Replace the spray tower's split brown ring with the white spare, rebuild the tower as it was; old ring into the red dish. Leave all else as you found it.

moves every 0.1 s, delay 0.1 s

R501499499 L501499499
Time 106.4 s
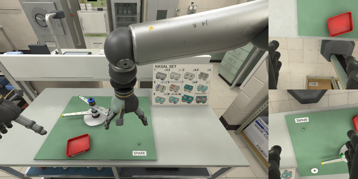C539 R489596320500600500400500503126t500425645i523574647m500574647r477574647e560507305 L392599310500600499600500497126t500576645i523426647m500426647r477426647e370503242

B500503500
B501510500
B501520501
B502530502
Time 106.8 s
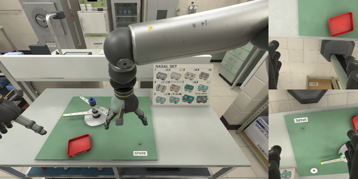C539 R488596320499600500400499503126t500425645i523574647m500574647r477574647e558507305 L391598310500600499600500497126t500576645i523426647m500426647r477426647e368503242

B503540502
B503547502
B503553503
B504556503
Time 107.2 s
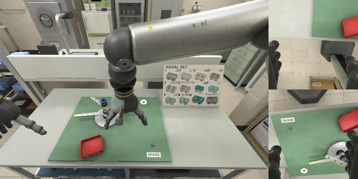C539 R488596320500600500400500503126t500425645i523574647m500574647r477574647e563507305 L392599310500600499600500497126t500576645i523426647m500426647r477426647e372503242

B504558503
B504559503
B504559503
B504557502
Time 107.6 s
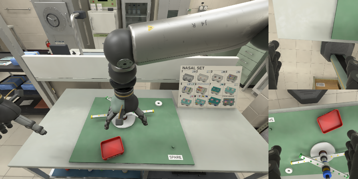C539 R489596320500600500400500503126t500425645i523574647m500574647r477574647e560507305 L392599310500600499600500497126t500576645i523426647m500426647r477426647e370503242

B503553502
B503548502
B502538502
B502530502
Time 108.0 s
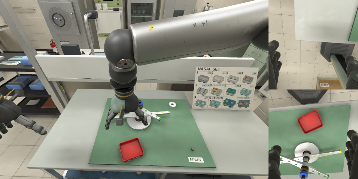C539 R489596320500600500400500503126t500425645i523574647m500574647r477574647e562507305 L393599310500600499600500497126t500576645i523426647m500426647r477426647e371503242

B501521501
B501511501
hold
hold
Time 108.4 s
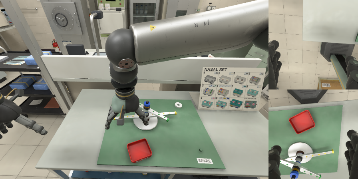C539 R490596320500600500400500503126t500425645i523574647m500574647r477574647e562507305 L393599310500600499600500497126t500576645i523426647m500426647r477426647e371502242

hold
hold
hold
hold
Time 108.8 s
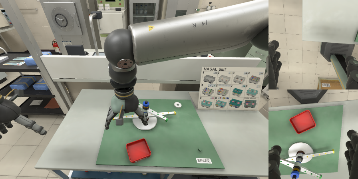C539 R489596320500600500400500503126t500425645i523574647m500574647r477574647e560507305 L392599310500600499600500497126t500576645i523426647m500426647r477426647e369503242

hold
hold
hold
L501499499500499500500
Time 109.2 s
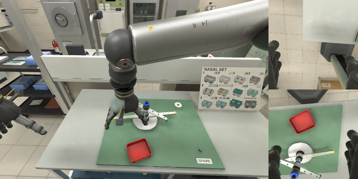C539 R489596320500600500400500503126t500425645i523574647m500574647r477574647e560507305 L392599310500600499600500497126t500576645i523426647m500426647r477426647e370503242

L499500499500498499500
L498500499501496498500
L498499499501494498500
L498499498501491497500
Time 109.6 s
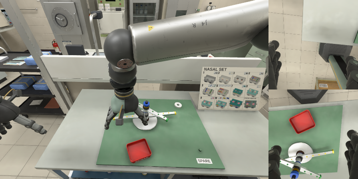C539 R489596320500600500400500503126t500425645i523574647m500574647r477574647e560507305 L391599310502600500600498502126t500576645i523426647m500426647r477426647e369504241

L498500498502489496500
L497501499502487495500
L497502499501486494500
L498504500501485493500e488520493
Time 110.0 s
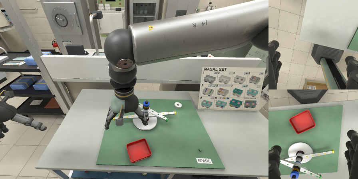C539 R489596320500600500400500503126t500425645i523574647m500574647r477574647e560507305 L390600310510599503597490522126t500576645i523426647m500426647r477426647e365510236

L499505500501483492500e486525492
L500505501500482491500e487525493
L502506502499481490500e488526495
L505508503498481489500e487529496
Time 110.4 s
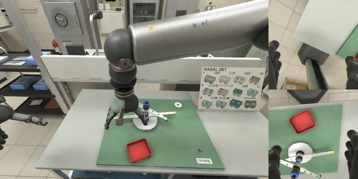C539 R489596320500600500400500503126t500425645i523574647m500574647r477574647e561507305 L390602311520598507588479544126t500576645i523426647m500426647r477426647e360518233

L507509504497480488500e488531499
L510509506496480487500e489533502
L514509508495481486500e490535506
L517509510494483487500e491535510
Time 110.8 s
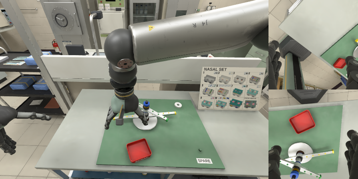C539 R489596320500600500400500503126t500425645i523574647m500574647r477574647e561507305 L394606314536593510565467568126t500576645i523426647m500426647r477426647e355531232

L521509511492483487500e492536514
L525508513490484487500e493535519
L527506514490486488500e497532524
L531505516488486488500e499530528
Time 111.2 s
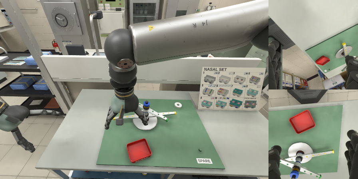C539 R489596320500600500400500503126t500425645i523574647m500574647r477574647e561507305 L405611320553585509536468588126t500576645i523426647m500426647r477426647e352549240

L533502517487488490500e502526531
L535501516487490492500e504521533
L537499516487491493500e506516536
L540498516485491495500e509512541
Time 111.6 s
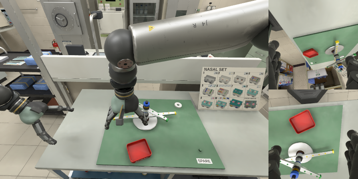C539 R489596320500600500400500503126t500425645i523574647m500574647r477574647e561507305 L420611328562578502517483597126t500576645i523426647m500426647r477426647e353559254

L541499515485492498500e512506543
L541498515486493501500e515500544
L540498513486493503500e518495542
L538497511487493505500e519489541
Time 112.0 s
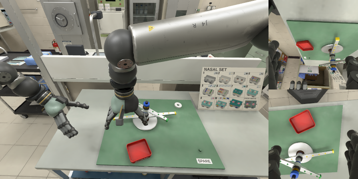C539 R489596320500600500400500503126t500425645i523574647m500574647r477574647e560507305 L438611334562578492506506600126t500576645i523426647m500426647r477426647e360559273

L534496510488493508500e521483540
L529495509489492510500e523478536
L525494509490492511500e526476534
L520493509492491513500e524473529
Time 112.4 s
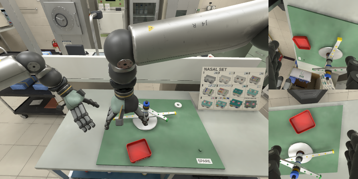C539 R489596320500600500400500503126t500425645i523574647m500574647r477574647e560507305 L450609339552584484492523597126t500576645i523426647m500426647r477426647e369550289

L515494509494490514500e526470525
L511493510496489514500e527467521
L507491510497489514500e525467516
L503490510498488514500e525468513
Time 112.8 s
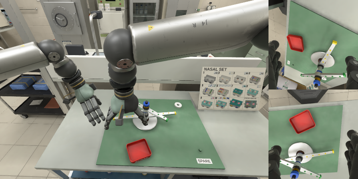C539 R489596320500600500400500503126t500425645i523574647m500574647r477574647e560507305 L454607343538591485474526593126t500576645i523426647m500426647r477426647e377539296

L499490510500488514500e524469509
L497489510501488514500e523470506
L496488510502488513500e522473505
L494488509502489511500e520475503
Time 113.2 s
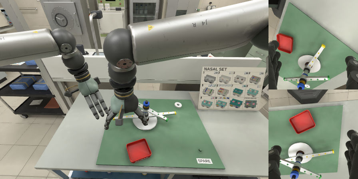C539 R489596320500600500400500503126t500425645i523574647m500574647r477574647e560507305 L453603348520597490452519586126t500576645i523426647m500426647r477426647e387526299

L493488508503490510500e518477500
L493488508503490509500e517479499
L494489507503491508500e515483500
L495490505503493506500e513486500
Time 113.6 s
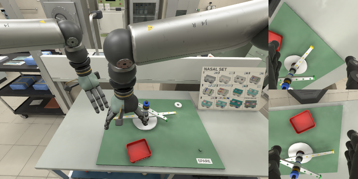C539 R489596320500600500400500503126t500425645i523574647m500574647r477574647e560507305 L449598353507600496438507578126t500576645i523426647m500426647r477426647e394515299

L496492504502495505500e511489499
L497494502502496503500e508493500
L499495501501498502500
hold
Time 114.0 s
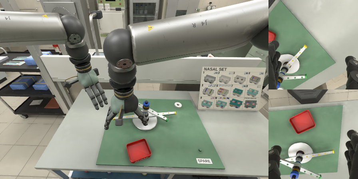C539 R488596320500600500400500503126t500425645i523574647m500574647r477574647e560507305 L447595355501600500432501573126t500576645i523426647m500426647r477426647e398510298

L500499499
hold
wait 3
L502499498
L502498497
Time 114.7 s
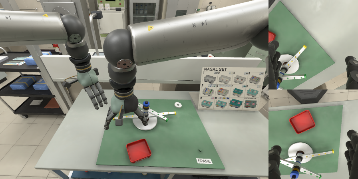C539 R489596320500600500400500503126t500425645i523574647m500574647r477574647e560507305 L446595355500600500432501573126t500576645i523426647m500426647r477426647e398510298

hold
hold
R502502500500497499500 L504500499501503500500t500499500i500501500m500501500r500501500
R505506502500492497500t500504500i500496500m500496500r500496500e492494496 L508500500501508500500t500496500i500504500m500504500r500504500e510495502
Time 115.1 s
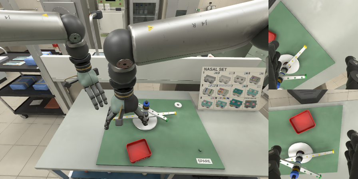C539 R489596320500600500400500503126t500425645i523574647m500574647r477574647e560507305 L447595354500600500432501573126t500576645i523426647m500426647r477426647e398510298

R509511505501486495500t500507500i500493500m500493500r500493500e487489492 L513501501500514501500t500492500i500508500m500508500r500508500e515493504
R512515507501480493500t500510500i500490500m500490500r500490500e483492494 L518501502500520501500t500490500i500510500m500510500r500510500e518495507
R515520509502473490500t500510500i500490500m500490500r500490500 L524503502500527500500t500489500i500510500m500510500r500510500e520497509
R518524512504469489500t500509500i500490500m500490500r500490500 L527504503501532500500t500491500i500510500m500510500r500510500e523497509
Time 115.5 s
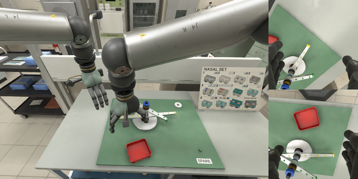C539 R493602323509600502403509478114t500433646i523564647m500564647r477564647e553504302 L453596355500600500452500588113t500567645i523436647m500436647r477436647e405507300

R519525512506467489500t500507499i500489499m500489499r500489499 L528504504501534500500t500493500i500510500m500510500r500510500
R520526512507466489500t500506499i500489499m500489499r500489499 L530503503501535500500t500494500i500511500m500511500r500511500
R521526511508465490500t500506500i500489500m500489500r500489500 L530503502501535500500t500494500i500511500m500511500r500511500
R521526510509466492500t500507499i500490500m500490500r500490500e499507505 L529504503501534500500t500493500i500511500m500511500r500511500
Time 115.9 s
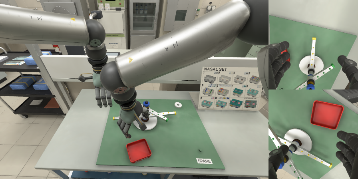C539 R500612328520597516424526441094t500441645i523553646m500553646r477553646e548504302 L463598357500600500496500600094t500559646i523447647m500447647r477447647e413506303

R521526511511466493500t500508499i500489500m500489500r500489500 L529505503500534500500t500492499i500511500m500511500r500511500
R522526512512466494500t500509500i500489500m500489500r500489500 L529505503500534500500t500491499i500512500m500512500r500512500
R522526511512466496500t500510500i500488500m500488500r500488500 L529504504501534500500t500491500i500512500m500512500r500512500
R522527511512466498500t500510500i500488500m500488500r500488500 L529503504501535500500t500490500i500505500m500505500r500505500
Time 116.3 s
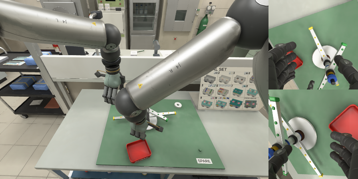C539 R509623334517590541466544417074t500449645i523540646m500540646r477540646e548506304 L476600359499600500546501589073t500551645i523460647m500460647r477460647e425505305

R520524510512468500500t500510500i500488500m500488500r500488500e545527516 L527503503501532500500t500490500i500505500m500505500r500505500
R519523510511470501500t500510500i500488500m500488500r500488500e566539516 L525503502501530500500t500490500
R517520509510474501500t500510500i500488500m500488500r500488500e572538508 L524503503501529500500t500490500
R515516507508479502500t500511500i500488500m500488500r500488500e568531497 L524503503500528500500t500494499i500505499m500505499r500505499e522508506
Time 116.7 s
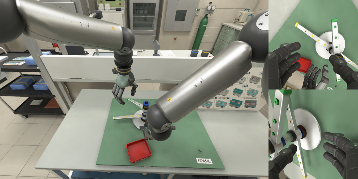C539 R518636340491580559512560421046t500461645i523524647m500524647r477524647e574521310 L489603361499600500586500551053t500539645i523468647m500468647r477468647e439504306

R511513506507483502500t500512500i500495500m500495500r500495500 L523503502500528500500t500499500i500501500m500501500r500501500e522510506
R508509505505487502500t500512500i500495500m500495500r500495500e552526488 L524504502501531500500t500498500
R505505503504491502500t500512500e540521488 L526504503501534500500t500497500
R502501502t500512500i500498500m500498500r500498500e522512493 L527503503500535500500t500497500e529511502
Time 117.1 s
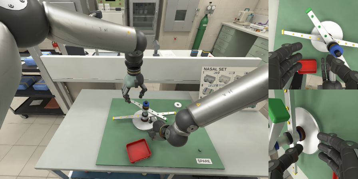C539 R522641343475574562527567431025t500473645i523516647m500516647r477516647e595531306 L499605362499600500600501508047t500535645i523470647m500470647r477470647e450507307

Rt500506498i500496499m500496499r500496499 L525504503500532500500e524515505
R497498500500499500500t500501500i500499500m500499500r500499500 L521504503500528499500e521516505
Rt500502500 L516503503501522499500e517514504
R499499499t500506498i500498499m500498499r500498499 L511501501501515500500e513510502
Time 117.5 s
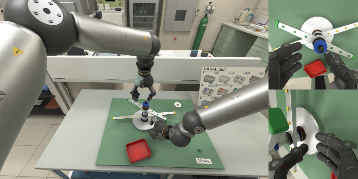C539 R522641343473573563529568433015t500481644i523513646m500513646r477513646e596532305 L510606364499600500593501463046t500533645i523469647m500469647r477469647e458512308

Rt500499500i500501500m500501500r500501500 L506500499500509500500
Rt500501500 L502499498500505500500
Rt500506498i500497499m500497499r500497499 L500499499
Rt500516494i500492497m500492497r500492497
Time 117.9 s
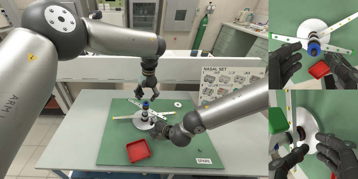C539 R522642343473573563529568433013t500483644i523514646m500514646r477514646e597532305 L513607365499600500588501452045t500533645i523469647m500469647r477469647e460513308

Rt500518491i500490496m500490496r500490496
Rt500496503i500504502m500504502r500504502
Rt500490505
R498498498i500508503r500508503 L497499499
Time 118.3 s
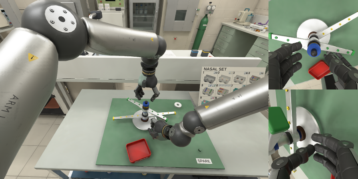C539 R522642343473573563529568433001t500492642i523509645m500510645r477509645e597532305 L513607365499600500588501452045t500533645i523469647m500469647r477469647e461513308

L496499499
Rm500501500
hold
hold
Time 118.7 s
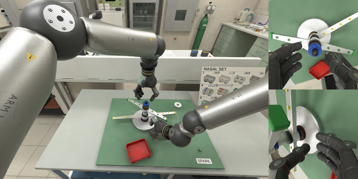C539 R522641343473573563529568433012t500484645i523515647m500514647r477515647e596532305 L513607365499600500588501452045t500533645i523469647m500469647r477469647e460513308

R498500501e501505501 L499502498500504500500t500498500i500502500m500502500r500502500
R497502503e503509501 L499505498500509500500t500495499i500503499m500503499r500503499e499508504
R496504506e503512502 L499508498500515499500t500499500i500501500m500501500r500501500
R496506508e501514503 L499511498500519499500t500499500
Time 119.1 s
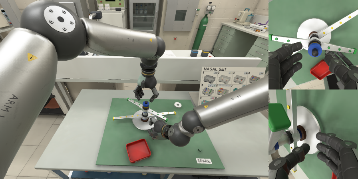C539 R521642344473573563529568433013t500484645i523515647m500514647r477515647e597535306 L513609365500600500583500444041t500531645i523471646m500471646r477471646e459515310

R495506509e501514503 L499511498500521500500
R495506508e500513503 L500511497500521500500
R495505507e502514502 L500511497501521500500
R496505505e502515502 L500511497501520500500t500498500i500502500m500502500r500502500
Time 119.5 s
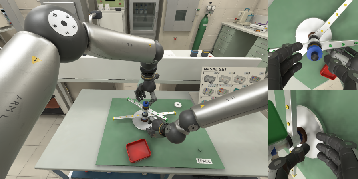C539 R520645348473573562529568433013t500484645i523515647m500514647r477515647e598540307 L513614364500600500561500421042t500531645i523471647m500471647r477471647e460515309

R498505502e503514501 L499508498500517500500t500495500i500506500m500506500r500506500
R499505501e504513500 L499506499500512499500t500492500i500509500m500509500r500509500
R499507500500500499500e503513500 L499503499500506499500t500490500i500510500m500510500
R499508500m500503501e504514499 Lt500490498i500505499m500505499r500505499
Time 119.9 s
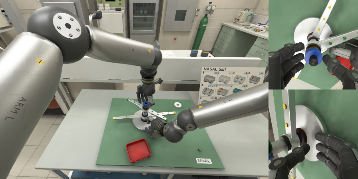C539 R519647350473573563529568433010t500484645i523512646m500512646r477512646e600545307 L513618364500600500542500409031t500525645i523477647m500476647r477477647e461516310

R499509500i500505501r500504501e505516499 Lt500478491i500510496m500512496r500510496
R500509500i500506502m500507502r500506502e505515499 Lt500466481i500516493m500520492r500517493
Ri500508503m500509503r500508503 Lt500466480i500515494m500523491r500516494
R499508501i500510504m500511504r500510504 Lt500466480i500513495m500529489r500513495
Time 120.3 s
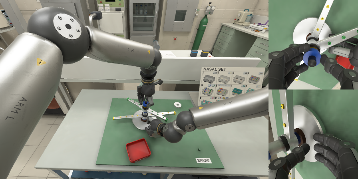C539 R519648350473573563529568433006t500484645i523509644m500508644r477509644e602549307 L513618364500600500541500409027t500519643i523488643m500475647r477490642e461516311

Ri500511504m500512504r500511504 Li500511496m500531488r500505499
Ri500512505m500513505r500512505 Li500508497m500532488r500500501
Ri500513505m500514505r500513505 L497499503500495500500t500469483i500502500r500497502
R499507501i500514505m500515505r500514505e501508500 L497499503500475500500t500470484i500498502
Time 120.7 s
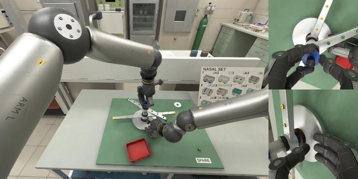C539 R519647351473573563529568433007t500484645i523509644m500509644r477509644e602549307 L513618364500600500541500409026t500518643i523496641m500474647r477496641e461516311

Ri500515505m500516505r500514505e504512498 L496499503499453500500t500471485i500496502m500531488
R500507500500500500500m500516504r500514504 L496499503499443499500t500473486m500531489r500498501
Ri500515504m500516504r500514504e505512499 L495500503499440499500t500474487i500495502m500530489r500497501
R500508499r500514504 L494500502499439499500t500475488i500495503m500529490r500496502
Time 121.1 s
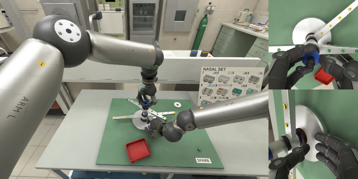C539 R518647351473573563528569433011t500484645i523512646m500512646r477512646e603550306 L514618364500600501583500444026t500518643i523496641m500474647r477495641e459520313

Ri500514504m500515504 L494500501498440500500t500477490i500493504m500522494r500494503
Rm500515504r500514504 L494500500498440500500t500482493i500490505m500519495r500492504
Ri500514504 L494500499499440500500t500485494i500487505m500517495r500491503
Rm500515504 L494500498499440500500t500489496i500485505m500515496r500492502e495510505
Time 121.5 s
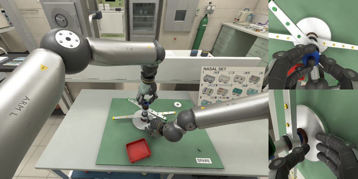C539 R518646351473573563528569433012t500484645i523514647m500514647r477514647e604551305 L514617364500600501592500538027t500519644i523496642m500474647r477491644e457527316

L494501498499439499500t500492497i500484505m500513496e497504503
Ri500514503 L495500497499441499500t500492498i500492503m500515496e499502502
Ri500514503 L496500498498441500500t500489496i500503499m500515496r500501500e501502500
L497500499498441500500t500480492i500509497m500517495r500505499e502502500
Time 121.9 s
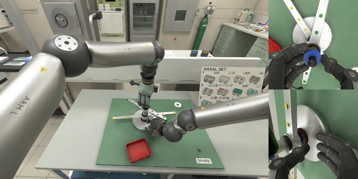C539 R519646351473573563528569433013t500484645i523514647m500514647r477514647e604551305 L513617364500600501528499596028t500523645i523482647m500477647r477485645e456528317

Rm500515503 L498500498499441500500t500478491i500509496r500506498e502501500
Rr500513503 L498500498499441500500i500506498m500518495e501500500
L499500498499440500500t500481492i500502499m500519494r500502499e501502500
L500500498499441500500t500482493i500501500m500519494r500500501e502503500
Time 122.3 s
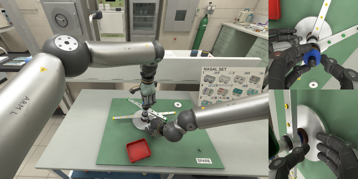C539 R519646351473573563528569433013t500484645i523515647m500515647r477515647e605551305 L513617364500600501453500589027t500521644i523489644m500476647r477490644e456528317

L500500498499442499500t500484494m500517495r500499501e502500500
L500500498499442499500t500485495i500500501m500518494r500498501e501500500
L501500498499440499500t500486495m500515495e502501500
Rm500514503r500512503 L501500499499441499500t500487496m500514496e503503501
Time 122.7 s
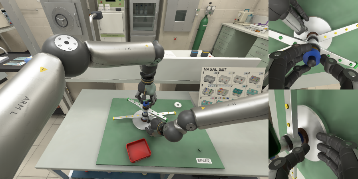C539 R519646351473572563528569433013t500484645i523515647m500515647r477515647e605551305 L513617364500600501402500521027t500521644i523488644m500475647r477489644e456528317

L501500500499441500500t500488496i500499499r500498500e503502500
L501500500499441499500t500489497i500499500m500515496e503500500
Rm500513503 L501500501499441499500t500492497m500511497e502501500
L500500501499442499500t500497499m500504499r500501500e502503501
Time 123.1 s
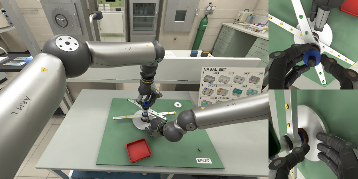C539 R519646351473572563528569433013t500484645i523515647m500515647r477515647e605551305 L513617364500600500428500430028t500521645i523487645m500476647r477487644e457528317

L500500501500445500500t500500499i500501500m500499500r500501500
Ri500513503r500511503 L500500501500466500500t500500499i500500501r500500501
L499501501500486500500t500500499i500499500m500499500r500499500
Ri500512503 Lt500499500i500498500m500498500r500498500
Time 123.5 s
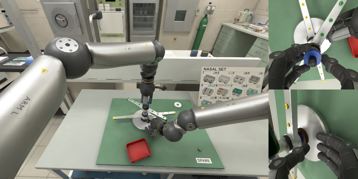C539 R519646351473572563528569433013t500484645i523515647m500515647r477515647e605551305 L513617364500600500483500402031t500524644i523487645m500475647r477487645e456530318

Lt500502500i500497500m500496500r500496500
Lt500506501i500490501m500494500r500490501
Lt500508500i500488501r500488501
Lt500506500i500490501m500499499r500490501
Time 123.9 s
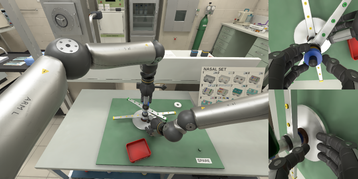C539 R519646351473572563528569433013t500484645i523515647m500515647r477515647e605551305 L513617364500600500483500401037t500526645i523483646m500471647r477483645e456530318

Rm500513504 L499499499500502500500t500502500i500494500m500501499r500494501
L500499499500522500500t500499500i500497500m500503499r500496501e503491496
Rr500511503 L500499500500544500500i500498500m500502500
L499499499501555500500
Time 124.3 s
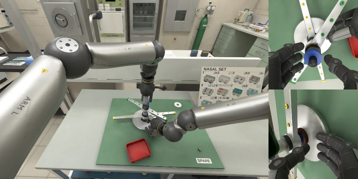C539 R519646351473572563528569433013t500484645i523515647m500515647r477515647e605551305 L513617364500600500470500404042t500531645i523473646m500470646r477473646e457529317

L499500499501557500500e504485493
L499500500501558500500
L500500499500558500500
Rr500510503 L499500499500557500500
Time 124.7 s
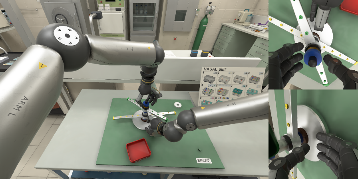C539 R519646351473572563528569433013t500484645i523515647m500515647r477515647e605551305 L513617364500600501408500460040t500530645i523472646m500472647r477472647e458522314

L499499500501558500500e507486491
Rm500513503 L499499499501558500500
L499499499500555500500e502498498
L499500500500554500500e499504502
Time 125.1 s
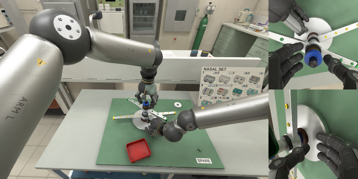C539 R519646351473572563528569433013t500484645i523515647m500514647r477515647e605551305 L513617364500600500410500545040t500530645i523472646m500472647r477472647e461516310

Ri500512504 L499501500501554500500e500502501
L499500500501555500500e501500500
Rm500513504 L499499500501556500500e501501500
L499499500501556500500e500501500
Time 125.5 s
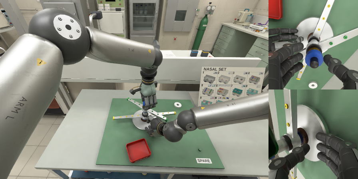C539 R519646351473572563528569433013t500484645i523514647m500514647r477514647e604551305 L513617364500600500482500598040t500530645i523472646m500472647r477472647e461516311

L499500499500554500500e500502501
L499500500500556500500e501501500
L499500500501555500500e501501500
L499500500501554500500e500501500
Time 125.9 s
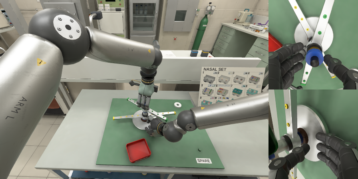C539 R519646351473572564528569433013t500484645i523514647m500514647r477514647e604551305 L513617364500600500553500585040t500530645i523472646m500472647r477472647e461516311

Ri500513503 L499500500501555500500e501501500
L499500500500556500500e501502501
Rr500511503 L499499500500555500500e501501500
Rm500514503 L499499500501555500500e501500500
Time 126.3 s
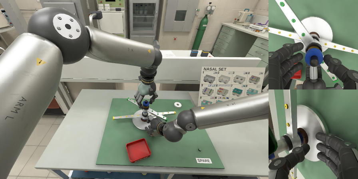C539 R519646351473572563528569433013t500484645i523514647m500514647r477514647e604551305 L513617364500600500600500509040t500530645i523472646m500472647r477472647e461516311

L499500499501555500500e501501500
L499500500501556500500t500498500i500501500m500502500r500502500e501501500
L499500500500557500500t500495500i500504500m500505500r500505500
L499500500500552500500m500505500
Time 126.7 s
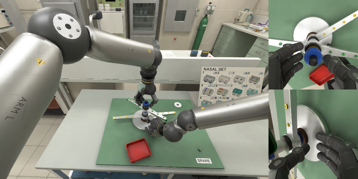C539 R519646351473572563528569433013t500484645i523514647m500514647r477514647e605551305 L513617364500600500573500432038t500529645i523473646m500473647r477473647e462515310

L500500499500532500500t500495500i500504500m500505500r500505500
Lt500495500i500504500m500501500r500504500
Ri500514503 L499500500500501499500t500499500i500499500r500501500
Rr500512503 L499500500t500485495i500506498m500510497r500507498
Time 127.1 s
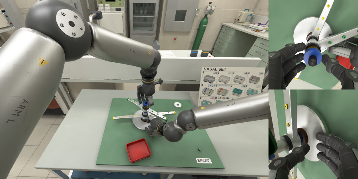C539 R519646351473572563528569433013t500484645i523514647m500514647r477514647e605551305 L513617364500600500542500409031t500524645i523478646m500475647r477479647e463513308

Lt500472487i500513495m500517494r500514495
Lt500468483i500516494m500520493r500516494
Rm500514503 Lt500474487i500509497m500519494r500509497
L498499502500485500500t500478490i500506499m500522493e497507505
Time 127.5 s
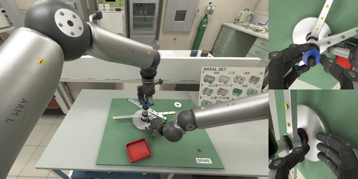C539 R519646351473572564528569433013t500484645i523514647m500514647r477514647e604551305 L513618364500600500542500409027t500519643i523486643m500474647r477492642e463513309

L498499502500461500500t500482493i500504500m500518496r500498502e490518513
L498499502499445500500t500484494i500503500m500516496r500497502
L497499502499441500500t500486495i500501500m500515497r500496502
L496499501499441500500t500489496i500500501m500513497r500495501
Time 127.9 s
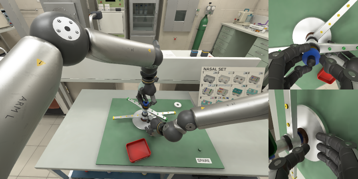C539 R519646351473572564528569433013t500484645i523514647m500514647r477514647e604551305 L514617364500600500585500447027t500520644i523486644m500475647r477491643e459520313

L496500500499440500500t500491497i500498501m500511498r500495502
L496500500499442500500t500493498i500497501m500510498r500495502
L496500499499442500500t500494498m500509498r500496501
L497500499499442500500t500495499i500497501m500508499
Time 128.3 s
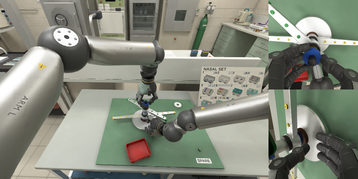C539 R519646351473572563528569433013t500484645i523514647m500514647r477514647e604551305 L513617364500600500595499531028t500522645i523484645m500476647r477486645e456526316

L497500499499442500500t500494498m500507498r500498500e500508503
L497500499499441500500t500492497i500499500m500508498e501503501
L497500499499441500500t500491497i500501500r500501500e501503501
Ri500514503 L498500499499440500500t500488497m500508498e502501500
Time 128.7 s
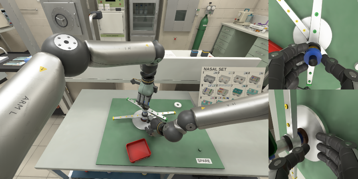C539 R519646351473572563528569433013t500484645i523514647m500514647r477515647e605551305 L513617364500600501539499592029t500523645i523482646m500477647r477483645e456528317

L498500498499440500500t500486495i500503499m500510497r500503499e502501500
Rm500514503 L498500498499441500500e502501500
L498500498498441499500t500488496i500501500m500509498r500501500e501501500
L499500497498441499500t500490497r500499500e502501500
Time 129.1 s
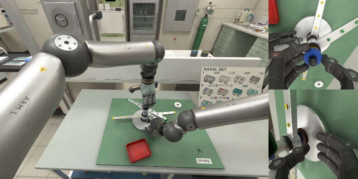C539 R519646351473572563528569433013t500484645i523514646m500515646r477515647e605551304 L513617364500600501453499588028t500522645i523484645m500476647r477486645e456528317

Rm500514504 L499500497499442500500i500499500e502501500
L500500497499440500500t500491497e503502501
L500500497499440500500t500492498i500499500m500509498r500499501e502501500
L501500498499441499500e502501500
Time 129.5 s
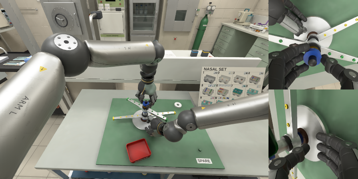C539 R519646351473572563528569433013t500484645i523515646m500515647r477515647e605551304 L513617364500600501405500532028t500522645i523484645m500476647r477485645e456528317

Rr500511504 L501500498499441499500t500491497m500509497e502501500
Ri500514504 L501500498499441499500e503503501
L501500499499441500500t500491497e503503500
L501500499499441499500t500496499m500504499e501503501
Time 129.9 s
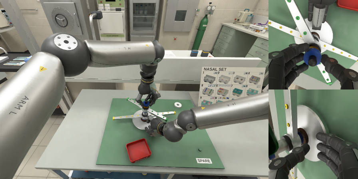C539 R519646351473572563528569433013t500484645i523515647m500515647r477515647e605551305 L513617364500600501421500439028t500522645i523483645m500476647r477484646e457528317

L501500499499441499500t500501500m500500501e501503501
Ri500513503 L501500500499455499500r500499500
L501500500500477500500t500501500i500499500m500499500
Rr500510503 Li500498500r500498500
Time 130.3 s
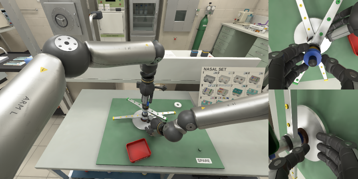C539 R519646351473572563528569433013t500484645i523515647m500515647r477515647e605551305 L513617364500600500482500402031t500525645i523483645m500475648r477484646e456529318

Lt500501500i500497500m500499499r500498500
L499500500t500505500i500494500m500496499r500494500
Rm500513503r500510502 Lt500507500i500492501r500491501
Lt500505500i500493501r500491501
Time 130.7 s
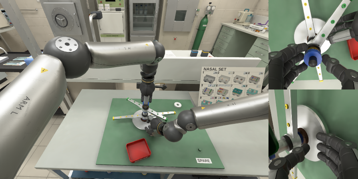C539 R519646351473572563528569433013t500484645i523515647m500515647r477515647e605551305 L513617364500600500484500401034t500526645i523480645m500474647r477481646e456529317

L499501501t500502500i500495501m500499500
Lm500501500
Lt500499500
Li500499500
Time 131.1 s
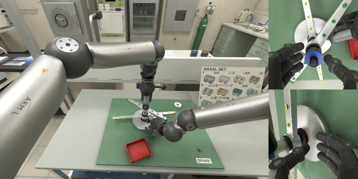C539 R519646351473572563528569433013t500484645i523514647m500514647r477514647e605551305 L513617364500600500484500401039t500529645i523473646m500473647r477473647e457530317

hold
Lt500498500i500501500m500502500r500501500
Lt500496499r500502500
Rm500514503 Lt500499500i500501500r500501500
L499498500
Ri500513504 L499495500t500499500i500501500m500502500r500502500
L499492500t500495500i500504500m500505500r500505500e502493497
L499491499m500505500e502491496
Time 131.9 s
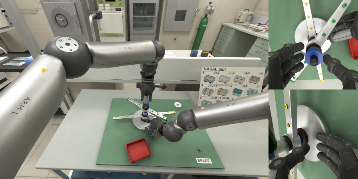C539 R519646351473572563528569433013t500484645i523514647m500514647r477514647e605551305 L513616365500600500484500401035t500528645i523474646m500475647r477475647e457528317

L499492499t500499500i500504500m500505500r500504500e502493497
L499495500t500499500i500500501m500501500r500501500e501495497
L499497500t500493498i500503499m500503499r500503499
Rr500511503 Lt500499500i500501500m500501500r500501500
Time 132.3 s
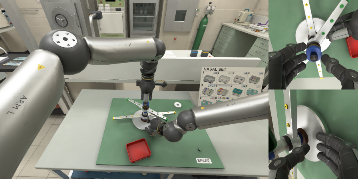C539 R519646351473572564528569433013t500484645i523514647m500514646r477514646e604551305 L513613365500600501484501401028t500525645i523477647m500479647r477479647e457525316

Lt500498500m500501500
Lt500491498i500505499m500505499r500505499
Lt500500501i500501500m500501500r500501500
Lt500501500
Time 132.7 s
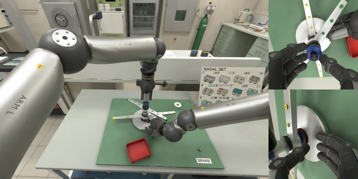C539 R519646351473572564528569433013t500484645i523514647m500514647r477514646e604551305 L513613365500600500484500401018t500518644i523481646m500483646r477482646e457525316

L499501499t500502501i500500501
L499502499499501500500
Ri500514503
hold
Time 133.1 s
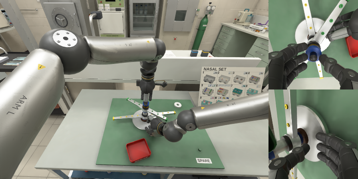C539 R519646351473572564528569433013t500484645i523514647m500514647r477514646e605551305 L513613364500600500483500401021t500521645i523480647m500481646r477481646e457525316

hold
Lt500497500i500504500m500503500r500503500
Lt500495500i500505500m500505500r500504500
Li500505500m500500501r500504500
Lt500495500i500506500m500499500r500504500
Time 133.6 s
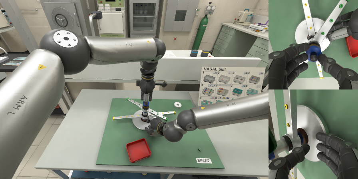C539 R519646351473572563528569433013t500484645i523514646m500514646r477514646e605551305 L513613364500600500483500401018t500518645i523484647m500482647r477484646e457525316

Ri500514504 Lt500501500i500505500m500499499r500504500
Lt500501500i500506500r500504500
Li500506500r500504500
Li500506500r500504500
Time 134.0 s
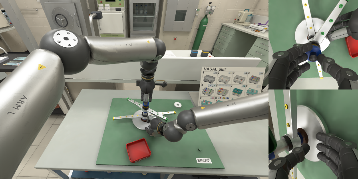C539 R519646351473572563528569433013t500484645i523514647m500514646r477514646e605551305 L513613364500600500483500401018t500517645i523491647m500481646r477489646e457525316

Li500505500r500504500
Lr500504500
Lr500505500
Rm500515504 Lt500498499i500502499r500499500
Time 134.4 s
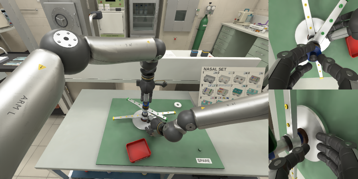C539 R519646351473572563528569433013t500484645i523514647m500514646r477514646e605551305 L513613364500600500483500401018t500517645i523495647m500481646r477493646e457525316

Lt500495498i500503498m500502499r500500499
Lt500494498i500504498r500500499
Lt500496499m500502500
Lt500497499i500503499m500501500
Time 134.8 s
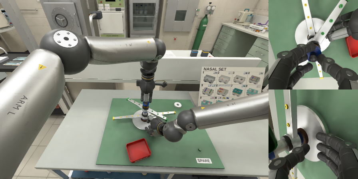C539 R519646351473572564528569433013t500484645i523515647m500515647r477515647e605551305 L513613364500600500483500401017t500516644i523497646m500481646r477493646e457525316

L499499500r500499500
L499496500
L499493500
L499490499i500499500
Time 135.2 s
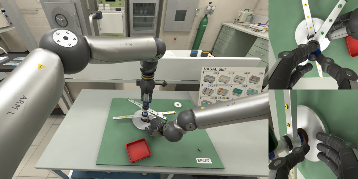C539 R519646351473572564528569433013t500484645i523515647m500515647r477515647e605551305 L513612364500600500483500401015t500514644i523498646m500482646r477493646e457525315

L499490499t500499500
L499492500t500499500m500501500r500501500
L499495500t500500501i500498501m500502500r500501501
Lt500498501m500504500r500503501
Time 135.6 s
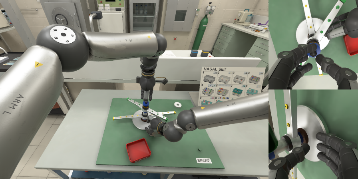C539 R519646351473572564528569433013t500484645i523515647m500515647r477515647e605551305 L513608364500600500483500401013t500514644i523497646m500483646r477493646e458523315

Lt500497501
Lm500504500
Lt500496500m500504500
Rm500514503 Lt500503500i500490500m500501500r500491500
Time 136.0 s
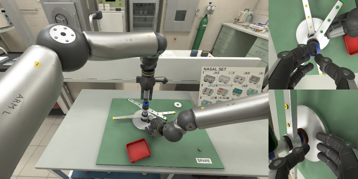C539 R519646351473572564528569433013t500484645i523515647m500515647r477515647e605551305 L513608364500600500483500401006t500511645i523496647m500487646r477495647e458523315

Lt500508500i500487500m500496500r500488500
Lt500512500i500485500m500492500r500486500
Lt500511500i500489500m500491500r500489500
Li500493500
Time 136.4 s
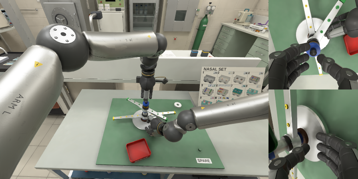C539 R519646351473572564528569433013t500484645i523514647m500515647r477515647e605551305 L513608364500600500483500401020t500520645i523482647m500481646r477482647e458523315

Lr500496500
hold
hold
L499501500
L499503500
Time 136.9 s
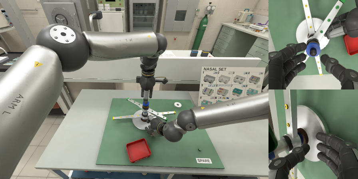C539 R519646351473572564528569433013t500484645i523514647m500515647r477515647e605551305 L513608364500600500483500401028t500524645i523478647m500478646r477478647e458523315

L499506499m500499500
Rm500514504r500510504 L499508499t500494498i500503499m500502499r500503499
L499509500t500499500i500501500m500501500r500501500
L499507500t500497499i500502500m500501500r500502500
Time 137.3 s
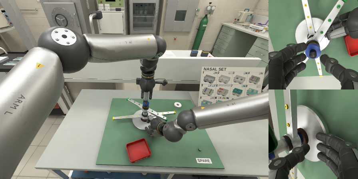C539 R519646351473572564528569433013t500484645i523515647m500515647r477514647e605551305 L513611364500600499483499401025t500522644i523479646m500478646r477479646e457524315

L499505500t500489497i500506499m500505499r500506499
Rr500511503 Lt500500501i500501500m500500501r500501500
Ri500513503 Lt500499500i500501500m500501500r500501500
Rr500511502 Lt500505502i500497501m500499501r500498501
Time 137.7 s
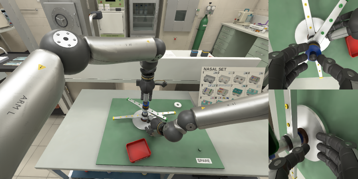C539 R519646351473572563528569433013t500484645i523515647m500515647r477514647e605551305 L513613364500600500483499401019t500518644i523482646m500480646r477482646e457526316

hold
Lt500502501i500499500m500501500
Rm500514503 Lm500501500
L500500500500500499500
L500501500
L499501500t500497500i500503500m500503500r500504500
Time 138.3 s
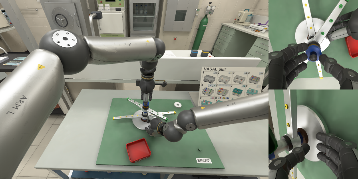C539 R519646351473572564528569433013t500484645i523514647m500514647r477514647e605551305 L513613364501600500483500401022t500521645i523481646m500481646r477481647e457526316

Lt500495500i500504500m500505500r500506500
L499500500501499500500t500495500i500504500
Lt500495500i500504500m500500499r500506500
L499500499500500500500t500500499i500504500m500499500r500506500
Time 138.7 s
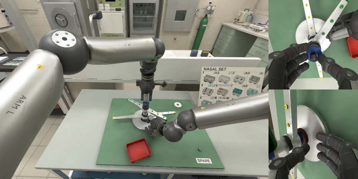C539 R519646351473572563528569433013t500484645i523514647m500514647r477514647e605551305 L513613365501600500484500401017t500517645i523484646m500483647r477486647e456526316

Lt500501500i500504501r500506500
Lt500501500i500504500r500506500
Li500505500r500506500
Li500506500
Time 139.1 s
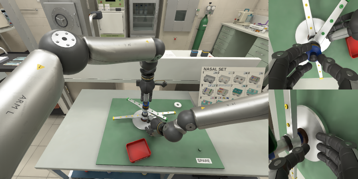C539 R519646351473572563528569433013t500484645i523514647m500514647r477514647e605551305 L513613365501600500484500401018t500517645i523489647m500482647r477493647e456526316

Li500505500
Lt500499499i500500499m500502499r500501499
Lt500495499i500501499m500504499r500502499
Lt500499500i500502500m500502500r500500499
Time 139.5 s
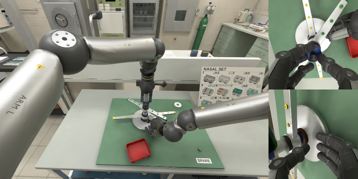C539 R519646351473572563528569433013t500484645i523514647m500514647r477514647e605551305 L513613365501600500484500401017t500517645i523493646m500482647r477497646e456526316

Li500499500m500501500
Lt500497499i500501500m500503499r500501500
Ri500514503 Lt500494497i500502499m500504498r500503499
Lt500493497
hold
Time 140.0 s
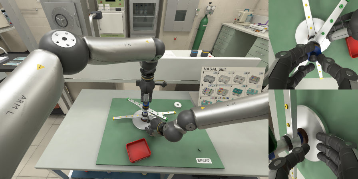C539 R519646351473572564528569433013t500484645i523514647m500514647r477514647e605551305 L513613364501600500484500401017t500516645i523495646m500482647r477498646e456526316

L499498501
L499496501
L499492500r500501500
L499490500m500503500
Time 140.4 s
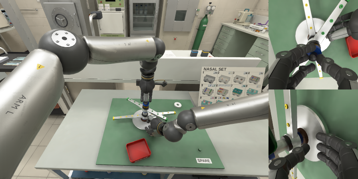C539 R519646351473572564528569433013t500484645i523514646m500514647r477514647e605551305 L513612365501600500484500401012t500513643i523496646m500483646r477499645e457525316

L499490499t500499500
L499492499
L499495499t500499500m500504499
L499498500
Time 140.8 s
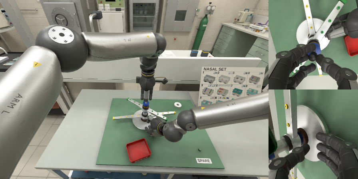C539 R519646351473572564528569433013t500484645i523514646m500514647r477514647e605551305 L513608365501600500484500401012t500514644i523496646m500483647r477500645e457523315

hold
Lt500498499
Lm500504499
L499499499
Ri500514504 L499496499500502500500
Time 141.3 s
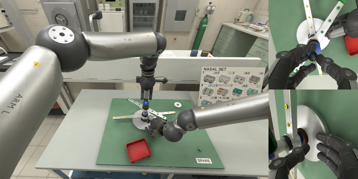C539 R519646351473572563528569433013t500484645i523514646m500514647r477514647e605551305 L513608365501600500484500401012t500514644i523496646m500483647r477500645e457523315

L496495498500506500500
L491497497500512499500e490491499
L484500494500521499500
Rr500511502 L478502492500531500500
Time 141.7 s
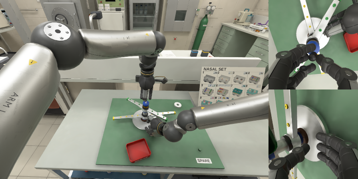C539 R519646351473572564528569433013t500484645i523514647m500514647r477514647e604551305 L510607364501600500470500405012t500514644i523496646m500484647r477500645e452520314

L474506490501538500500
L470511489501544500500t500497499i500501500
Rr500511503 L468515491501549500500t500496499m500505499r500501500e473490496
L469519495500551500500e480492496
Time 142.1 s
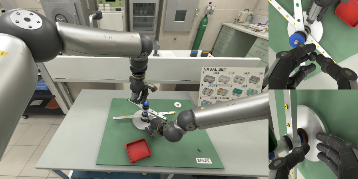C539 R519646351473572564528569433013t500484645i523514647m500514647r477515646e605551305 L499611360501600500421501439012t500514644i523496645m500484647r477500645e440515313

L470521502500551500500t500496499i500501500m500505498
L472524510501551500500t500496499m500506498r500501500e486510505
L474526518501550500500i500501500e490519509
L475529524501550500500r500501500
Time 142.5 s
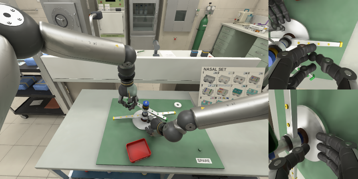C539 R519646351473572564528569433013t500484645i523515647m500515647r477515646e605551305 L488619361501600500400501502011t500513644i523497646m500484647r477501645e434515314

L477528526501550500500t500495499
L477528526502550500500i500501500e502523510
L478528526502548500500m500507498r500501500e498530512
L477529526502548500500t500495498e500531511
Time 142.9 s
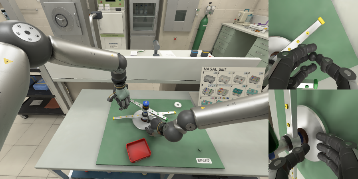C539 R519646351473572564528569433013t500484645i523515647m500515647r477515646e604551305 L476633373501600499435501576011t500513644i523498646m500484647r477502645e433527319

L478527525502547500500e502533510
Rr500510503 L479527524502544501500e502536509
Rr500510504 L482524521501538500500e504533507
L486520515501530500500e505528505
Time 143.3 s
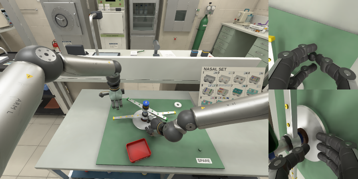C539 R519646351473572564528569433013t500484645i523515647m500515647r477515646e605551305 L468643383501600500489500599011t500512644i523498646m500483647r477503645e434538322

L491516510501520500500e506522503
Ri500513503 L495512505501511500500e504516502
L498508502501505500500e502513501
L499506501e503512500
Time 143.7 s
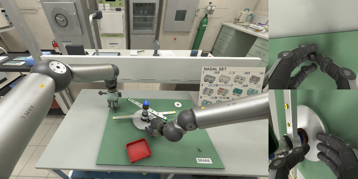C539 R519646351473573563528569433013t500484645i523515647m500515647r477514647e605551305 L464651388501600500523500597011t500512644i523498645m500483647r477503645e435548323

L500505499t500497499i500501500m500505499e503510500
L500503499t500499500i500501500m500501500e502507500
L499503499t500501500i500499500m500499500r500499500
Li500498500
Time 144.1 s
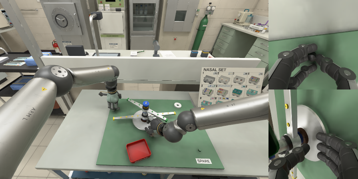C539 R519647351473572563528569433013t500484645i523515647m500515647r477514647e605551305 L464653388501600500523500597011t500513644i523499646m500484647r477503645e435551324

Lt500501499m500498500r500498500
L500503499t500501500i500498500m500497501r500498500
Lt500504500i500495500m500494501r500495500
Rr500510502 Lt500510501i500488501m500489501r500488501
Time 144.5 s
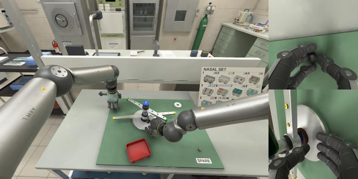C539 R519646351473572563528569433013t500484645i523515647m500515647r477514647e605551305 L464653388501600500523500597013t500514644i523497645m500483646r477501645e435551324

Lt500515500i500483501m500484501r500481501
Lt500520500i500481501m500479500r500478501
Ri500513504 Lt500522500i500478501m500477500r500480501
Lt500511500i500480500m500480500
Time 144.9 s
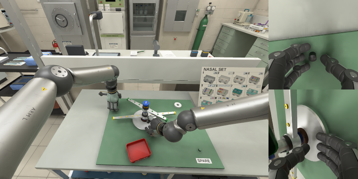C539 R519646351473572564528569433013t500484645i523514647m500514647r477514647e605551305 L464653389501600500523499597035t500526644i523483646m500473646r477484646e435551324

Lt500501500i500482500m500486500r500492500
Lt500495500r500494500
R500509498r500511503e503512499 Lt500494501i500492501m500497501
R500508498e505514497 L499502498500500500500i500496501m500501501r500496501e500506499
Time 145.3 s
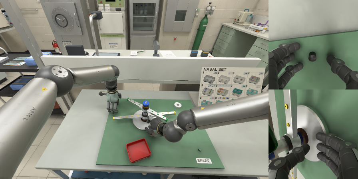C539 R519646351473572564528569433013t500484645i523514647m500515647r477514647e605552305 L464653389501600500523500597062t500534645i523464645m500455645r477472646e436551324

R501507497e505512497 L499501498t500497500i500498502m500503501e499507500
R501506497e504509498 L500499498500500500500i500500501m500501501r500500501
R500505497i500512503m500512503 L500494497500501500500i500504501m500506500r500501500
Rr500509502 L502487494501505500500i500505500m500509500r500502500
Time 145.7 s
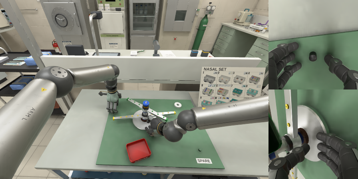C539 R519646351473573563528569433014t500484645i523516647m500516647r477516647e607554303 L464652388500600499524500597057t500531645i523463646m500456647r477469647e435551323

L504478489501511500500i500505500m500512500
Ri500510502m500510503r500507502 L507471482500518500500i500505500m500511500
L510466475500525499500t500491498i500504499m500502499r500505499
Ri500509502m500509503 L512463469500530500500t500500501i500501500m500501500r500501500
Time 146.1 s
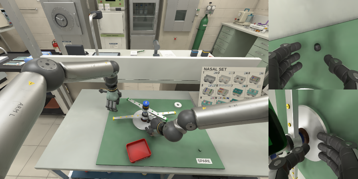C539 R519646351473573563529569433015t500484645i523517648m500517647r477517647e607554303 L466644383500600500539500592046t500531645i523468647m500467647r477471647e430543322

Rr500506501 L513462466500533500500t500501500i500501500m500502500
Ri500508501m500508502r500505501 L514462465500535500500r500498500
Rm500508502 L513463465500535500500t500502500
Ri500507502m500508502 L515463467500536500500
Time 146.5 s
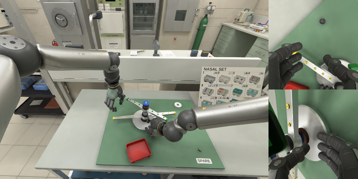C539 R519646351473573563529569433015t500484645i523516647m500516648r477517647e607554303 L471628370501600501578499563042t500530645i523470646m500470646r477472647e423527317

Ri500507502m500508502r500504501 L518467472500536500500
Rm500507502 L523473479499538500500
Ri500506502 L529480488500540501500
Rr500504501 L536487497500543500500
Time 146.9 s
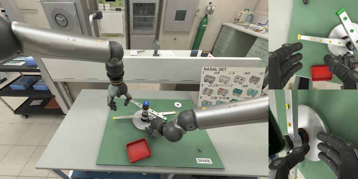C539 R519646351473573563529569433014t500484645i523516647m500516647r477516647e607554303 L481612357501600500600499504042t500530645i523471646m500471646r477471646e427512311

Rr500503501 L542493506500546500500
Ri500506502m500507501 L544497512501545500500
Ri500506502 L545500513501545500500
Ri500506502m500507502 L541502512501542500500
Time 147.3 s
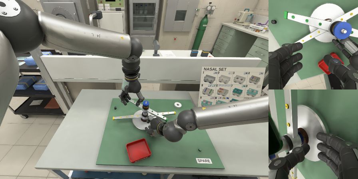C539 R519646351473573563529569433014t500484645i523515647m500515647r477515647e607554303 L499610360500600500580500440042t500530645i523471646m500471646r477471646e447511310

Ri500506502 L532504509501534499500
Rr500503502 L522506507501524499500
Rm500506502 L512510504500514500500
Ri500506502 L506512502500507500500
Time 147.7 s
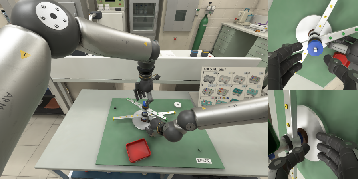C539 R519646350473573563529569433013t500484645i523515647m500515647r477515647e606554303 L511612364500600500547500412042t500530645i523471646m500471646r477471646e458513309

L502511500
Rr500504501 L499508499t500497500i500503500m500503500r500503500
L498506499t500495500i500505500m500505500r500505500
L499503500
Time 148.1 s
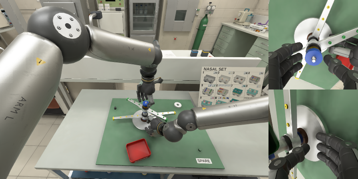C539 R519646350473573563529569433013t500484645i523514647m500514647r477514647e606554303 L513617364500600500542500409039t500529645i523472646m500472646r477472646e461516310

Lt500496500i500504500m500504500r500505500
Lt500501500i500504500m500504500r500505500
Lt500501500i500504500m500504500
Lt500495499i500501500m500501500r500501500
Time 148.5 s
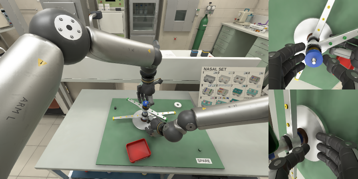C539 R519646350473573563529569433013t500484645i523514647m500514647r477514647e606554303 L513617364500600500542500409032t500527645i523477646m500477646r477478646e461516310

Rr500504501 L499499499500489500500t500484495i500505498m500506498r500505498
L499500499500466500500t500475491i500510497m500511497r500510497
L498500500500449499500t500475490i500510497m500513496r500510497
L497499501499443499500t500476490i500509497m500517495r500509497
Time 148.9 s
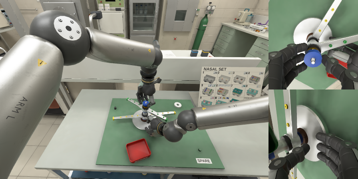C539 R519646351473573563529569433013t500484645i523514647m500514647r477514647e606554303 L513617364500600500569500428027t500521644i523484644m500476646r477485644e459519312

L497499502499442500500t500479491m500519494
Rm500507502r500505501 L497499501499441500500t500481493i500502500m500518495r500503499
Ri500507502 L497499500499441500500t500484494i500499501m500513497r500501500
L497500500499441500500t500486495i500497501m500512497
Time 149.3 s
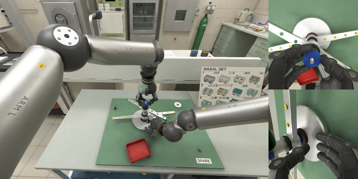C539 R519646351473573563529569433013t500484645i523514647m500514647r477514647e606554303 L513617364501600500600499506027t500521644i523489643m500476647r477488644e457525315

Rr500505501 L497500499499442500500t500488496i500497501m500511497r500499500
L497500499499443500500t500490497i500497502m500511498r500499501e499507502
L497500499499442500500t500491497i500497501m500512497r500498501e501499499
L498500498499442500500m500513497e501499499
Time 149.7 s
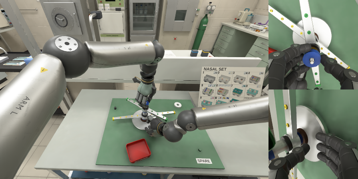C539 R519646350473573563529569433013t500484645i523514647m500514646r477514646e606554303 L513617364500600500567500574028t500521644i523486644m500475647r477487644e456528317

Ri500508502 L499500498499442500500t500493498m500510498e501502500
Rm500508502 L499500498499442499500m500511497r500499500e502504502
L500500499499442499500t500493498e501503501
L500500499499441500500e503501499
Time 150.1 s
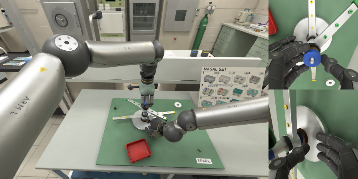C539 R519646350473573563529569433013t500484645i523514647m500514647r477515646e607554303 L513617364501600500476500597028t500522644i523485645m500475647r477485645e456528317

L501500499499442500500e503501499
Rr500504502 L501500499499442500500t500492497m500512497e502502500
L501500500499443500500e502503500
L501500500499442500500t500490497i500501500m500512497r500501500e503501499
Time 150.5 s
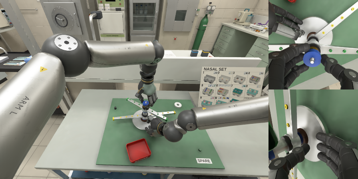C539 R519646351473573563529569433013t500484645i523515647m500515647r477515646e607554303 L513617364500600500410500543028t500522644i523485645m500476647r477485645e457528317

L501500500500442500500t500489497m500513497e502500499
L501500501500441500500t500487497i500502500r500502500e501503500
L500499501499443499500e501503501
Ri500507502 L500500501499443499500t500489497i500501500m500511497e501502500
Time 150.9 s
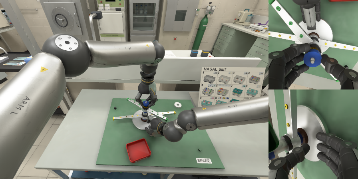C539 R519646351473573563529569433013t500484645i523515647m500515647r477514647e607554303 L513617364500600500409500458028t500522645i523486645m500477647r477486645e457528317

L500500502500442500500t500494498i500499500m500507498r500499500e502500499
L499500502500441500500t500500499i500499500m500501500r500499500
L499500502500452500500t500501500m500499500e500507502
Rm500507503 L498500501500476500500i500499500r500499500
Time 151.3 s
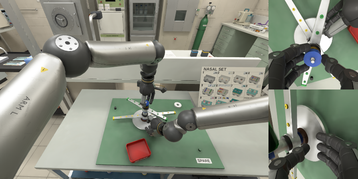C539 R519646351473573563529569433013t500484645i523514647m500515646r477514647e606554303 L513617364500600500472500404030t500524645i523486645m500476647r477486645e456530317

L499500500t500500499i500498500m500499500r500498500
Li500498500m500499500r500498500
L500500500500500499500t500503499i500495500m500496499r500495500
Rm500507502 Lt500506500i500490501m500495500r500490501
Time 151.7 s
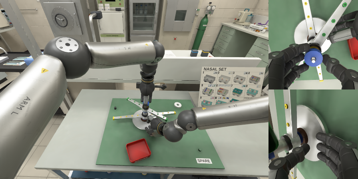C539 R519646351473573563529569433013t500484645i523515647m500514647r477514647e607554303 L513617364500600500484500401033t500526645i523484645m500475647r477484645e456530317

Lt500506500i500490501m500497499r500490501
L499499499500501500500t500504500i500493501m500499500r500492501
L499499499501518500500t500500501i500496501e504492497
L499499499501541500500t500499500r500497501
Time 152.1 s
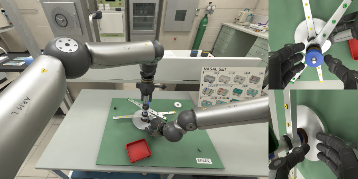C539 R519646350473573563529569433013t500484645i523515647m500514647r477514647e607554303 L513617364501600500480500402042t500531645i523474646m500471646r477474646e456528317

L499499498501553500500m500501500
L499500498501556500500t500499500
Rr500505501 L499499499501556500500
Rm500508502 L499499499501558500500i500499500e508486492
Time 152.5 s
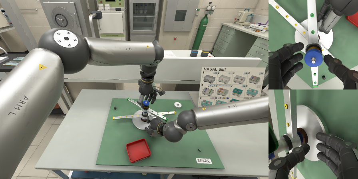C539 R519646351473573563529569433013t500484645i523515647m500514647r477514647e606554303 L513617364501600500417501444040t500530645i523473646m500472647r477472647e458523314

L499499499501558500500
L499499499501558500500
L499499499501557500500
L499499499501555500500e504496496
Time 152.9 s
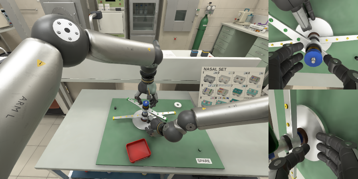C539 R519646351473573563529569433013t500484645i523515647m500514647r477515646e606554303 L513617364500600500404500528040t500530645i523472646m500472647r477472647e460517311

L499500499501555500500e501501500
Rm500508501 L499500499501555500500e501502501
L498499499501556500500e501502501
L499499499501556500500e501502500
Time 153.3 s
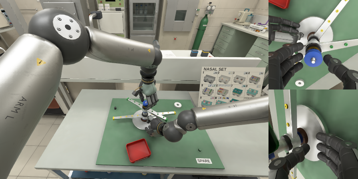C539 R519646351473573563529569433013t500484645i523515647m500514647r477515646e606554303 L513617364500600500447500585040t500530645i523472646m500472647r477472647e460516310

L499499499501555500500e502501500
Rm500507502 L499500499501555500500e501502501
L499499500501556500500e501502501
L499499500501554500500e502501500
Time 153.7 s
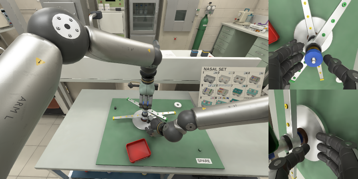C539 R519646351473573563529569433013t500484645i523515647m500515646r477515646e606554303 L513617364500600500538500592040t500530645i523472646m500472647r477472647e460516310

Rm500507503 L499499499501554500500e502501500
Rr500504502 L499500499501556500500e502501500
L498500500501555500500e501502500
L498499500501556500500e501502500
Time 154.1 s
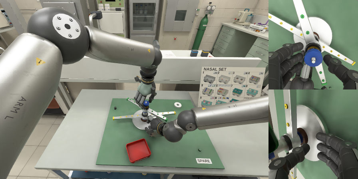C539 R519646350473573563529569433013t500484645i523515647m500515646r477515646e606554303 L513617364500600500589500545040t500530645i523472646m500472647r477472647e461516310

L499499499501554500500e501502501
L499499499501556500500e502502501
Rm500507502 L499500499500555500500t500499500m500501500r500501500e502502500
Ri500506502 L499500500501556500500t500496500i500504500m500505500r500505500
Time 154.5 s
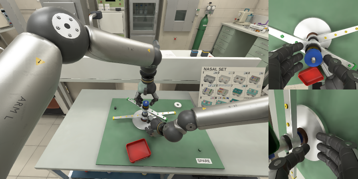C539 R519646350473573563529569433013t500484645i523515647m500515647r477514647e607554303 L513617364500600500589500454040t500530645i523472646m500472647r477472647e461516310

L499499500501555500500t500495500
L499499499500539500500t500495500i500504500m500505500r500505500
L499499499500516500500t500495500i500504500m500505500r500505500
Lt500499500i500504500m500501500
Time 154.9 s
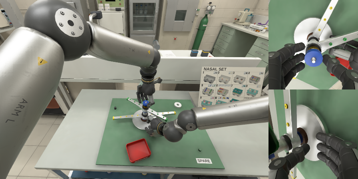C539 R519646351473573563529569433013t500484645i523515647m500515647r477514647e606554303 L513617365500600500542500409031t500526645i523476646m500477647r477477647e463513308

Lt500493498m500504499r500503499
Rr500505501 L499500499500498499500t500483494i500506498m500509497r500507497
L499500499500480499500t500474489i500510496m500514495r500511496e493511509
L499500500500457500500t500477490m500515495e489522516
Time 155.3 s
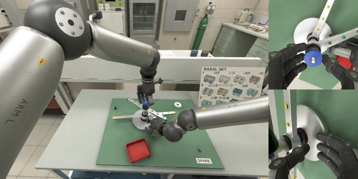C539 R519646351473573563529569433013t500484645i523515647m500515647r477514647e606554303 L513617364501600500545500411028t500522644i523481645m500476647r477483645e462514309

Rm500506503 L498499502499444500500t500479491i500507498m500518495r500507498
L497499502499441500500t500482493i500502500r500503499
L496499501499439500500t500484494i500500501m500517495r500500501
Rm500507502 L496500500499441500500t500486495i500499501m500514497r500498501
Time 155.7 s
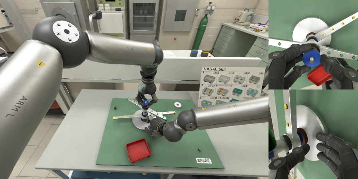C539 R519646351473573563528569433012t500484645i523514647m500514647r477514647e606554303 L513617364501600500596500472027t500520644i523487643m500475647r477490643e458522314

R500504498 L496500500499442500500t500488496i500498501m500512497r500497501
L496500499499443500500t500490497i500497501m500511498r500496501
Rm500508502 L497500499499443500500t500492498i500497501m500510498r500496501e498511504
L497500498499442500500t500493498i500497501m500511498e500507502
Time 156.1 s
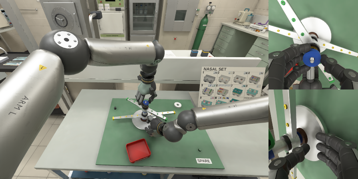C539 R519646350473573563529569433012t500484645i523514647m500514647r477514646e606554303 L513617364500600500590499544028t500521644i523486644m500475647r477488644e456527316

Rm500508501 L498500498499441500500t500493498e501505501
L498500498498441499500t500493498m500510498e501503501
Ri500507502 L499500498499442499500e501502501
Rm500508502 L499500498499442500500m500509498e502501500
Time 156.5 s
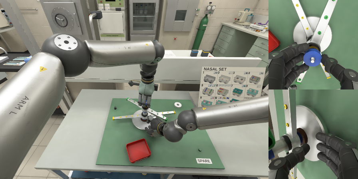C539 R519646350473573563529569433013t500484645i523514647m500514646r477514646e607554303 L513616364501600500512500599028t500522645i523483645m500476647r477485645e456528317

L499500498499442500500t500493498r500499501e503504501
L500500498499442500500i500499500e503503500
L500500499499443499500e503501500
L500500499499442499500e503501500
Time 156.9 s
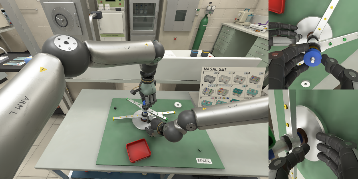C539 R519646350473573563529569433013t500484645i523514647m500515646r477515646e607554303 L513616364500600500432500573028t500523645i523483645m500476647r477484646e456528317

L500500499499441499500e503501500
L500500499499442500500e503503500
L500500499499441500500e504504501
Rr500504502 L501500500499443499500e502501500
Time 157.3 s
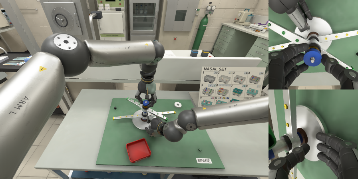C539 R519646351473573563529569433013t500484645i523514647m500515646r477515646e607554303 L513616364500600500400500505028t500523645i523482645m500476647r477484646e456528317

L500500500499442499500e501501500
Rm500507503 L500500500499442499500t500494498m500507498e502503501
L500500500499442500500t500497499m500503499e502502500
L500500500499442500500t500499500m500499500e502502500
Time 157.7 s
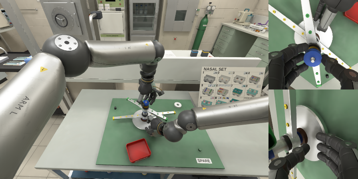C539 R519646351473573563529569433013t500484645i523515647m500515647r477514647e607554303 L513616364500600500440500420029t500523645i523482645m500477647r477484646e457528317

L499500500500460500500t500501500i500499500r500499500
L499500500500482500500m500499500
Rm500507502 L499500500t500501500i500498500m500499500r500498500
Lt500501500i500497500m500498500r500497500
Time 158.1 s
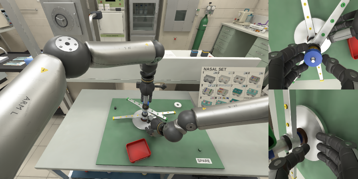C539 R519646351473573563529569433013t500484645i523514647m500514647r477514647e607554303 L513617364500600500484500401032t500525645i523482645m500475647r477484646e457529317

Rr500505501 Lt500505499i500494500m500495499r500493500
Lt500506500i500493501m500497500r500491501
Li500494501m500498500r500492501
L499499498t500501500i500496501
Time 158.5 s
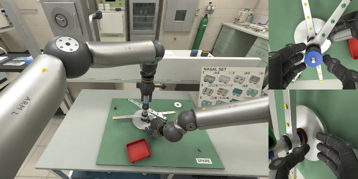C539 R519646350473573563529569433013t500484645i523514647m500514647r477514647e607554303 L513617364500600500484500401040t500530645i523475646m500472647r477476646e457529317

hold
hold
L499500499501524500500r500499500
L499500499501548500500
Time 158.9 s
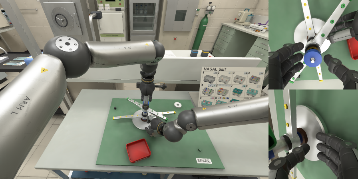C539 R519646350473573563529569433013t500484645i523514647m500514647r477514647e607554303 L513617364500600500484500401041t500530645i523473646m500471647r477473647e456529317

L499499499501557500500e504487494
L499499499501559500500
L499499499501557500500
L500499499501558500500e507486492
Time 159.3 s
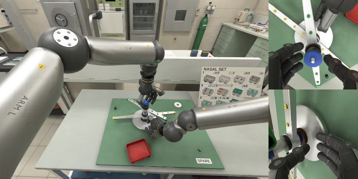C539 R519646350473573563529569433013t500484645i523514647m500514647r477514647e607554303 L513617364500600500419500442041t500530645i523473646m500471647r477472647e457524315

L499499499501557500500
L499499499501557500500
L499499498500556500500
L499499499500555500500e504496496
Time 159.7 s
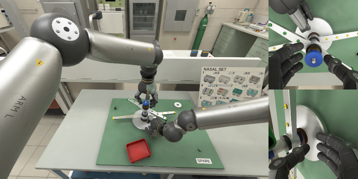C539 R519646351473573563529569433013t500484645i523514647m500514647r477514647e607555303 L513617364500600500407500536041t500530645i523473646m500471647r477472647e461516310

L499500499501555500500e500502500
L499500499501556499500e500502501
L498499499501556500500e501500500
L498499500501555500500e502501500
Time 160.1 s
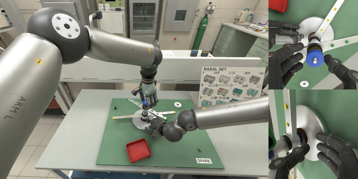C539 R519646350473573563529569433013t500484645i523514647m500514647r477514647e607554303 L513617364501600500465500594041t500530645i523473646m500471647r477472647e460516310

L499499499501554500500e502502500
L499499499501555500500e501502501
L499499499501555500500e501502501
L499500500501556500500e502502500
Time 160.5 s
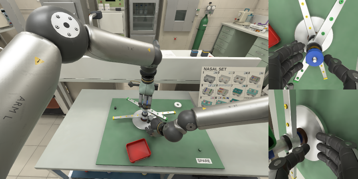C539 R519646351473573563529569433013t500484645i523514647m500514647r477515647e607554303 L513616364500600500535500594041t500530645i523473646m500471647r477472647e460516310

L499500500501556500500e502502500
L499499499501555500500e501502501
Ri500507502m500507501 L499500499501555500500e501502501
L499500499501556500500e501502501
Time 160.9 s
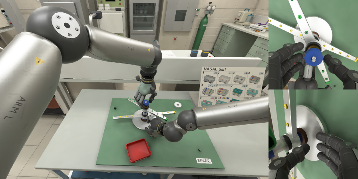C539 R519646350473573563529569433013t500484645i523514647m500514647r477515647e607554303 L513616364500600500593500537041t500530645i523473646m500471647r477472647e460516310

L499499499501556500500e501501500
Rm500507502 L499499500501554500500e501502501
L499499500501555500500t500497500i500502500m500503500r500503500
L499500499500557500500t500495500i500505500m500506500r500505500
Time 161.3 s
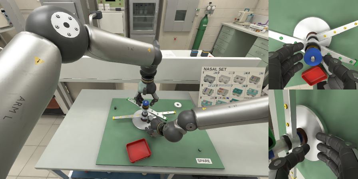C539 R519646350473573563529569433013t500484645i523514647m500515646r477514647e607554303 L513617364500600500585500447041t500530645i523473646m500472647r477472647e461515309

L499500498500551500500t500495500r500505500
L499499499500530500500t500495500i500505500m500502500r500505500
Lt500499500i500501500m500502499r500501500
Rm500507503 Lt500493498i500503499m500506498r500503499
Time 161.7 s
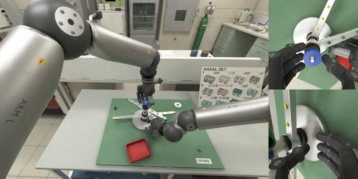C539 R519646351473573563529569433013t500484645i523514647m500515646r477514647e607555303 L513617364500600500542500409032t500525645i523478646m500475647r477478647e464512307

Lt500484494i500507498m500511497r500507498
L500499499500492499500t500477490i500511496m500515495r500511496e495508506
L499499500500470499500t500480491e489516512
L498499501500450500500t500482493i500507498m500518495r500507498e488523516
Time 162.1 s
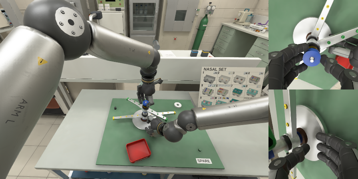C539 R519646351473573563529569433013t500484645i523514647m500514647r477514647e606554303 L513617364500600500545499411028t500520643i523484644m500475647r477484645e462513308

L497499501499442500500t500485494i500503500r500502500
L497499501499441500500t500486495i500502500r500500501
L497499500499439500500t500488496i500501500m500513497r500498501
L497499499499440500500t500490496i500499500m500512497r500497501
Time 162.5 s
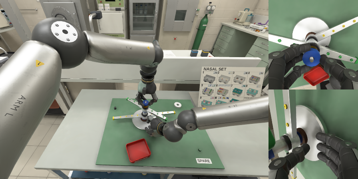C539 R519646350473573563529569433013t500484645i523514647m500514647r477515647e606554303 L513616364501600500598499481027t500520644i523486644m500475647r477489644e457523314

L497499499499442500500t500492497i500498501m500510498r500496501e499512505
L497500498499442500500t500494498i500497501m500509498r500496501
L497500498499442500500t500494499m500509498r500497501
Rm500507502 L497500498498443500500t500493498i500499500m500509498e501509503
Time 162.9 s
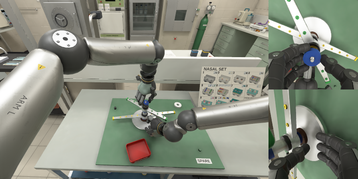C539 R519646350473573563529569433013t500484645i523514647m500514647r477515647e606554303 L513616364501600501578499563028t500522644i523484645m500476647r477485645e456528316

Rr500504501 L498500498498443500500t500491497m500509498e503505501
L499500498499444500500e502502500
L499500497499443500500e502500499
L499500497499444500500e502502500
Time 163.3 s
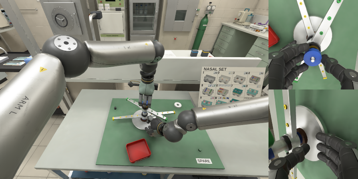C539 R519646350473573563529569433013t500484645i523514647m500514647r477515646e607554303 L513616364501600500505500600028t500523644i523484645m500476647r477484645e456528317

L500500497499443500500e502502500
L500500497498443499500e503500500
Rr500504502 L500499497498442499500e503498499
L500499498499443500500i500501500e504498498
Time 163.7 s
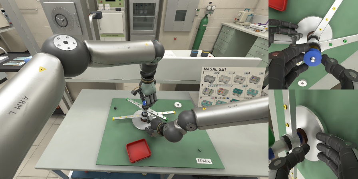C539 R519646350473573563529568433013t500484645i523514647m500514647r477515646e607554303 L513616364501600500435500576028t500523644i523484645m500476647r477484645e456528317

L501498498499460500500
L501497498499483500500
hold
L501499498500500499500
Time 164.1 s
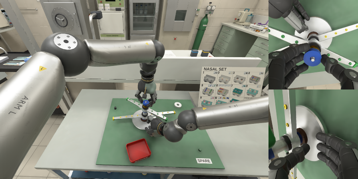C539 R519646350473573563529568433013t500484645i523514647m500514647r477514647e607554303 L513615364500600500404500528028t500523644i523484645m500476647r477484645e457527316

Li500499500
Lt500492498
hold
L500498498e503496498
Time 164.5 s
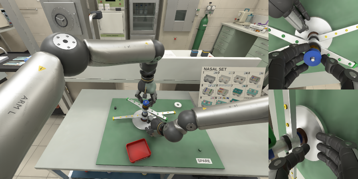C539 R519646350473573563529568433013t500484645i523515647m500514647r477514647e607554303 L513615364501600500404501528028t500523644i523484645m500476647r477484645e456527316

Rr500504501 L500496498e503493497
L500492498e503493497
L500489498e503492496
L499486498m500508498e502491495
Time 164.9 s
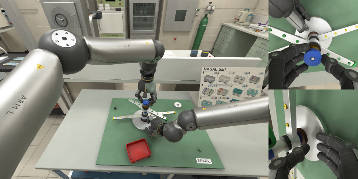C539 R519646350473573563529568433013t500484645i523515647m500514647r477514647e607554303 L513614364501600500404501528028t500523645i523484645m500476647r477484645e456524315

L498483498t500492498
L493483495m500509498
L485486493t500494498
R500503498 L477492490t500496499i500499501m500509498
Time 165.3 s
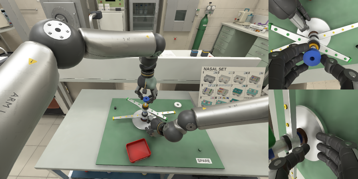C539 R519646350473573563529569433013t500484645i523514647m500514647r477515647e606554303 L512607363501600500404501528028t500522645i523484645m500475648r477484645e455520314

R500501496 L472500487m500508498r500499501
R501496492 L468510484500501500500t500497500i500499501r500498501
R502490489499501499500 L465519482t500498499i500499500
R500481490498502499500i500502501m500504501r500499500 L466528482i500499500m500507498r500498500e463510504
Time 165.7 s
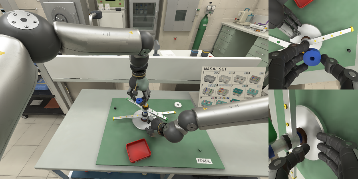C539 R520645348474573563529568433017t500484645i523519648m500519648r477517648e607553302 L499609357501600500404501529029t500523645i523482646m500475648r477483646e436518314

R497473491497504499500t500499500i500497499m500498499r500498499 L467535483499501500500t500498499i500498500e468514504
R493465495496507498500t500495500i500499498m500499498r500501499 L469540484i500499500e471519505
R490460499494509497500t500492500i500503498m500502498r500506499 L470541486500501500500t500494499i500501500m500507498r500501500e473520504
R488456502493511497500t500489500i500508499m500507499r500510500 L470540486t500490497i500503499m500509497r500503499
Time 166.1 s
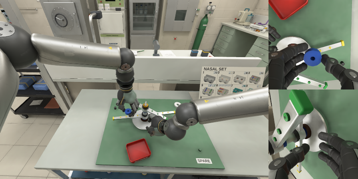C539 R518633346479577561525564427020t500482645i523519647m500519647r477517647e598540307 L485624351501600500405501530029t500524645i523481646m500476647r477481646e422525316

R487452503492513497500t500488500i500510500m500510500r500511500 L470541485t500488496i500504499m500510497r500504499
R487453502492513498500t500488500i500511500m500511500r500512500e464453500 L474537486500501500500t500491497
R487453503492513498500t500489500i500510500m500510500r500510500e466449493 L476534487t500494498i500501500m500510498r500501500
R487452504491512498500e469453489 L481529490t500496499i500499501m500510498r500499501
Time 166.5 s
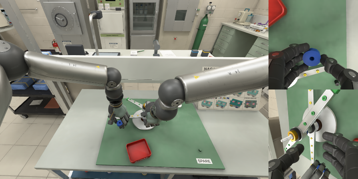C539 R513613346492584554512554417043t500469645i523530647m500530647r477530647e584520306 L474641345501600500405501532028t500521644i523484645m500475647r477485645e412534316

R486452503491512499500e470454483 L486524492t500497500i500498501m500509498r500498501
R488457504491513500500e470457481 L492517496t500498500m500508498r500498501
R490463505491513500500e474471486 L496511497t500499500i500498500r500498500
R493475508490514501500e476484493 L499507499m500507498
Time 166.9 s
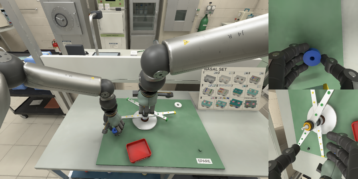C539 R509596348501590544499544410053t500464645i523535647m500534647r477534647e574505301 L468651342501600499405501532029t500522645i523483646m500475647r477483646e410538316

R497491510489515501500e477493499 L500506499t500499499m500506498
R502509514489516502500e481507509 Lt500499500m500502500
R507526518488518503500e487522518 L500504499t500500501i500501500m500499500r500501500
R510537520487519505500e492531523 L500505500500500500500i500501500r500500501
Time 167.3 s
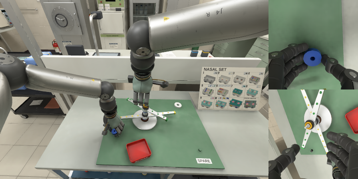C539 R507591353507596528477529407053t500464645i523535647m500534647r477535647e565501300 L468653343501600500405501532029t500523645i523481646m500476647r477482646e410539317

R510539519488519506500 Lt500501500i500499500m500498500r500499500
R510536517489518506500 Lt500502500
R509531514491515505500 L501504499t500504500i500497500m500498500r500497499
R506522510494511504500 Lt500508501i500493500m500494501r500493500
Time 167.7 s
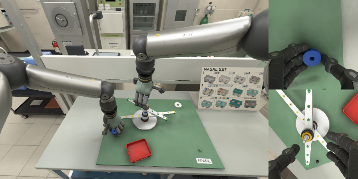C539 R511608361504600507450509414053t500464645i523535647m500534647r477535647e563515309 L468653343500600500405500532031t500523644i523481646m500474647r477482646e410539317

R504514506497507503500 Lt500513501i500489501m500489501r500489501
R503506503499503502500 Lt500514501m500488500r500490501
Lt500514501i500493500m500489500
R500499499500500500500 Lt500512501i500495500m500492500
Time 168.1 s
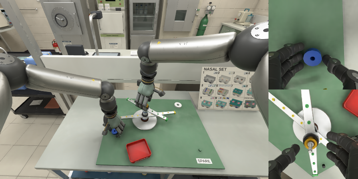C539 R513615364500600500440500420053t500464645i523535647m500534647r477535647e563522312 L468652343501600500405501532046t500530644i523473646m500467647r477471646e410539317

Lt500510501i500495500m500498500
R500500499t500501500i500499500m500499500r500499500 Lt500504501i500498500m500502500
R500502500 Lt500499501m500505500
R500505500
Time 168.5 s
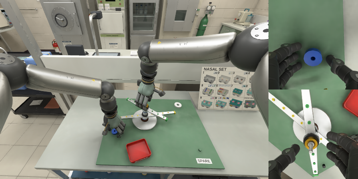C539 R513615364500600500440500420053t500464645i523535647m500534647r477535647e563522312 L468653343500600500405500532054t500535644i523469646m500463646r477470646e410539317

R500509500 L499501499m500505500
R501514500 L499498498t500496500i500502500m500502500r500502500
R501516501 L499491498500501499500t500489498i500506499m500505499r500506499
R500516501500500500500 L500482499501502499500t500500501i500500501m500502500r500499500
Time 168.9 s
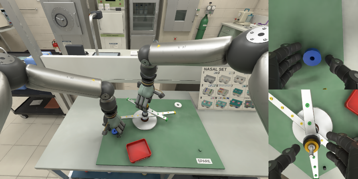C539 R513620364500600500440500420052t500464645i523534647m500534647r477534647e563525313 L468652342500600500405500532046t500532645i523469646m500467646r477470647e409538316

R500513499 L499476501503506499500r500498500
R501509499t500501500i500499500r500499500 L498473503505511498500t500504501i500499501m500501501r500498501
R501505499t500504500i500496500m500496500r500496500 L495474507507519497500t500505500i500497500m500497500r500496500e484481488
Rt500508500i500492500m500492500r500492500 L493476510509526495500t500507500i500494500m500495500r500494500e479484485
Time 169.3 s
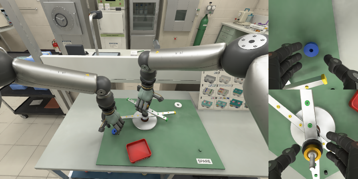C539 R513625365500600500440500420052t500464645i523534647m500534647r477534647e563528314 L467643343503600504409501540044t500531645i523470647m500469646r477470646e406534314

Rt500510500i500490500m500489500r500490500 L491478512511530492500t500506500e469489480
Rt500512500i500489500m500488500r500488500 L490480514511532490500
Rt500502500i500499500m500499500r500499500 L489480515510535489500m500498500e461508477
Rt500510497i500498499m500495498r500498499 L489481515509535488500e463518479
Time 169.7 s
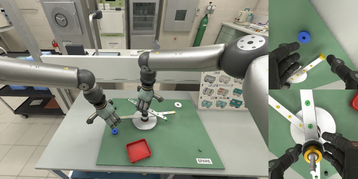C539 R513625365500600500440500420038t500471646i523523647m500527648r477522647e563528315 L463633350521597515439501579054t500537645i523464647m500465646r477465646e389529302

Rt500519493i500495497m500490496r500495497 L490483515507532488500e472514483
Rt500523491i500491497m500487496r500492497 L492485512505527489500
Rt500521492i500493498 L495488508503520492500
R500499498500500500500t500523492i500493499m500483496r500490498 L497492505502512495500
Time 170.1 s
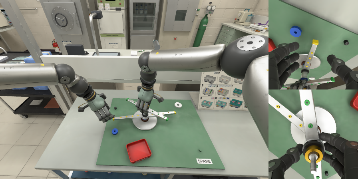C539 R513626365500600500439500420036t500474644i523520645m500527647r477521645e563528314 L460626356542590508479500598055t500538645i523464647m500464646r477464646e380533296

L499496502501506498500
hold
Rr500491497 L501499499
L500499499500500500500
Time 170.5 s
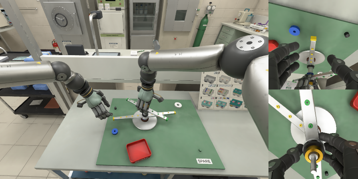C539 R513626365500600500439500420036t500474645i523519645m500527647r477521646e563528315 L459625357546589506488500599055t500538645i523464647m500464646r477464646e380533296

R500499498
hold
R500498498
R500496498
R500492498 L504500499
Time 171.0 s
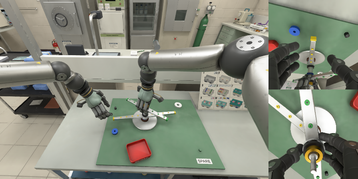C539 R513626365500600500439500420036t500474645i523519645m500527647r477521646e563528315 L459625357546589505488500599055t500538645i523464647m500464646r477464646e380533296

R500487499 L509501499
R500483499 L516504500
R500480498 L523507501
R500478499 L531510503
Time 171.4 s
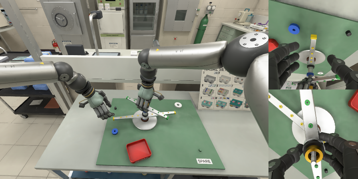C539 R513622365501600500439500420036t500474645i523519645m500527647r477521646e563526314 L462626357546589505488500599055t500538645i523464647m500464646r477464646e382534298

R500476499 L537511504
R502477498e495487495 L539513504e531506523
R505478497t500522492i500493497m500482495 L541513504
R512482494 L541512504
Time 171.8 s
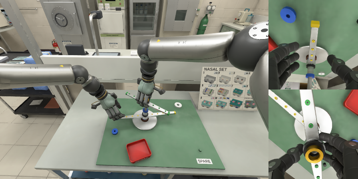C539 R513611365501600500440500420036t500474645i523519646m500527647r477521646e563519311 L479632360546589505488500599055t500538645i523464647m500464646r477464646e395537309

R519486492 L541513503
R528491490 L536511503
R535494488 L531509503
R539496486 L522506501
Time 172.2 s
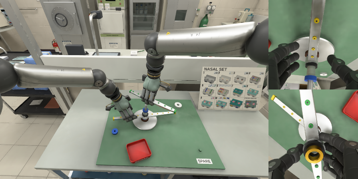C539 R521606362500600500440500420036t500474645i523519645m500527647r477521646e570516308 L494637361546589505488500599055t500538645i523464647m500464646r477464646e405540315

R540498485 L514504500
R541499484e533497486 L507502500
R542498484 L502500500500500500500
R541499484 L499499499
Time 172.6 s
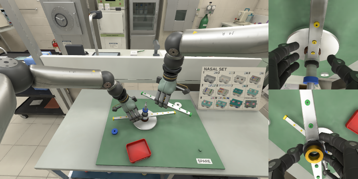C539 R540606356500600500440500420036t500474645i523519645m500527647r477521646e590514300 L501639362546589505488500599055t500538645i523464647m500464646r477464646e411543317

R540501485
R538506486
R535510487
R533516488e521508489
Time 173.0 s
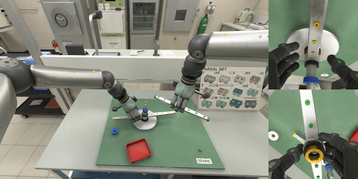C539 R557608350500600500440500420036t500474645i523519645m500527647r477521646e604517293 L501639362546589505488500599055t500538645i523464647m500464646r477464646e410543318

R531523488
R527528489
R526531489
R525531490
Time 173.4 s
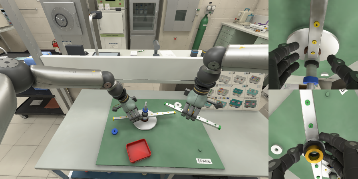C539 R569618346500600500440500420036t500474645i523519645m500527647r477521646e611521290 L501639362546589505488500599055t500538645i523464647m500464646r477464646e410543318

R525531490e517526495
R525532490
R525532490e516528493
R523530491e514527493 Le503496501
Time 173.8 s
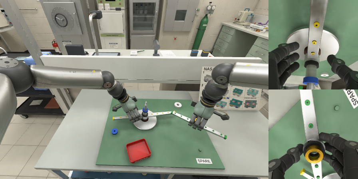C539 R581632342500600500440500420036t500474645i523519645m500527647r477521646e619531286 L501639362546589505488500599055t500538645i523464647m500464646r477464646e410543318

R520526492
R516522493500500500500
R511517494e506517497
R506512497e504516499
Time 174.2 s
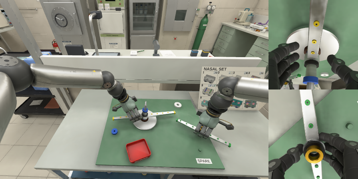C539 R591646339500600500440500420036t500474645i523519645m500527647r477521646e625542282 L501639362546589505488500599055t500538645i523464647m500464646r477464646e411541318

R503509498e500509502
R500506498e498503503
R499504499t500520493m500483495r500492498
R498502499t500509498i500497499m500492498r500496499
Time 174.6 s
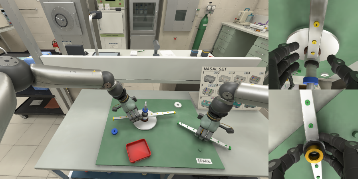C539 R592650338500600500439500420036t500474645i523519645m500527647r477521646e626545282 L501639362546589505488500599055t500538645i523464647m500464646r477464646e411541318

Rt500499500i500501500m500500501r500500499
R499499499m500501500r500501500
Ri500501500m500501500
Rt500500499i500501500m500501500r500501500
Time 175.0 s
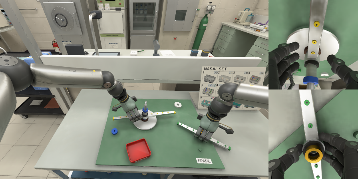C539 R592651338500600500440500420039t500472645i523520645m500528647r477522646e626545282 L501639362546589505488500599055t500538645i523464647m500464646r477464646e411541318

Rt500499500i500502500m500502500r500502500
Rt500495499i500507500m500506499r500507500
Rt500490500i500512501m500510500r500511501
Rt500492500i500511501m500509499
Rt500496500i500508501m500503500r500506500
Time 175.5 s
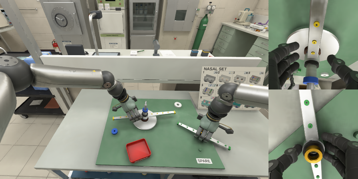C539 R592651338500600500439500420052t500466645i523529646m500535647r477530646e626545282 L501639362546589505488500599055t500538645i523464647m500464646r477464646e411541318

Rr500503500
Rm500498500r500502500 L500499499t500499500i500501500
Rm500498500 L502500499t500495499i500503499m500502500r500502500
R499498499i500501500 L505502500t500499500i500501500m500501500r500501500
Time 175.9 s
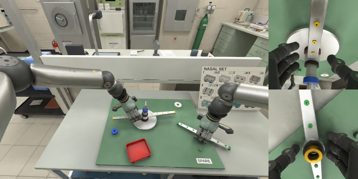C539 R592651338500600500439500420055t500464645i523534646m500536647r477534646e626545282 L501639362546589505488500599055t500537645i523464647m500464646r477464646e411542318

R499495499 L509503501t500496500i500502500m500502500r500502500
R499490500 L512504501t500501500i500501500m500501500r500501500
R499484500 L512504501
R499479498 L512505501t500501500
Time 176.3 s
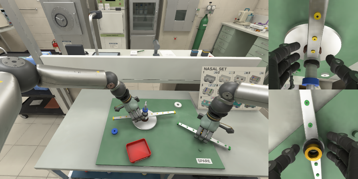C539 R592649338500600500439500420055t500464645i523535646m500536647r477535646e626544282 L505641363546589505488500599051t500535645i523466647m500466647r477466646e415543319

R496474497501500501500 L512505501
R492471495502500502500 L511504500501500501500
R486471492503500504500 L507502500
R480473488504500506500 L504501499500500500500t500497500i500503500m500503500r500503500
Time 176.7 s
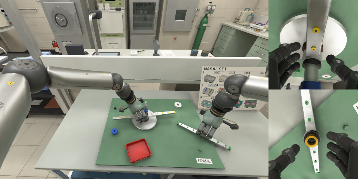C539 R590637337498600502440500420054t500464645i523535646m500536647r477535646e629540276 L511643364545589506488500599052t500536645i523466646m500466647r477466647e421545321

R473473485506500508500 Lt500494500i500506500m500506500r500506500
R469475482507500509500e511499478 Lt500491500i500509500m500509500r500509500
R466476481507499510500 Lt500489500i500511500m500511500r500511500
R468478482507499510500 Lt500488500i500511500m500508500r500512500
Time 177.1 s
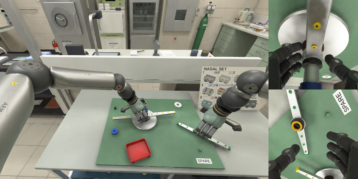C539 R578626331486598512440501420054t500464645i523535646m500536647r477535646e634541266 L512644364545589505488500599040t500530645i523473647m500471647r477472647e421546321

R473481484506500509500 Lt500497499i500500499m500502499r500500499
R478485488504500507500 Lt500491497i500501499m500507498r500501499
R484489492503500505500 Lt500483493i500504497m500512496r500504497
R490493495 Lt500481493i500507498r500507498
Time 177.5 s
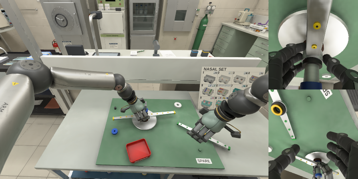C539 R568620326475595519440500420054t500464645i523535646m500536647r477535646e637542261 L512644364545589506488500599038t500527645i523478646m500471647r477477646e421546321

Lt500479493i500509498m500517496r500509498
Lt500480493
Li500507498r500509498
hold
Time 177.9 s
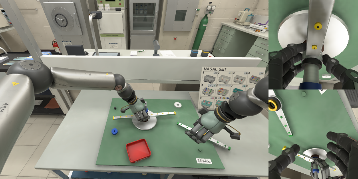C539 R565618325473594520440500420054t500464645i523535646m500536647r477535646e637543259 L512644364545589505488500599035t500525644i523480645m500472647r477479646e421546321

Rt500499501i500502501m500501501r500502501
Rt500491503i500517502m500508502r500515502
Rt500477504i500535500m500522503r500534501
Rt500467501i500551490m500532500r500557487
Rt500470498i500549482m500529498r500547485
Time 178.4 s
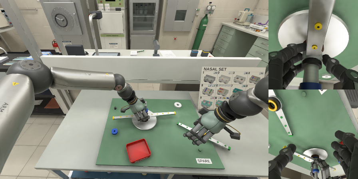C539 R565618325473594520440500420082t500450648i523559649m500550650r477558649e637543259 L512644364545589505488500599035t500525644i523480645m500472647r477479646e421546321

Ri500527488m500518497r500532483
Rt500490497i500514491
Ri500508494r500508493
Ri500507495
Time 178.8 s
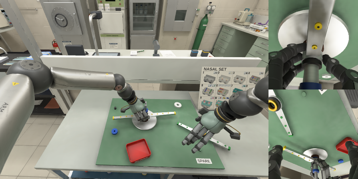C539 R565618325473594520440500420126t500426646i523598633m500573647r477600631e637543259 L512644364545589505488500599035t500525644i523480645m500472647r477479646e421546321

R498499499t500501499m500498499r500502498
R496500501501500501500t500505499m500494499 L499497499
R493502503t500508500m500491500 L499493499
R490504506501500501500t500510500m500491500 L499488499
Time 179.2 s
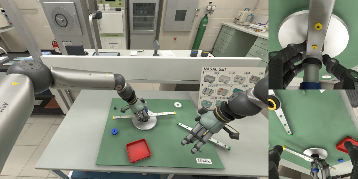C539 R564619326472594521440500420119t500430645i523601631m500567647r477602629e637543260 L512643364545589505488500599035t500525644i523480645m500472647r477479646e421545321

R486506508501500501500t500510500m500490500 L499483499
R483509510502500502500t500509500m500489500 L499477499
R480510513502500503500t500507500m500489500 L499474499
R480510513502500503500t500506500m500489500e490496520 L499473498
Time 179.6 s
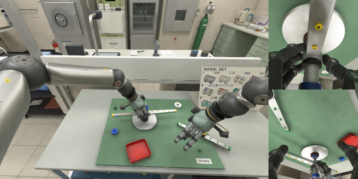C539 R558622330470593522440500420098t500440646i523601631m500556647r477602629e635542265 L512636364545589506488500599035t500525644i523480645m500472647r477479646e420542320

R479510513502500502500t500506500m500489499e490496521 L500471499
R479509514502500502500t500507499m500489494 L499470498
R480510513502500502500t500508499m500489489 L499470498
R480510513502500503500t500508499m500489486 L499471498
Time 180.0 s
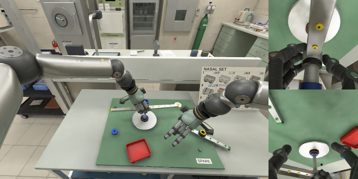C539 R549627336467591524440500420077t500447645i523601631m500541643r477602629e631541274 L512625364545589506488500599035t500525644i523480645m500472647r477479646e419536318

R480510513503500503500t500509496m500496493 L500471498
R480510513503500503500t500509493m500496494 L500470498
R480510513502500502500t500509490m500497497 L497472499e501484495
R480510513502500502500t500509488 L494474500
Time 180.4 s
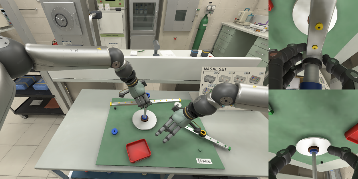C539 R540632344463589527440500420055t500459639i523601631m500532631r477602629e625544284 L512611364545589506488500599035t500525644i523480645m500472647r477479646e418527316

R479510513502500502500t500504494 L489478501
R479510514502500503500t500502496 L482482503
R480510514502500503500t500501497e487506516 L475487504
R480510512502500502500t500503497e485506517 L468492506
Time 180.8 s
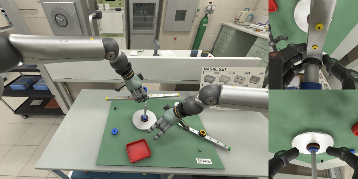C539 R531637350460587530440499420048t500465631i523601631m500531631r477602629e619547291 L505604365545589506488500599035t500525644i523480645m500472647r477479646e413523313

R480510513503500502500t500501502i500501499m500496499r500499501e484507517 L462496507
R480510513503500503500t500499503i500502498m500501500r500501500 L457500508
R481509512t500501499m500501500 L455502508
R484508510501500502500 L454503509
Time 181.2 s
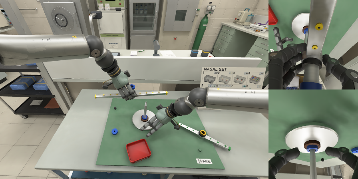C539 R524642355457585532440500420047t500466631i523601631m500530630r477603629e614549296 L490604369545589505488500599035t500525644i523480645m500472647r477479646e405524310

R487506508502500502500 L454502509
R492504505 L455502509e484501491
R496501502 L456501509e487500492
R499500500 L460501508e489502494
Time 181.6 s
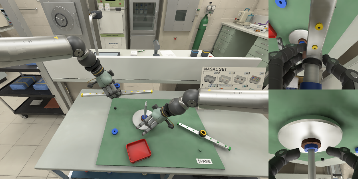C539 R519644359456583533440500420046t500467629i523601631m500531630r477601630e610552300 L468606374545589505488500599035t500525644i523480645m500472647r477479646e394525304

L464501507e491502495
L472501505e495502497
R500499499 L479500504e497501498
L486500502e499501500
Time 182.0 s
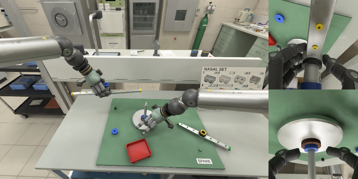C539 R519644359456583533440500420046t500468629i523601631m500531630r477601630e610552300 L455607377545589505488500599035t500525644i523480645m500472647r477479646e390525302

L491499501e500501501
Le502500501
hold
Lt500481494i500506499m500517495r500509497
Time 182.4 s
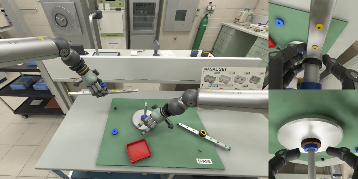C539 R519644359456583533440500420046t500468629i523601631m500531630r477601630e610552300 L452607378545589505488500599035t500525644i523480645m500472647r477479646e390525302

hold
hold
hold
R501499499 L501497498
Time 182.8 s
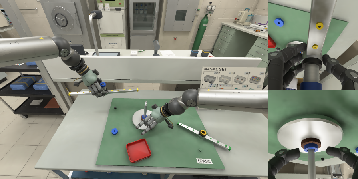C539 R519644359456583533440500420046t500468629i523601631m500531630r477601630e610552300 L452607378545589505488500599035t500525645i523481646m500472647r477479646e390525302

L502497498
hold
hold
hold
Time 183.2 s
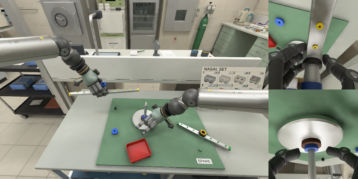C539 R519644359456583533440500420046t500468629i523601631m500531630r477601630e610552300 L453607377545589505488500599035t500525645i523481646m500472647r477479646e390525302

R498500501t500501500m500499500
R496501504
R493502506
R491503508500500501500
R490503509
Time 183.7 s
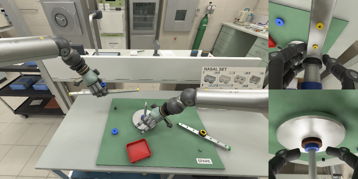C539 R517645362456583533440500420045t500468629i523601631m500530630r477601630e607554303 L453607377545589505488500599035t500525645i523481646m500472647r477479646e390525302

R491502508
R494503505
R497504502
R500504500
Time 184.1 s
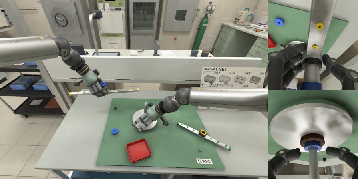C539 R514647365455583533440500420044t500468629i523601631m500530630r477601630e604555305 L453607377545589505488500599035t500525645i523481646m500472647r477479646e390525301

R501503500
hold
hold
Rt500503500i500502498m500499500
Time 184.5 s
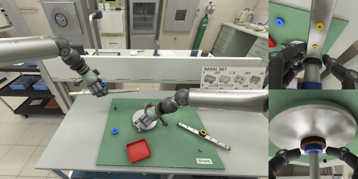C539 R513648365455583533440500420044t500469629i523601631m500530630r477601630e604556305 L453607377545589505488500599035t500525645i523481646m500472647r477479646e390525302

Rt500506500m500495500
hold
Rt500505500m500495500
Rm500495500
Rm500495500
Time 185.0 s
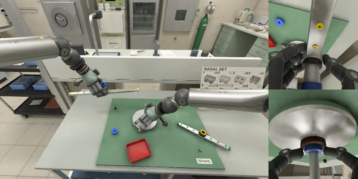C539 R514648365455583533440500420032t500474629i523600631m500524630r477601630e604556305 L453607377545589505488500599035t500525645i523481646m500472647r477479646e390525302

Rt500502500m500495500
Rt500498500m500500501
Rt500501499i500502498m500496498r500500499
Rt500504498i500499501m500492496r500497502
Rt500506497i500495504m500489495r500494505
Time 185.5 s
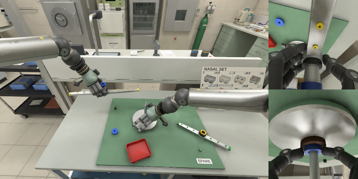C539 R514648365455583533440500420030t500474629i523600632m500521630r477600632e604556305 L453607377545589505488500599035t500525645i523481646m500472647r477479646e390525302

Ri500493505r500494504
Rt500507498i500493505m500488496r500496503
Ri500493505m500488495r500497502
Ri500493504
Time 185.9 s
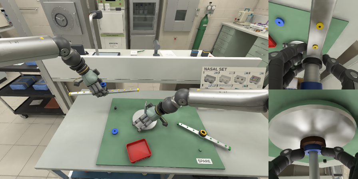C539 R513648365455583533440500420027t500476628i523592637m500521630r477590640e604556305 L453607377545589505488500599035t500525645i523481646m500472647r477479646e390525302

R500499499i500493504r500499500
R500497499i500495503r500501499
R500494499i500494503
R500487499
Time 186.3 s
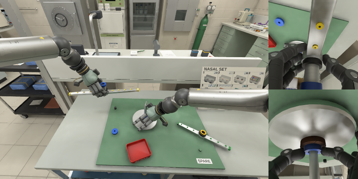C539 R513648365455583533440500420027t500476629i523585642m500521631r477585643e604555305 L453607377545589505488500599035t500525645i523481646m500472647r477479646e390525302

R500481499e501487499
R501474499i500496501
R501470499
R500467499
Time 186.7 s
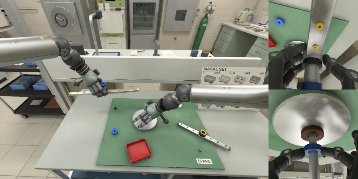C539 R513640365455583533440500420027t500476629i523580644m500521631r477584643e605551304 L453607377545589505488500599035t500525645i523481646m500472647r477479646e390525302

R500465499
R500465500
R501465499e501481496
R501465499e500481496
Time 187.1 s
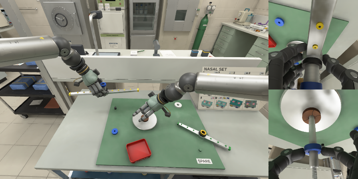C539 R513626365455583533440500420027t500476629i523578645m500521631r477584643e606544302 L453607377545589505488500599035t500525645i523481646m500472647r477479646e390525302

R502465500e499481496
R506470502500501500500
R512474505500502500500
R522481509499503499500
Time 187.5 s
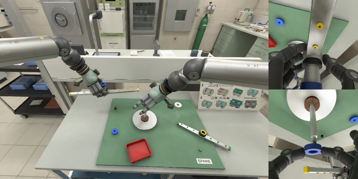C539 R515610366455583534439500421027t500476629i523578645m500521631r477584643e608534299 L453607377545589505488500599035t500525645i523481646m500472647r477479646e390525302

R530489513499505499500
R538500517499506498500
R543509519499506498500 Li500507498r500508498
R544518519498507498500e508509496
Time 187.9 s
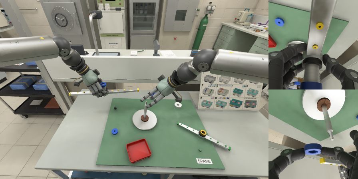C539 R527607372459584536434500425027t500476629i523578645m500521631r477584643e611534296 L453607377545589505488500599035t500525645i523481646m500472647r477479646e390525302

R542524518498507499500e506511498
R540529518499507499500e504513500
R539531518500506498500
R539533517499506498500
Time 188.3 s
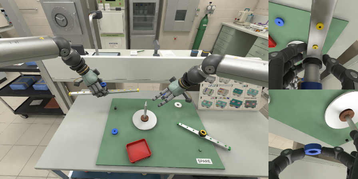C539 R548619382465586537426499433027t500476629i523578645m500521631r477584643e615540294 L453607377545589505488500599035t500525645i523481646m500472647r477479646e390525302

R538533517499506499500
R538533517499507499500
R537531516499506498500
R532527514499505498500
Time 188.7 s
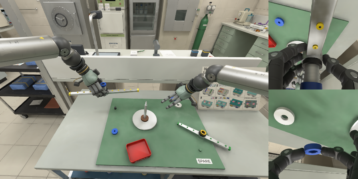C539 R565634390470587538420499440027t500476629i523578645m500521631r477584643e614548296 L453607377545589505488500599035t500525645i523481646m500472647r477479646e390525301

R525521511500505499500
R518515507
R511508504500502500500
R505503501
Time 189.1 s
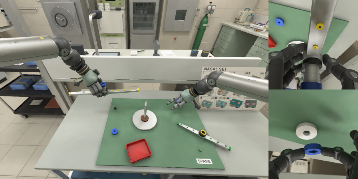C539 R575643394473588539417500444027t500476629i523578645m500521631r477584643e613552297 L453607377545589505488500599035t500525645i523481646m500472647r477479646e390525301

R501500499
hold
hold
R500501499e495499504
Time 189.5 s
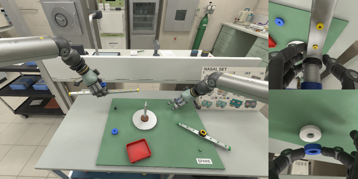C539 R576644395474588539417499445027t500476629i523578645m500521631r477584643e613552298 L453607377545589505488500599035t500525645i523481646m500472647r477479646e390525301

R500504500
R501508501500500499500
R501510501
R501510500
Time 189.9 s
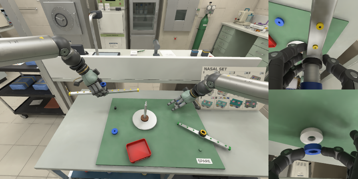C539 R577647396474588539417500445027t500476629i523578645m500521631r477584643e612552299 L453606377545589505488500599035t500525645i523481646m500472647r477479646e390525301

R501508500
R500506499
R500504499t500504498i500499501m500490495r500503498
R500505498t500501500i500499501m500497499r500501499
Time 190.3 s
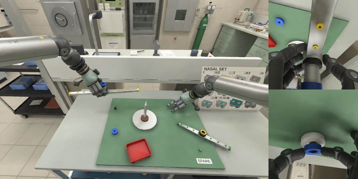C539 R577649397474588539417500445027t500476629i523579644m500521631r477584643e611555300 L453606377545589505488500599035t500525645i523481646m500472647r477479646e390525302

R499505498t500499500m500501500r500501500
hold
Rt500499500i500498501m500502500r500502499
Rt500498500m500502500
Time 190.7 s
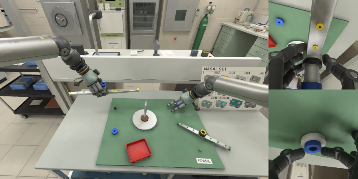C539 R577650397473588538416498445029t500475629i523580644m500522631r477584643e610555300 L453606377545589505488500599035t500525645i523481646m500472647r477479646e390525302

Rt500496500i500502499m500504500r500504498
Rt500493500i500508496m500507500r500508495
Rt500493501i500512493m500508500r500506496
Rt500495500i500518488r500511492
Ri500515489r500507495
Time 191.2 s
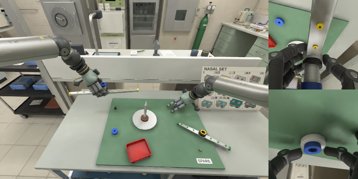C539 R577651396474589538417499445042t500469629i523589639m500529631r477590640e610555300 L453606377545589505488500599035t500525645i523481646m500472647r477479646e390525301

Ri500514489r500511491
Ri500505495
Ri500501499
hold
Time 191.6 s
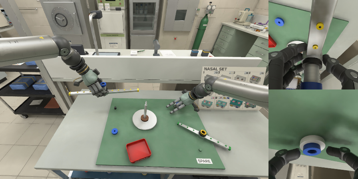C539 R577651396474588539417500445046t500468628i523604628m500531631r477599633e611555300 L453606377545589505488500599035t500525645i523481646m500472647r477479646e390525301

R500497499r500504497
R500495498
R498491496r500502498
R495488493501499500500
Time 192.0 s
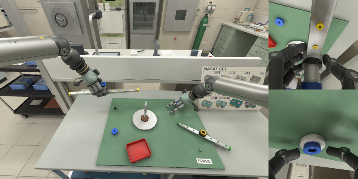C539 R577650396474588539416500445046t500467629i523603629m500531631r477602630e611554299 L453606377545589505488500599035t500525645i523481646m500472647r477479646e390525301

R488487487501498500500t500496505m500504504
R481488480501496501500t500495507m500505506
R475490472501495501500t500495505
R470492467501494501500
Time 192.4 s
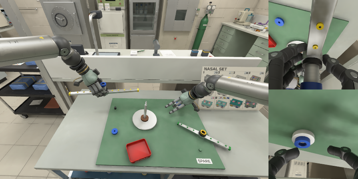C539 R571645390472588539419500442054t500463634i523603629m500535635r477602629e616552295 L453606377545589505488500599035t500525645i523481646m500472647r477479646e390525301

R466493464501493501500t500499501e510495490
R465494463502493502500e507495492
R465494463502493502500
R464495464501493502500
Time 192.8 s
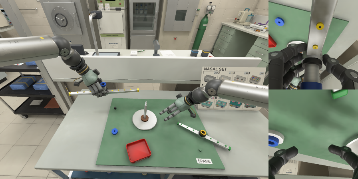C539 R558643376468586539424501435057t500462636i523603629m500536637r477603629e620550291 L453606377545589505488500599035t500525645i523481646m500472647r477479646e390525302

R462496469501493502500
R460499476501493502500
R457502484501492502500
R455504490501493502500e481503520
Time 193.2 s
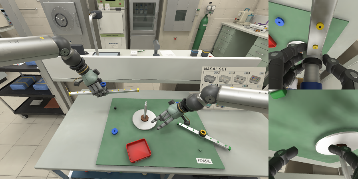C539 R541642363462585537431500427057t500462635i523603629m500536637r477603629e620551291 L453606378545589505488500599035t500525645i523481646m500472647r477479646e390525302

R458505495501494501500
R466505498501495501500
R476503499501496501500
R486501498
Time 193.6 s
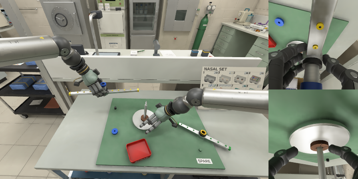C539 R522644361456583534439500421057t500462635i523603629m500536637r477603629e611553300 L453607377545589505488500599035t500525645i523481646m500472647r477479646e390525301

R494500498
hold
R500499500
hold
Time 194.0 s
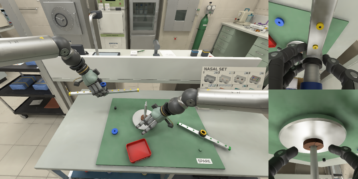C539 R519645361456583534440500420057t500462635i523603629m500536637r477603629e610553301 L453606377545589505488500599035t500525645i523481646m500472647r477479646e390525302

hold
R498500500
R496502502
R493504505500499501500
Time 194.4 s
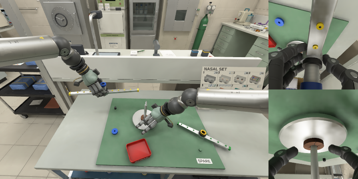C539 R518645361456583534440500420057t500462635i523603629m500536637r477603629e609554301 L453606377545589505488500599035t500525645i523481646m500472647r477479646e390525302

R490505507
R490505507
R491505505t500502497m500499498
R495504503t500503497m500499500
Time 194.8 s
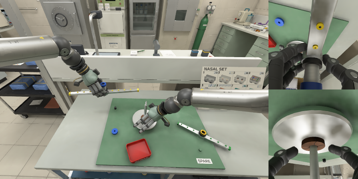C539 R515647364455583533441500420057t500462635i523603629m500536637r477603629e605555304 L453606377545589505488500599035t500525645i523481646m500472647r477479646e390525302

R498503500t500505498i500498502m500493499r500498502
R500504499t500502497i500500501m500498496r500500499
R501504499t500501501i500499501m500496499r500499501
R501503499t500505500i500495504m500492498r500496504
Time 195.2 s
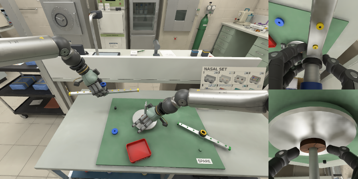C539 R513650365455583533441500420048t500466632i523603629m500532634r477601630e604557305 L453606377545589505488500599035t500525645i523481646m500472647r477479646e390525302

R500502499t500499499i500500499m500501499r500501499
Rt500500501i500503498m500498498r500499500
Rt500504500i500502498m500492497r500499501
Rt500507500i500497502m500488496r500496503 Lt500482494i500507497m500518495
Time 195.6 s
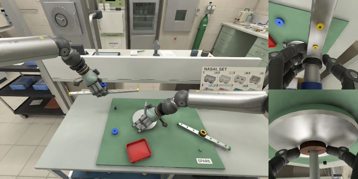C539 R513650366455583533441500420046t500467631i523599632m500530633r477598633e604557305 L453606377545589505488500599035t500525645i523481646m500472647r477479646e390525302

Ri500494505r500495504
Rt500509495i500494505m500485492r500494504
Rt500509494i500493505r500494505
Rm500486493
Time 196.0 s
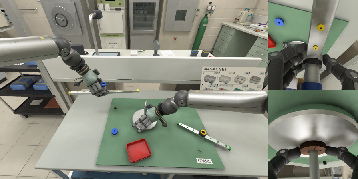C539 R513650366455583533441500420042t500469630i523594637m500528632r477592638e604557305 L453606377545589505488500599035t500525645i523481645m500472647r477479646e390525302

Rr500494504
Ri500494504
hold
R501497499
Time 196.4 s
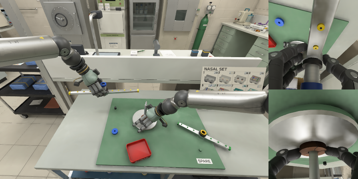C539 R513651365455583533441499420042t500469629i523592638m500528631r477586642e604557305 L453606377545589505488500599035t500525645i523481645m500472647r477479646e390525301

R500494499e497495502
R500489500
R499483500t500507498i500497502m500488495
R499476499t500504499m500492497
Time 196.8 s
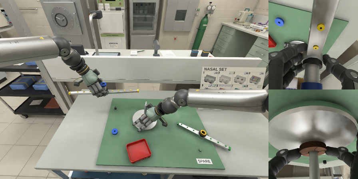C539 R513649365455583533441500420042t500469629i523587641m500528631r477586642e603556305 L453607377545589505488500599035t500525645i523481645m500472647r477479646e390525301

R500470500t500503499m500494497
R500467499i500500499
R500467499t500504499i500501499m500492497
R500466499t500505499i500499500m500490497e499479498
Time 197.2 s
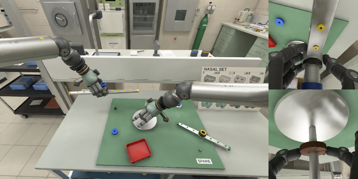C539 R513635366455583533441500420043t500469629i523585642m500529631r477586642e605548303 L453607377545589505488500599035t500525645i523481645m500472647r477479646e390525302

R500466499t500506498i500496502m500489496e498479498
R500466500t500507498m500488496
R501466500t500508498i500496502m500487495
R501465500i500496502m500486495
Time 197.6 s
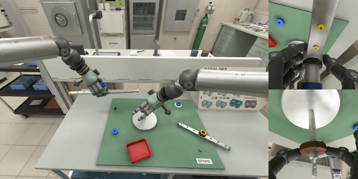C539 R513621366455583533441500420042t500469629i523582643m500529631r477586642e606540302 L453607377545589505488500599035t500525645i523481645m500472647r477479646e390525302

R501466499t500509497m500485494
R500467498499500500500
R501470496499500499500
R503477491499500498500
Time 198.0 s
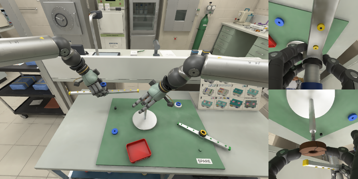C539 R513606366455583533441499420042t500469629i523579645m500528631r477586642e606533299 L453607377545589505488500599035t500525645i523481645m500472647r477479646e390525302

R505487483497500496500e499486496
R507499474496499494500e498488497
R510510465494500492500e499493498
R512519459493500491500e500497499
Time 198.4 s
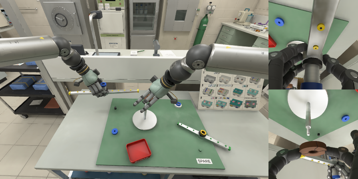C539 R515603357461587528441500419042t500469629i523579645m500528631r477586642e607528297 L453607377545589505488500599035t500525645i523481645m500472647r477479646e390525302

R512523456493500490500e498498501
R510525456493500490500e492499505
R505527458492500490500e487500510
R496529462492500490500e476502517
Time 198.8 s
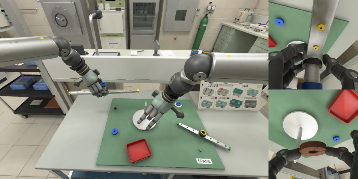C539 R520614338474595519441500420042t500469629i523579645m500528631r477586642e604528299 L453607377545589505488500599035t500525645i523481645m500472647r477479646e390525302

R487530467493500490500e466504523
R478532470493500490500e456507528
R471534472493500491500e447510529
R471533476494500492500
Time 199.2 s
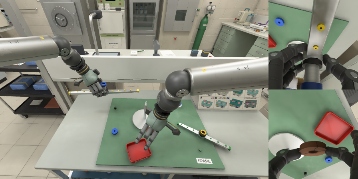C539 R513628324489599508440500420042t500469629i523579645m500528631r477586642e586530310 L453607378545589505488500599035t500525645i523481645m500472647r477479646e390525302

R474531479495500493500
R479528483496500495500
R486524488498500496500
R493519493499500498500
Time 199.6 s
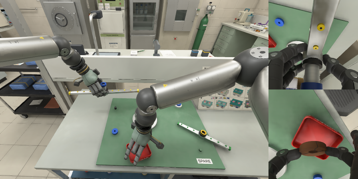C539 R503642316499600501440500420042t500469629i523579645m500528631r477586642e568538317 L453607377545589505488500599035t500525645i523481645m500472647r477479646e391525302

R498513496
R500508498
R501504499
R501501499
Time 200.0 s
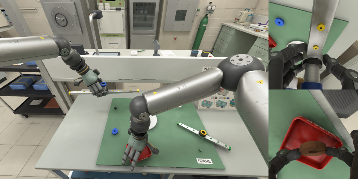C539 R502647315500600500440500420042t500469629i523579645m500528631r477586642e566541317 L453606377545589505488500599035t500525645i523481645m500472647r477479646e390525302

hold
hold
Li500505498r500508497
hold
hold
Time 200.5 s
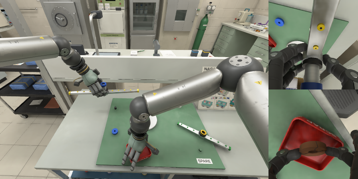C539 R502648315500600500440500420042t500469629i523579645m500528631r477586642e566541318 L453607377545589505488500599035t500525645i523481645m500472647r477479646e390525302

Rt500505499m500492498
Rt500501500m500499500
Rt500499500m500501500
hold
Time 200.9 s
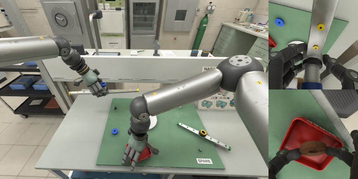C539 R502648315500600500440500420043t500469629i523579645m500529631r477586642e566541318 L453607377545589505488500599035t500525645i523481645m500472647r477479646e390525302

Rt500499499m500500499
Rt500498500m500500499
Rt500495504i500502499m500504503r500501499
Rt500494506i500512493m500507506r500509494
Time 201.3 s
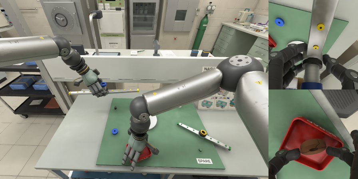C539 R502648315500600500440500420045t500467629i523579645m500530631r477586642e566541318 L453607377545589505488500599035t500525645i523481645m500472647r477479646e390525302

Ri500514492m500505505r500513491
Ri500513492r500513490
Ri500512491r500506495
Ri500510492r500504497
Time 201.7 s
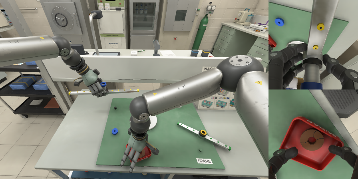C539 R502648315500600500440500420057t500462635i523592638m500536636r477597634e566541317 L453607377545589505488500599035t500525645i523481645m500472647r477479646e390525302

R501498499
R501496499
R504493502r500504497
R508490506i500501499
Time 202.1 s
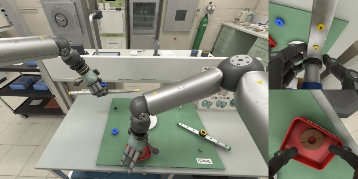C539 R502647315500600500440500420057t500462635i523602630m500536636r477600631e567540317 L453607377545589505488500599035t500525645i523481645m500472647r477479646e390525302

R514488513501502501500
R522488522501503502500
R529489529501504502500r500502498e531493492
R535491536502505502500e534494490
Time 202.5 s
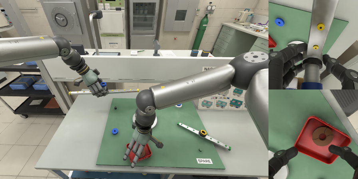C539 R509642323498600501438500422057t500462635i523602629m500536636r477601631e578537315 L453607377545589505488500599035t500525645i523481645m500472647r477479646e391525302

R539494540503505503500e534496488
R539497540503505503500
R539498540503505503500
R539500540503505503500
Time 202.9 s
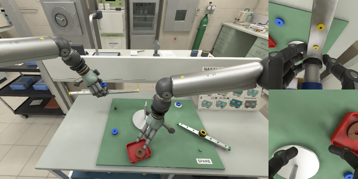C539 R523640338494600505433500426057t500462635i523602629m500536636r477601631e589536310 L453607377545589505488500599035t500525645i523481645m500472647r477479646e390525302

R540502541503505502500
R539503541503505502500
R538504540503505502500e509506496
R539504540503506502500e505505498
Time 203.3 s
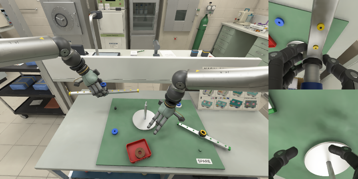C539 R540641357491599509427499431057t500462635i523602629m500536636r477601631e598539306 L453607377545589505488500599035t500525645i523481645m500472647r477479646e390525302

R539503541504506502500
R539503541504505502500
R540504541503505502500
R538503540503505502500
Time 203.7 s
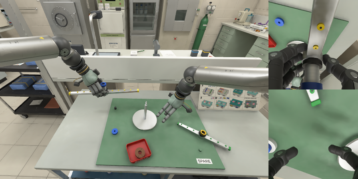C539 R557643375489598514422500437057t500462635i523602629m500536636r477601631e600541306 L453607377545589505488500599035t500525645i523481645m500472647r477479646e390525302

R535502537504505502500
R530502531503504502500
R522502523503503501500
R514500515502502500500
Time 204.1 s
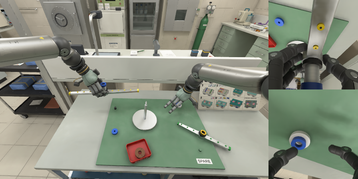C539 R573645392486597518418499443057t500462635i523602629m500536636r477601631e596547309 L453607377545589505488500599035t500525645i523481645m500472647r477479646e390525301

R508499507
R503499502501501500500
hold
hold
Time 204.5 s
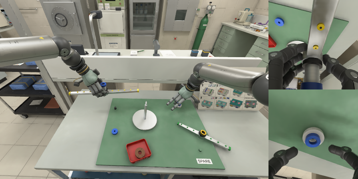C539 R577645397486597520417500445057t500462635i523602629m500536636r477601631e594549310 L453607377545589505488500599035t500525645i523481645m500472647r477479646e390525301

hold
R500502498
R500505498
R500509498
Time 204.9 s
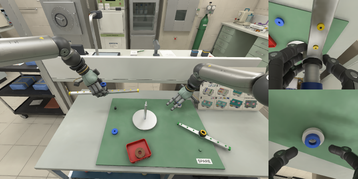C539 R577646397486597520417500445057t500462635i523602629m500536636r477601631e594549310 L453607377545589505488500599035t500525645i523481645m500472647r477479646e390525301

R500512498
R500513497
R500510497t500502498m500498498r500502498
R499507498t500503498m500498500
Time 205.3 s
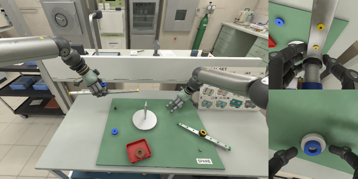C539 R577652396486597520417500445056t500462634i523602629m500536636r477601631e594553310 L453607377545589505488500599035t500525645i523481645m500472647r477479646e390525301

R500505498t500505499i500498502m500493499r500500499
R500503498t500502497i500501500m500498497r500502498
R500503498t500502501i500499501m500496499r500502498
R500502498t500505499i500497503m500492497r500500499
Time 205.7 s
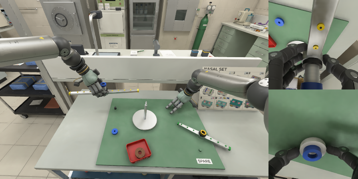C539 R577654396486597520416500445048t500466632i523602630m500531634r477599633e593554311 L453607377545589505488500599035t500525645i523481645m500472647r477479646e390525301

R500502498t500508498i500493506m500487495r500497503
Ri500492506r500495504
Rt500510494i500492506m500487492r500495504
Rr500495503
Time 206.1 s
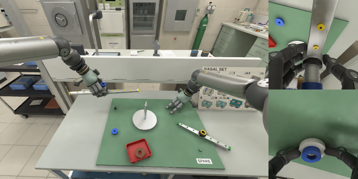C539 R577654396486597520417499445041t500468631i523600632m500527632r477594636e593555311 L453607377545589505488500599035t500525645i523481645m500472647r477479646e390525302

Rt500510495i500494505m500488494r500496503
hold
Rt500509497
Ri500492506
Ri500491507
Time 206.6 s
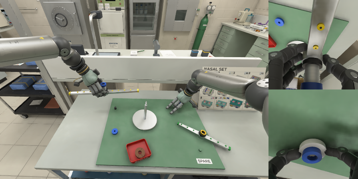C539 R577654396485597519417498445041t500469629i523599632m500527630r477589640e593555311 L453607377545589505488500599035t500525645i523481645m500472647r477479646e390525302

hold
R501500499i500493506r500499500
R500498498501500499500i500491507
R499495497
R496492495501499499500i500492506r500496502
R492487492r500494503
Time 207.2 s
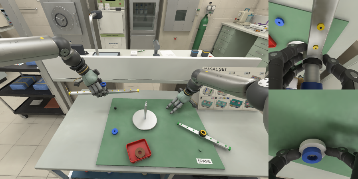C539 R576653395485597519417499445041t500469629i523593637m500527630r477588640e594553310 L453607377545589505488500599035t500525645i523481645m500472647r477479646e390525301

R486482488500498500500t500507498m500489496r500494503
R482478485500497500500t500505499m500493498r500494503
R479476482500496500500t500504499m500495499r500495502 Li500504499m500518494
R476475479500496500500
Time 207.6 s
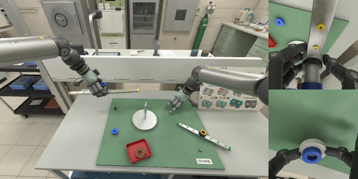C539 R569645390485597519419499441042t500469629i523589640m500528631r477581644e599547307 L453607377545589505488500599035t500525645i523481645m500472647r477479646e390525301

R474473478500496500500m500494498
R473472478500495500500
R472472477500495500500
R473473477500496500500e500483496
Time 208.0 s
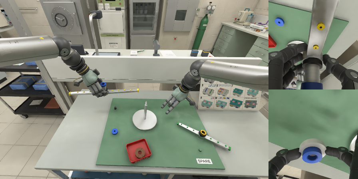C539 R558634381484597519423500436042t500469629i523589640m500528631r477578645e602539304 L453607377545589505488500599035t500525645i523481645m500472647r477479646e390525301

R474473477500496500500e497482497
R473473478499495500500t500504499
R472473477499495500500
R474473477500496500500
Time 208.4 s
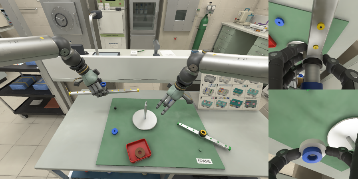C539 R546622372483597517428500431042t500469629i523589640m500528631r477578645e602531302 L453606377545589505488500599035t500525645i523481645m500472647r477479646e390525301

R474474479500496500500
R473476481500495500500
R471480485500495500500
R470485490500495500500
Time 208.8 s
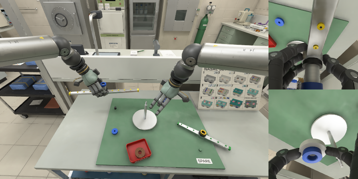C539 R534612364482597517432500426042t500469629i523589640m500528631r477578645e599526302 L453606377545589505488500599035t500525645i523481645m500472647r477479646e390525302

R469490495500495500500e478492510
R470494500499496500500e475494511
R474498503500496500500
R479502505500497501500
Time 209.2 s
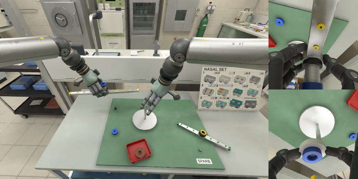C539 R520608363482597515437500422042t500469629i523589640m500528631r477578645e590524306 L453607377545589505488500599035t500525645i523481645m500472647r477479646e390525302

R483502505500498501500
R489502503500498500500
R495500501
hold
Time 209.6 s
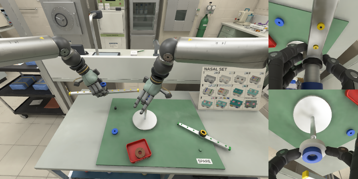C539 R514609365481597514440500420042t500469629i523589640m500528631r477578645e585524308 L453607377545589505488500599035t500525645i523481645m500472647r477479646e390525301

R501499499
hold
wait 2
R501501499
R501502499501500500500
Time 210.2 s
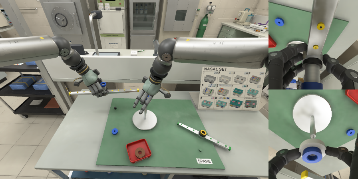C539 R513610365481597514440500420042t500469629i523589640m500528631r477578645e584525308 L453607377545589505488500599035t500525645i523481645m500472647r477479646e390525301

R500505499
R500507498
R500510499
R500510499
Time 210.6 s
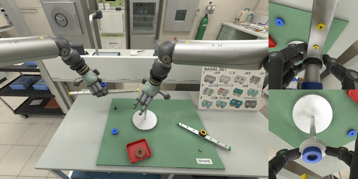C539 R513612365481597515440501420042t500469629i523589640m500528631r477578645e584526309 L453607377545589505488500599035t500525645i523481645m500472647r477479646e390525301

R500511499
R501510498
R501509498
R501507499
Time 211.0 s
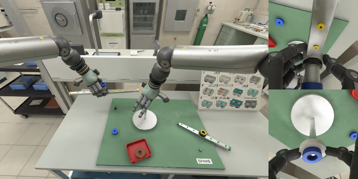C539 R513618365481597515440501420042t500469629i523589640m500528631r477578645e584529310 L453607377545589505488500599035t500525645i523481645m500472647r477479646e390525301

R501507499
R501507499
R501506498
R501505499
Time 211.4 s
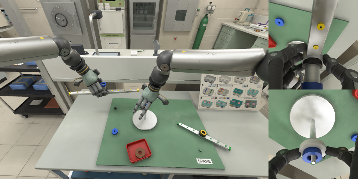C539 R513621365481597515440501420042t500469629i523589640m500528631r477578645e584531311 L453607377545589505488500599035t500525645i523481645m500472647r477479646e390525301

R501504499
R500503499
hold
R501500499
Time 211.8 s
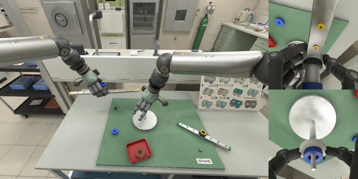C539 R513623365481597515440501420042t500469629i523589640m500528631r477578645e584532311 L453607377545589505488500599035t500525645i523481645m500472647r477479646e390525301

hold
hold
R501502498502500502500
R501505498503500505500
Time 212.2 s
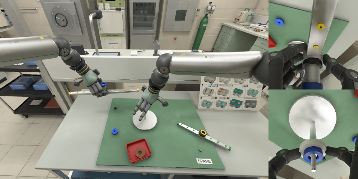C539 R513623365481597515440501420042t500469629i523589640m500529631r477578645e584532311 L453607377545589505488500599035t500525645i523481645m500472647r477479646e390525302

R502510499506500508500e521512495
R502514499508500511500e528517492
R502517498509500513500
R502518498509500513500m500492497
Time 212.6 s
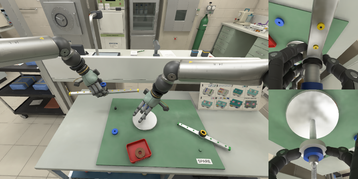C539 R513628365470593523440501420042t500469629i523589640m500529631r477578645e593537309 L453607377545589505488500599035t500525645i523481645m500472647r477479646e390525302

R502518499508500511500m500493497
R502520499506500508500m500492497
R502523499504500504500t500505498m500490496
R502524499t500506498m500489496
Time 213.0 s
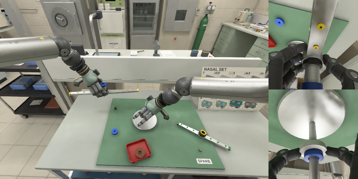C539 R513637366456583533440500420042t500469629i523589640m500529631r477578645e605550304 L453607377545589505488500599035t500525645i523481645m500472647r477479646e390525302

R502524499t500507498m500487496
R502522499m500486495e496512503
R502519499t500508498e495510504
R502514499t500506498m500489496e496507503
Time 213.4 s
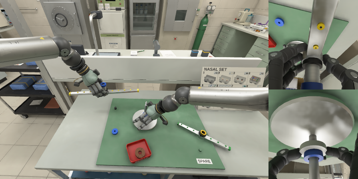C539 R513646366455583534440501420041t500470629i523589640m500528630r477578645e604554305 L453607377545589505488500599035t500525645i523481645m500472647r477479646e390525302

R502509499t500502499m500496499
R502505499t500499500m500500501
Rm500501500
Rt500499500
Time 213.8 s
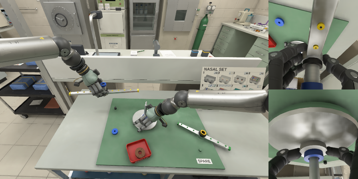C539 R513650366455583534440501420043t500469629i523590640m500530631r477578645e603556305 L453607377545589505488500599035t500525645i523481645m500472647r477479646e390525302

Rt500498500m500500499
Rt500496501m500502501
Rt500493505i500502499m500506506r500508496
Ri500505496m500507507r500514492
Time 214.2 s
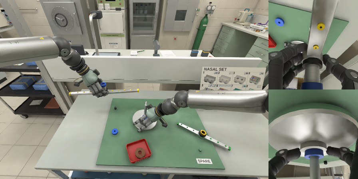C539 R513650366455583534440500420046t500467629i523590639m500531631r477578645e603556305 L453607377545589505488500599035t500525645i523481645m500472647r477479646e390525302

R501500498500499500500t500497504i500513490m500504504r500514492
R500501498r500513492 L502498498
Rt500499501i500507494m500503502r500510493 L505498498
R500502498i500504496r500509493 L510497497
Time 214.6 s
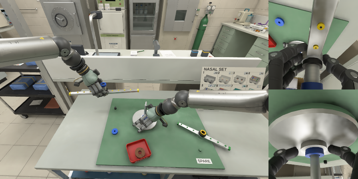C539 R514650366455582534440500420054t500463634i523598633m500535636r477593637e604556305 L453607377545589505488500599035t500525645i523481645m500472647r477479646e390525302

R502500496i500504496r500506495 L516496496
R506498494i500504496m500503501 L523495494
R512494491t500498500r500502498 L531494491
R517489487t500499500 L537493489
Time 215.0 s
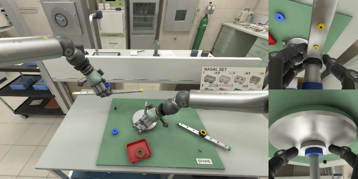C539 R515650365455583534440500420057t500462634i523598633m500537637r477601630e605556304 L460606376545589505488500599035t500525645i523481645m500472647r477479646e392525303

R523485485499500499500m500500499 L543493488
R529486483498500497500m500499499 L546494488
R536487483496500495500i500506494 L546497488
R543490484495500493500m500499500e516484483 L545499489500500499500e524499512
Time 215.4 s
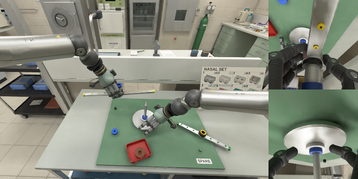C539 R524645359457584533440500420059t500461635i523598633m500537637r477602629e613552298 L478604372545589505488500599035t500525645i523481645m500472647r477479646e398524306

R548492485493500491500i500504496e514482484 L544501489
R552494484492500489500i500504496e512485485 L543501488
R553494484492500489500t500500501e511487485 L540502489
R554494484492500488500i500504496e510488486 L535503491
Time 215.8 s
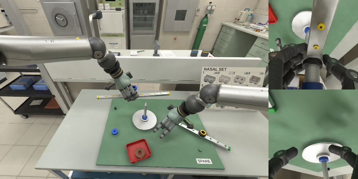C539 R548641351470592523440500420058t500462634i523598633m500537637r477602629e622544287 L499605366545589505488500599035t500525645i523481645m500472647r477479646e411524312

R555494484491501488500e506488489 L528502493
R554494484491501488500 L520501494
R554494484491500488500 L513501495
R549494486492500489500i500504496 L507499497
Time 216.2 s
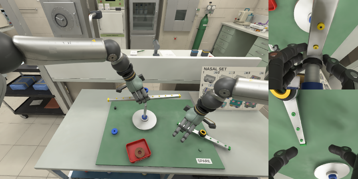C539 R572639344485598511440500420058t500461635i523598633m500537637r477602629e626540281 L511607364545589505488500599035t500525645i523481645m500472646r477479646e417525315

R543495487493500490500
R533496490495500492500
R522497493496500494500e498495502
R513497496i500506494e497495503
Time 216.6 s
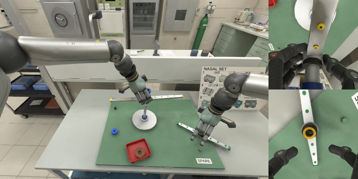C539 R590638339498600502440500420058t500461635i523598633m500537637r477602629e627538279 L512607364545589506488500599035t500525645i523481645m500472646r477479646e418525315

hold
Ri500504496
R499499499i500504496 L499498498
hold
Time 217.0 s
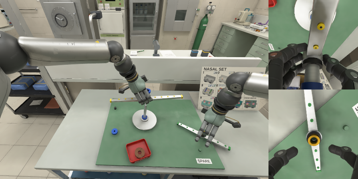C539 R592638338499600501440500420057t500462635i523598633m500537637r477602629e627538278 L512607363545589505488500599035t500525645i523481645m500472646r477479646e418525315

Rt500499501i500504497m500501501r500500501
Rt500492505i500498501m500508505r500494505
Rt500479510i500489508m500521510r500484512
Rt500472510i500479513m500530509r500476515
Rt500472505i500478512m500527505r500478513
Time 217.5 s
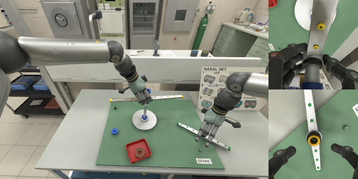C539 R592638338499600501440500420075t500453641i523596635m500546642r477597634e627538278 L512607363545589506488500599035t500525645i523481645m500472646r477479646e418525315

Rm500515500r500485507
Rt500490498m500506499
Rt500496499r500497501
hold
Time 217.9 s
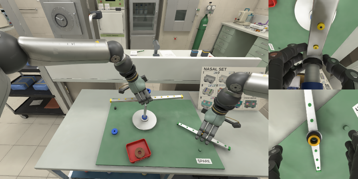C539 R592638338499600501440500420126t500426645i523575646m500573647r477574646e627538278 L512607363545589506488500599035t500525645i523481645m500472646r477479646e418525315

R499499499t500502500i500497500m500497500r500497500 L499499499
R499500499t500507500i500493500m500493500r500493500 L498500499
R499502499t500510500i500491500m500491500r500490500 L498503499
R499502499t500511500i500490500m500490500r500490500 L497506500500500501500
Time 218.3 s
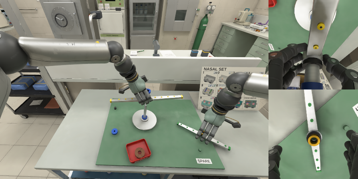C539 R592638338499600501440500420124t500428645i523571647m500569647r477570647e627538279 L512608364545589505488500599035t500525645i523481645m500472646r477479646e418525315

R500502499t500509500i500490500m500490500r500490500 L497510500
Rt500507500i500490500m500489500r500490500 L498512499
R499499499t500506499i500489500m500489500r500489500 L499513499
Rt500506499i500489500m500489500r500489500 L499511499
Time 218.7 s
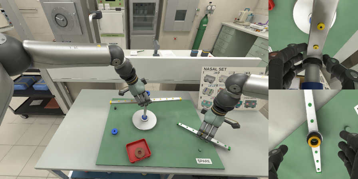C539 R592639338499600501440500420098t500440646i523556647m500555647r477556647e627538279 L512613364544589505488500599035t500525645i523481645m500472646r477479646e418529316

Rt500507499i500489500m500489500r500488500 L499508499
Rt500508500i500489500m500489500r500488500 L498506498
Rt500509500i500489500m500488500r500488500 L498505498
Rt500509500i500490500m500495500r500495500 L499505499
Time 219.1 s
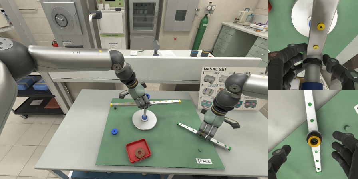C539 R592639339499600501440500420077t500447645i523543647m500542647r477542647e627538279 L512617364544589505488500599035t500525645i523481645m500473646r477479646e418531317

Rt500510500i500495500m500495500r500495500 L499504499
Rt500510500i500497500 L499502499
Rt500510500 L499501499
Rt500501500i500497500m500497500r500497500
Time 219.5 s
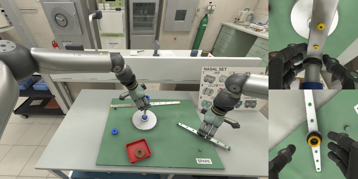C539 R592639339499600501440500420062t500456645i523536647m500536647r477536647e627538279 L512619364544589505488500599035t500525645i523481645m500472646r477479646e419532317

Rt500500499i500499500m500499500r500499500
Rt500503500
Rt500505499i500498499m500498499r500498499
Rt500501500i500500499m500501500r500501500
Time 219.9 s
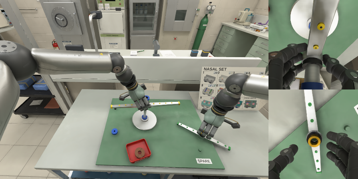C539 R592639339499600501440500420054t500462645i523534646m500534646r477534646e627538279 L512620364544589505488500599035t500525645i523481645m500472646r477479646e419532318

Rt500501500m500501500r500501500
Rt500501500i500501500 L498498499
R498499499
Lt500481493r500507498
L498498499
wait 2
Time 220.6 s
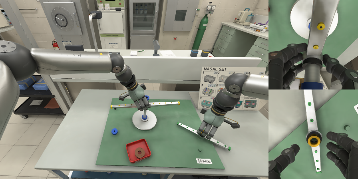C539 R592639339499600501440500420054t500463645i523535646m500535647r477535647e627538279 L512620364544589505488500599035t500525645i523481645m500472646r477479646e418532317

L498501498
L498505498
L499511499
L499517499
L499521499
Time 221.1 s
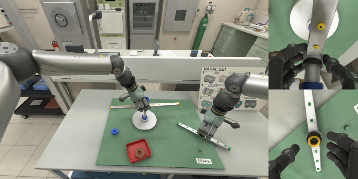C539 R592639339499600501440500420054t500463645i523535646m500535647r477535647e627538279 L511623364544589505488500599035t500525645i523481645m500472646r477479646e418534318

L498523499e505513504
L498523499e506513504
L499522499e506514504
L498521499e503514503
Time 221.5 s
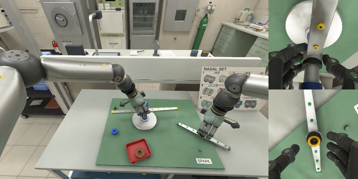C539 R592639339499600501440500420054t500463645i523535646m500535647r477535647e627538279 L511635364544589505488500599035t500525645i523481645m500472646r477479646e420541320

L498518499e505513503
R499498498 L498513499e503509502
L498510500t500484495m500515496r500507498
L499507500t500493498i500502499m500506498r500503499
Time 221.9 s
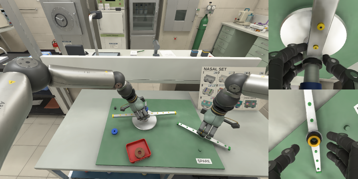C539 R592639338499600501440500420054t500463645i523535646m500535647r477535647e627538279 L511642364545589505488500599035t500525645i523481645m500472646r477479646e421544321

L499503500t500501500i500499500m500500501r500499500
L498500499m500499500
Lt500501500i500499500
Lt500501500i500499500r500499500
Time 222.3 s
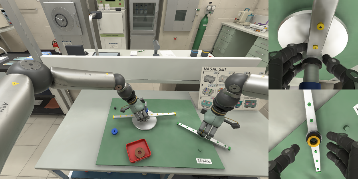C539 R592639338499600501440500420054t500463645i523535646m500535647r477535647e627538279 L511644364545589505488500599039t500527645i523479646m500470647r477477646e421546321

Lt500502500i500498500m500498500r500498500
Lt500507500i500493500m500494500r500493500
Lt500509500i500488501m500491500r500488500
Lt500509500i500488501
Lm500497500
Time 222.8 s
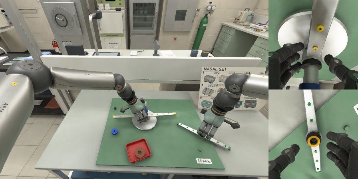C539 R592639338499600501440500420054t500463645i523535646m500535647r477535647e627538279 L511644364545589505488500599054t500534645i523469646m500463647r477467646e421546321

Li500495500
R499500499m500499500 Lm500502500
R499502499t500505500i500498500m500497500r500498500
R499505499499500499500t500501500i500500501m500499500r500499500 L498498499
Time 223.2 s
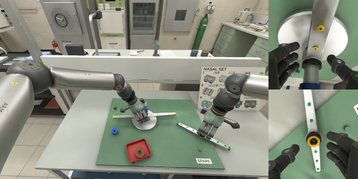C539 R592640338499600501440500420053t500464645i523534646m500534647r477535647e627539279 L511644364545589505488500599056t500537645i523464647m500463647r477464646e421546321

R499509499 L496497499
R499512499m500501500 L492495498
R499514498e500513504 L486493497
R499514498e500515504 L482490496500499500500
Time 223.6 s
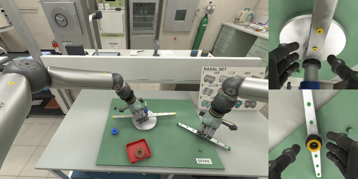C539 R592644338500600500440500420052t500464645i523535647m500534647r477534647e626540281 L509643364545589505488500599056t500537645i523464647m500463647r477464646e419545320

R500513498 L477487494500497501500
R499511498500501500500 L473486491500493503500t500497500i500503500m500503500r500502501
R499508498 L472486488499487505500t500498500i500501500m500501500r500501501
R499505499t500503500i500496499m500497500r500497500 L471487485497480508500t500491499i500505500m500505500r500505500
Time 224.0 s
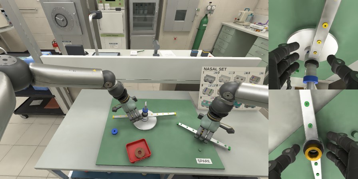C539 R592650338500600499439500421052t500464645i523535647m500534647r477534647e626545282 L497637360540591510477500597053t500536645i523465647m500465647r477465647e409540316

Rt500506500i500493499m500494500r500494500 L471490481495474510500t500498500i500502500m500502500r500502500e494483494
Rt500509500i500490500m500490500r500491500 L470493479494471511500t500495499i500503499m500503499r500503499e500484496
Rt500511500i500489500m500489500r500489500 L470496479493469511500t500501500i500501500m500501500r500501500e503489498
Rt500512500i500489500m500489500r500489500 L470501480491468511500e507495501
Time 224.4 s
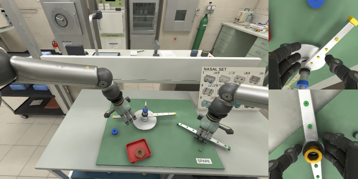C539 R592651338500600500439500421040t500470645i523527647m500528647r477527647e626545282 L486634354523596515444500583046t500532644i523468646m500468646r477468646e406534314

R499499499t500505498i500499499m500497498r500499499 L470507480489468510500e505499502
Rt500513495i500498498m500492497r500498498 L472510482489470508500
Rt500521491i500495497m500487495r500494497 L475512485490474506500
Rm500485496r500492498 L479512488492480504500
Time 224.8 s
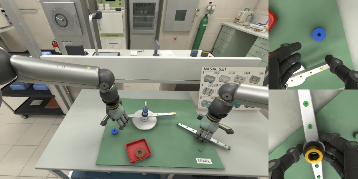C539 R592651338500600500439500421037t500474644i523521645m500528647r477523646e626545282 L473637346504600507413500549047t500533645i523468647m500468647r477468647e407533314

Rt500521492i500492498m500481495r500489497 L486509491495487502500
Rt500520493 L491506494497492502500
hold
Ri500494499
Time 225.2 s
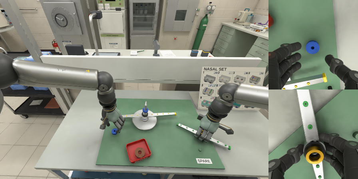C539 R592651338500600500439500421035t500475644i523519645m500528647r477522646e626545282 L467641343499600500405499532047t500533645i523468647m500468647r477468647e406537315

L499500499500500500500
hold
hold
R498496500 L500501499t500499500i500501500m500501500r500501500
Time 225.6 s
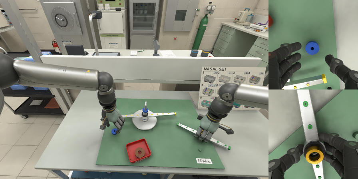C539 R592651338500600500439500421035t500475644i523519645m500528647r477522646e626545282 L467641343499600500405499532047t500533645i523468647m500468647r477468647e406537315

R496492500 L500503499t500498500m500502500
R493486501 L499506499t500491498i500505499m500505499r500505499
R491481502 L499509499t500499500i500501500m500501500r500501500
R487474504 L499510499
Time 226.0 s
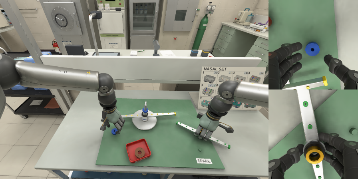C539 R590646339500600500439500421035t500475644i523519645m500528647r477522646e625543282 L467644343499600500405499532040t500529644i523471646m500471646r477471646e406539315

R484469504 L500510499500500499500t500503501m500499500
R483464505 L500510498
R481461505499500499500e487480510 L499510498
R480460506e485477510 L499510499e504504503
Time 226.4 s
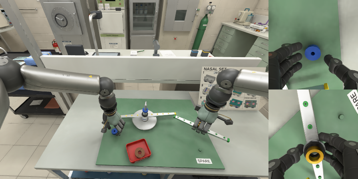C539 R583632341500600499439500421035t500475644i523519645m500528647r477522646e622537285 L468649342500600500405500532043t500531645i523470646m500470646r477470646e407542316

R480460506e483472509 L499510499
R480460506e482470507 L499507499
R480462506e480469506 L499504499t500499500i500502500m500501500r500502500
R478465507e479473507 L500501499t500495500i500505500m500505500r500505500
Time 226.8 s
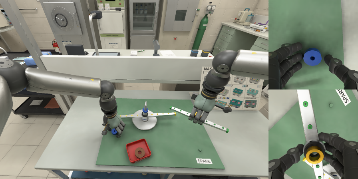C539 R575617344501600499439500421035t500475644i523519645m500528647r477522646e617527286 L468652342500600500405500532043t500531645i523470646m500470646r477470646e408543317

R476470507e477475508
R472477508i500493497e474477510 Li500505500m500505500r500505500
R468481510e472483514 Lt500496500i500505500m500505500r500505500
R466489511e472492517 L499500499t500499500i500500501m500501500r500500501
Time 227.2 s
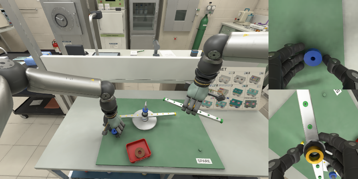C539 R564605348501600499439500421035t500475644i523518645m500528647r477522646e608516290 L468652342500600500405500532034t500527645i523475646m500475646r477475646e408543317

R462495512e470497520 Lt500493498i500503499m500503499r500503499
R460499513e468499521 Lt500485495i500507498m500507498r500507498
R459501513e467501521 Lt500477491i500511496m500512496r500512496
R459502513e466503520 Lt500480492m500513496
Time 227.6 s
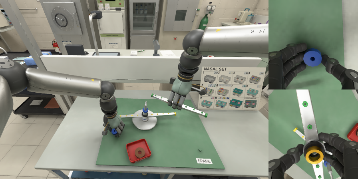C539 R548604354501600499439500421035t500475644i523518645m500528647r477522646e595513297 L468652342500600500405500532028t500522643i523481645m500476646r477481645e408543317

R460502513501500500500e465504518 Lt500483494i500507498m500517495r500507498
R459502513e463505517 Lt500487496i500505499m500515497r500502500
R460501512e462506515 Lt500490497i500503500m500514497r500499501
R463501511e463506513 Lt500493498i500501500m500513497r500497501
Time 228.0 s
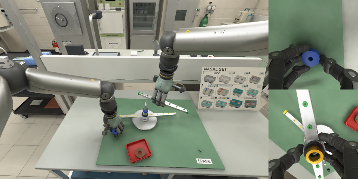C539 R528605360501600499439500421035t500475644i523518645m500528647r477522646e575515307 L468652342500600500405500532027t500519643i523485644m500473647r477488644e408543317

R467501511e466506510 Lt500496499i500499500m500511498r500496501
R472501509 Lt500498500i500498501m500509499r500495502
R478501506 Lt500500501i500496501m500508499r500495502
R485500504 Lt500501500
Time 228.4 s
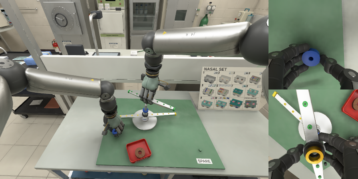C539 R515606365501600499439500421035t500475644i523518645m500528647r477522646e563517310 L468652342500600500405501532029t500521644i523483645m500474647r477483645e408543317

R492499502 Lt500501500i500497501m500507499r500497501
R497498500 Lt500503500i500497501m500504499r500497500
Lt500501500m500504499
Lt500498500i500501500m500507499r500500499
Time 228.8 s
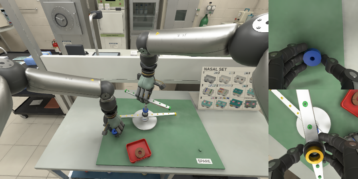C539 R513606366501600499439500421035t500475644i523518645m500528647r477522646e560518311 L468652342500600500405500532030t500524644i523479646m500475647r477480646e408543317

Lt500494498i500503499m500508498r500503499
R500499499 Lt500489497i500505499m500510498r500505499
Lt500488496i500505498m500510497r500505499
R501500498 L500499499500499500500t500490497i500503499
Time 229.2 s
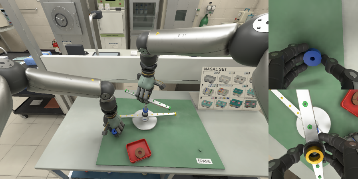C539 R513606366501600499439500421035t500475644i523518645m500528647r477522646e560518310 L468652342500600500405500532028t500522644i523483645m500476647r477483645e408543317

R502501498501499501500t500520494r500490498 L499496499500498500500t500497500i500499501m500507499r500499501
R502504498 L498491499500495500500t500500501i500496501m500506499r500496501
R502507498 L497486500500492500500i500496501m500505499
R501510498 L496482499500490500500t500499500r500497501
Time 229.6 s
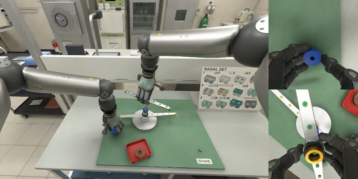C539 R513609366500600500440500420035t500474644i523518645m500527647r477522646e562519311 L467649342500600500403500525030t500523645i523481646m500476647r477481646e406542316

R501512498 L494477499500487500500
R501512498 L493473500500484500500t500499499
R500509499 L492470500500482500500m500504499r500499500
R500507499 L491468500500481500500
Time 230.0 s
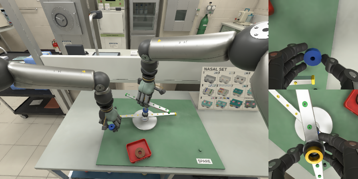C539 R513614365500600500440500420035t500474645i523518645m500527647r477522646e563522312 L464638343501600500400501502030t500524645i523480646m500476647r477480646e401537313

R500506498 L491467500500481500500m500505499e492482491
R501505498 L492467500499481500500t500495499i500501500m500506499r500502500e497474490
R501504499 L492467500499481500500t500492497i500503499m500507498r500503499e497476490
R501504499 L492467500499481500500t500491497m500507498r500503499e497478490
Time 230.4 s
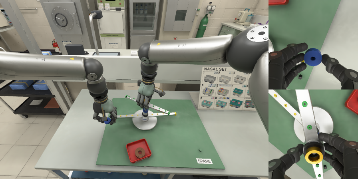C539 R513617365500600500440500420035t500474645i523518645m500527647r477522646e563523313 L460625343501600500403501477029t500524645i523481646m500477647r477480646e399530309

R500503500 L491468500499481500500t500493498i500501500m500506498e498477489
R500501499 L491469500500481500500t500495499e499477488
R500500499 L492471500500483500500t500496499e500478488
L494476500500486500500t500497500m500507499r500499501e502483491
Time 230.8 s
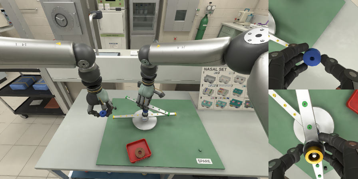C539 R513618366500600500440500420035t500474645i523518645m500527647r477522646e563524313 L456611344501600500415501447029t500522644i523482646m500475647r477482645e396517302

L495480500500488501500t500498500i500499501m500506499
L496485500499491501500
L498490500499495500500t500498499i500499500r500499500
L499495499500497500500t500499500i500499500m500504499r500499500
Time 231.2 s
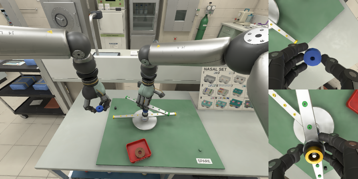C539 R513618366500600500440500420035t500474645i523518645m500527647r477522646e563524313 L454604344500600500423500436030t500523645i523481646m500476647r477481646e396514300

L500497499
Li500499500r500499500
Li500499500r500499500
hold
Lm500503499
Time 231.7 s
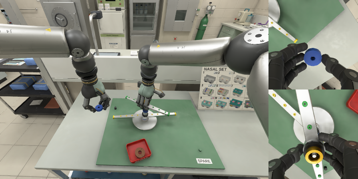C539 R513618366500600500440500420035t500474645i523518645m500527647r477522646e563524313 L454603344500600500424500435030t500524645i523480646m500476647r477480646e396514299

Lt500499499r500499500
L501500499
Lt500498499m500504499
Lt500495499i500501500m500505499r500502500
Lt500492498i500503499m500507498r500503499
Lt500489497i500504499m500508498r500505499
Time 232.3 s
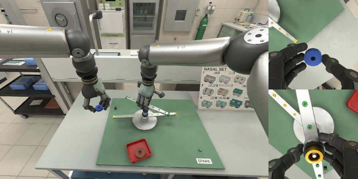C539 R513618366500600500440500420035t500474645i523518645m500527647r477522646e563524313 L454604345500600500424500435030t500524645i523480646m500476647r477480646e396514300

Lt500492497i500503499r500503499
R500500499 Lt500495499i500501500m500506499r500501500
R500502499 Lt500498500i500499501m500506499r500498501
R500505499 Lt500499500i500498501m500506499
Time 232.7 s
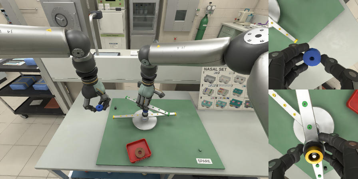C539 R513619366500600500440500420035t500474645i523518645m500527647r477522646e563524313 L454604345500600500424500435029t500522644i523483645m500475647r477483645e396514300

R500507499 Lt500499500m500505499
R500508499 Li500498500r500498500
R499507499 Lt500499500
R499507499 Lm500504499
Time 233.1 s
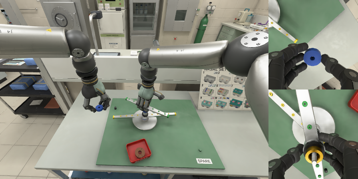C539 R513623365500600500440500420035t500474645i523518645m500527647r477522646e563527314 L454604345500600500424500435030t500523645i523481646m500476647r477480646e396514299

R499508499t500516495i500496499m500486496r500493498 Li500499500
R499507499t500505499i500499500m500495499r500498500
R499504499t500499500i500501500m500501500r500501500
Lt500499499
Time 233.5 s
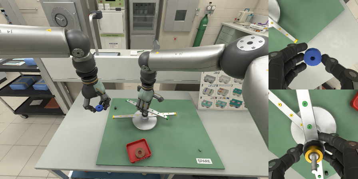C539 R513626366500600500440500420038t500473645i523519645m500528647r477523647e563528315 L454604345500600500424500435030t500524645i523480646m500476647r477480646e396514299

Ri500501500m500501500r500501500 Lr500499500
Rt500500499i500501500m500501500r500501500
Rt500498500i500503500m500503500r500503500 Lt500498499m500504499r500500501
Rt500493500i500511501m500506500r500508500 L501499498t500495499i500502500m500506499r500502500
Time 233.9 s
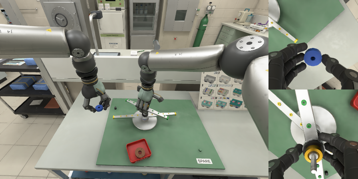C539 R513626366500600500440500420040t500472645i523520645m500529647r477524647e563528315 L454604344500600500424500435030t500524645i523480646m500476647r477479646e396514299

Rt500490500i500514501m500508500r500510500 Lt500492498i500503499m500507498r500504499
R502500499t500492500m500505500 Lt500492498
Rt500496500i500506501m500502500 Lt500494499m500506499r500501500
Rt500499500i500503501m500499500 Lt500497499i500499500
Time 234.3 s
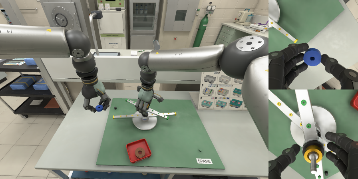C539 R513626366500600500440500420055t500463645i523533646m500536647r477534647e563529315 L454604344500600500424500435029t500522645i523482645m500476647r477482646e396514299

R501499498 Lt500498500m500505499r500498501
Lt500499500i500498501
hold
R501499499 Lt500499500r500499500
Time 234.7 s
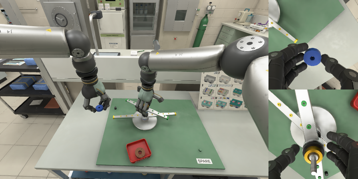C539 R513626365500600500440500420054t500463645i523535647m500535647r477534647e563529315 L454604344500600500424500435030t500523645i523481646m500476647r477481647e396514299

Lm500504499
R501497499 Li500499500r500499500
R501494499
R501487499
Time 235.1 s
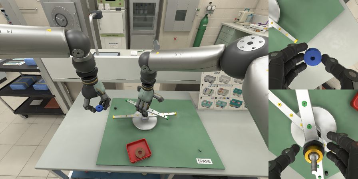C539 R513625365500600500440500420054t500463645i523535647m500535647r477534647e563528315 L454604344500600500424500435030t500524645i523480646m500476647r477480647e396514299

R501479498
R500471497501499500500t500503500i500496500m500496500r500496500
R499464496501498500500t500507500i500493500m500493500r500493500e496478491
R497465492503494498500t500510500i500490500m500490500r500490500
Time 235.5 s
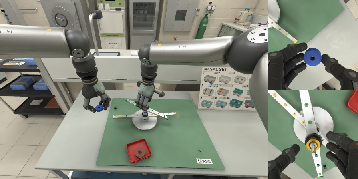C539 R513615365500600501440501420052t500464645i523533647m500533647r477533647e564524313 L454604344500600500424500435030t500524645i523480646m500476647r477480647e396514299

R492472485507489495500t500512500i500489500m500489500r500489500
R487485477511483494500t500512500i500488500m500488500r500488500 L502499499
R483499471514477493500t500512500i500489500m500489500r500489500 L505499500500499500500
R486512469517473493500t500505500i500494500m500494500r500494500 L510500502500497500500
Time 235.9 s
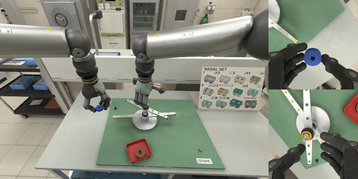C539 R508606357506598518463519409023t500478645i523519647m500519647r477518647e563511307 L455603345500600500424500434030t500524645i523480646m500476647r477480647e397514300

R493523471519472495500t500505500i500496500m500496500r500496500 L515500504500495500500e515496507
R504530476519474498500t500503499i500498499m500497499r500498499 L521500506500493500500e522491507
R515537481518475500500t500510497i500494498m500494498r500494498 L527500507500491500500e527493510
R524542486516476501500t500502500i500499500m500499500r500499500 L532500509500490500500e529499513
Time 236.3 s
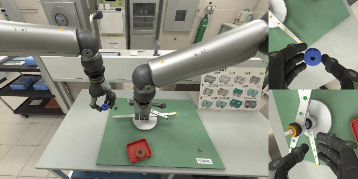C539 R508619347499589546502546411012t500484644i523514646m500514646r477514646e569513307 L463604348500600500432500427030t500524645i523480646m500476647r477480647e405511303

R528544489515478502500t500504498i500497499m500497499r500498499 L535500511500489500500e532503515
R527542491514480504500t500498502i500502501m500502501r500502501e563552503 L537501511500488500500e534505515
R524536493512483504500t500498501e576563493 L537500510501488500500e535505514
R520526495509487503500e567554484 L537500510501488500500e535506512
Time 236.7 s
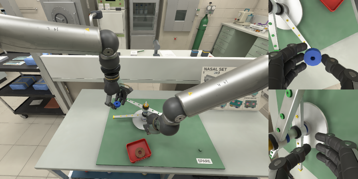C539 R517635344481579559523562425010t500486644i523513646m500513646r477513646e585525309 L477605352500600500444500417030t500524645i523479646m500476647r477480647e416512308

R514517497507492502500m500501500e548539481 L536500510500488500500e536507511
R507508499504495501500e530524486 L535500510500488499500e538508510
R502503499e513511493 L533500511500488499500
Re503502498 L532501511500488500500
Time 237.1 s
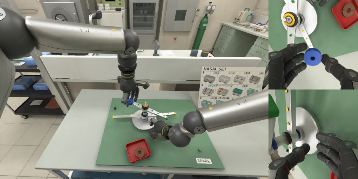C539 R522642343473573562529568433012t500484645i523514647m500514647r477514647e606544302 L494605358500600500462500408030t500524645i523479646m500476647r477480647e434515313

L533501510500488500500
L531501509501489500500
L526502507501491500500
L520503505500493499500
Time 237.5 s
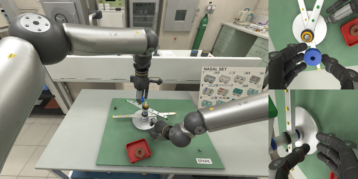C539 R522642343473573562529568433013t500484645i523514647m500514647r477514647e606543302 L508606362500600500478500403030t500524645i523479646m500476647r477480647e450519314

R498498499501500500500 L514505504500495499500
L508505503501496500500
L504504501
L501503500
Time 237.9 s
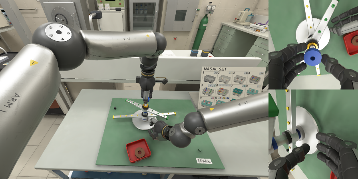C539 R522642343473573563529569433013t500484645i523514647m500514647r477514647e606544302 L513609363500600500484500401030t500524645i523479646m500476647r477480647e456523314

L499502499
hold
hold
L499499499
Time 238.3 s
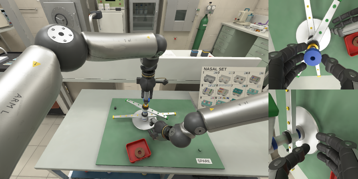C539 R522642343473573563529569433013t500484645i523514647m500514647r477514647e606544302 L513609364500600500483500401030t500524645i523479646m500476647r477480647e456523314

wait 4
R498499500 L497499498
hold
hold
hold
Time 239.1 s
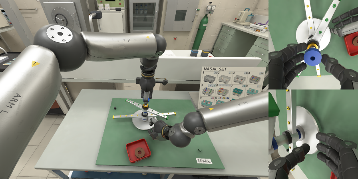C539 R522642343473573563529569433013t500484645i523514647m500514647r477514647e606544302 L513609363500600500483500401030t500524645i523479646m500476647r477480647e456523314

L499500499
L499501499
L498503498
L498503498
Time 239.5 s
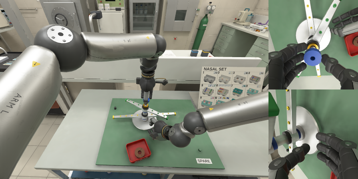C539 R522642343473573563529569433013t500484645i523514647m500514647r477514647e606544302 L513610363500600500483500401030t500524645i523479646m500476647r477480647e456523315

L499503499
L499503499
L499503499
hold
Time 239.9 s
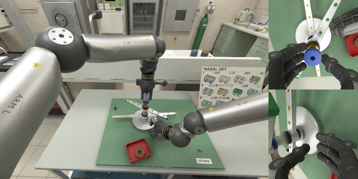C539 R522642343473573563529569433013t500484645i523514647m500514647r477514647e606544302 L513612364500600500483500401030t500524645i523479646m500476647r477480647e456524315

hold
hold
L499501498
L499504498
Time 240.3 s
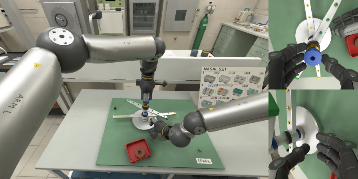C539 R522642343473573563529569433013t500484645i523514647m500514647r477514647e606544302 L513612364500600500483500401030t500524645i523479646m500476647r477480647e456524315

L498506499
L498507499
L499506498
L499504498500504500500
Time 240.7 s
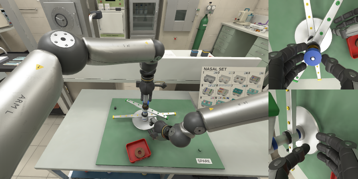C539 R522642343473573563529569433013t500484645i523514647m500514647r477514647e606544302 L513615364500600500483500401030t500524645i523479646m500476647r477480647e455526316

L499502499500524500500e505495497
L499500498500546500500
R499500499 L499499498501556500500
L500499498501558499500
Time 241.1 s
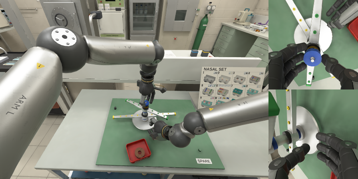C539 R522642343473573563529569433013t500484645i523514647m500514647r477514647e606544302 L513616364500600500432500426030t500524645i523479646m500476647r477480647e457523314

L499499498501557500500e508487492
L499499498501558500500
L499499498501558500500
L499499498500556500500
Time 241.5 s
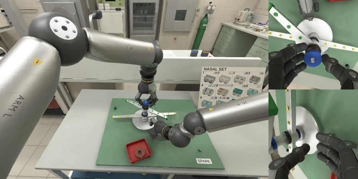C539 R522642343473573563529569433013t500484645i523514647m500514647r477514647e606544302 L513616363500600500400500504031t500524646i523479646m500476647r477480647e459517311

L499499498500555500500e506497496
L499499499501555499500e502501500
L499499499501555499500e501502501
L499499499501555500500e502504502
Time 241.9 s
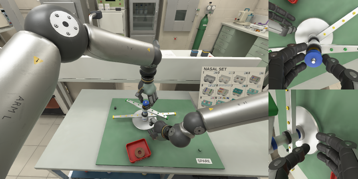C539 R522642343473573563529569433013t500484645i523514647m500514647r477514647e606544302 L513616363500600499435501576031t500525646i523479646m500476647r477480647e460515309

L500499498501556500500e502505502
L500499498500555500500e502504501
L500499498500555500500e502504501
L500499498501554499500e502501500
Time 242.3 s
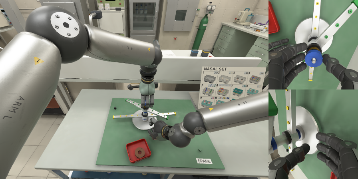C539 R522642343473573563529569433013t500484645i523514647m500514647r477514647e606544302 L513616363500600499503501600031t500526646i523479646m500477647r477480647e460515309

L500499498501555499500e501501500
L499499497501556500500e502502501
L499499497501556500500e502503502
L499499497500556500500m500502500e502503501
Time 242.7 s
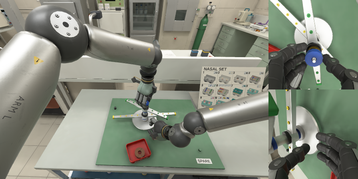C539 R522642343473573563529569433013t500484645i523514647m500514647r477514647e606544302 L513616363500600500576500565031t500526646i523479646m500477647r477480647e460515309

L499499498500558500500e502503501
L499499498501559500500e502502500
L499499498501557499500e501501500
L498499498501556499500m500502499e501501501
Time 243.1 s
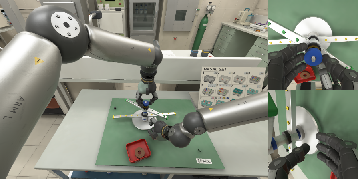C539 R522642343473573563529569433013t500484645i523514647m500514647r477514647e606544302 L513616363500600500599500483031t500526646i523479646m500477647r477480647e460515309

L498499499501555500500t500498499m500502499e501502501
L499499499501556500500t500499500m500501500
L499499499500549500500t500501500m500501500
L499499499500528500500i500499500m500499500r500499500
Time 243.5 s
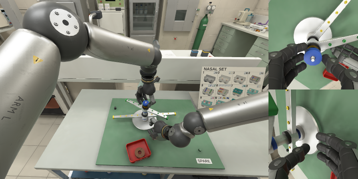C539 R522642343473573563529569433013t500484645i523514647m500514647r477514647e606544302 L513616363500600500548500412033t500526646i523479646m500475648r477480647e462513308

Lt500502500i500498500r500498500
Lt500502500i500497500r500497500
Lt500505500i500495500m500497500r500495500
Li500494500m500496499r500494500
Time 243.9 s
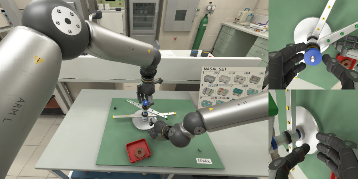C539 R522642343473573563529569433013t500484645i523514647m500514647r477514647e606544302 L513616364500600500541500409037t500528646i523477646m500473648r477477647e462513307

Lt500502499m500497499
Lm500500499
R498499500 L498499499500485500500
R497501503e501506500 L499499499500461500500e493515511
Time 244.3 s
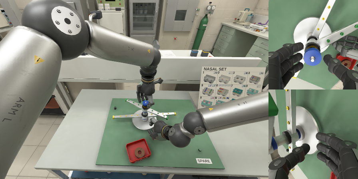C539 R522642344473573563529569433013t500484645i523514647m500514647r477514647e606544302 L513616364500600500549500413041t500530645i523472646m500471647r477472647e461513308

R496503505e502511500 L499499499500446500500
R495504508e500511501 L498500500499442500500
R495504509e499511502 L498500500499442500500
R495505508499501500500e498511501 L499499499500442500500
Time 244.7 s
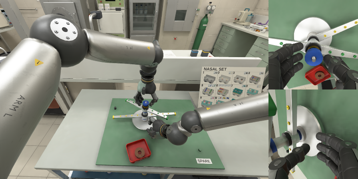C539 R520644347473573563529568433013t500484645i523514647m500514647r477514647e606548303 L513616364500600500598500479040t500530645i523472646m500471647r477472647e458520313

R495504507e498511501 L499499498500442500500
R495504506e499512502 L498499499499443500500
R496505504 L498500499499443500500
R498505502 L499499499499442500500e502510503
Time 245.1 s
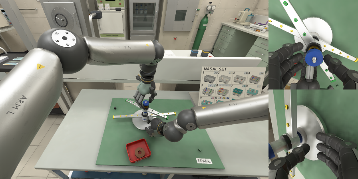C539 R519646350473573562529568432012t500484645i523514647m500514647r477514647e605552304 L513616364500600500585500552040t500530645i523472646m500471647r477472647e456525315

R499506499 L499500499499442500500e504504500
R500508499m500502501 L499499499499441500500e504500499
R500509499i500504501m500504501r500504501 L499499499499441500500e503503501
R499509500i500506502m500506502 L499500500499442500500e502503501
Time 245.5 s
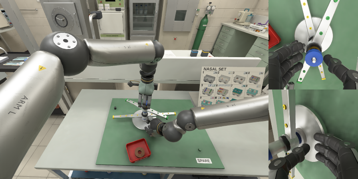C539 R519647351473573563528568433007t500484645i523510645m500509644r477510645e605554304 L513616364500600499504501600040t500530645i523472646m500471647r477472647e456527317

R499509500i500507503m500508503r500507502 L499501500499443500500e502501500
Ri500509503m500510504r500509503 L499500500499444500500e502500499
Ri500510504m500511505r500510504 L499499500499445500500e501503500
Ri500512504m500512505r500511504 L499499500499444500500e501503501
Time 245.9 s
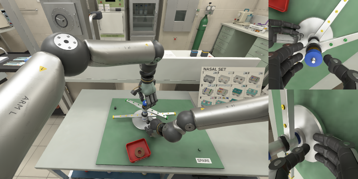C539 R519647351473573563528568433006t500484644i523509644m500508644r477509644e605554305 L513616364500600499435501576040t500530645i523472646m500471647r477472647e456527317

Ri500513504m500514505r500512504 L499500500499445500500e501500500
Ri500513505m500514505r500513505 L499500500499446500500e501501500
Ri500514505m500515505r500514505 L499500500499444500500e501501500
Ri500515505m500516505 L499499501500445500500e501501500
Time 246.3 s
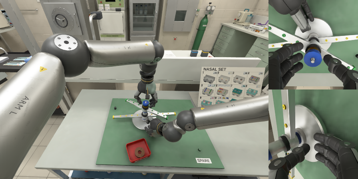C539 R519647351473573563528568433008t500484644i523511645m500510646r477511645e605554305 L513616364501600499400501492040t500530645i523472646m500471647r477472647e456528317

Rm500516504r500514504 L498499501500445500500e501500500
Ri500515504m500517504r500515504 L498500500499445500500e501499499
Ri500516504r500515504 L499500500499445500500t500498500i500502500m500502500r500502500e501502500
Rm500517504r500515504 L499500500499444500500t500495500i500505500m500505500r500505500e501502500
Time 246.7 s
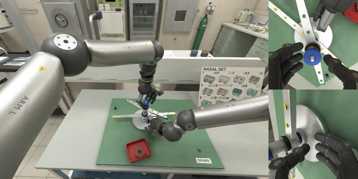C539 R519647351473573563528568433010t500484644i523512646m500512646r477512646e605554305 L513616365500600500438500421040t500530645i523472646m500472647r477472647e456528317

Ri500516504m500517504r500515504 L499500500499447500500r500505500
Rm500517504r500516504 L499499500500468500500t500495500i500505500m500505500r500505500
Ri500516504m500518504 Lt500495500i500504500m500501500r500504500
Ri500516505 Lt500492498i500503499m500504499r500504499
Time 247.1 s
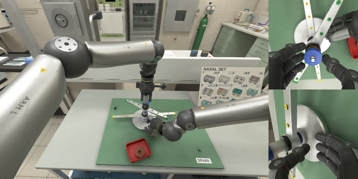C539 R519646351473573563528568433011t500484645i523513646m500513646r477513646e605553305 L513616364500600500484500401032t500525645i523478646m500475647r477478647e456529318

Ri500516505m500518504 Lt500484494i500507498m500509497r500507497
Ri500517505r500516504 Lt500478491i500509497m500513496r500510496
Rm500518504 Lt500480491
L499499502500515499500t500479491i500507498m500516495r500507498
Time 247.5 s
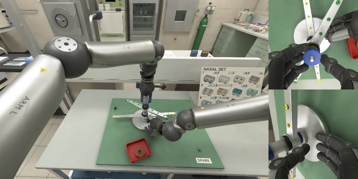C539 R519646352473573563528569433012t500484645i523514646m500514646r477514646e605553305 L513616364500600500484500401028t500521644i523485644m500475647r477486644e456529318

Rm500518504 L499499502500539499500t500480492i500504499m500517495r500504500e503490496
L500499502501554500500t500481493r500502501
L500499501501558500500t500483494i500500501r500500501
L501499501501559500500t500485494m500515496r500499500e506485492
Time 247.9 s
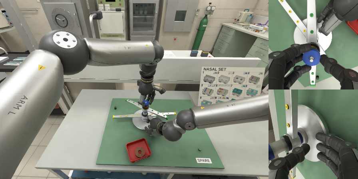C539 R519646352473573563528569433012t500484645i523514646m500514646r477514646e605553305 L512616365500600500425500434028t500521644i523487644m500475647r477490644e457525316

Rr500516504 L501499500501560500500t500487495i500499500m500512497r500498500
Ri500517505m500519504r500516505 L501499499500561500500t500490497i500498501m500510498r500497501
L502499499500559500500t500492498i500497501m500510498r500497501
L501499498500558500500t500493498i500497501m500512497r500496501
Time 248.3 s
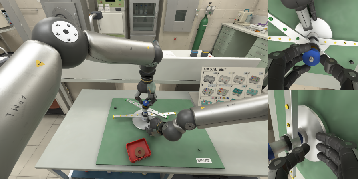C539 R519646351473573563528569433013t500484645i523514647m500514647r477514647e605553305 L512616365500600500401500516029t500521644i523485645m500474647r477488644e459519312

R500513498i500517504 L501499497500558500500t500493498i500498500m500511498
Ri500517504 L500499497500558500500t500494498m500509498r500497501e504494496
L500500497500557500500i500499500e501499499
L499500497500555500500t500491497e500501500
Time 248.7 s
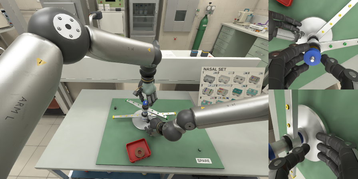C539 R518646351473573563528569433013t500484645i523514647m500515647r477515647e605553305 L513616365500600500446500584030t500523645i523483645m500476647r477484645e461516311

L498500497500557500500t500489497i500501500m500509498r500501500e500501500
L498500498500556500500t500487495i500502499m500510497r500502499e500501500
L498500498500556500500e501501500
L498500497501556500500t500487496i500502500e500500500
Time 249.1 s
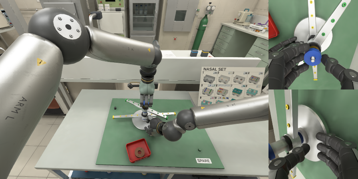C539 R518646351473573563528569433013t500484645i523514647m500515647r477515647e605553305 L513616365500600500526500597029t500523645i523485645m500476647r477486645e461516311

Rm500517504 L497500498501557500500t500486496r500501500e500500500
Rr500515503 L497500498500557500500t500485495i500502500m500510497r500502500e501501500
L497500498500558500500e501501500
L497500499501559500500t500486496i500500499m500509498e500501501
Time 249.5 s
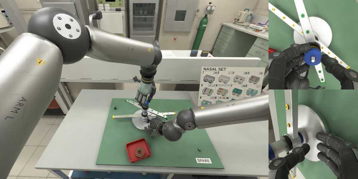C539 R518646351473573563528569433013t500484645i523514647m500515647r477515647e605553305 L513616365500600500584500554029t500524645i523486645m500477647r477487645e461516311

L497500499501559500500t500487496i500499500r500499500e500501501
L497500499501559500500t500489497i500498501m500508498r500498501e500501501
L497500500501558500500t500491497i500498501m500508498e501501500
L497500500500557500500t500493498m500506498e502498498
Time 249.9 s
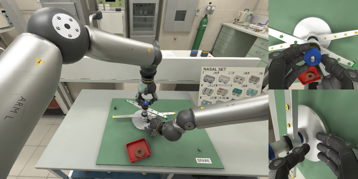C539 R518646352473573563528569433013t500484645i523514647m500515647r477515647e605553305 L513616364500600500592500461029t500523645i523485645m500476647r477486645e460516311

L498500500500558500500t500498500i500500499m500502500r500500499
L498500500501554500500t500501500i500501499m500501500r500501499
Rr500514503 L498500500501534500500i500500499m500499500r500500499
L498500500500512500500t500501500i500499500r500499500
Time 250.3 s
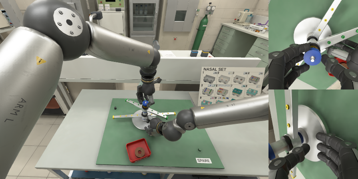C539 R518646352473573563528569433013t500484645i523514647m500515647r477515647e605553305 L513616365500600501543500410032t500525645i523485644m500475647r477486644e463513308

Li500498500r500498500
Ri500517503 Lt500503500i500497501m500497500r500496501
Rm500516504 Lt500506499i500491501m500495499r500491501
Lt500506499i500490501r500489501
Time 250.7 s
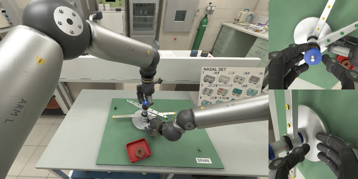C539 R518646352473573563528569433013t500484645i523514647m500515647r477515647e605553305 L512616365500600500541500409037t500528645i523481645m500472647r477482645e463512308

L500500501t500503499i500492501m500499499r500491501
L500500502i500495501m500501500r500494501
Lt500499500i500497501
Ri500517504
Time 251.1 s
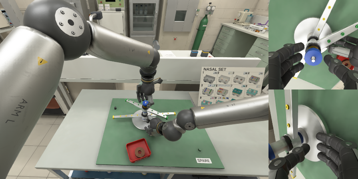C539 R518646352473573563528569433013t500484645i523515646m500515647r477515647e605553305 L513616365500600500542500409042t500530644i523474646m500471646r477474646e463513308

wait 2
Rr500513504 L500501500500476500500e493513510
R501512497 L500501500500451500500e488524517
R501510497 L497501501499443500500
R501509497 L497500500499442500500
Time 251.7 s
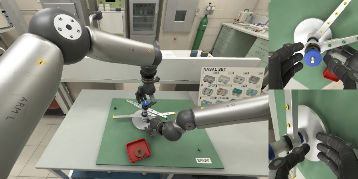C539 R518646352473573563528569433013t500484645i523515647m500515647r477515647e605553305 L513617365500600501571500429040t500530645i523473646m500471646r477473646e460518312

R501508497i500516504 L499500499499442500500
R501507497m500515504r500512503 L499500499499442500500
R501507497 L499500499499442500500
R501507497i500514503m500513503r500510502 L499500499499442500500e500512505
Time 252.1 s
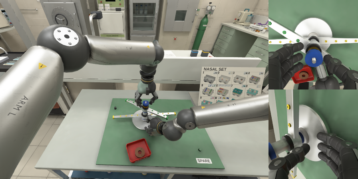C539 R518645351473573563528569433015t500484645i523517648m500517648r477517648e606553304 L512616365500600500598500520040t500530645i523473646m500471646r477473646e457526316

Ri500513503m500512503 L499500499499443500500
Ri500512502r500508501 L499499499500442500500e502507503
Ri500511502m500510502 L499500499499443501500e503501499
Rr500507501 L500500500499443500500e504499499
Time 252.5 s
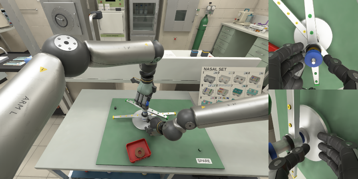C539 R519645351473573563528569433015t500484645i523517648m500517648r477518648e606553304 L513616364500600500548500588040t500530645i523473646m500471646r477473646e457528317

Ri500510502m500509502r500506501 L500500499499442500500e502501500
Ri500510502 L499500499499442500500e501502500
Ri500509502m500509502r500505502 L499500499499442500500e501502500
Rm500508502r500505502 L499500499499444500500e501501500
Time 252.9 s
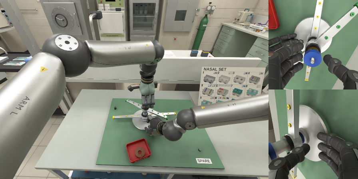C539 R519646351473573563528568433015t500484645i523517647m500517648r477517647e605553304 L513617364500600499474501596040t500530645i523473646m500471646r477473646e457528317

R500506497i500509502r500504502 L499500499499445500500e501502501
Ri500508502 L499499500499444500500e501501500
Rm500507502 L499499500500446500500e502501500
Ri500508502r500504501 L499500499500444500500e501503501
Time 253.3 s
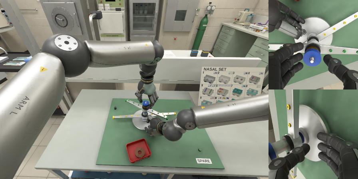C539 R519646351473573563528568433014t500484645i523516647m500516647r477516647e605553304 L513617364501600499407501536040t500530645i523473646m500471646r477473646e456528317

Ri500507502r500503501 L499500499499444500500e501504501
Rm500507502 L499500500499445500500e503502500
Rm500506502r500503501 L499500499499445500500e502501500
Ri500507502m500506502 L499499499500445500500e501501500
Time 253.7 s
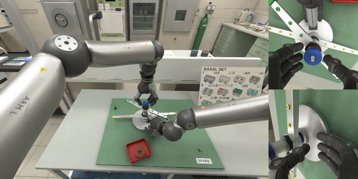C539 R519646351473573563528568433014t500484645i523516647m500516647r477516647e605553304 L513617364500600500407500464040t500530645i523473646m500471646r477473646e456528317

Rm500506501r500502500 L499499500500443500500t500497500i500503500m500503500r500503500e501502500
Ri500507502 L499500500499443500500t500496500i500505500m500504500r500504500e502503500
Ri500507502 L499500499499456499500t500496500m500504500r500504500
R500505498i500507502 L499500499500479500500t500501500i500505500m500504500r500504500
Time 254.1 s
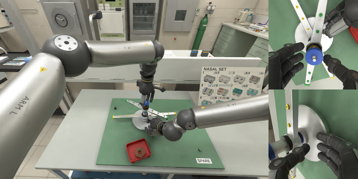C539 R519646351473573563528568433013t500484645i523515647m500515647r477515647e605553304 L513617364500600500474500404036t500528645i523476646m500474646r477475646e456529317

Lm500504500r500504500
Ri500507502 Lt500499500i500499500m500501500r500500501
Rr500502501 Lt500493499i500501500m500501500r500501500
Lt500485496i500506498m500505498r500505498
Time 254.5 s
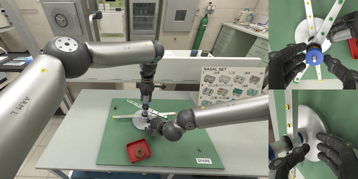C539 R519646351473573563528568433013t500484645i523515646m500515646r477515646e605553304 L513617364500600500484500401033t500528645i523478646m500478646r477478647e456529317

Ri500507502m500506501 Lt500477492i500511497m500510497r500510497
Rm500506501 L498499499t500478492i500510497m500511497r500510497
Rm500506502 Lt500478492i500508498m500513497r500508498
Lm500516496r500505499
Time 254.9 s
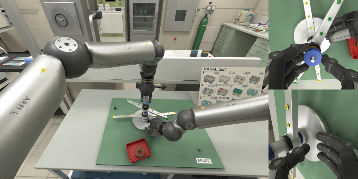C539 R519646351473573563528568433013t500484645i523514646m500515646r477514646e605553304 L513617364500600500484500401028t500522644i523486644m500477646r477486644e456529317

Lt500481493
Lt500484494i500504499m500516496r500500501
Ri500507503r500503502 L498499501500504499500t500488496i500502499m500511497r500497501
L499499500500524499500t500490497i500501500m500509498r500496501
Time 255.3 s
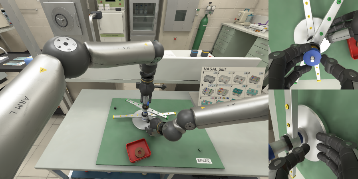C539 R519646351473573563528568433013t500484645i523514646m500514646r477514646e605553304 L513617364500600500483500401027t500522644i523486645m500476647r477490644e455529317

L499499500501546500500t500492497i500500501m500508498r500496501e506488495
L499499500501557500500t500493498r500496501
L499499499501559500500m500510498
L499499498501557500500i500501499
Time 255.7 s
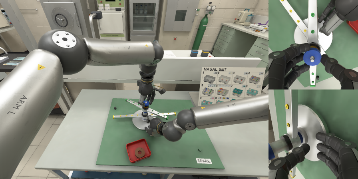C539 R519646351473573563528568433013t500484645i523514647m500514646r477514647e605553304 L513617364501600500425501434029t500522644i523485646m500476647r477486645e456524315

Ri500508502 L500499498500557500500t500494498e509486491
Rr500504500 L500499498500558500500
L499499497501558500500
Rm500506503 L499499497501557500500t500493498m500511497
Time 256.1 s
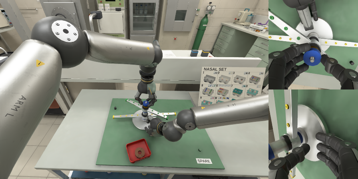C539 R519646351473573563528568433013t500484645i523514647m500514646r477514647e605553304 L513617364501600500401501514029t500522644i523486645m500476647r477485645e459517311

Rr500504501 L498499497500556500500t500492498e506496496
L498500497500556500500r500501500e503502500
Ri500509502m500507502 L498500497501555500500e502503501
L498499497501554500500e501503501
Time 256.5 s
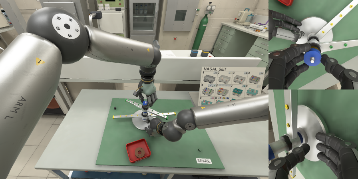C539 R518646351473573563528568433012t500484645i523514647m500514647r477515646e605553304 L513617364500600499438501578029t500523645i523486645m500476647r477485645e460516310

L498499497501555500500t500493498e502502501
L498500498500555500500i500500501m500509498r500499501e502503501
Rm500507502 L497500498501555500500t500493498i500499501m500507498e502502501
L497500498501554500500t500494498e501501500
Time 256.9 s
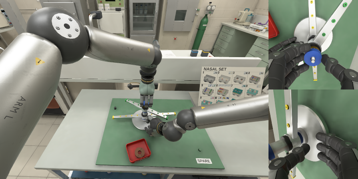C539 R518646351473573563528568433012t500484645i523514647m500514647r477515646e605553304 L513617364500600499526501597029t500524645i523486645m500477647r477485646e460516310

L497500499501555500500i500499500m500506498r500499500e502501500
L498500499501556500500t500495499e502502501
L498499499501556500500t500494499e501502501
L497500500501557500500t500492498m500507498e501502501
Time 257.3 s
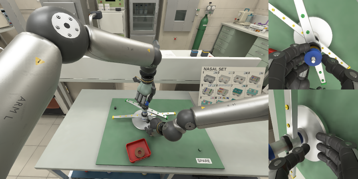C539 R518646351473573563528568433012t500484645i523514647m500514647r477515646e605553304 L513617364500600500584500555029t500524645i523485646m500477647r477484646e460516310

Rm500508501 L498500500501556500500t500491497i500501499r500501499e501503501
L498499500501556500500i500501500r500501500e501502501
Rr500503501 L498500500501555500500e501502501
Rm500507502r500502502 L498500500501556500500t500495499m500505499e502500500
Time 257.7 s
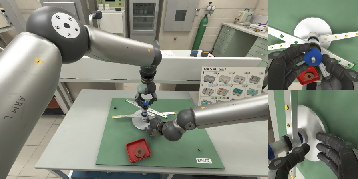C539 R518646351473573563528568433013t500484645i523514647m500515646r477515646e605553304 L513617364500600500596500474029t500524645i523485645m500477647r477484645e460516310

L498499500501556500500t500499500m500501500
L498499500500548500500t500501500i500499500m500499500r500499500
Rr500503501 L499500499500527500500t500501500
Lt500501500i500498500m500499500r500498500
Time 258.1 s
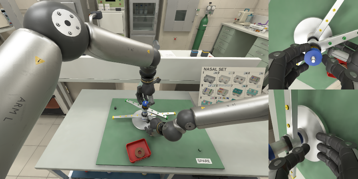C539 R518646351473573563528568433013t500484645i523514646m500515646r477514647e605553304 L512617364500600500548500412031t500525645i523485646m500476647r477484646e462513308

Lt500501500i500498500m500499500r500498500
L499499500t500504500i500495500m500496500r500495500
Rm500507503 Lt500506499i500490500m500495499r500491500
Li500490501m500497500r500491501
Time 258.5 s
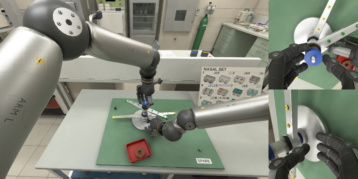C539 R519646351473573563528568433013t500484645i523514646m500515646r477514647e605553304 L512617364500600500542500409036t500528645i523482646m500473647r477481646e462513308

Lt500502500m500499500
Rr500504500 L499500499500485500500t500499500i500496501
L500500499500461500500r500498500e491519513
L499500500500446500500
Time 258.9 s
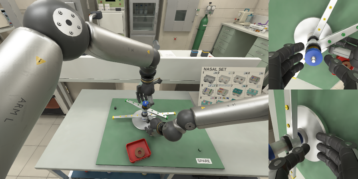C539 R519646351473573563528568433013t500484645i523514647m500514647r477514647e605553304 L512617364500600500549500413042t500531645i523473646m500471647r477473647e462514308

L497500500499443500500e492522513
Rm500507502 L498499499499443500500
Rr500503501 L499500499499443500500
L499500499499443500500
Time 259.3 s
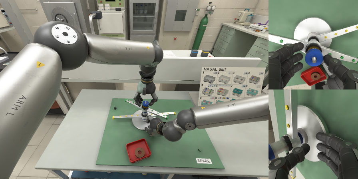C539 R519646351473573563528568433013t500484645i523514646m500514647r477515646e605553304 L512617364500600500599500490040t500530645i523473647m500471647r477472647e457524315

L499500499499443500500e500512504
L499500499499443500500
L499499499500442501500e502505501
L499500499499442501500e503503500
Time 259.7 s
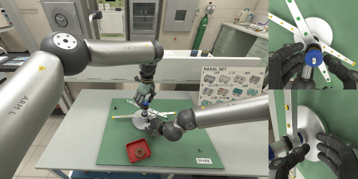C539 R519646351473573563528568433013t500484645i523514646m500514647r477515646e605553304 L512617364500600499572500570040t500530645i523473647m500471647r477472647e456528317

L500499499499442500500e503502500
Ri500509503r500502502 L499500499499442500500e502501500
L499499499500442500500e501500500
L499499499500443500500e501501500
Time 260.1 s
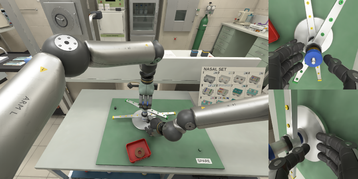C539 R519646351473573563528568433013t500484645i523514647m500514647r477515646e605553304 L512617364500600499503501600040t500530645i523473647m500471647r477472647e456528317

L499499499499444500500e501502500
Rr500503501 L499500500499445500500e502502500
L499500500499445500500e502502500
L499500499499445500500e501502500
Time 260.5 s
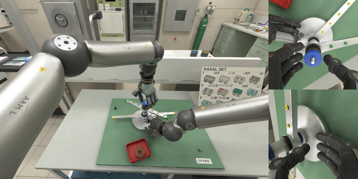C539 R519646351473573563528568433013t500484645i523514647m500514647r477514647e605553304 L512617364500600499420500561040t500530645i523473647m500471647r477472647e456528317

L499499499499445500500e500502500
L499499499500444500500e500501500
L499500499500445500500e501500500
Rr500503500 L499500499499446500500e501502500
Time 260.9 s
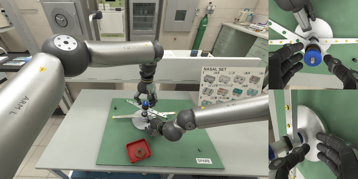C539 R519646351473573563528568433013t500484645i523514647m500514647r477514647e605553304 L512617364500600500400500492040t500530645i523473647m500471647r477472647e456528317

L499499500499445500500e501502500
L499499500499444500500t500498500i500502500m500502500r500502500e501500499
L499499499500443500500t500495500i500505500m500505500r500505500
L499500499500447500500i500505500m500505500e500507502
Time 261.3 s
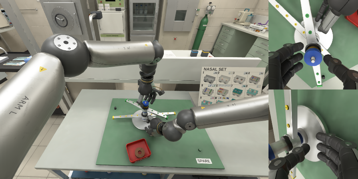C539 R519646351473573563528568433013t500484645i523514647m500514647r477515646e605553304 L513617364500600500438500421040t500530645i523473647m500472647r477472647e456528317

L498500499499469500500t500495500i500505500m500505500r500505500
L499500499t500495500i500504500m500505500r500504500
Lt500494498i500503499m500503499r500503499
Lt500486495i500506498m500508498r500506498
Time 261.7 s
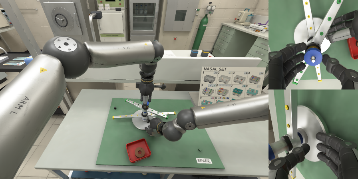C539 R519646351473573563529568433013t500484645i523514647m500514647r477515646e605553304 L512617364500600500484500401030t500525645i523479647m500476647r477478646e456529317

L499500499501506499500t500478491i500510497m500512496r500509497
L499499500501527499500i500508497
L499499500501548500500t500479492i500508498m500516495r500507498
L500499501501557500500t500481493i500505499m500517495e508486493
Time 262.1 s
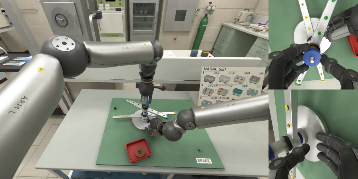C539 R519646351473573563529568433013t500484645i523514647m500514647r477515646e605553304 L512617364501600500467500405027t500521644i523486644m500476647r477486644e455528317

L501499500501558500500t500484494i500504499r500502500
Ri500509502 L501498499501559500500t500486495i500502499m500513497r500499501
L501498499500559500500t500489496i500501499m500511497r500497501
L501499498500559500500t500491497i500499500r500496501e509486491
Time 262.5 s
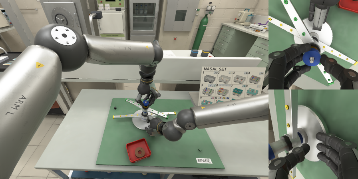C539 R519646351473573563529568433013t500484645i523514647m500514647r477515646e605553304 L512617364500600500404500472028t500521644i523486645m500475647r477489644e458521313

L501499497501559500500t500493498m500510498r500496501
L500498497501558500500t500493498r500497501
L500499497500558500500m500512497e506496496
L499499497500558500500m500511497e503501500
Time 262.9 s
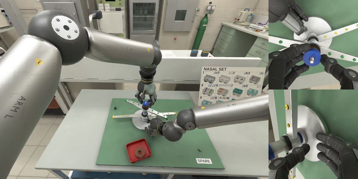C539 R519646351473573563528568433013t500484645i523515646m500514647r477515646e605553304 L512617364500600500417500555028t500522645i523486645m500475647r477485645e460516310

Ri500509503 L499499497500556500500t500493498i500499501e502501500
L498499497500557500500m500509498e502502500
Rr500502502 L498499497501557500500t500493498e501503501
L498500497501556500500r500499501e501502501
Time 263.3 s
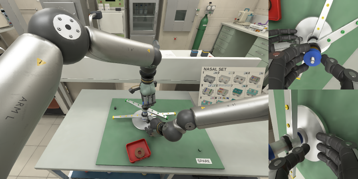C539 R518646351473573563528568433013t500484645i523514646m500514647r477515646e605553304 L513617364500600499475501597028t500523645i523485645m500476647r477484645e460516310

L498500498500555500500t500493498i500499500m500508498r500498501e501502501
Rr500503501 L498499498500556500500t500493498m500507498e502502500
Rm500507501 L498499498501556500500t500494498e501502500
Rr500503500 L497500498501557500500m500506498e501501500
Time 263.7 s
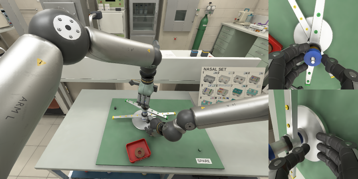C539 R518646351473573563528568433013t500484645i523515647m500515647r477514647e605553304 L513617364500600499555500584029t500523645i523484646m500477647r477483646e460516310

L497500499501556500500t500493498e501501501
L498499499501556500500t500490497i500501500m500507498r500501500e501502501
L498499499500555500500t500488496i500502499m500508498r500502499e501502501
L498499500500555500500e502501500
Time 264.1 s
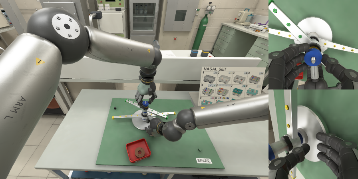C539 R518646351473573563528568433013t500484645i523514647m500515646r477514647e605553304 L513617364500600500600500504029t500524645i523484645m500477647r477483646e460516310

L498499500501555500500m500509498e501501500
L498499500501556500500t500493498m500506499
Rm500506503 L498499500501557500500t500499500i500499501m500501500r500499501
L498499500501549500500t500501500m500500499
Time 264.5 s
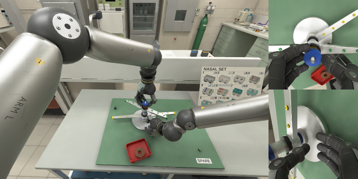C539 R519646351473573563528568433013t500484645i523514647m500515646r477514647e605553304 L513617364500600500570500428029t500523645i523485645m500476647r477484645e462514309

L498499500500526499500t500501500i500498500m500500499r500498500
Lt500501500i500498500m500499500r500498500
L499500499500501500500t500501500i500498500m500499500r500498500
Lt500504500i500495500m500496500r500495500
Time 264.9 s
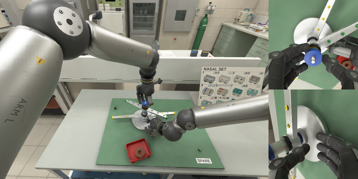C539 R519646351473573563528568433013t500484645i523514647m500514647r477515647e605553304 L512617364500600500542500409032t500526645i523483645m500475647r477482645e463513308

L499499499t500506500i500491501m500495500r500491501
Lt500504500i500491501
Lm500499500r500494501
Lm500501500
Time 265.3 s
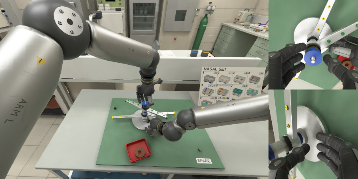C539 R519646351473573563528568433013t500484645i523514647m500514647r477515647e605553304 L512617364500600500542500409041t500530645i523475646m500471647r477475646e463512307

Li500498500
Lr500499500
hold
Rr500502501
L499499499500498500500
L499499500500480500500e494512509
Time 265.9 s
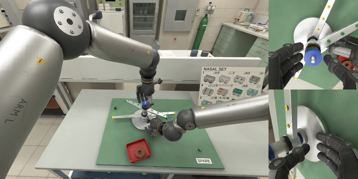C539 R519646351473573563528568433013t500484645i523514647m500514647r477515647e605553304 L512617364500600500543500410040t500530645i523472646m500472647r477472647e463512307

L499500500500457499500e487522517
Rm500506502 L498500500499445500500
L498500499499442500500
L500500499499441500500
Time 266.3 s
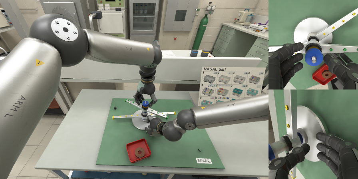C539 R519646351473573563529568433013t500484645i523514647m500514647r477514647e605553304 L512617364500600500593500463040t500530645i523472646m500472647r477472647e458520313

L499500499499441500500
L499500499499443501500
L499500499499443501500
L499499499500444500500
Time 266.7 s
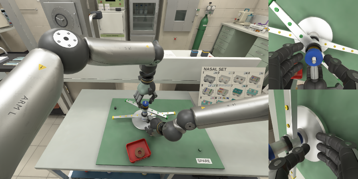C539 R519646351473573563528568433013t500484645i523514647m500514647r477514647e605553304 L512617364500600499588501547040t500530645i523472646m500472647r477472647e457527316

Rm500507501 L499499499500444500500e500508503
L498500499499444500500e502504501
L499500499499445500500e503500499
L499500499499445500500e502499499
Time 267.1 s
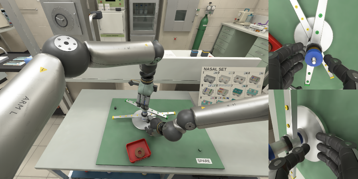C539 R519646351473573563528568433013t500484645i523514647m500515646r477514647e605553304 L512617364500600499524501597040t500530645i523472646m500472647r477472647e456528317

Rm500506502 L500499499499444500500e502501500
L499499500499444500500e502504501
L499500500500444500500e502501500
L499500499500443500500
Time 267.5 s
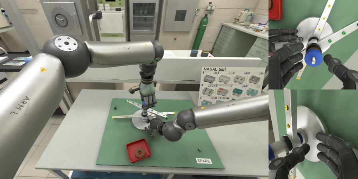C539 R519646351473573563528568433013t500484645i523514647m500515646r477514647e605553304 L512617364500600499452501588040t500530645i523472646m500472647r477472647e456528317

L499499499499444500500e501504501
L499500499499445500500e503499499
Ri500510502 L499499499499445500500e502499499
L499499499499444500500e501502500
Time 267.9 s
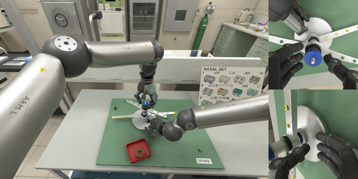C539 R519646351473573563528568433013t500484645i523514647m500515646r477514647e605553304 L513617364500600500401500512040t500530645i523472646m500472647r477472647e456528317

L498499500499444500500e501504501
L499500499499444500500t500497500i500501501m500502500r500502500e501501500
Rm500506503 L499500499500444500500t500494500i500504501m500505500r500505500e501500500
L499499499500447500500i500505500m500505500r500505500e501502500
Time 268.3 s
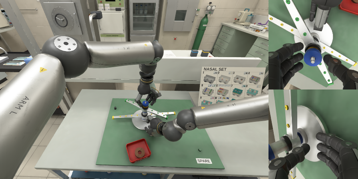C539 R519646351473573563529568433013t500484645i523515646m500515646r477514647e605553304 L512617364500600500425500433036t500528645i523473647m500474647r477474647e456529317

L499499499500465500500t500494500i500506500m500505500r500505500
Rr500503500 L498500499500487500500t500496499i500502499m500502499r500501500
L499500499t500488496i500505499m500507498r500505499
Lt500480492i500508497m500512496r500508497
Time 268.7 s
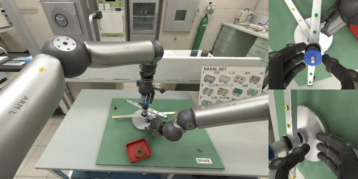C539 R519646351473573563529568433012t500484645i523515646m500514647r477515646e605553304 L512617364500600500450500414031t500524645i523478646m500475647r477478646e455529317

Ri500509503 Lt500486495i500505498m500509497r500505498
Lm500510497
Rr500502501 L500499500500511499500t500485494i500502499m500513496r500502499e504494498
L500499500500534499500t500481492i500504499m500515496r500504499
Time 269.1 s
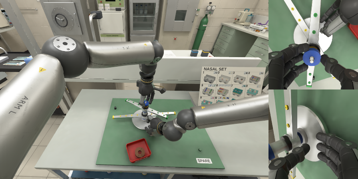C539 R519646351473573563529568433012t500484645i523515646m500514647r477515646e606553304 L512617364500600500444500417030t500522644i523484644m500474647r477484644e455528317

L500498500501552500500t500478490i500506498m500517495r500506498
L501498499501560500500m500518495e508485492
Rm500507501 L501498499501560500500t500478491i500505499m500521494r500504499
L502498498500560500500t500479492i500503500
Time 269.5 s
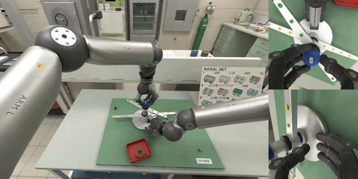C539 R519646351474573563529568433012t500484645i523515646m500514647r477515646e606553304 L512617364500600500401500484029t500520644i523488643m500473647r477489643e457522314

Rr500502501 L502498497500561500500t500481492i500501500m500521494r500501500
L501498496500559500500t500483494i500500501m500516496r500499501
Ri500509503 L501498496501559500500t500485495i500498501m500515497r500498501
L501498496501559500500t500487496i500497501m500514497r500497501
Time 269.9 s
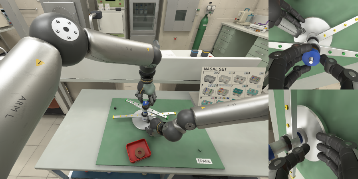C539 R519646350473573563529568433013t500484645i523514646m500514646r477515646e605553304 L512617365500600500425500566030t500521644i523488644m500473647r477489643e460517310

L500498495500558500500t500490497i500496501m500512497r500496501e505496496
L499499495500558500500t500492498m500511498r500496502e503500499
Rr500502501 L498499496500557500500t500486495i500501500m500515496r500499501e502502501
L498499496501557500500t500473487i500508497m500520493r500507497e501503502
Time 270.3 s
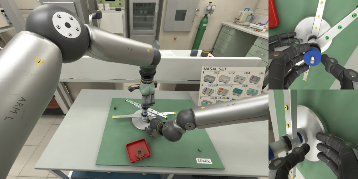C539 R518646350473573563528568433013t500484645i523514646m500515646r477515646e605553304 L513617364500600499500501600030t500524645i523485645m500476647r477485645e461515309

L497499497501558500500t500462479i500513495m500524491r500514494e501502501
L497499497500558500500t500463480r500511495e502501500
Rm500506502 L497499496500558500500m500528490r500507498e503500499
Rr500502501 L496499496501557500500t500469484i500502499m500529489r500503499e501501500
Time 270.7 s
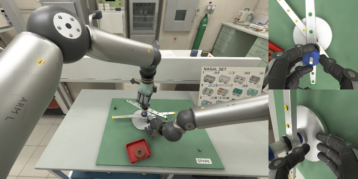C539 R518646350473573563528568433013t500484645i523514646m500515646r477515647e605553304 L513617364500600499575500566026t500518644i523496641m500474647r477495641e461515309

L495499497501557500500t500473487i500497502m500528490r500499501e500501500
L495499497501558500500t500475489i500496503m500526491r500495503e500501501
Ri500510503 L494500497501557501500t500477489m500522493r500489505e501501501
L494500497501558500500t500479491i500501499m500526491r500484507e500501501
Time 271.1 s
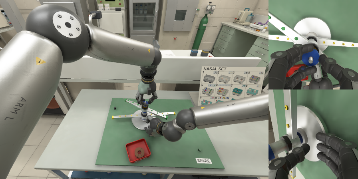C539 R518646351473573563528568433013t500484645i523514647m500515646r477514647e605553304 L513617364500600500599500488027t500519644i523490644m500474648r477499639e461515309

Ri500510503m500506502r500502501 L494500499501558500500t500482492i500504498m500524492e500500500
L495500501501558500500t500484493i500502498m500521493r500492503e501501500
L496500502501557500500t500482493m500522493r500498501e504498498
Rm500506503 L498500502501544500500t500478490i500508497m500523492r500505498
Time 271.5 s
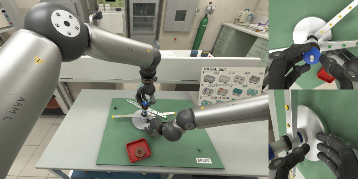C539 R518646351473573563528568433013t500484645i523514647m500515647r477514647e605553304 L513617364500600500557500418027t500520644i523488644m500475647r477488644e462514309

L497500500500520500500t500475488i500508497m500524492r500507497
L497500501500506500500t500474488i500505498m500525491r500504498
Li500502499
Rm500507502 Lt500477490i500501500m500523492r500502499
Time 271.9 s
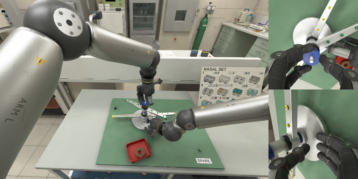C539 R518646351473573563528568433012t500484645i523514647m500514647r477514647e605553304 L513617364500600500543500410027t500520644i523492642m500475647r477491643e462513308

Lt500489496m500512497r500501500
Rm500507501r500502500 Lt500501500i500501500m500501500r500501500
L498499500i500499500m500499500r500499500
hold
Lt500500499i500498500m500499500r500498500
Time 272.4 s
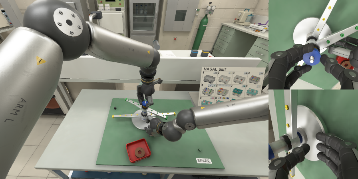C539 R518646351473573563528568433012t500484645i523514647m500514647r477514647e605553304 L513617364500600500542500409031t500522645i523492643m500473647r477490644e462513308

Lt500501500i500497500m500499500r500498500
Lt500505500i500492501m500495500r500492501
Lt500508500i500482503m500494499r500483502
Ri500511503 Lt500508500i500478503m500496499r500484502
Rm500507502 L499500499t500504501i500482503m500500499r500490502
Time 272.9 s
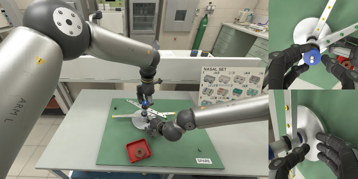C539 R518646351473573563528568433012t500484645i523514647m500514647r477514646e605553304 L512617364500600500542500409039t500526644i523484643m500469647r477482645e462513308

Lt500501500i500494502m500502500
Li500501501m500503500
Lm500503500
hold
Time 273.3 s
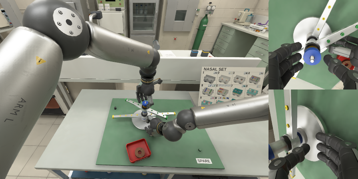C539 R519646351473573563528568433013t500484645i523514647m500514647r477514646e605553304 L512617364500600500542500409042t500530645i523470647m500470647r477472647e462513308

L499497499
L499494499m500501500
L498489500500499500500
L497484500500497500500
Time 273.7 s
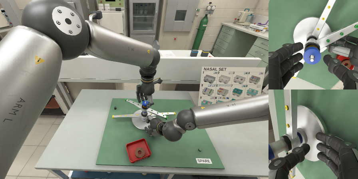C539 R519646351473573563529568433013t500484645i523514647m500514647r477514646e605553304 L512616364500600500542500409040t500530645i523472647m500471647r477472647e462512307

L494480502500492500500t500497500i500504500m500503500r500504500
L489481504500486500500t500496500i500505500m500505500r500505500
L484485507500478499500t500496500m500505500r500504500
Rm500508502 L479491509500471499500i500502500m500502500e484508510
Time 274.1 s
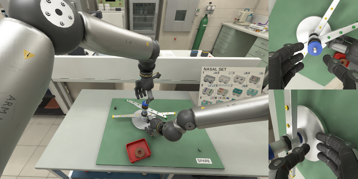C539 R519646351473573563528568433013t500484645i523514647m500514647r477514646e605553304 L509608366500600500556500417034t500527645i523475647m500475647r477476647e458509307

Ri500512502 L476496511499467500500t500489498i500505499m500505499r500505499e483512512
Rr500502501 L474500511499464500500t500500501i500501500m500501500r500501500e484515513
L474500511500464500500t500493498i500504499m500505499r500504499e483516513
Rm500507502 L474501511499464500500t500503501i500499501m500499501r500498501
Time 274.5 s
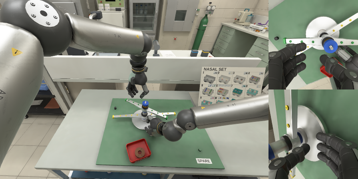C539 R519646351473573563529568433013t500484645i523515646m500515646r477515647e605553304 L499606371500600500590500455026t500522644i523478646m500478646r477479646e449514312

Ri500511503 L474500511499464500500
L475500511500464501500
L474499511500464501500i500499500m500499500r500499500
Ri500510503 L474499511500464500500
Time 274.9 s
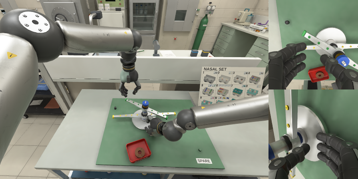C539 R519646351473573563529568433013t500484645i523515646m500515646r477515647e606553304 L490606375500600500600500502028t500523645i523478647m500478647r477478647e445517314

L475503511499465500500
L476508511499466500500
L479517509500469500500
L480525508500472500500
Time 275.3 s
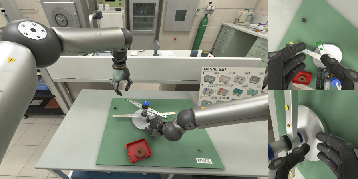C539 R519646351473573563529568433013t500484645i523515646m500515646r477515647e606553304 L478609381500600499582500557029t500524645i523477647m500477647r477477647e438524317

L481535508500474500500
Ri500509504 L484542507500476500500
Rm500506502 L485547506500478500500
L485548506500479500500
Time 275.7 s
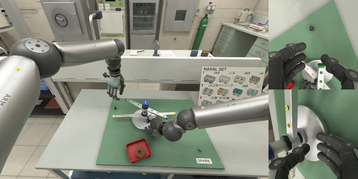C539 R519646351473573563529568433013t500484645i523515646m500515646r477515647e606553304 L471622384500600499557500582029t500524645i523477647m500477647r477477647e435533320

L486543506500481500500
L488537505500483500500
L491527503501488500500
L495517501501492500500
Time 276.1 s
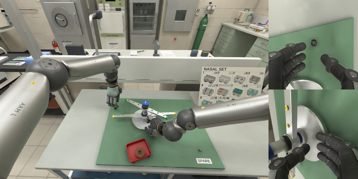C539 R519646351474573563529568433013t500484645i523514647m500515647r477514647e606553304 L465643387501600499529501596029t500524645i523477647m500477647r477477647e433548323

L497509500500495500500
hold
hold
Ri500510502
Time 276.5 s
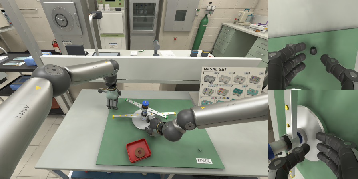C539 R519646351473573563529568433013t500484645i523514647m500515647r477514647e605553304 L464647387501600499523500597029t500524645i523477647m500477647r477477647e433550323

hold
L499500499t500498500i500503500m500502500r500502500
L499502500i500502500
L499504500501501501500t500494498i500503499m500503499r500503499
Rr500502500 L499506500t500499500i500501500m500501500r500501500
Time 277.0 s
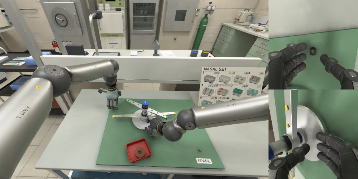C539 R519646351473573563529568433013t500484645i523514647m500515647r477514647e606553304 L464648388500600500524500597025t500522645i523479647m500479647r477479647e434551323

L498508500t500497499i500502499m500502499r500502499
L498509500t500500501i500501500m500501500r500501500
L499508499t500499500
L499506499t500496499i500502500m500502500r500502500
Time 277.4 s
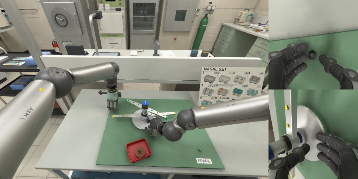C539 R519646351473573563529568433013t500484645i523514647m500515646r477515646e606553304 L464651388500600500524500597022t500521645i523480646m500480646r477480646e435553323

Rr500502501 L499504499t500501500i500500501m500500501r500500501
hold
Rm500506503 Lt500502501i500499500m500499500r500499500
Lt500499501i500502500m500502500r500503500
Lt500496501i500505500m500506500r500506500
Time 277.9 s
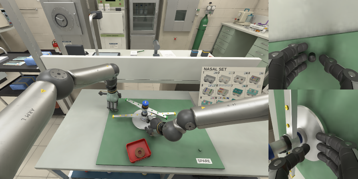C539 R519646351473573563529568433012t500484645i523514647m500514647r477515646e606553304 L463652388500600500524500597022t500521645i523481647m500481647r477481647e435554323

Rm500506502 Lm500505500
Lt500495500i500505500m500506500r500506500
Lt500494500i500506500m500506500r500506500
Lt500499500m500501500r500506500
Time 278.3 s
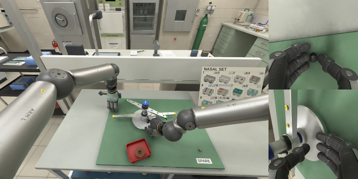C539 R519646351473573563529568433012t500484645i523514647m500514647r477515647e606553304 L463652388500600500524500597012t500516645i523487647m500486647r477488647e435554323

Rm500507502 Li500506500r500506500
Ri500511503 Lt500500499i500506500r500506500
Li500506499
Rm500507501 Lt500495498i500501499m500503499r500501499
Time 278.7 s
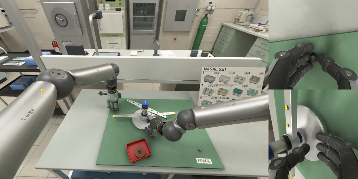C539 R519646351473573563529568433012t500484645i523514647m500514647r477515647e606553304 L463652388500600500524500597013t500517645i523494647m500486647r477494647e435554323

Lt500492498i500500499m500505499r500501499
Lr500501499
Lt500494498m500505498r500501499
Lm500505498
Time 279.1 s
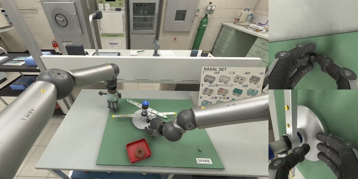C539 R519646351473573563529568433013t500484645i523514647m500515646r477515647e606553304 L463652388500600500524500597011t500514645i523494646m500485647r477496646e435554323

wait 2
Ri500511502
hold
L500501498
hold
Ri500510503
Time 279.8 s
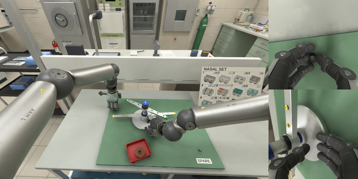C539 R519646351473573563529568433013t500484645i523515646m500515646r477515647e606553304 L463652388500600500524500597010t500514645i523494646m500485647r477496645e435554323

Rm500506502r500501501
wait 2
Rr500502501 L500500499
L500499499
L501495497
Ri500510504m500506503 L503489495
L505481492t500496499m500507498
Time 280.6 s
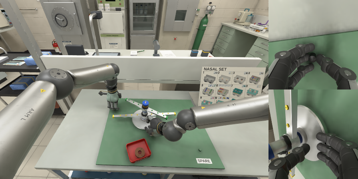C539 R519646351473573563529568433013t500484645i523515646m500515646r477514647e606553304 L464652388500600500524500597011t500514645i523494646m500485647r477496645e434553323

L509475488
Ri500510503 L513468483
Rm500506502r500502500 L515463480
L517459479e495469494
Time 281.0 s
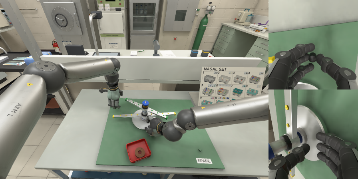C539 R519646351473573563529568433013t500484645i523514647m500514647r477514647e606553304 L468641383500600501524499597011t500514645i523494646m500485647r477496645e430546322

L518457477e499465493
L518458476e503464491
Rm500506501 L519458476e505466490
L522462478e511469490
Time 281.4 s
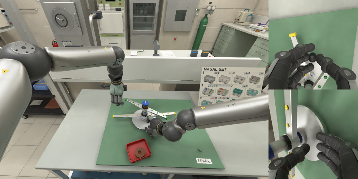C539 R519646351473573563529568433012t500484645i523514647m500514647r477515647e606553304 L476621373499600501524499597011t500514645i523494646m500485647r477496645e427527318

Rm500507501 L526467482e517473491
Ri500510502 L531474486
L537482489e532488496
L541490493e539492496
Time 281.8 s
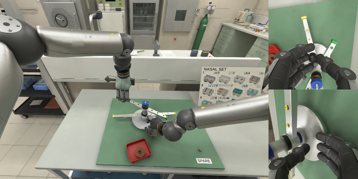C539 R519646351473573563529568433013t500484645i523514647m500515646r477515647e606553304 L486609366499600501524499597011t500514645i523494646m500485647r477496645e433519315

L545496496e543500498
L540501498e540507499
L533503498
L523504499
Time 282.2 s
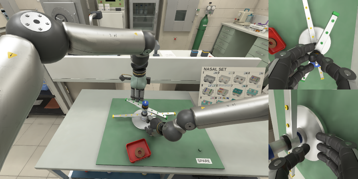C539 R518646351473573563528568433013t500484645i523514646m500514646r477514646e605553304 L504607364499600501524500597011t500514645i523494646m500485647r477496645e450518314

Ri500511503 L514505499
L506504499
Rm500506503 L501503499
L499502499
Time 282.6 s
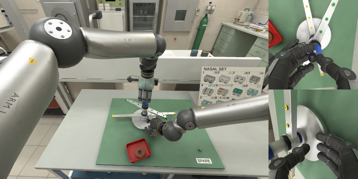C539 R519646351473573563528568433013t500484645i523514646m500514646r477514646e605553304 L512609364499600501524499597011t500514645i523494646m500485647r477496645e457520313

hold
Rr500502501
Rm500507502
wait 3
L498499500
hold
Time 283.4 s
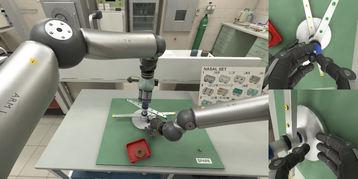C539 R519646351473573563528568433012t500484645i523514647m500514647r477514647e605553304 L512609364499600501524499597011t500514645i523494646m500485647r477496645e457520313

Lt500497499m500508497
hold
hold
L499500500
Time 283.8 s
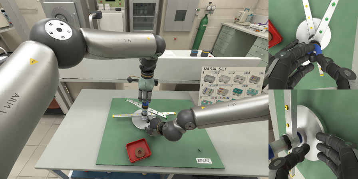C539 R519646351473573563528568433012t500484645i523514647m500514647r477514647e605553304 L512609364499600501524499597011t500514645i523494646m500486647r477496645e457520313

L499501501
L499502501
Ri500511503 L499502501
Rm500508501 L499503500
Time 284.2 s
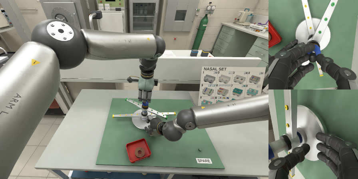C539 R519646351473573563528568433012t500484645i523514647m500514647r477514647e605553304 L512610365499600501524499597011t500514645i523494646m500486647r477496645e457521314

L499503500
L499503500
Rm500507502 L499504499
L499503499
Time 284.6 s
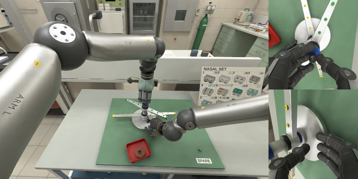C539 R519646351473573563528568433013t500484645i523514647m500515646r477514647e605553304 L512612365499600501524499597011t500514645i523494646m500486647r477496645e457522314

L498502499
hold
hold
Rm500507503 L499500499
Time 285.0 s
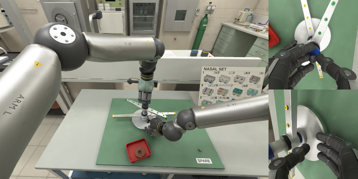C539 R519646351473573563528568433013t500484645i523514647m500515646r477514647e605553304 L512612365500600501524499597011t500515645i523494646m500486647r477496645e457522314

hold
L499500499499500500500t500497499m500505498
Rm500506503 Lt500499500m500502500
Lt500501500m500499500
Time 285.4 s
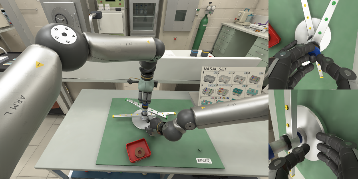C539 R519646351473573563528568433013t500484645i523515647m500515647r477515647e605553304 L512613365499600500524500597011t500515645i523494646m500486647r477496645e457523314

Li500499500r500499500
Rm500507502 Lt500501500i500498500m500499500r500498500
Lt500501500m500499500
Lt500503500i500496500m500497500r500496500
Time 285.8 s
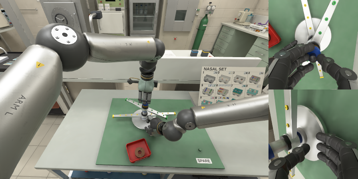C539 R519646351473573563529568433012t500484645i523515647m500514647r477515647e605553304 L512613365499600500524500597014t500516646i523492646m500484647r477495645e458523314

Lt500505499i500492500m500495499r500492500
Lt500503500i500491501m500497500r500489501
Lt500501500m500499500
Lm500501500
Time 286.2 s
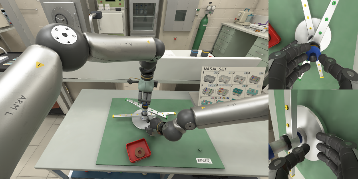C539 R519646351473573563528568433012t500484645i523515647m500514647r477515647e605553304 L512613365499600500524500597021t500520645i523485646m500481647r477486646e458523314

L499497499m500502500
Rm500507501 L499495499
L499493499r500499500
L499491499
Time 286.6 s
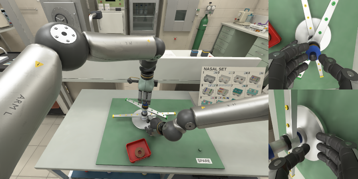C539 R519646351473573563528568433013t500484645i523514647m500514647r477515647e605553304 L512611365499600500524500597019t500520645i523483647m500482647r477483646e458522314

L500491499500500499500
L500494499
L499497499
hold
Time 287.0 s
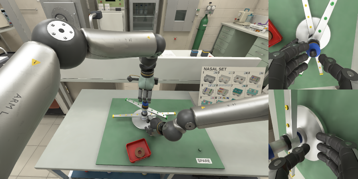C539 R519646351473573563528568433013t500484645i523514647m500515646r477515647e605553304 L512608365500600500524500597019t500520645i523483647m500482647r477483646e457521313

Lt500497500i500502500m500502500r500501500
Rr500502500 Lt500494500i500505500m500505500r500504500
Li500505500m500505500
Lt500494500i500505500m500505500r500504500
Rm500506502 Lt500494500i500505500m500506500r500505500
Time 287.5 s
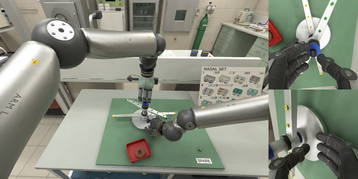C539 R519646351473573563528568433013t500484645i523514647m500515646r477515646e605553304 L512608365500600500524500597011t500515645i523487647m500486647r477485646e457520313

Lt500494500i500505500m500506500
Lt500494500i500506500m500506500r500505500
Lt500495500i500505500m500505500r500505500
Rr500501501 Lr500505500
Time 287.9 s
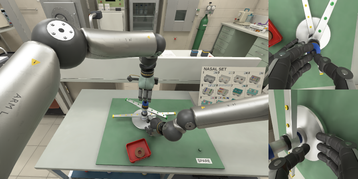C539 R519646351473573563529568433013t500484645i523514647m500515646r477515646e605553304 L512608365500600500524500597000t500509645i523492647m500492647r477490646e457520313

Rm500506503 L499501499t500498499i500501499m500502499r500501500
L499503499t500495498i500502499m500504498r500501499
L498505499
L498506499t500495498i500502500m500505499
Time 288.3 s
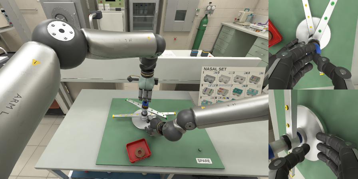C539 R519646351473573563529568433013t500484645i523515647m500514647r477515647e605553304 L512609365500600500524500597000t500507646i523496646m500493647r477494646e457521314

L499507499t500493497i500503499m500506498r500501500
L499510499
L499513500r500501500
L499515500
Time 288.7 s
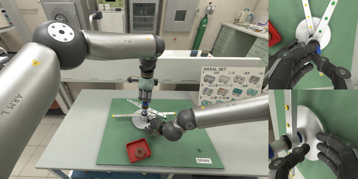C539 R519646351473573563529568433013t500484645i523515647m500514647r477515647e605553305 L512610365501600500524499597000t500506645i523498646m500492647r477494646e457522314

Rm500507501 L498516499
L498517499
hold
hold
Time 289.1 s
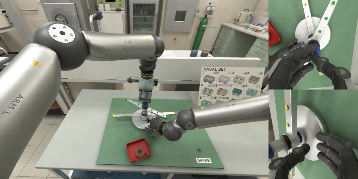C539 R519646352473573563529569433013t500484645i523515647m500515647r477515647e605553305 L512610366501600501524499597000t500506645i523499645m500491647r477495646e457522315

R501503497r500501500 L498514499
R501501495 L498510499
R503496493i500510503m500506502 L498502499
R504491490499500500500i500509502r500499499 L498492499
R504484486497500499500i500506501m500499500r500499500 L496481498
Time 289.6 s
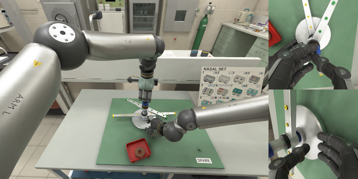C539 R520645349473574562529568432018t500484645i523521649m500519648r477515647e607552303 L512610365500600499524500597000t500505645i523499645m500491648r477495646e457521313

R505477482494500498500t500497500i500497498m500498498r500502500 L494473496500500500500i500499500
R505473479491500496500t500494500i500497497m500501498r500506500 L486476494t500503500i500492502m500499499r500493501
R507472479488500494500t500491500i500501498m500505499r500509500e491463500 L478481495t500518501i500478503m500486500r500481502
R508471480486500493500t500489500i500506499m500509500r500511500e489460498 L469487495t500527500i500472501m500478499r500474501
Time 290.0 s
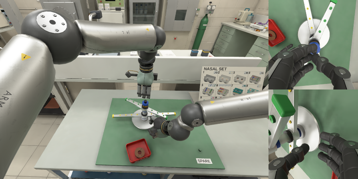C539 R522635341476580554531559426021t500481645i523521647m500519647r477518647e606539302 L508600364500600500524500597000t500507645i523495646m500491647r477492646e452515311

R508470480484500493500t500488500i500510500m500511500r500511500 L463492494t500526500i500476500m500478499r500479500
R509470479483500492500t500489500i500510500m500510500r500510500 L459493493
R508471479485500493500 L460493493e466488493
R507473481486500494500 L464494493e472485490
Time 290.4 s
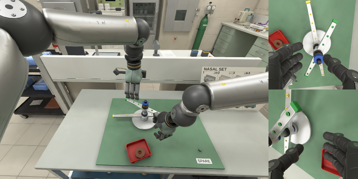C539 R527623332485593534537538415045t500469645i523531647m500531647r477530647e604525298 L493597362500600500524500597046t500532645i523468647m500469647r477469647e436510310

R506478484488500495500 L469495493
R504485489492500496500 L478497496
R501492494495500497500 L487498498
R501496497 L493499499
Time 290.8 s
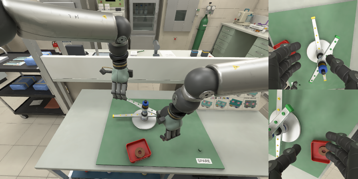C539 R529616326490597521538524411049t500466645i523533647m500533647r477533647e603520296 L482595360500600500524500597050t500535645i523467647m500467646r477467647e428507308

hold
hold
R499499499
L500499498
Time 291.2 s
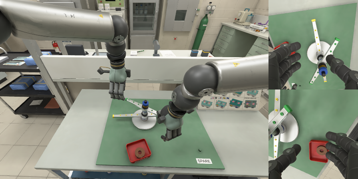C539 R530615325492598519539521410049t500466645i523533647m500533647r477533647e603519296 L480595360500600499524501597050t500535645i523467647m500467646r477467647e427506307

hold
hold
hold
hold
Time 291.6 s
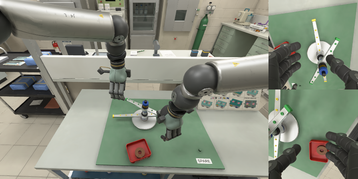C539 R529615325492598519539521410049t500466645i523533647m500533647r477533647e602519296 L480595360500600499524501597050t500535645i523467647m500467646r477467647e427506307

hold
hold
hold
hold
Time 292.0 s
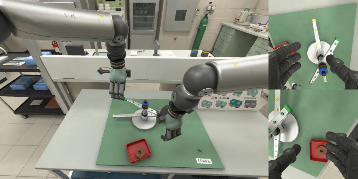C539 R529615325492598519539521410049t500466645i523533647m500533647r477533647e602519296 L480595360500600499524501597050t500535645i523467647m500467646r477467647e427506307

done
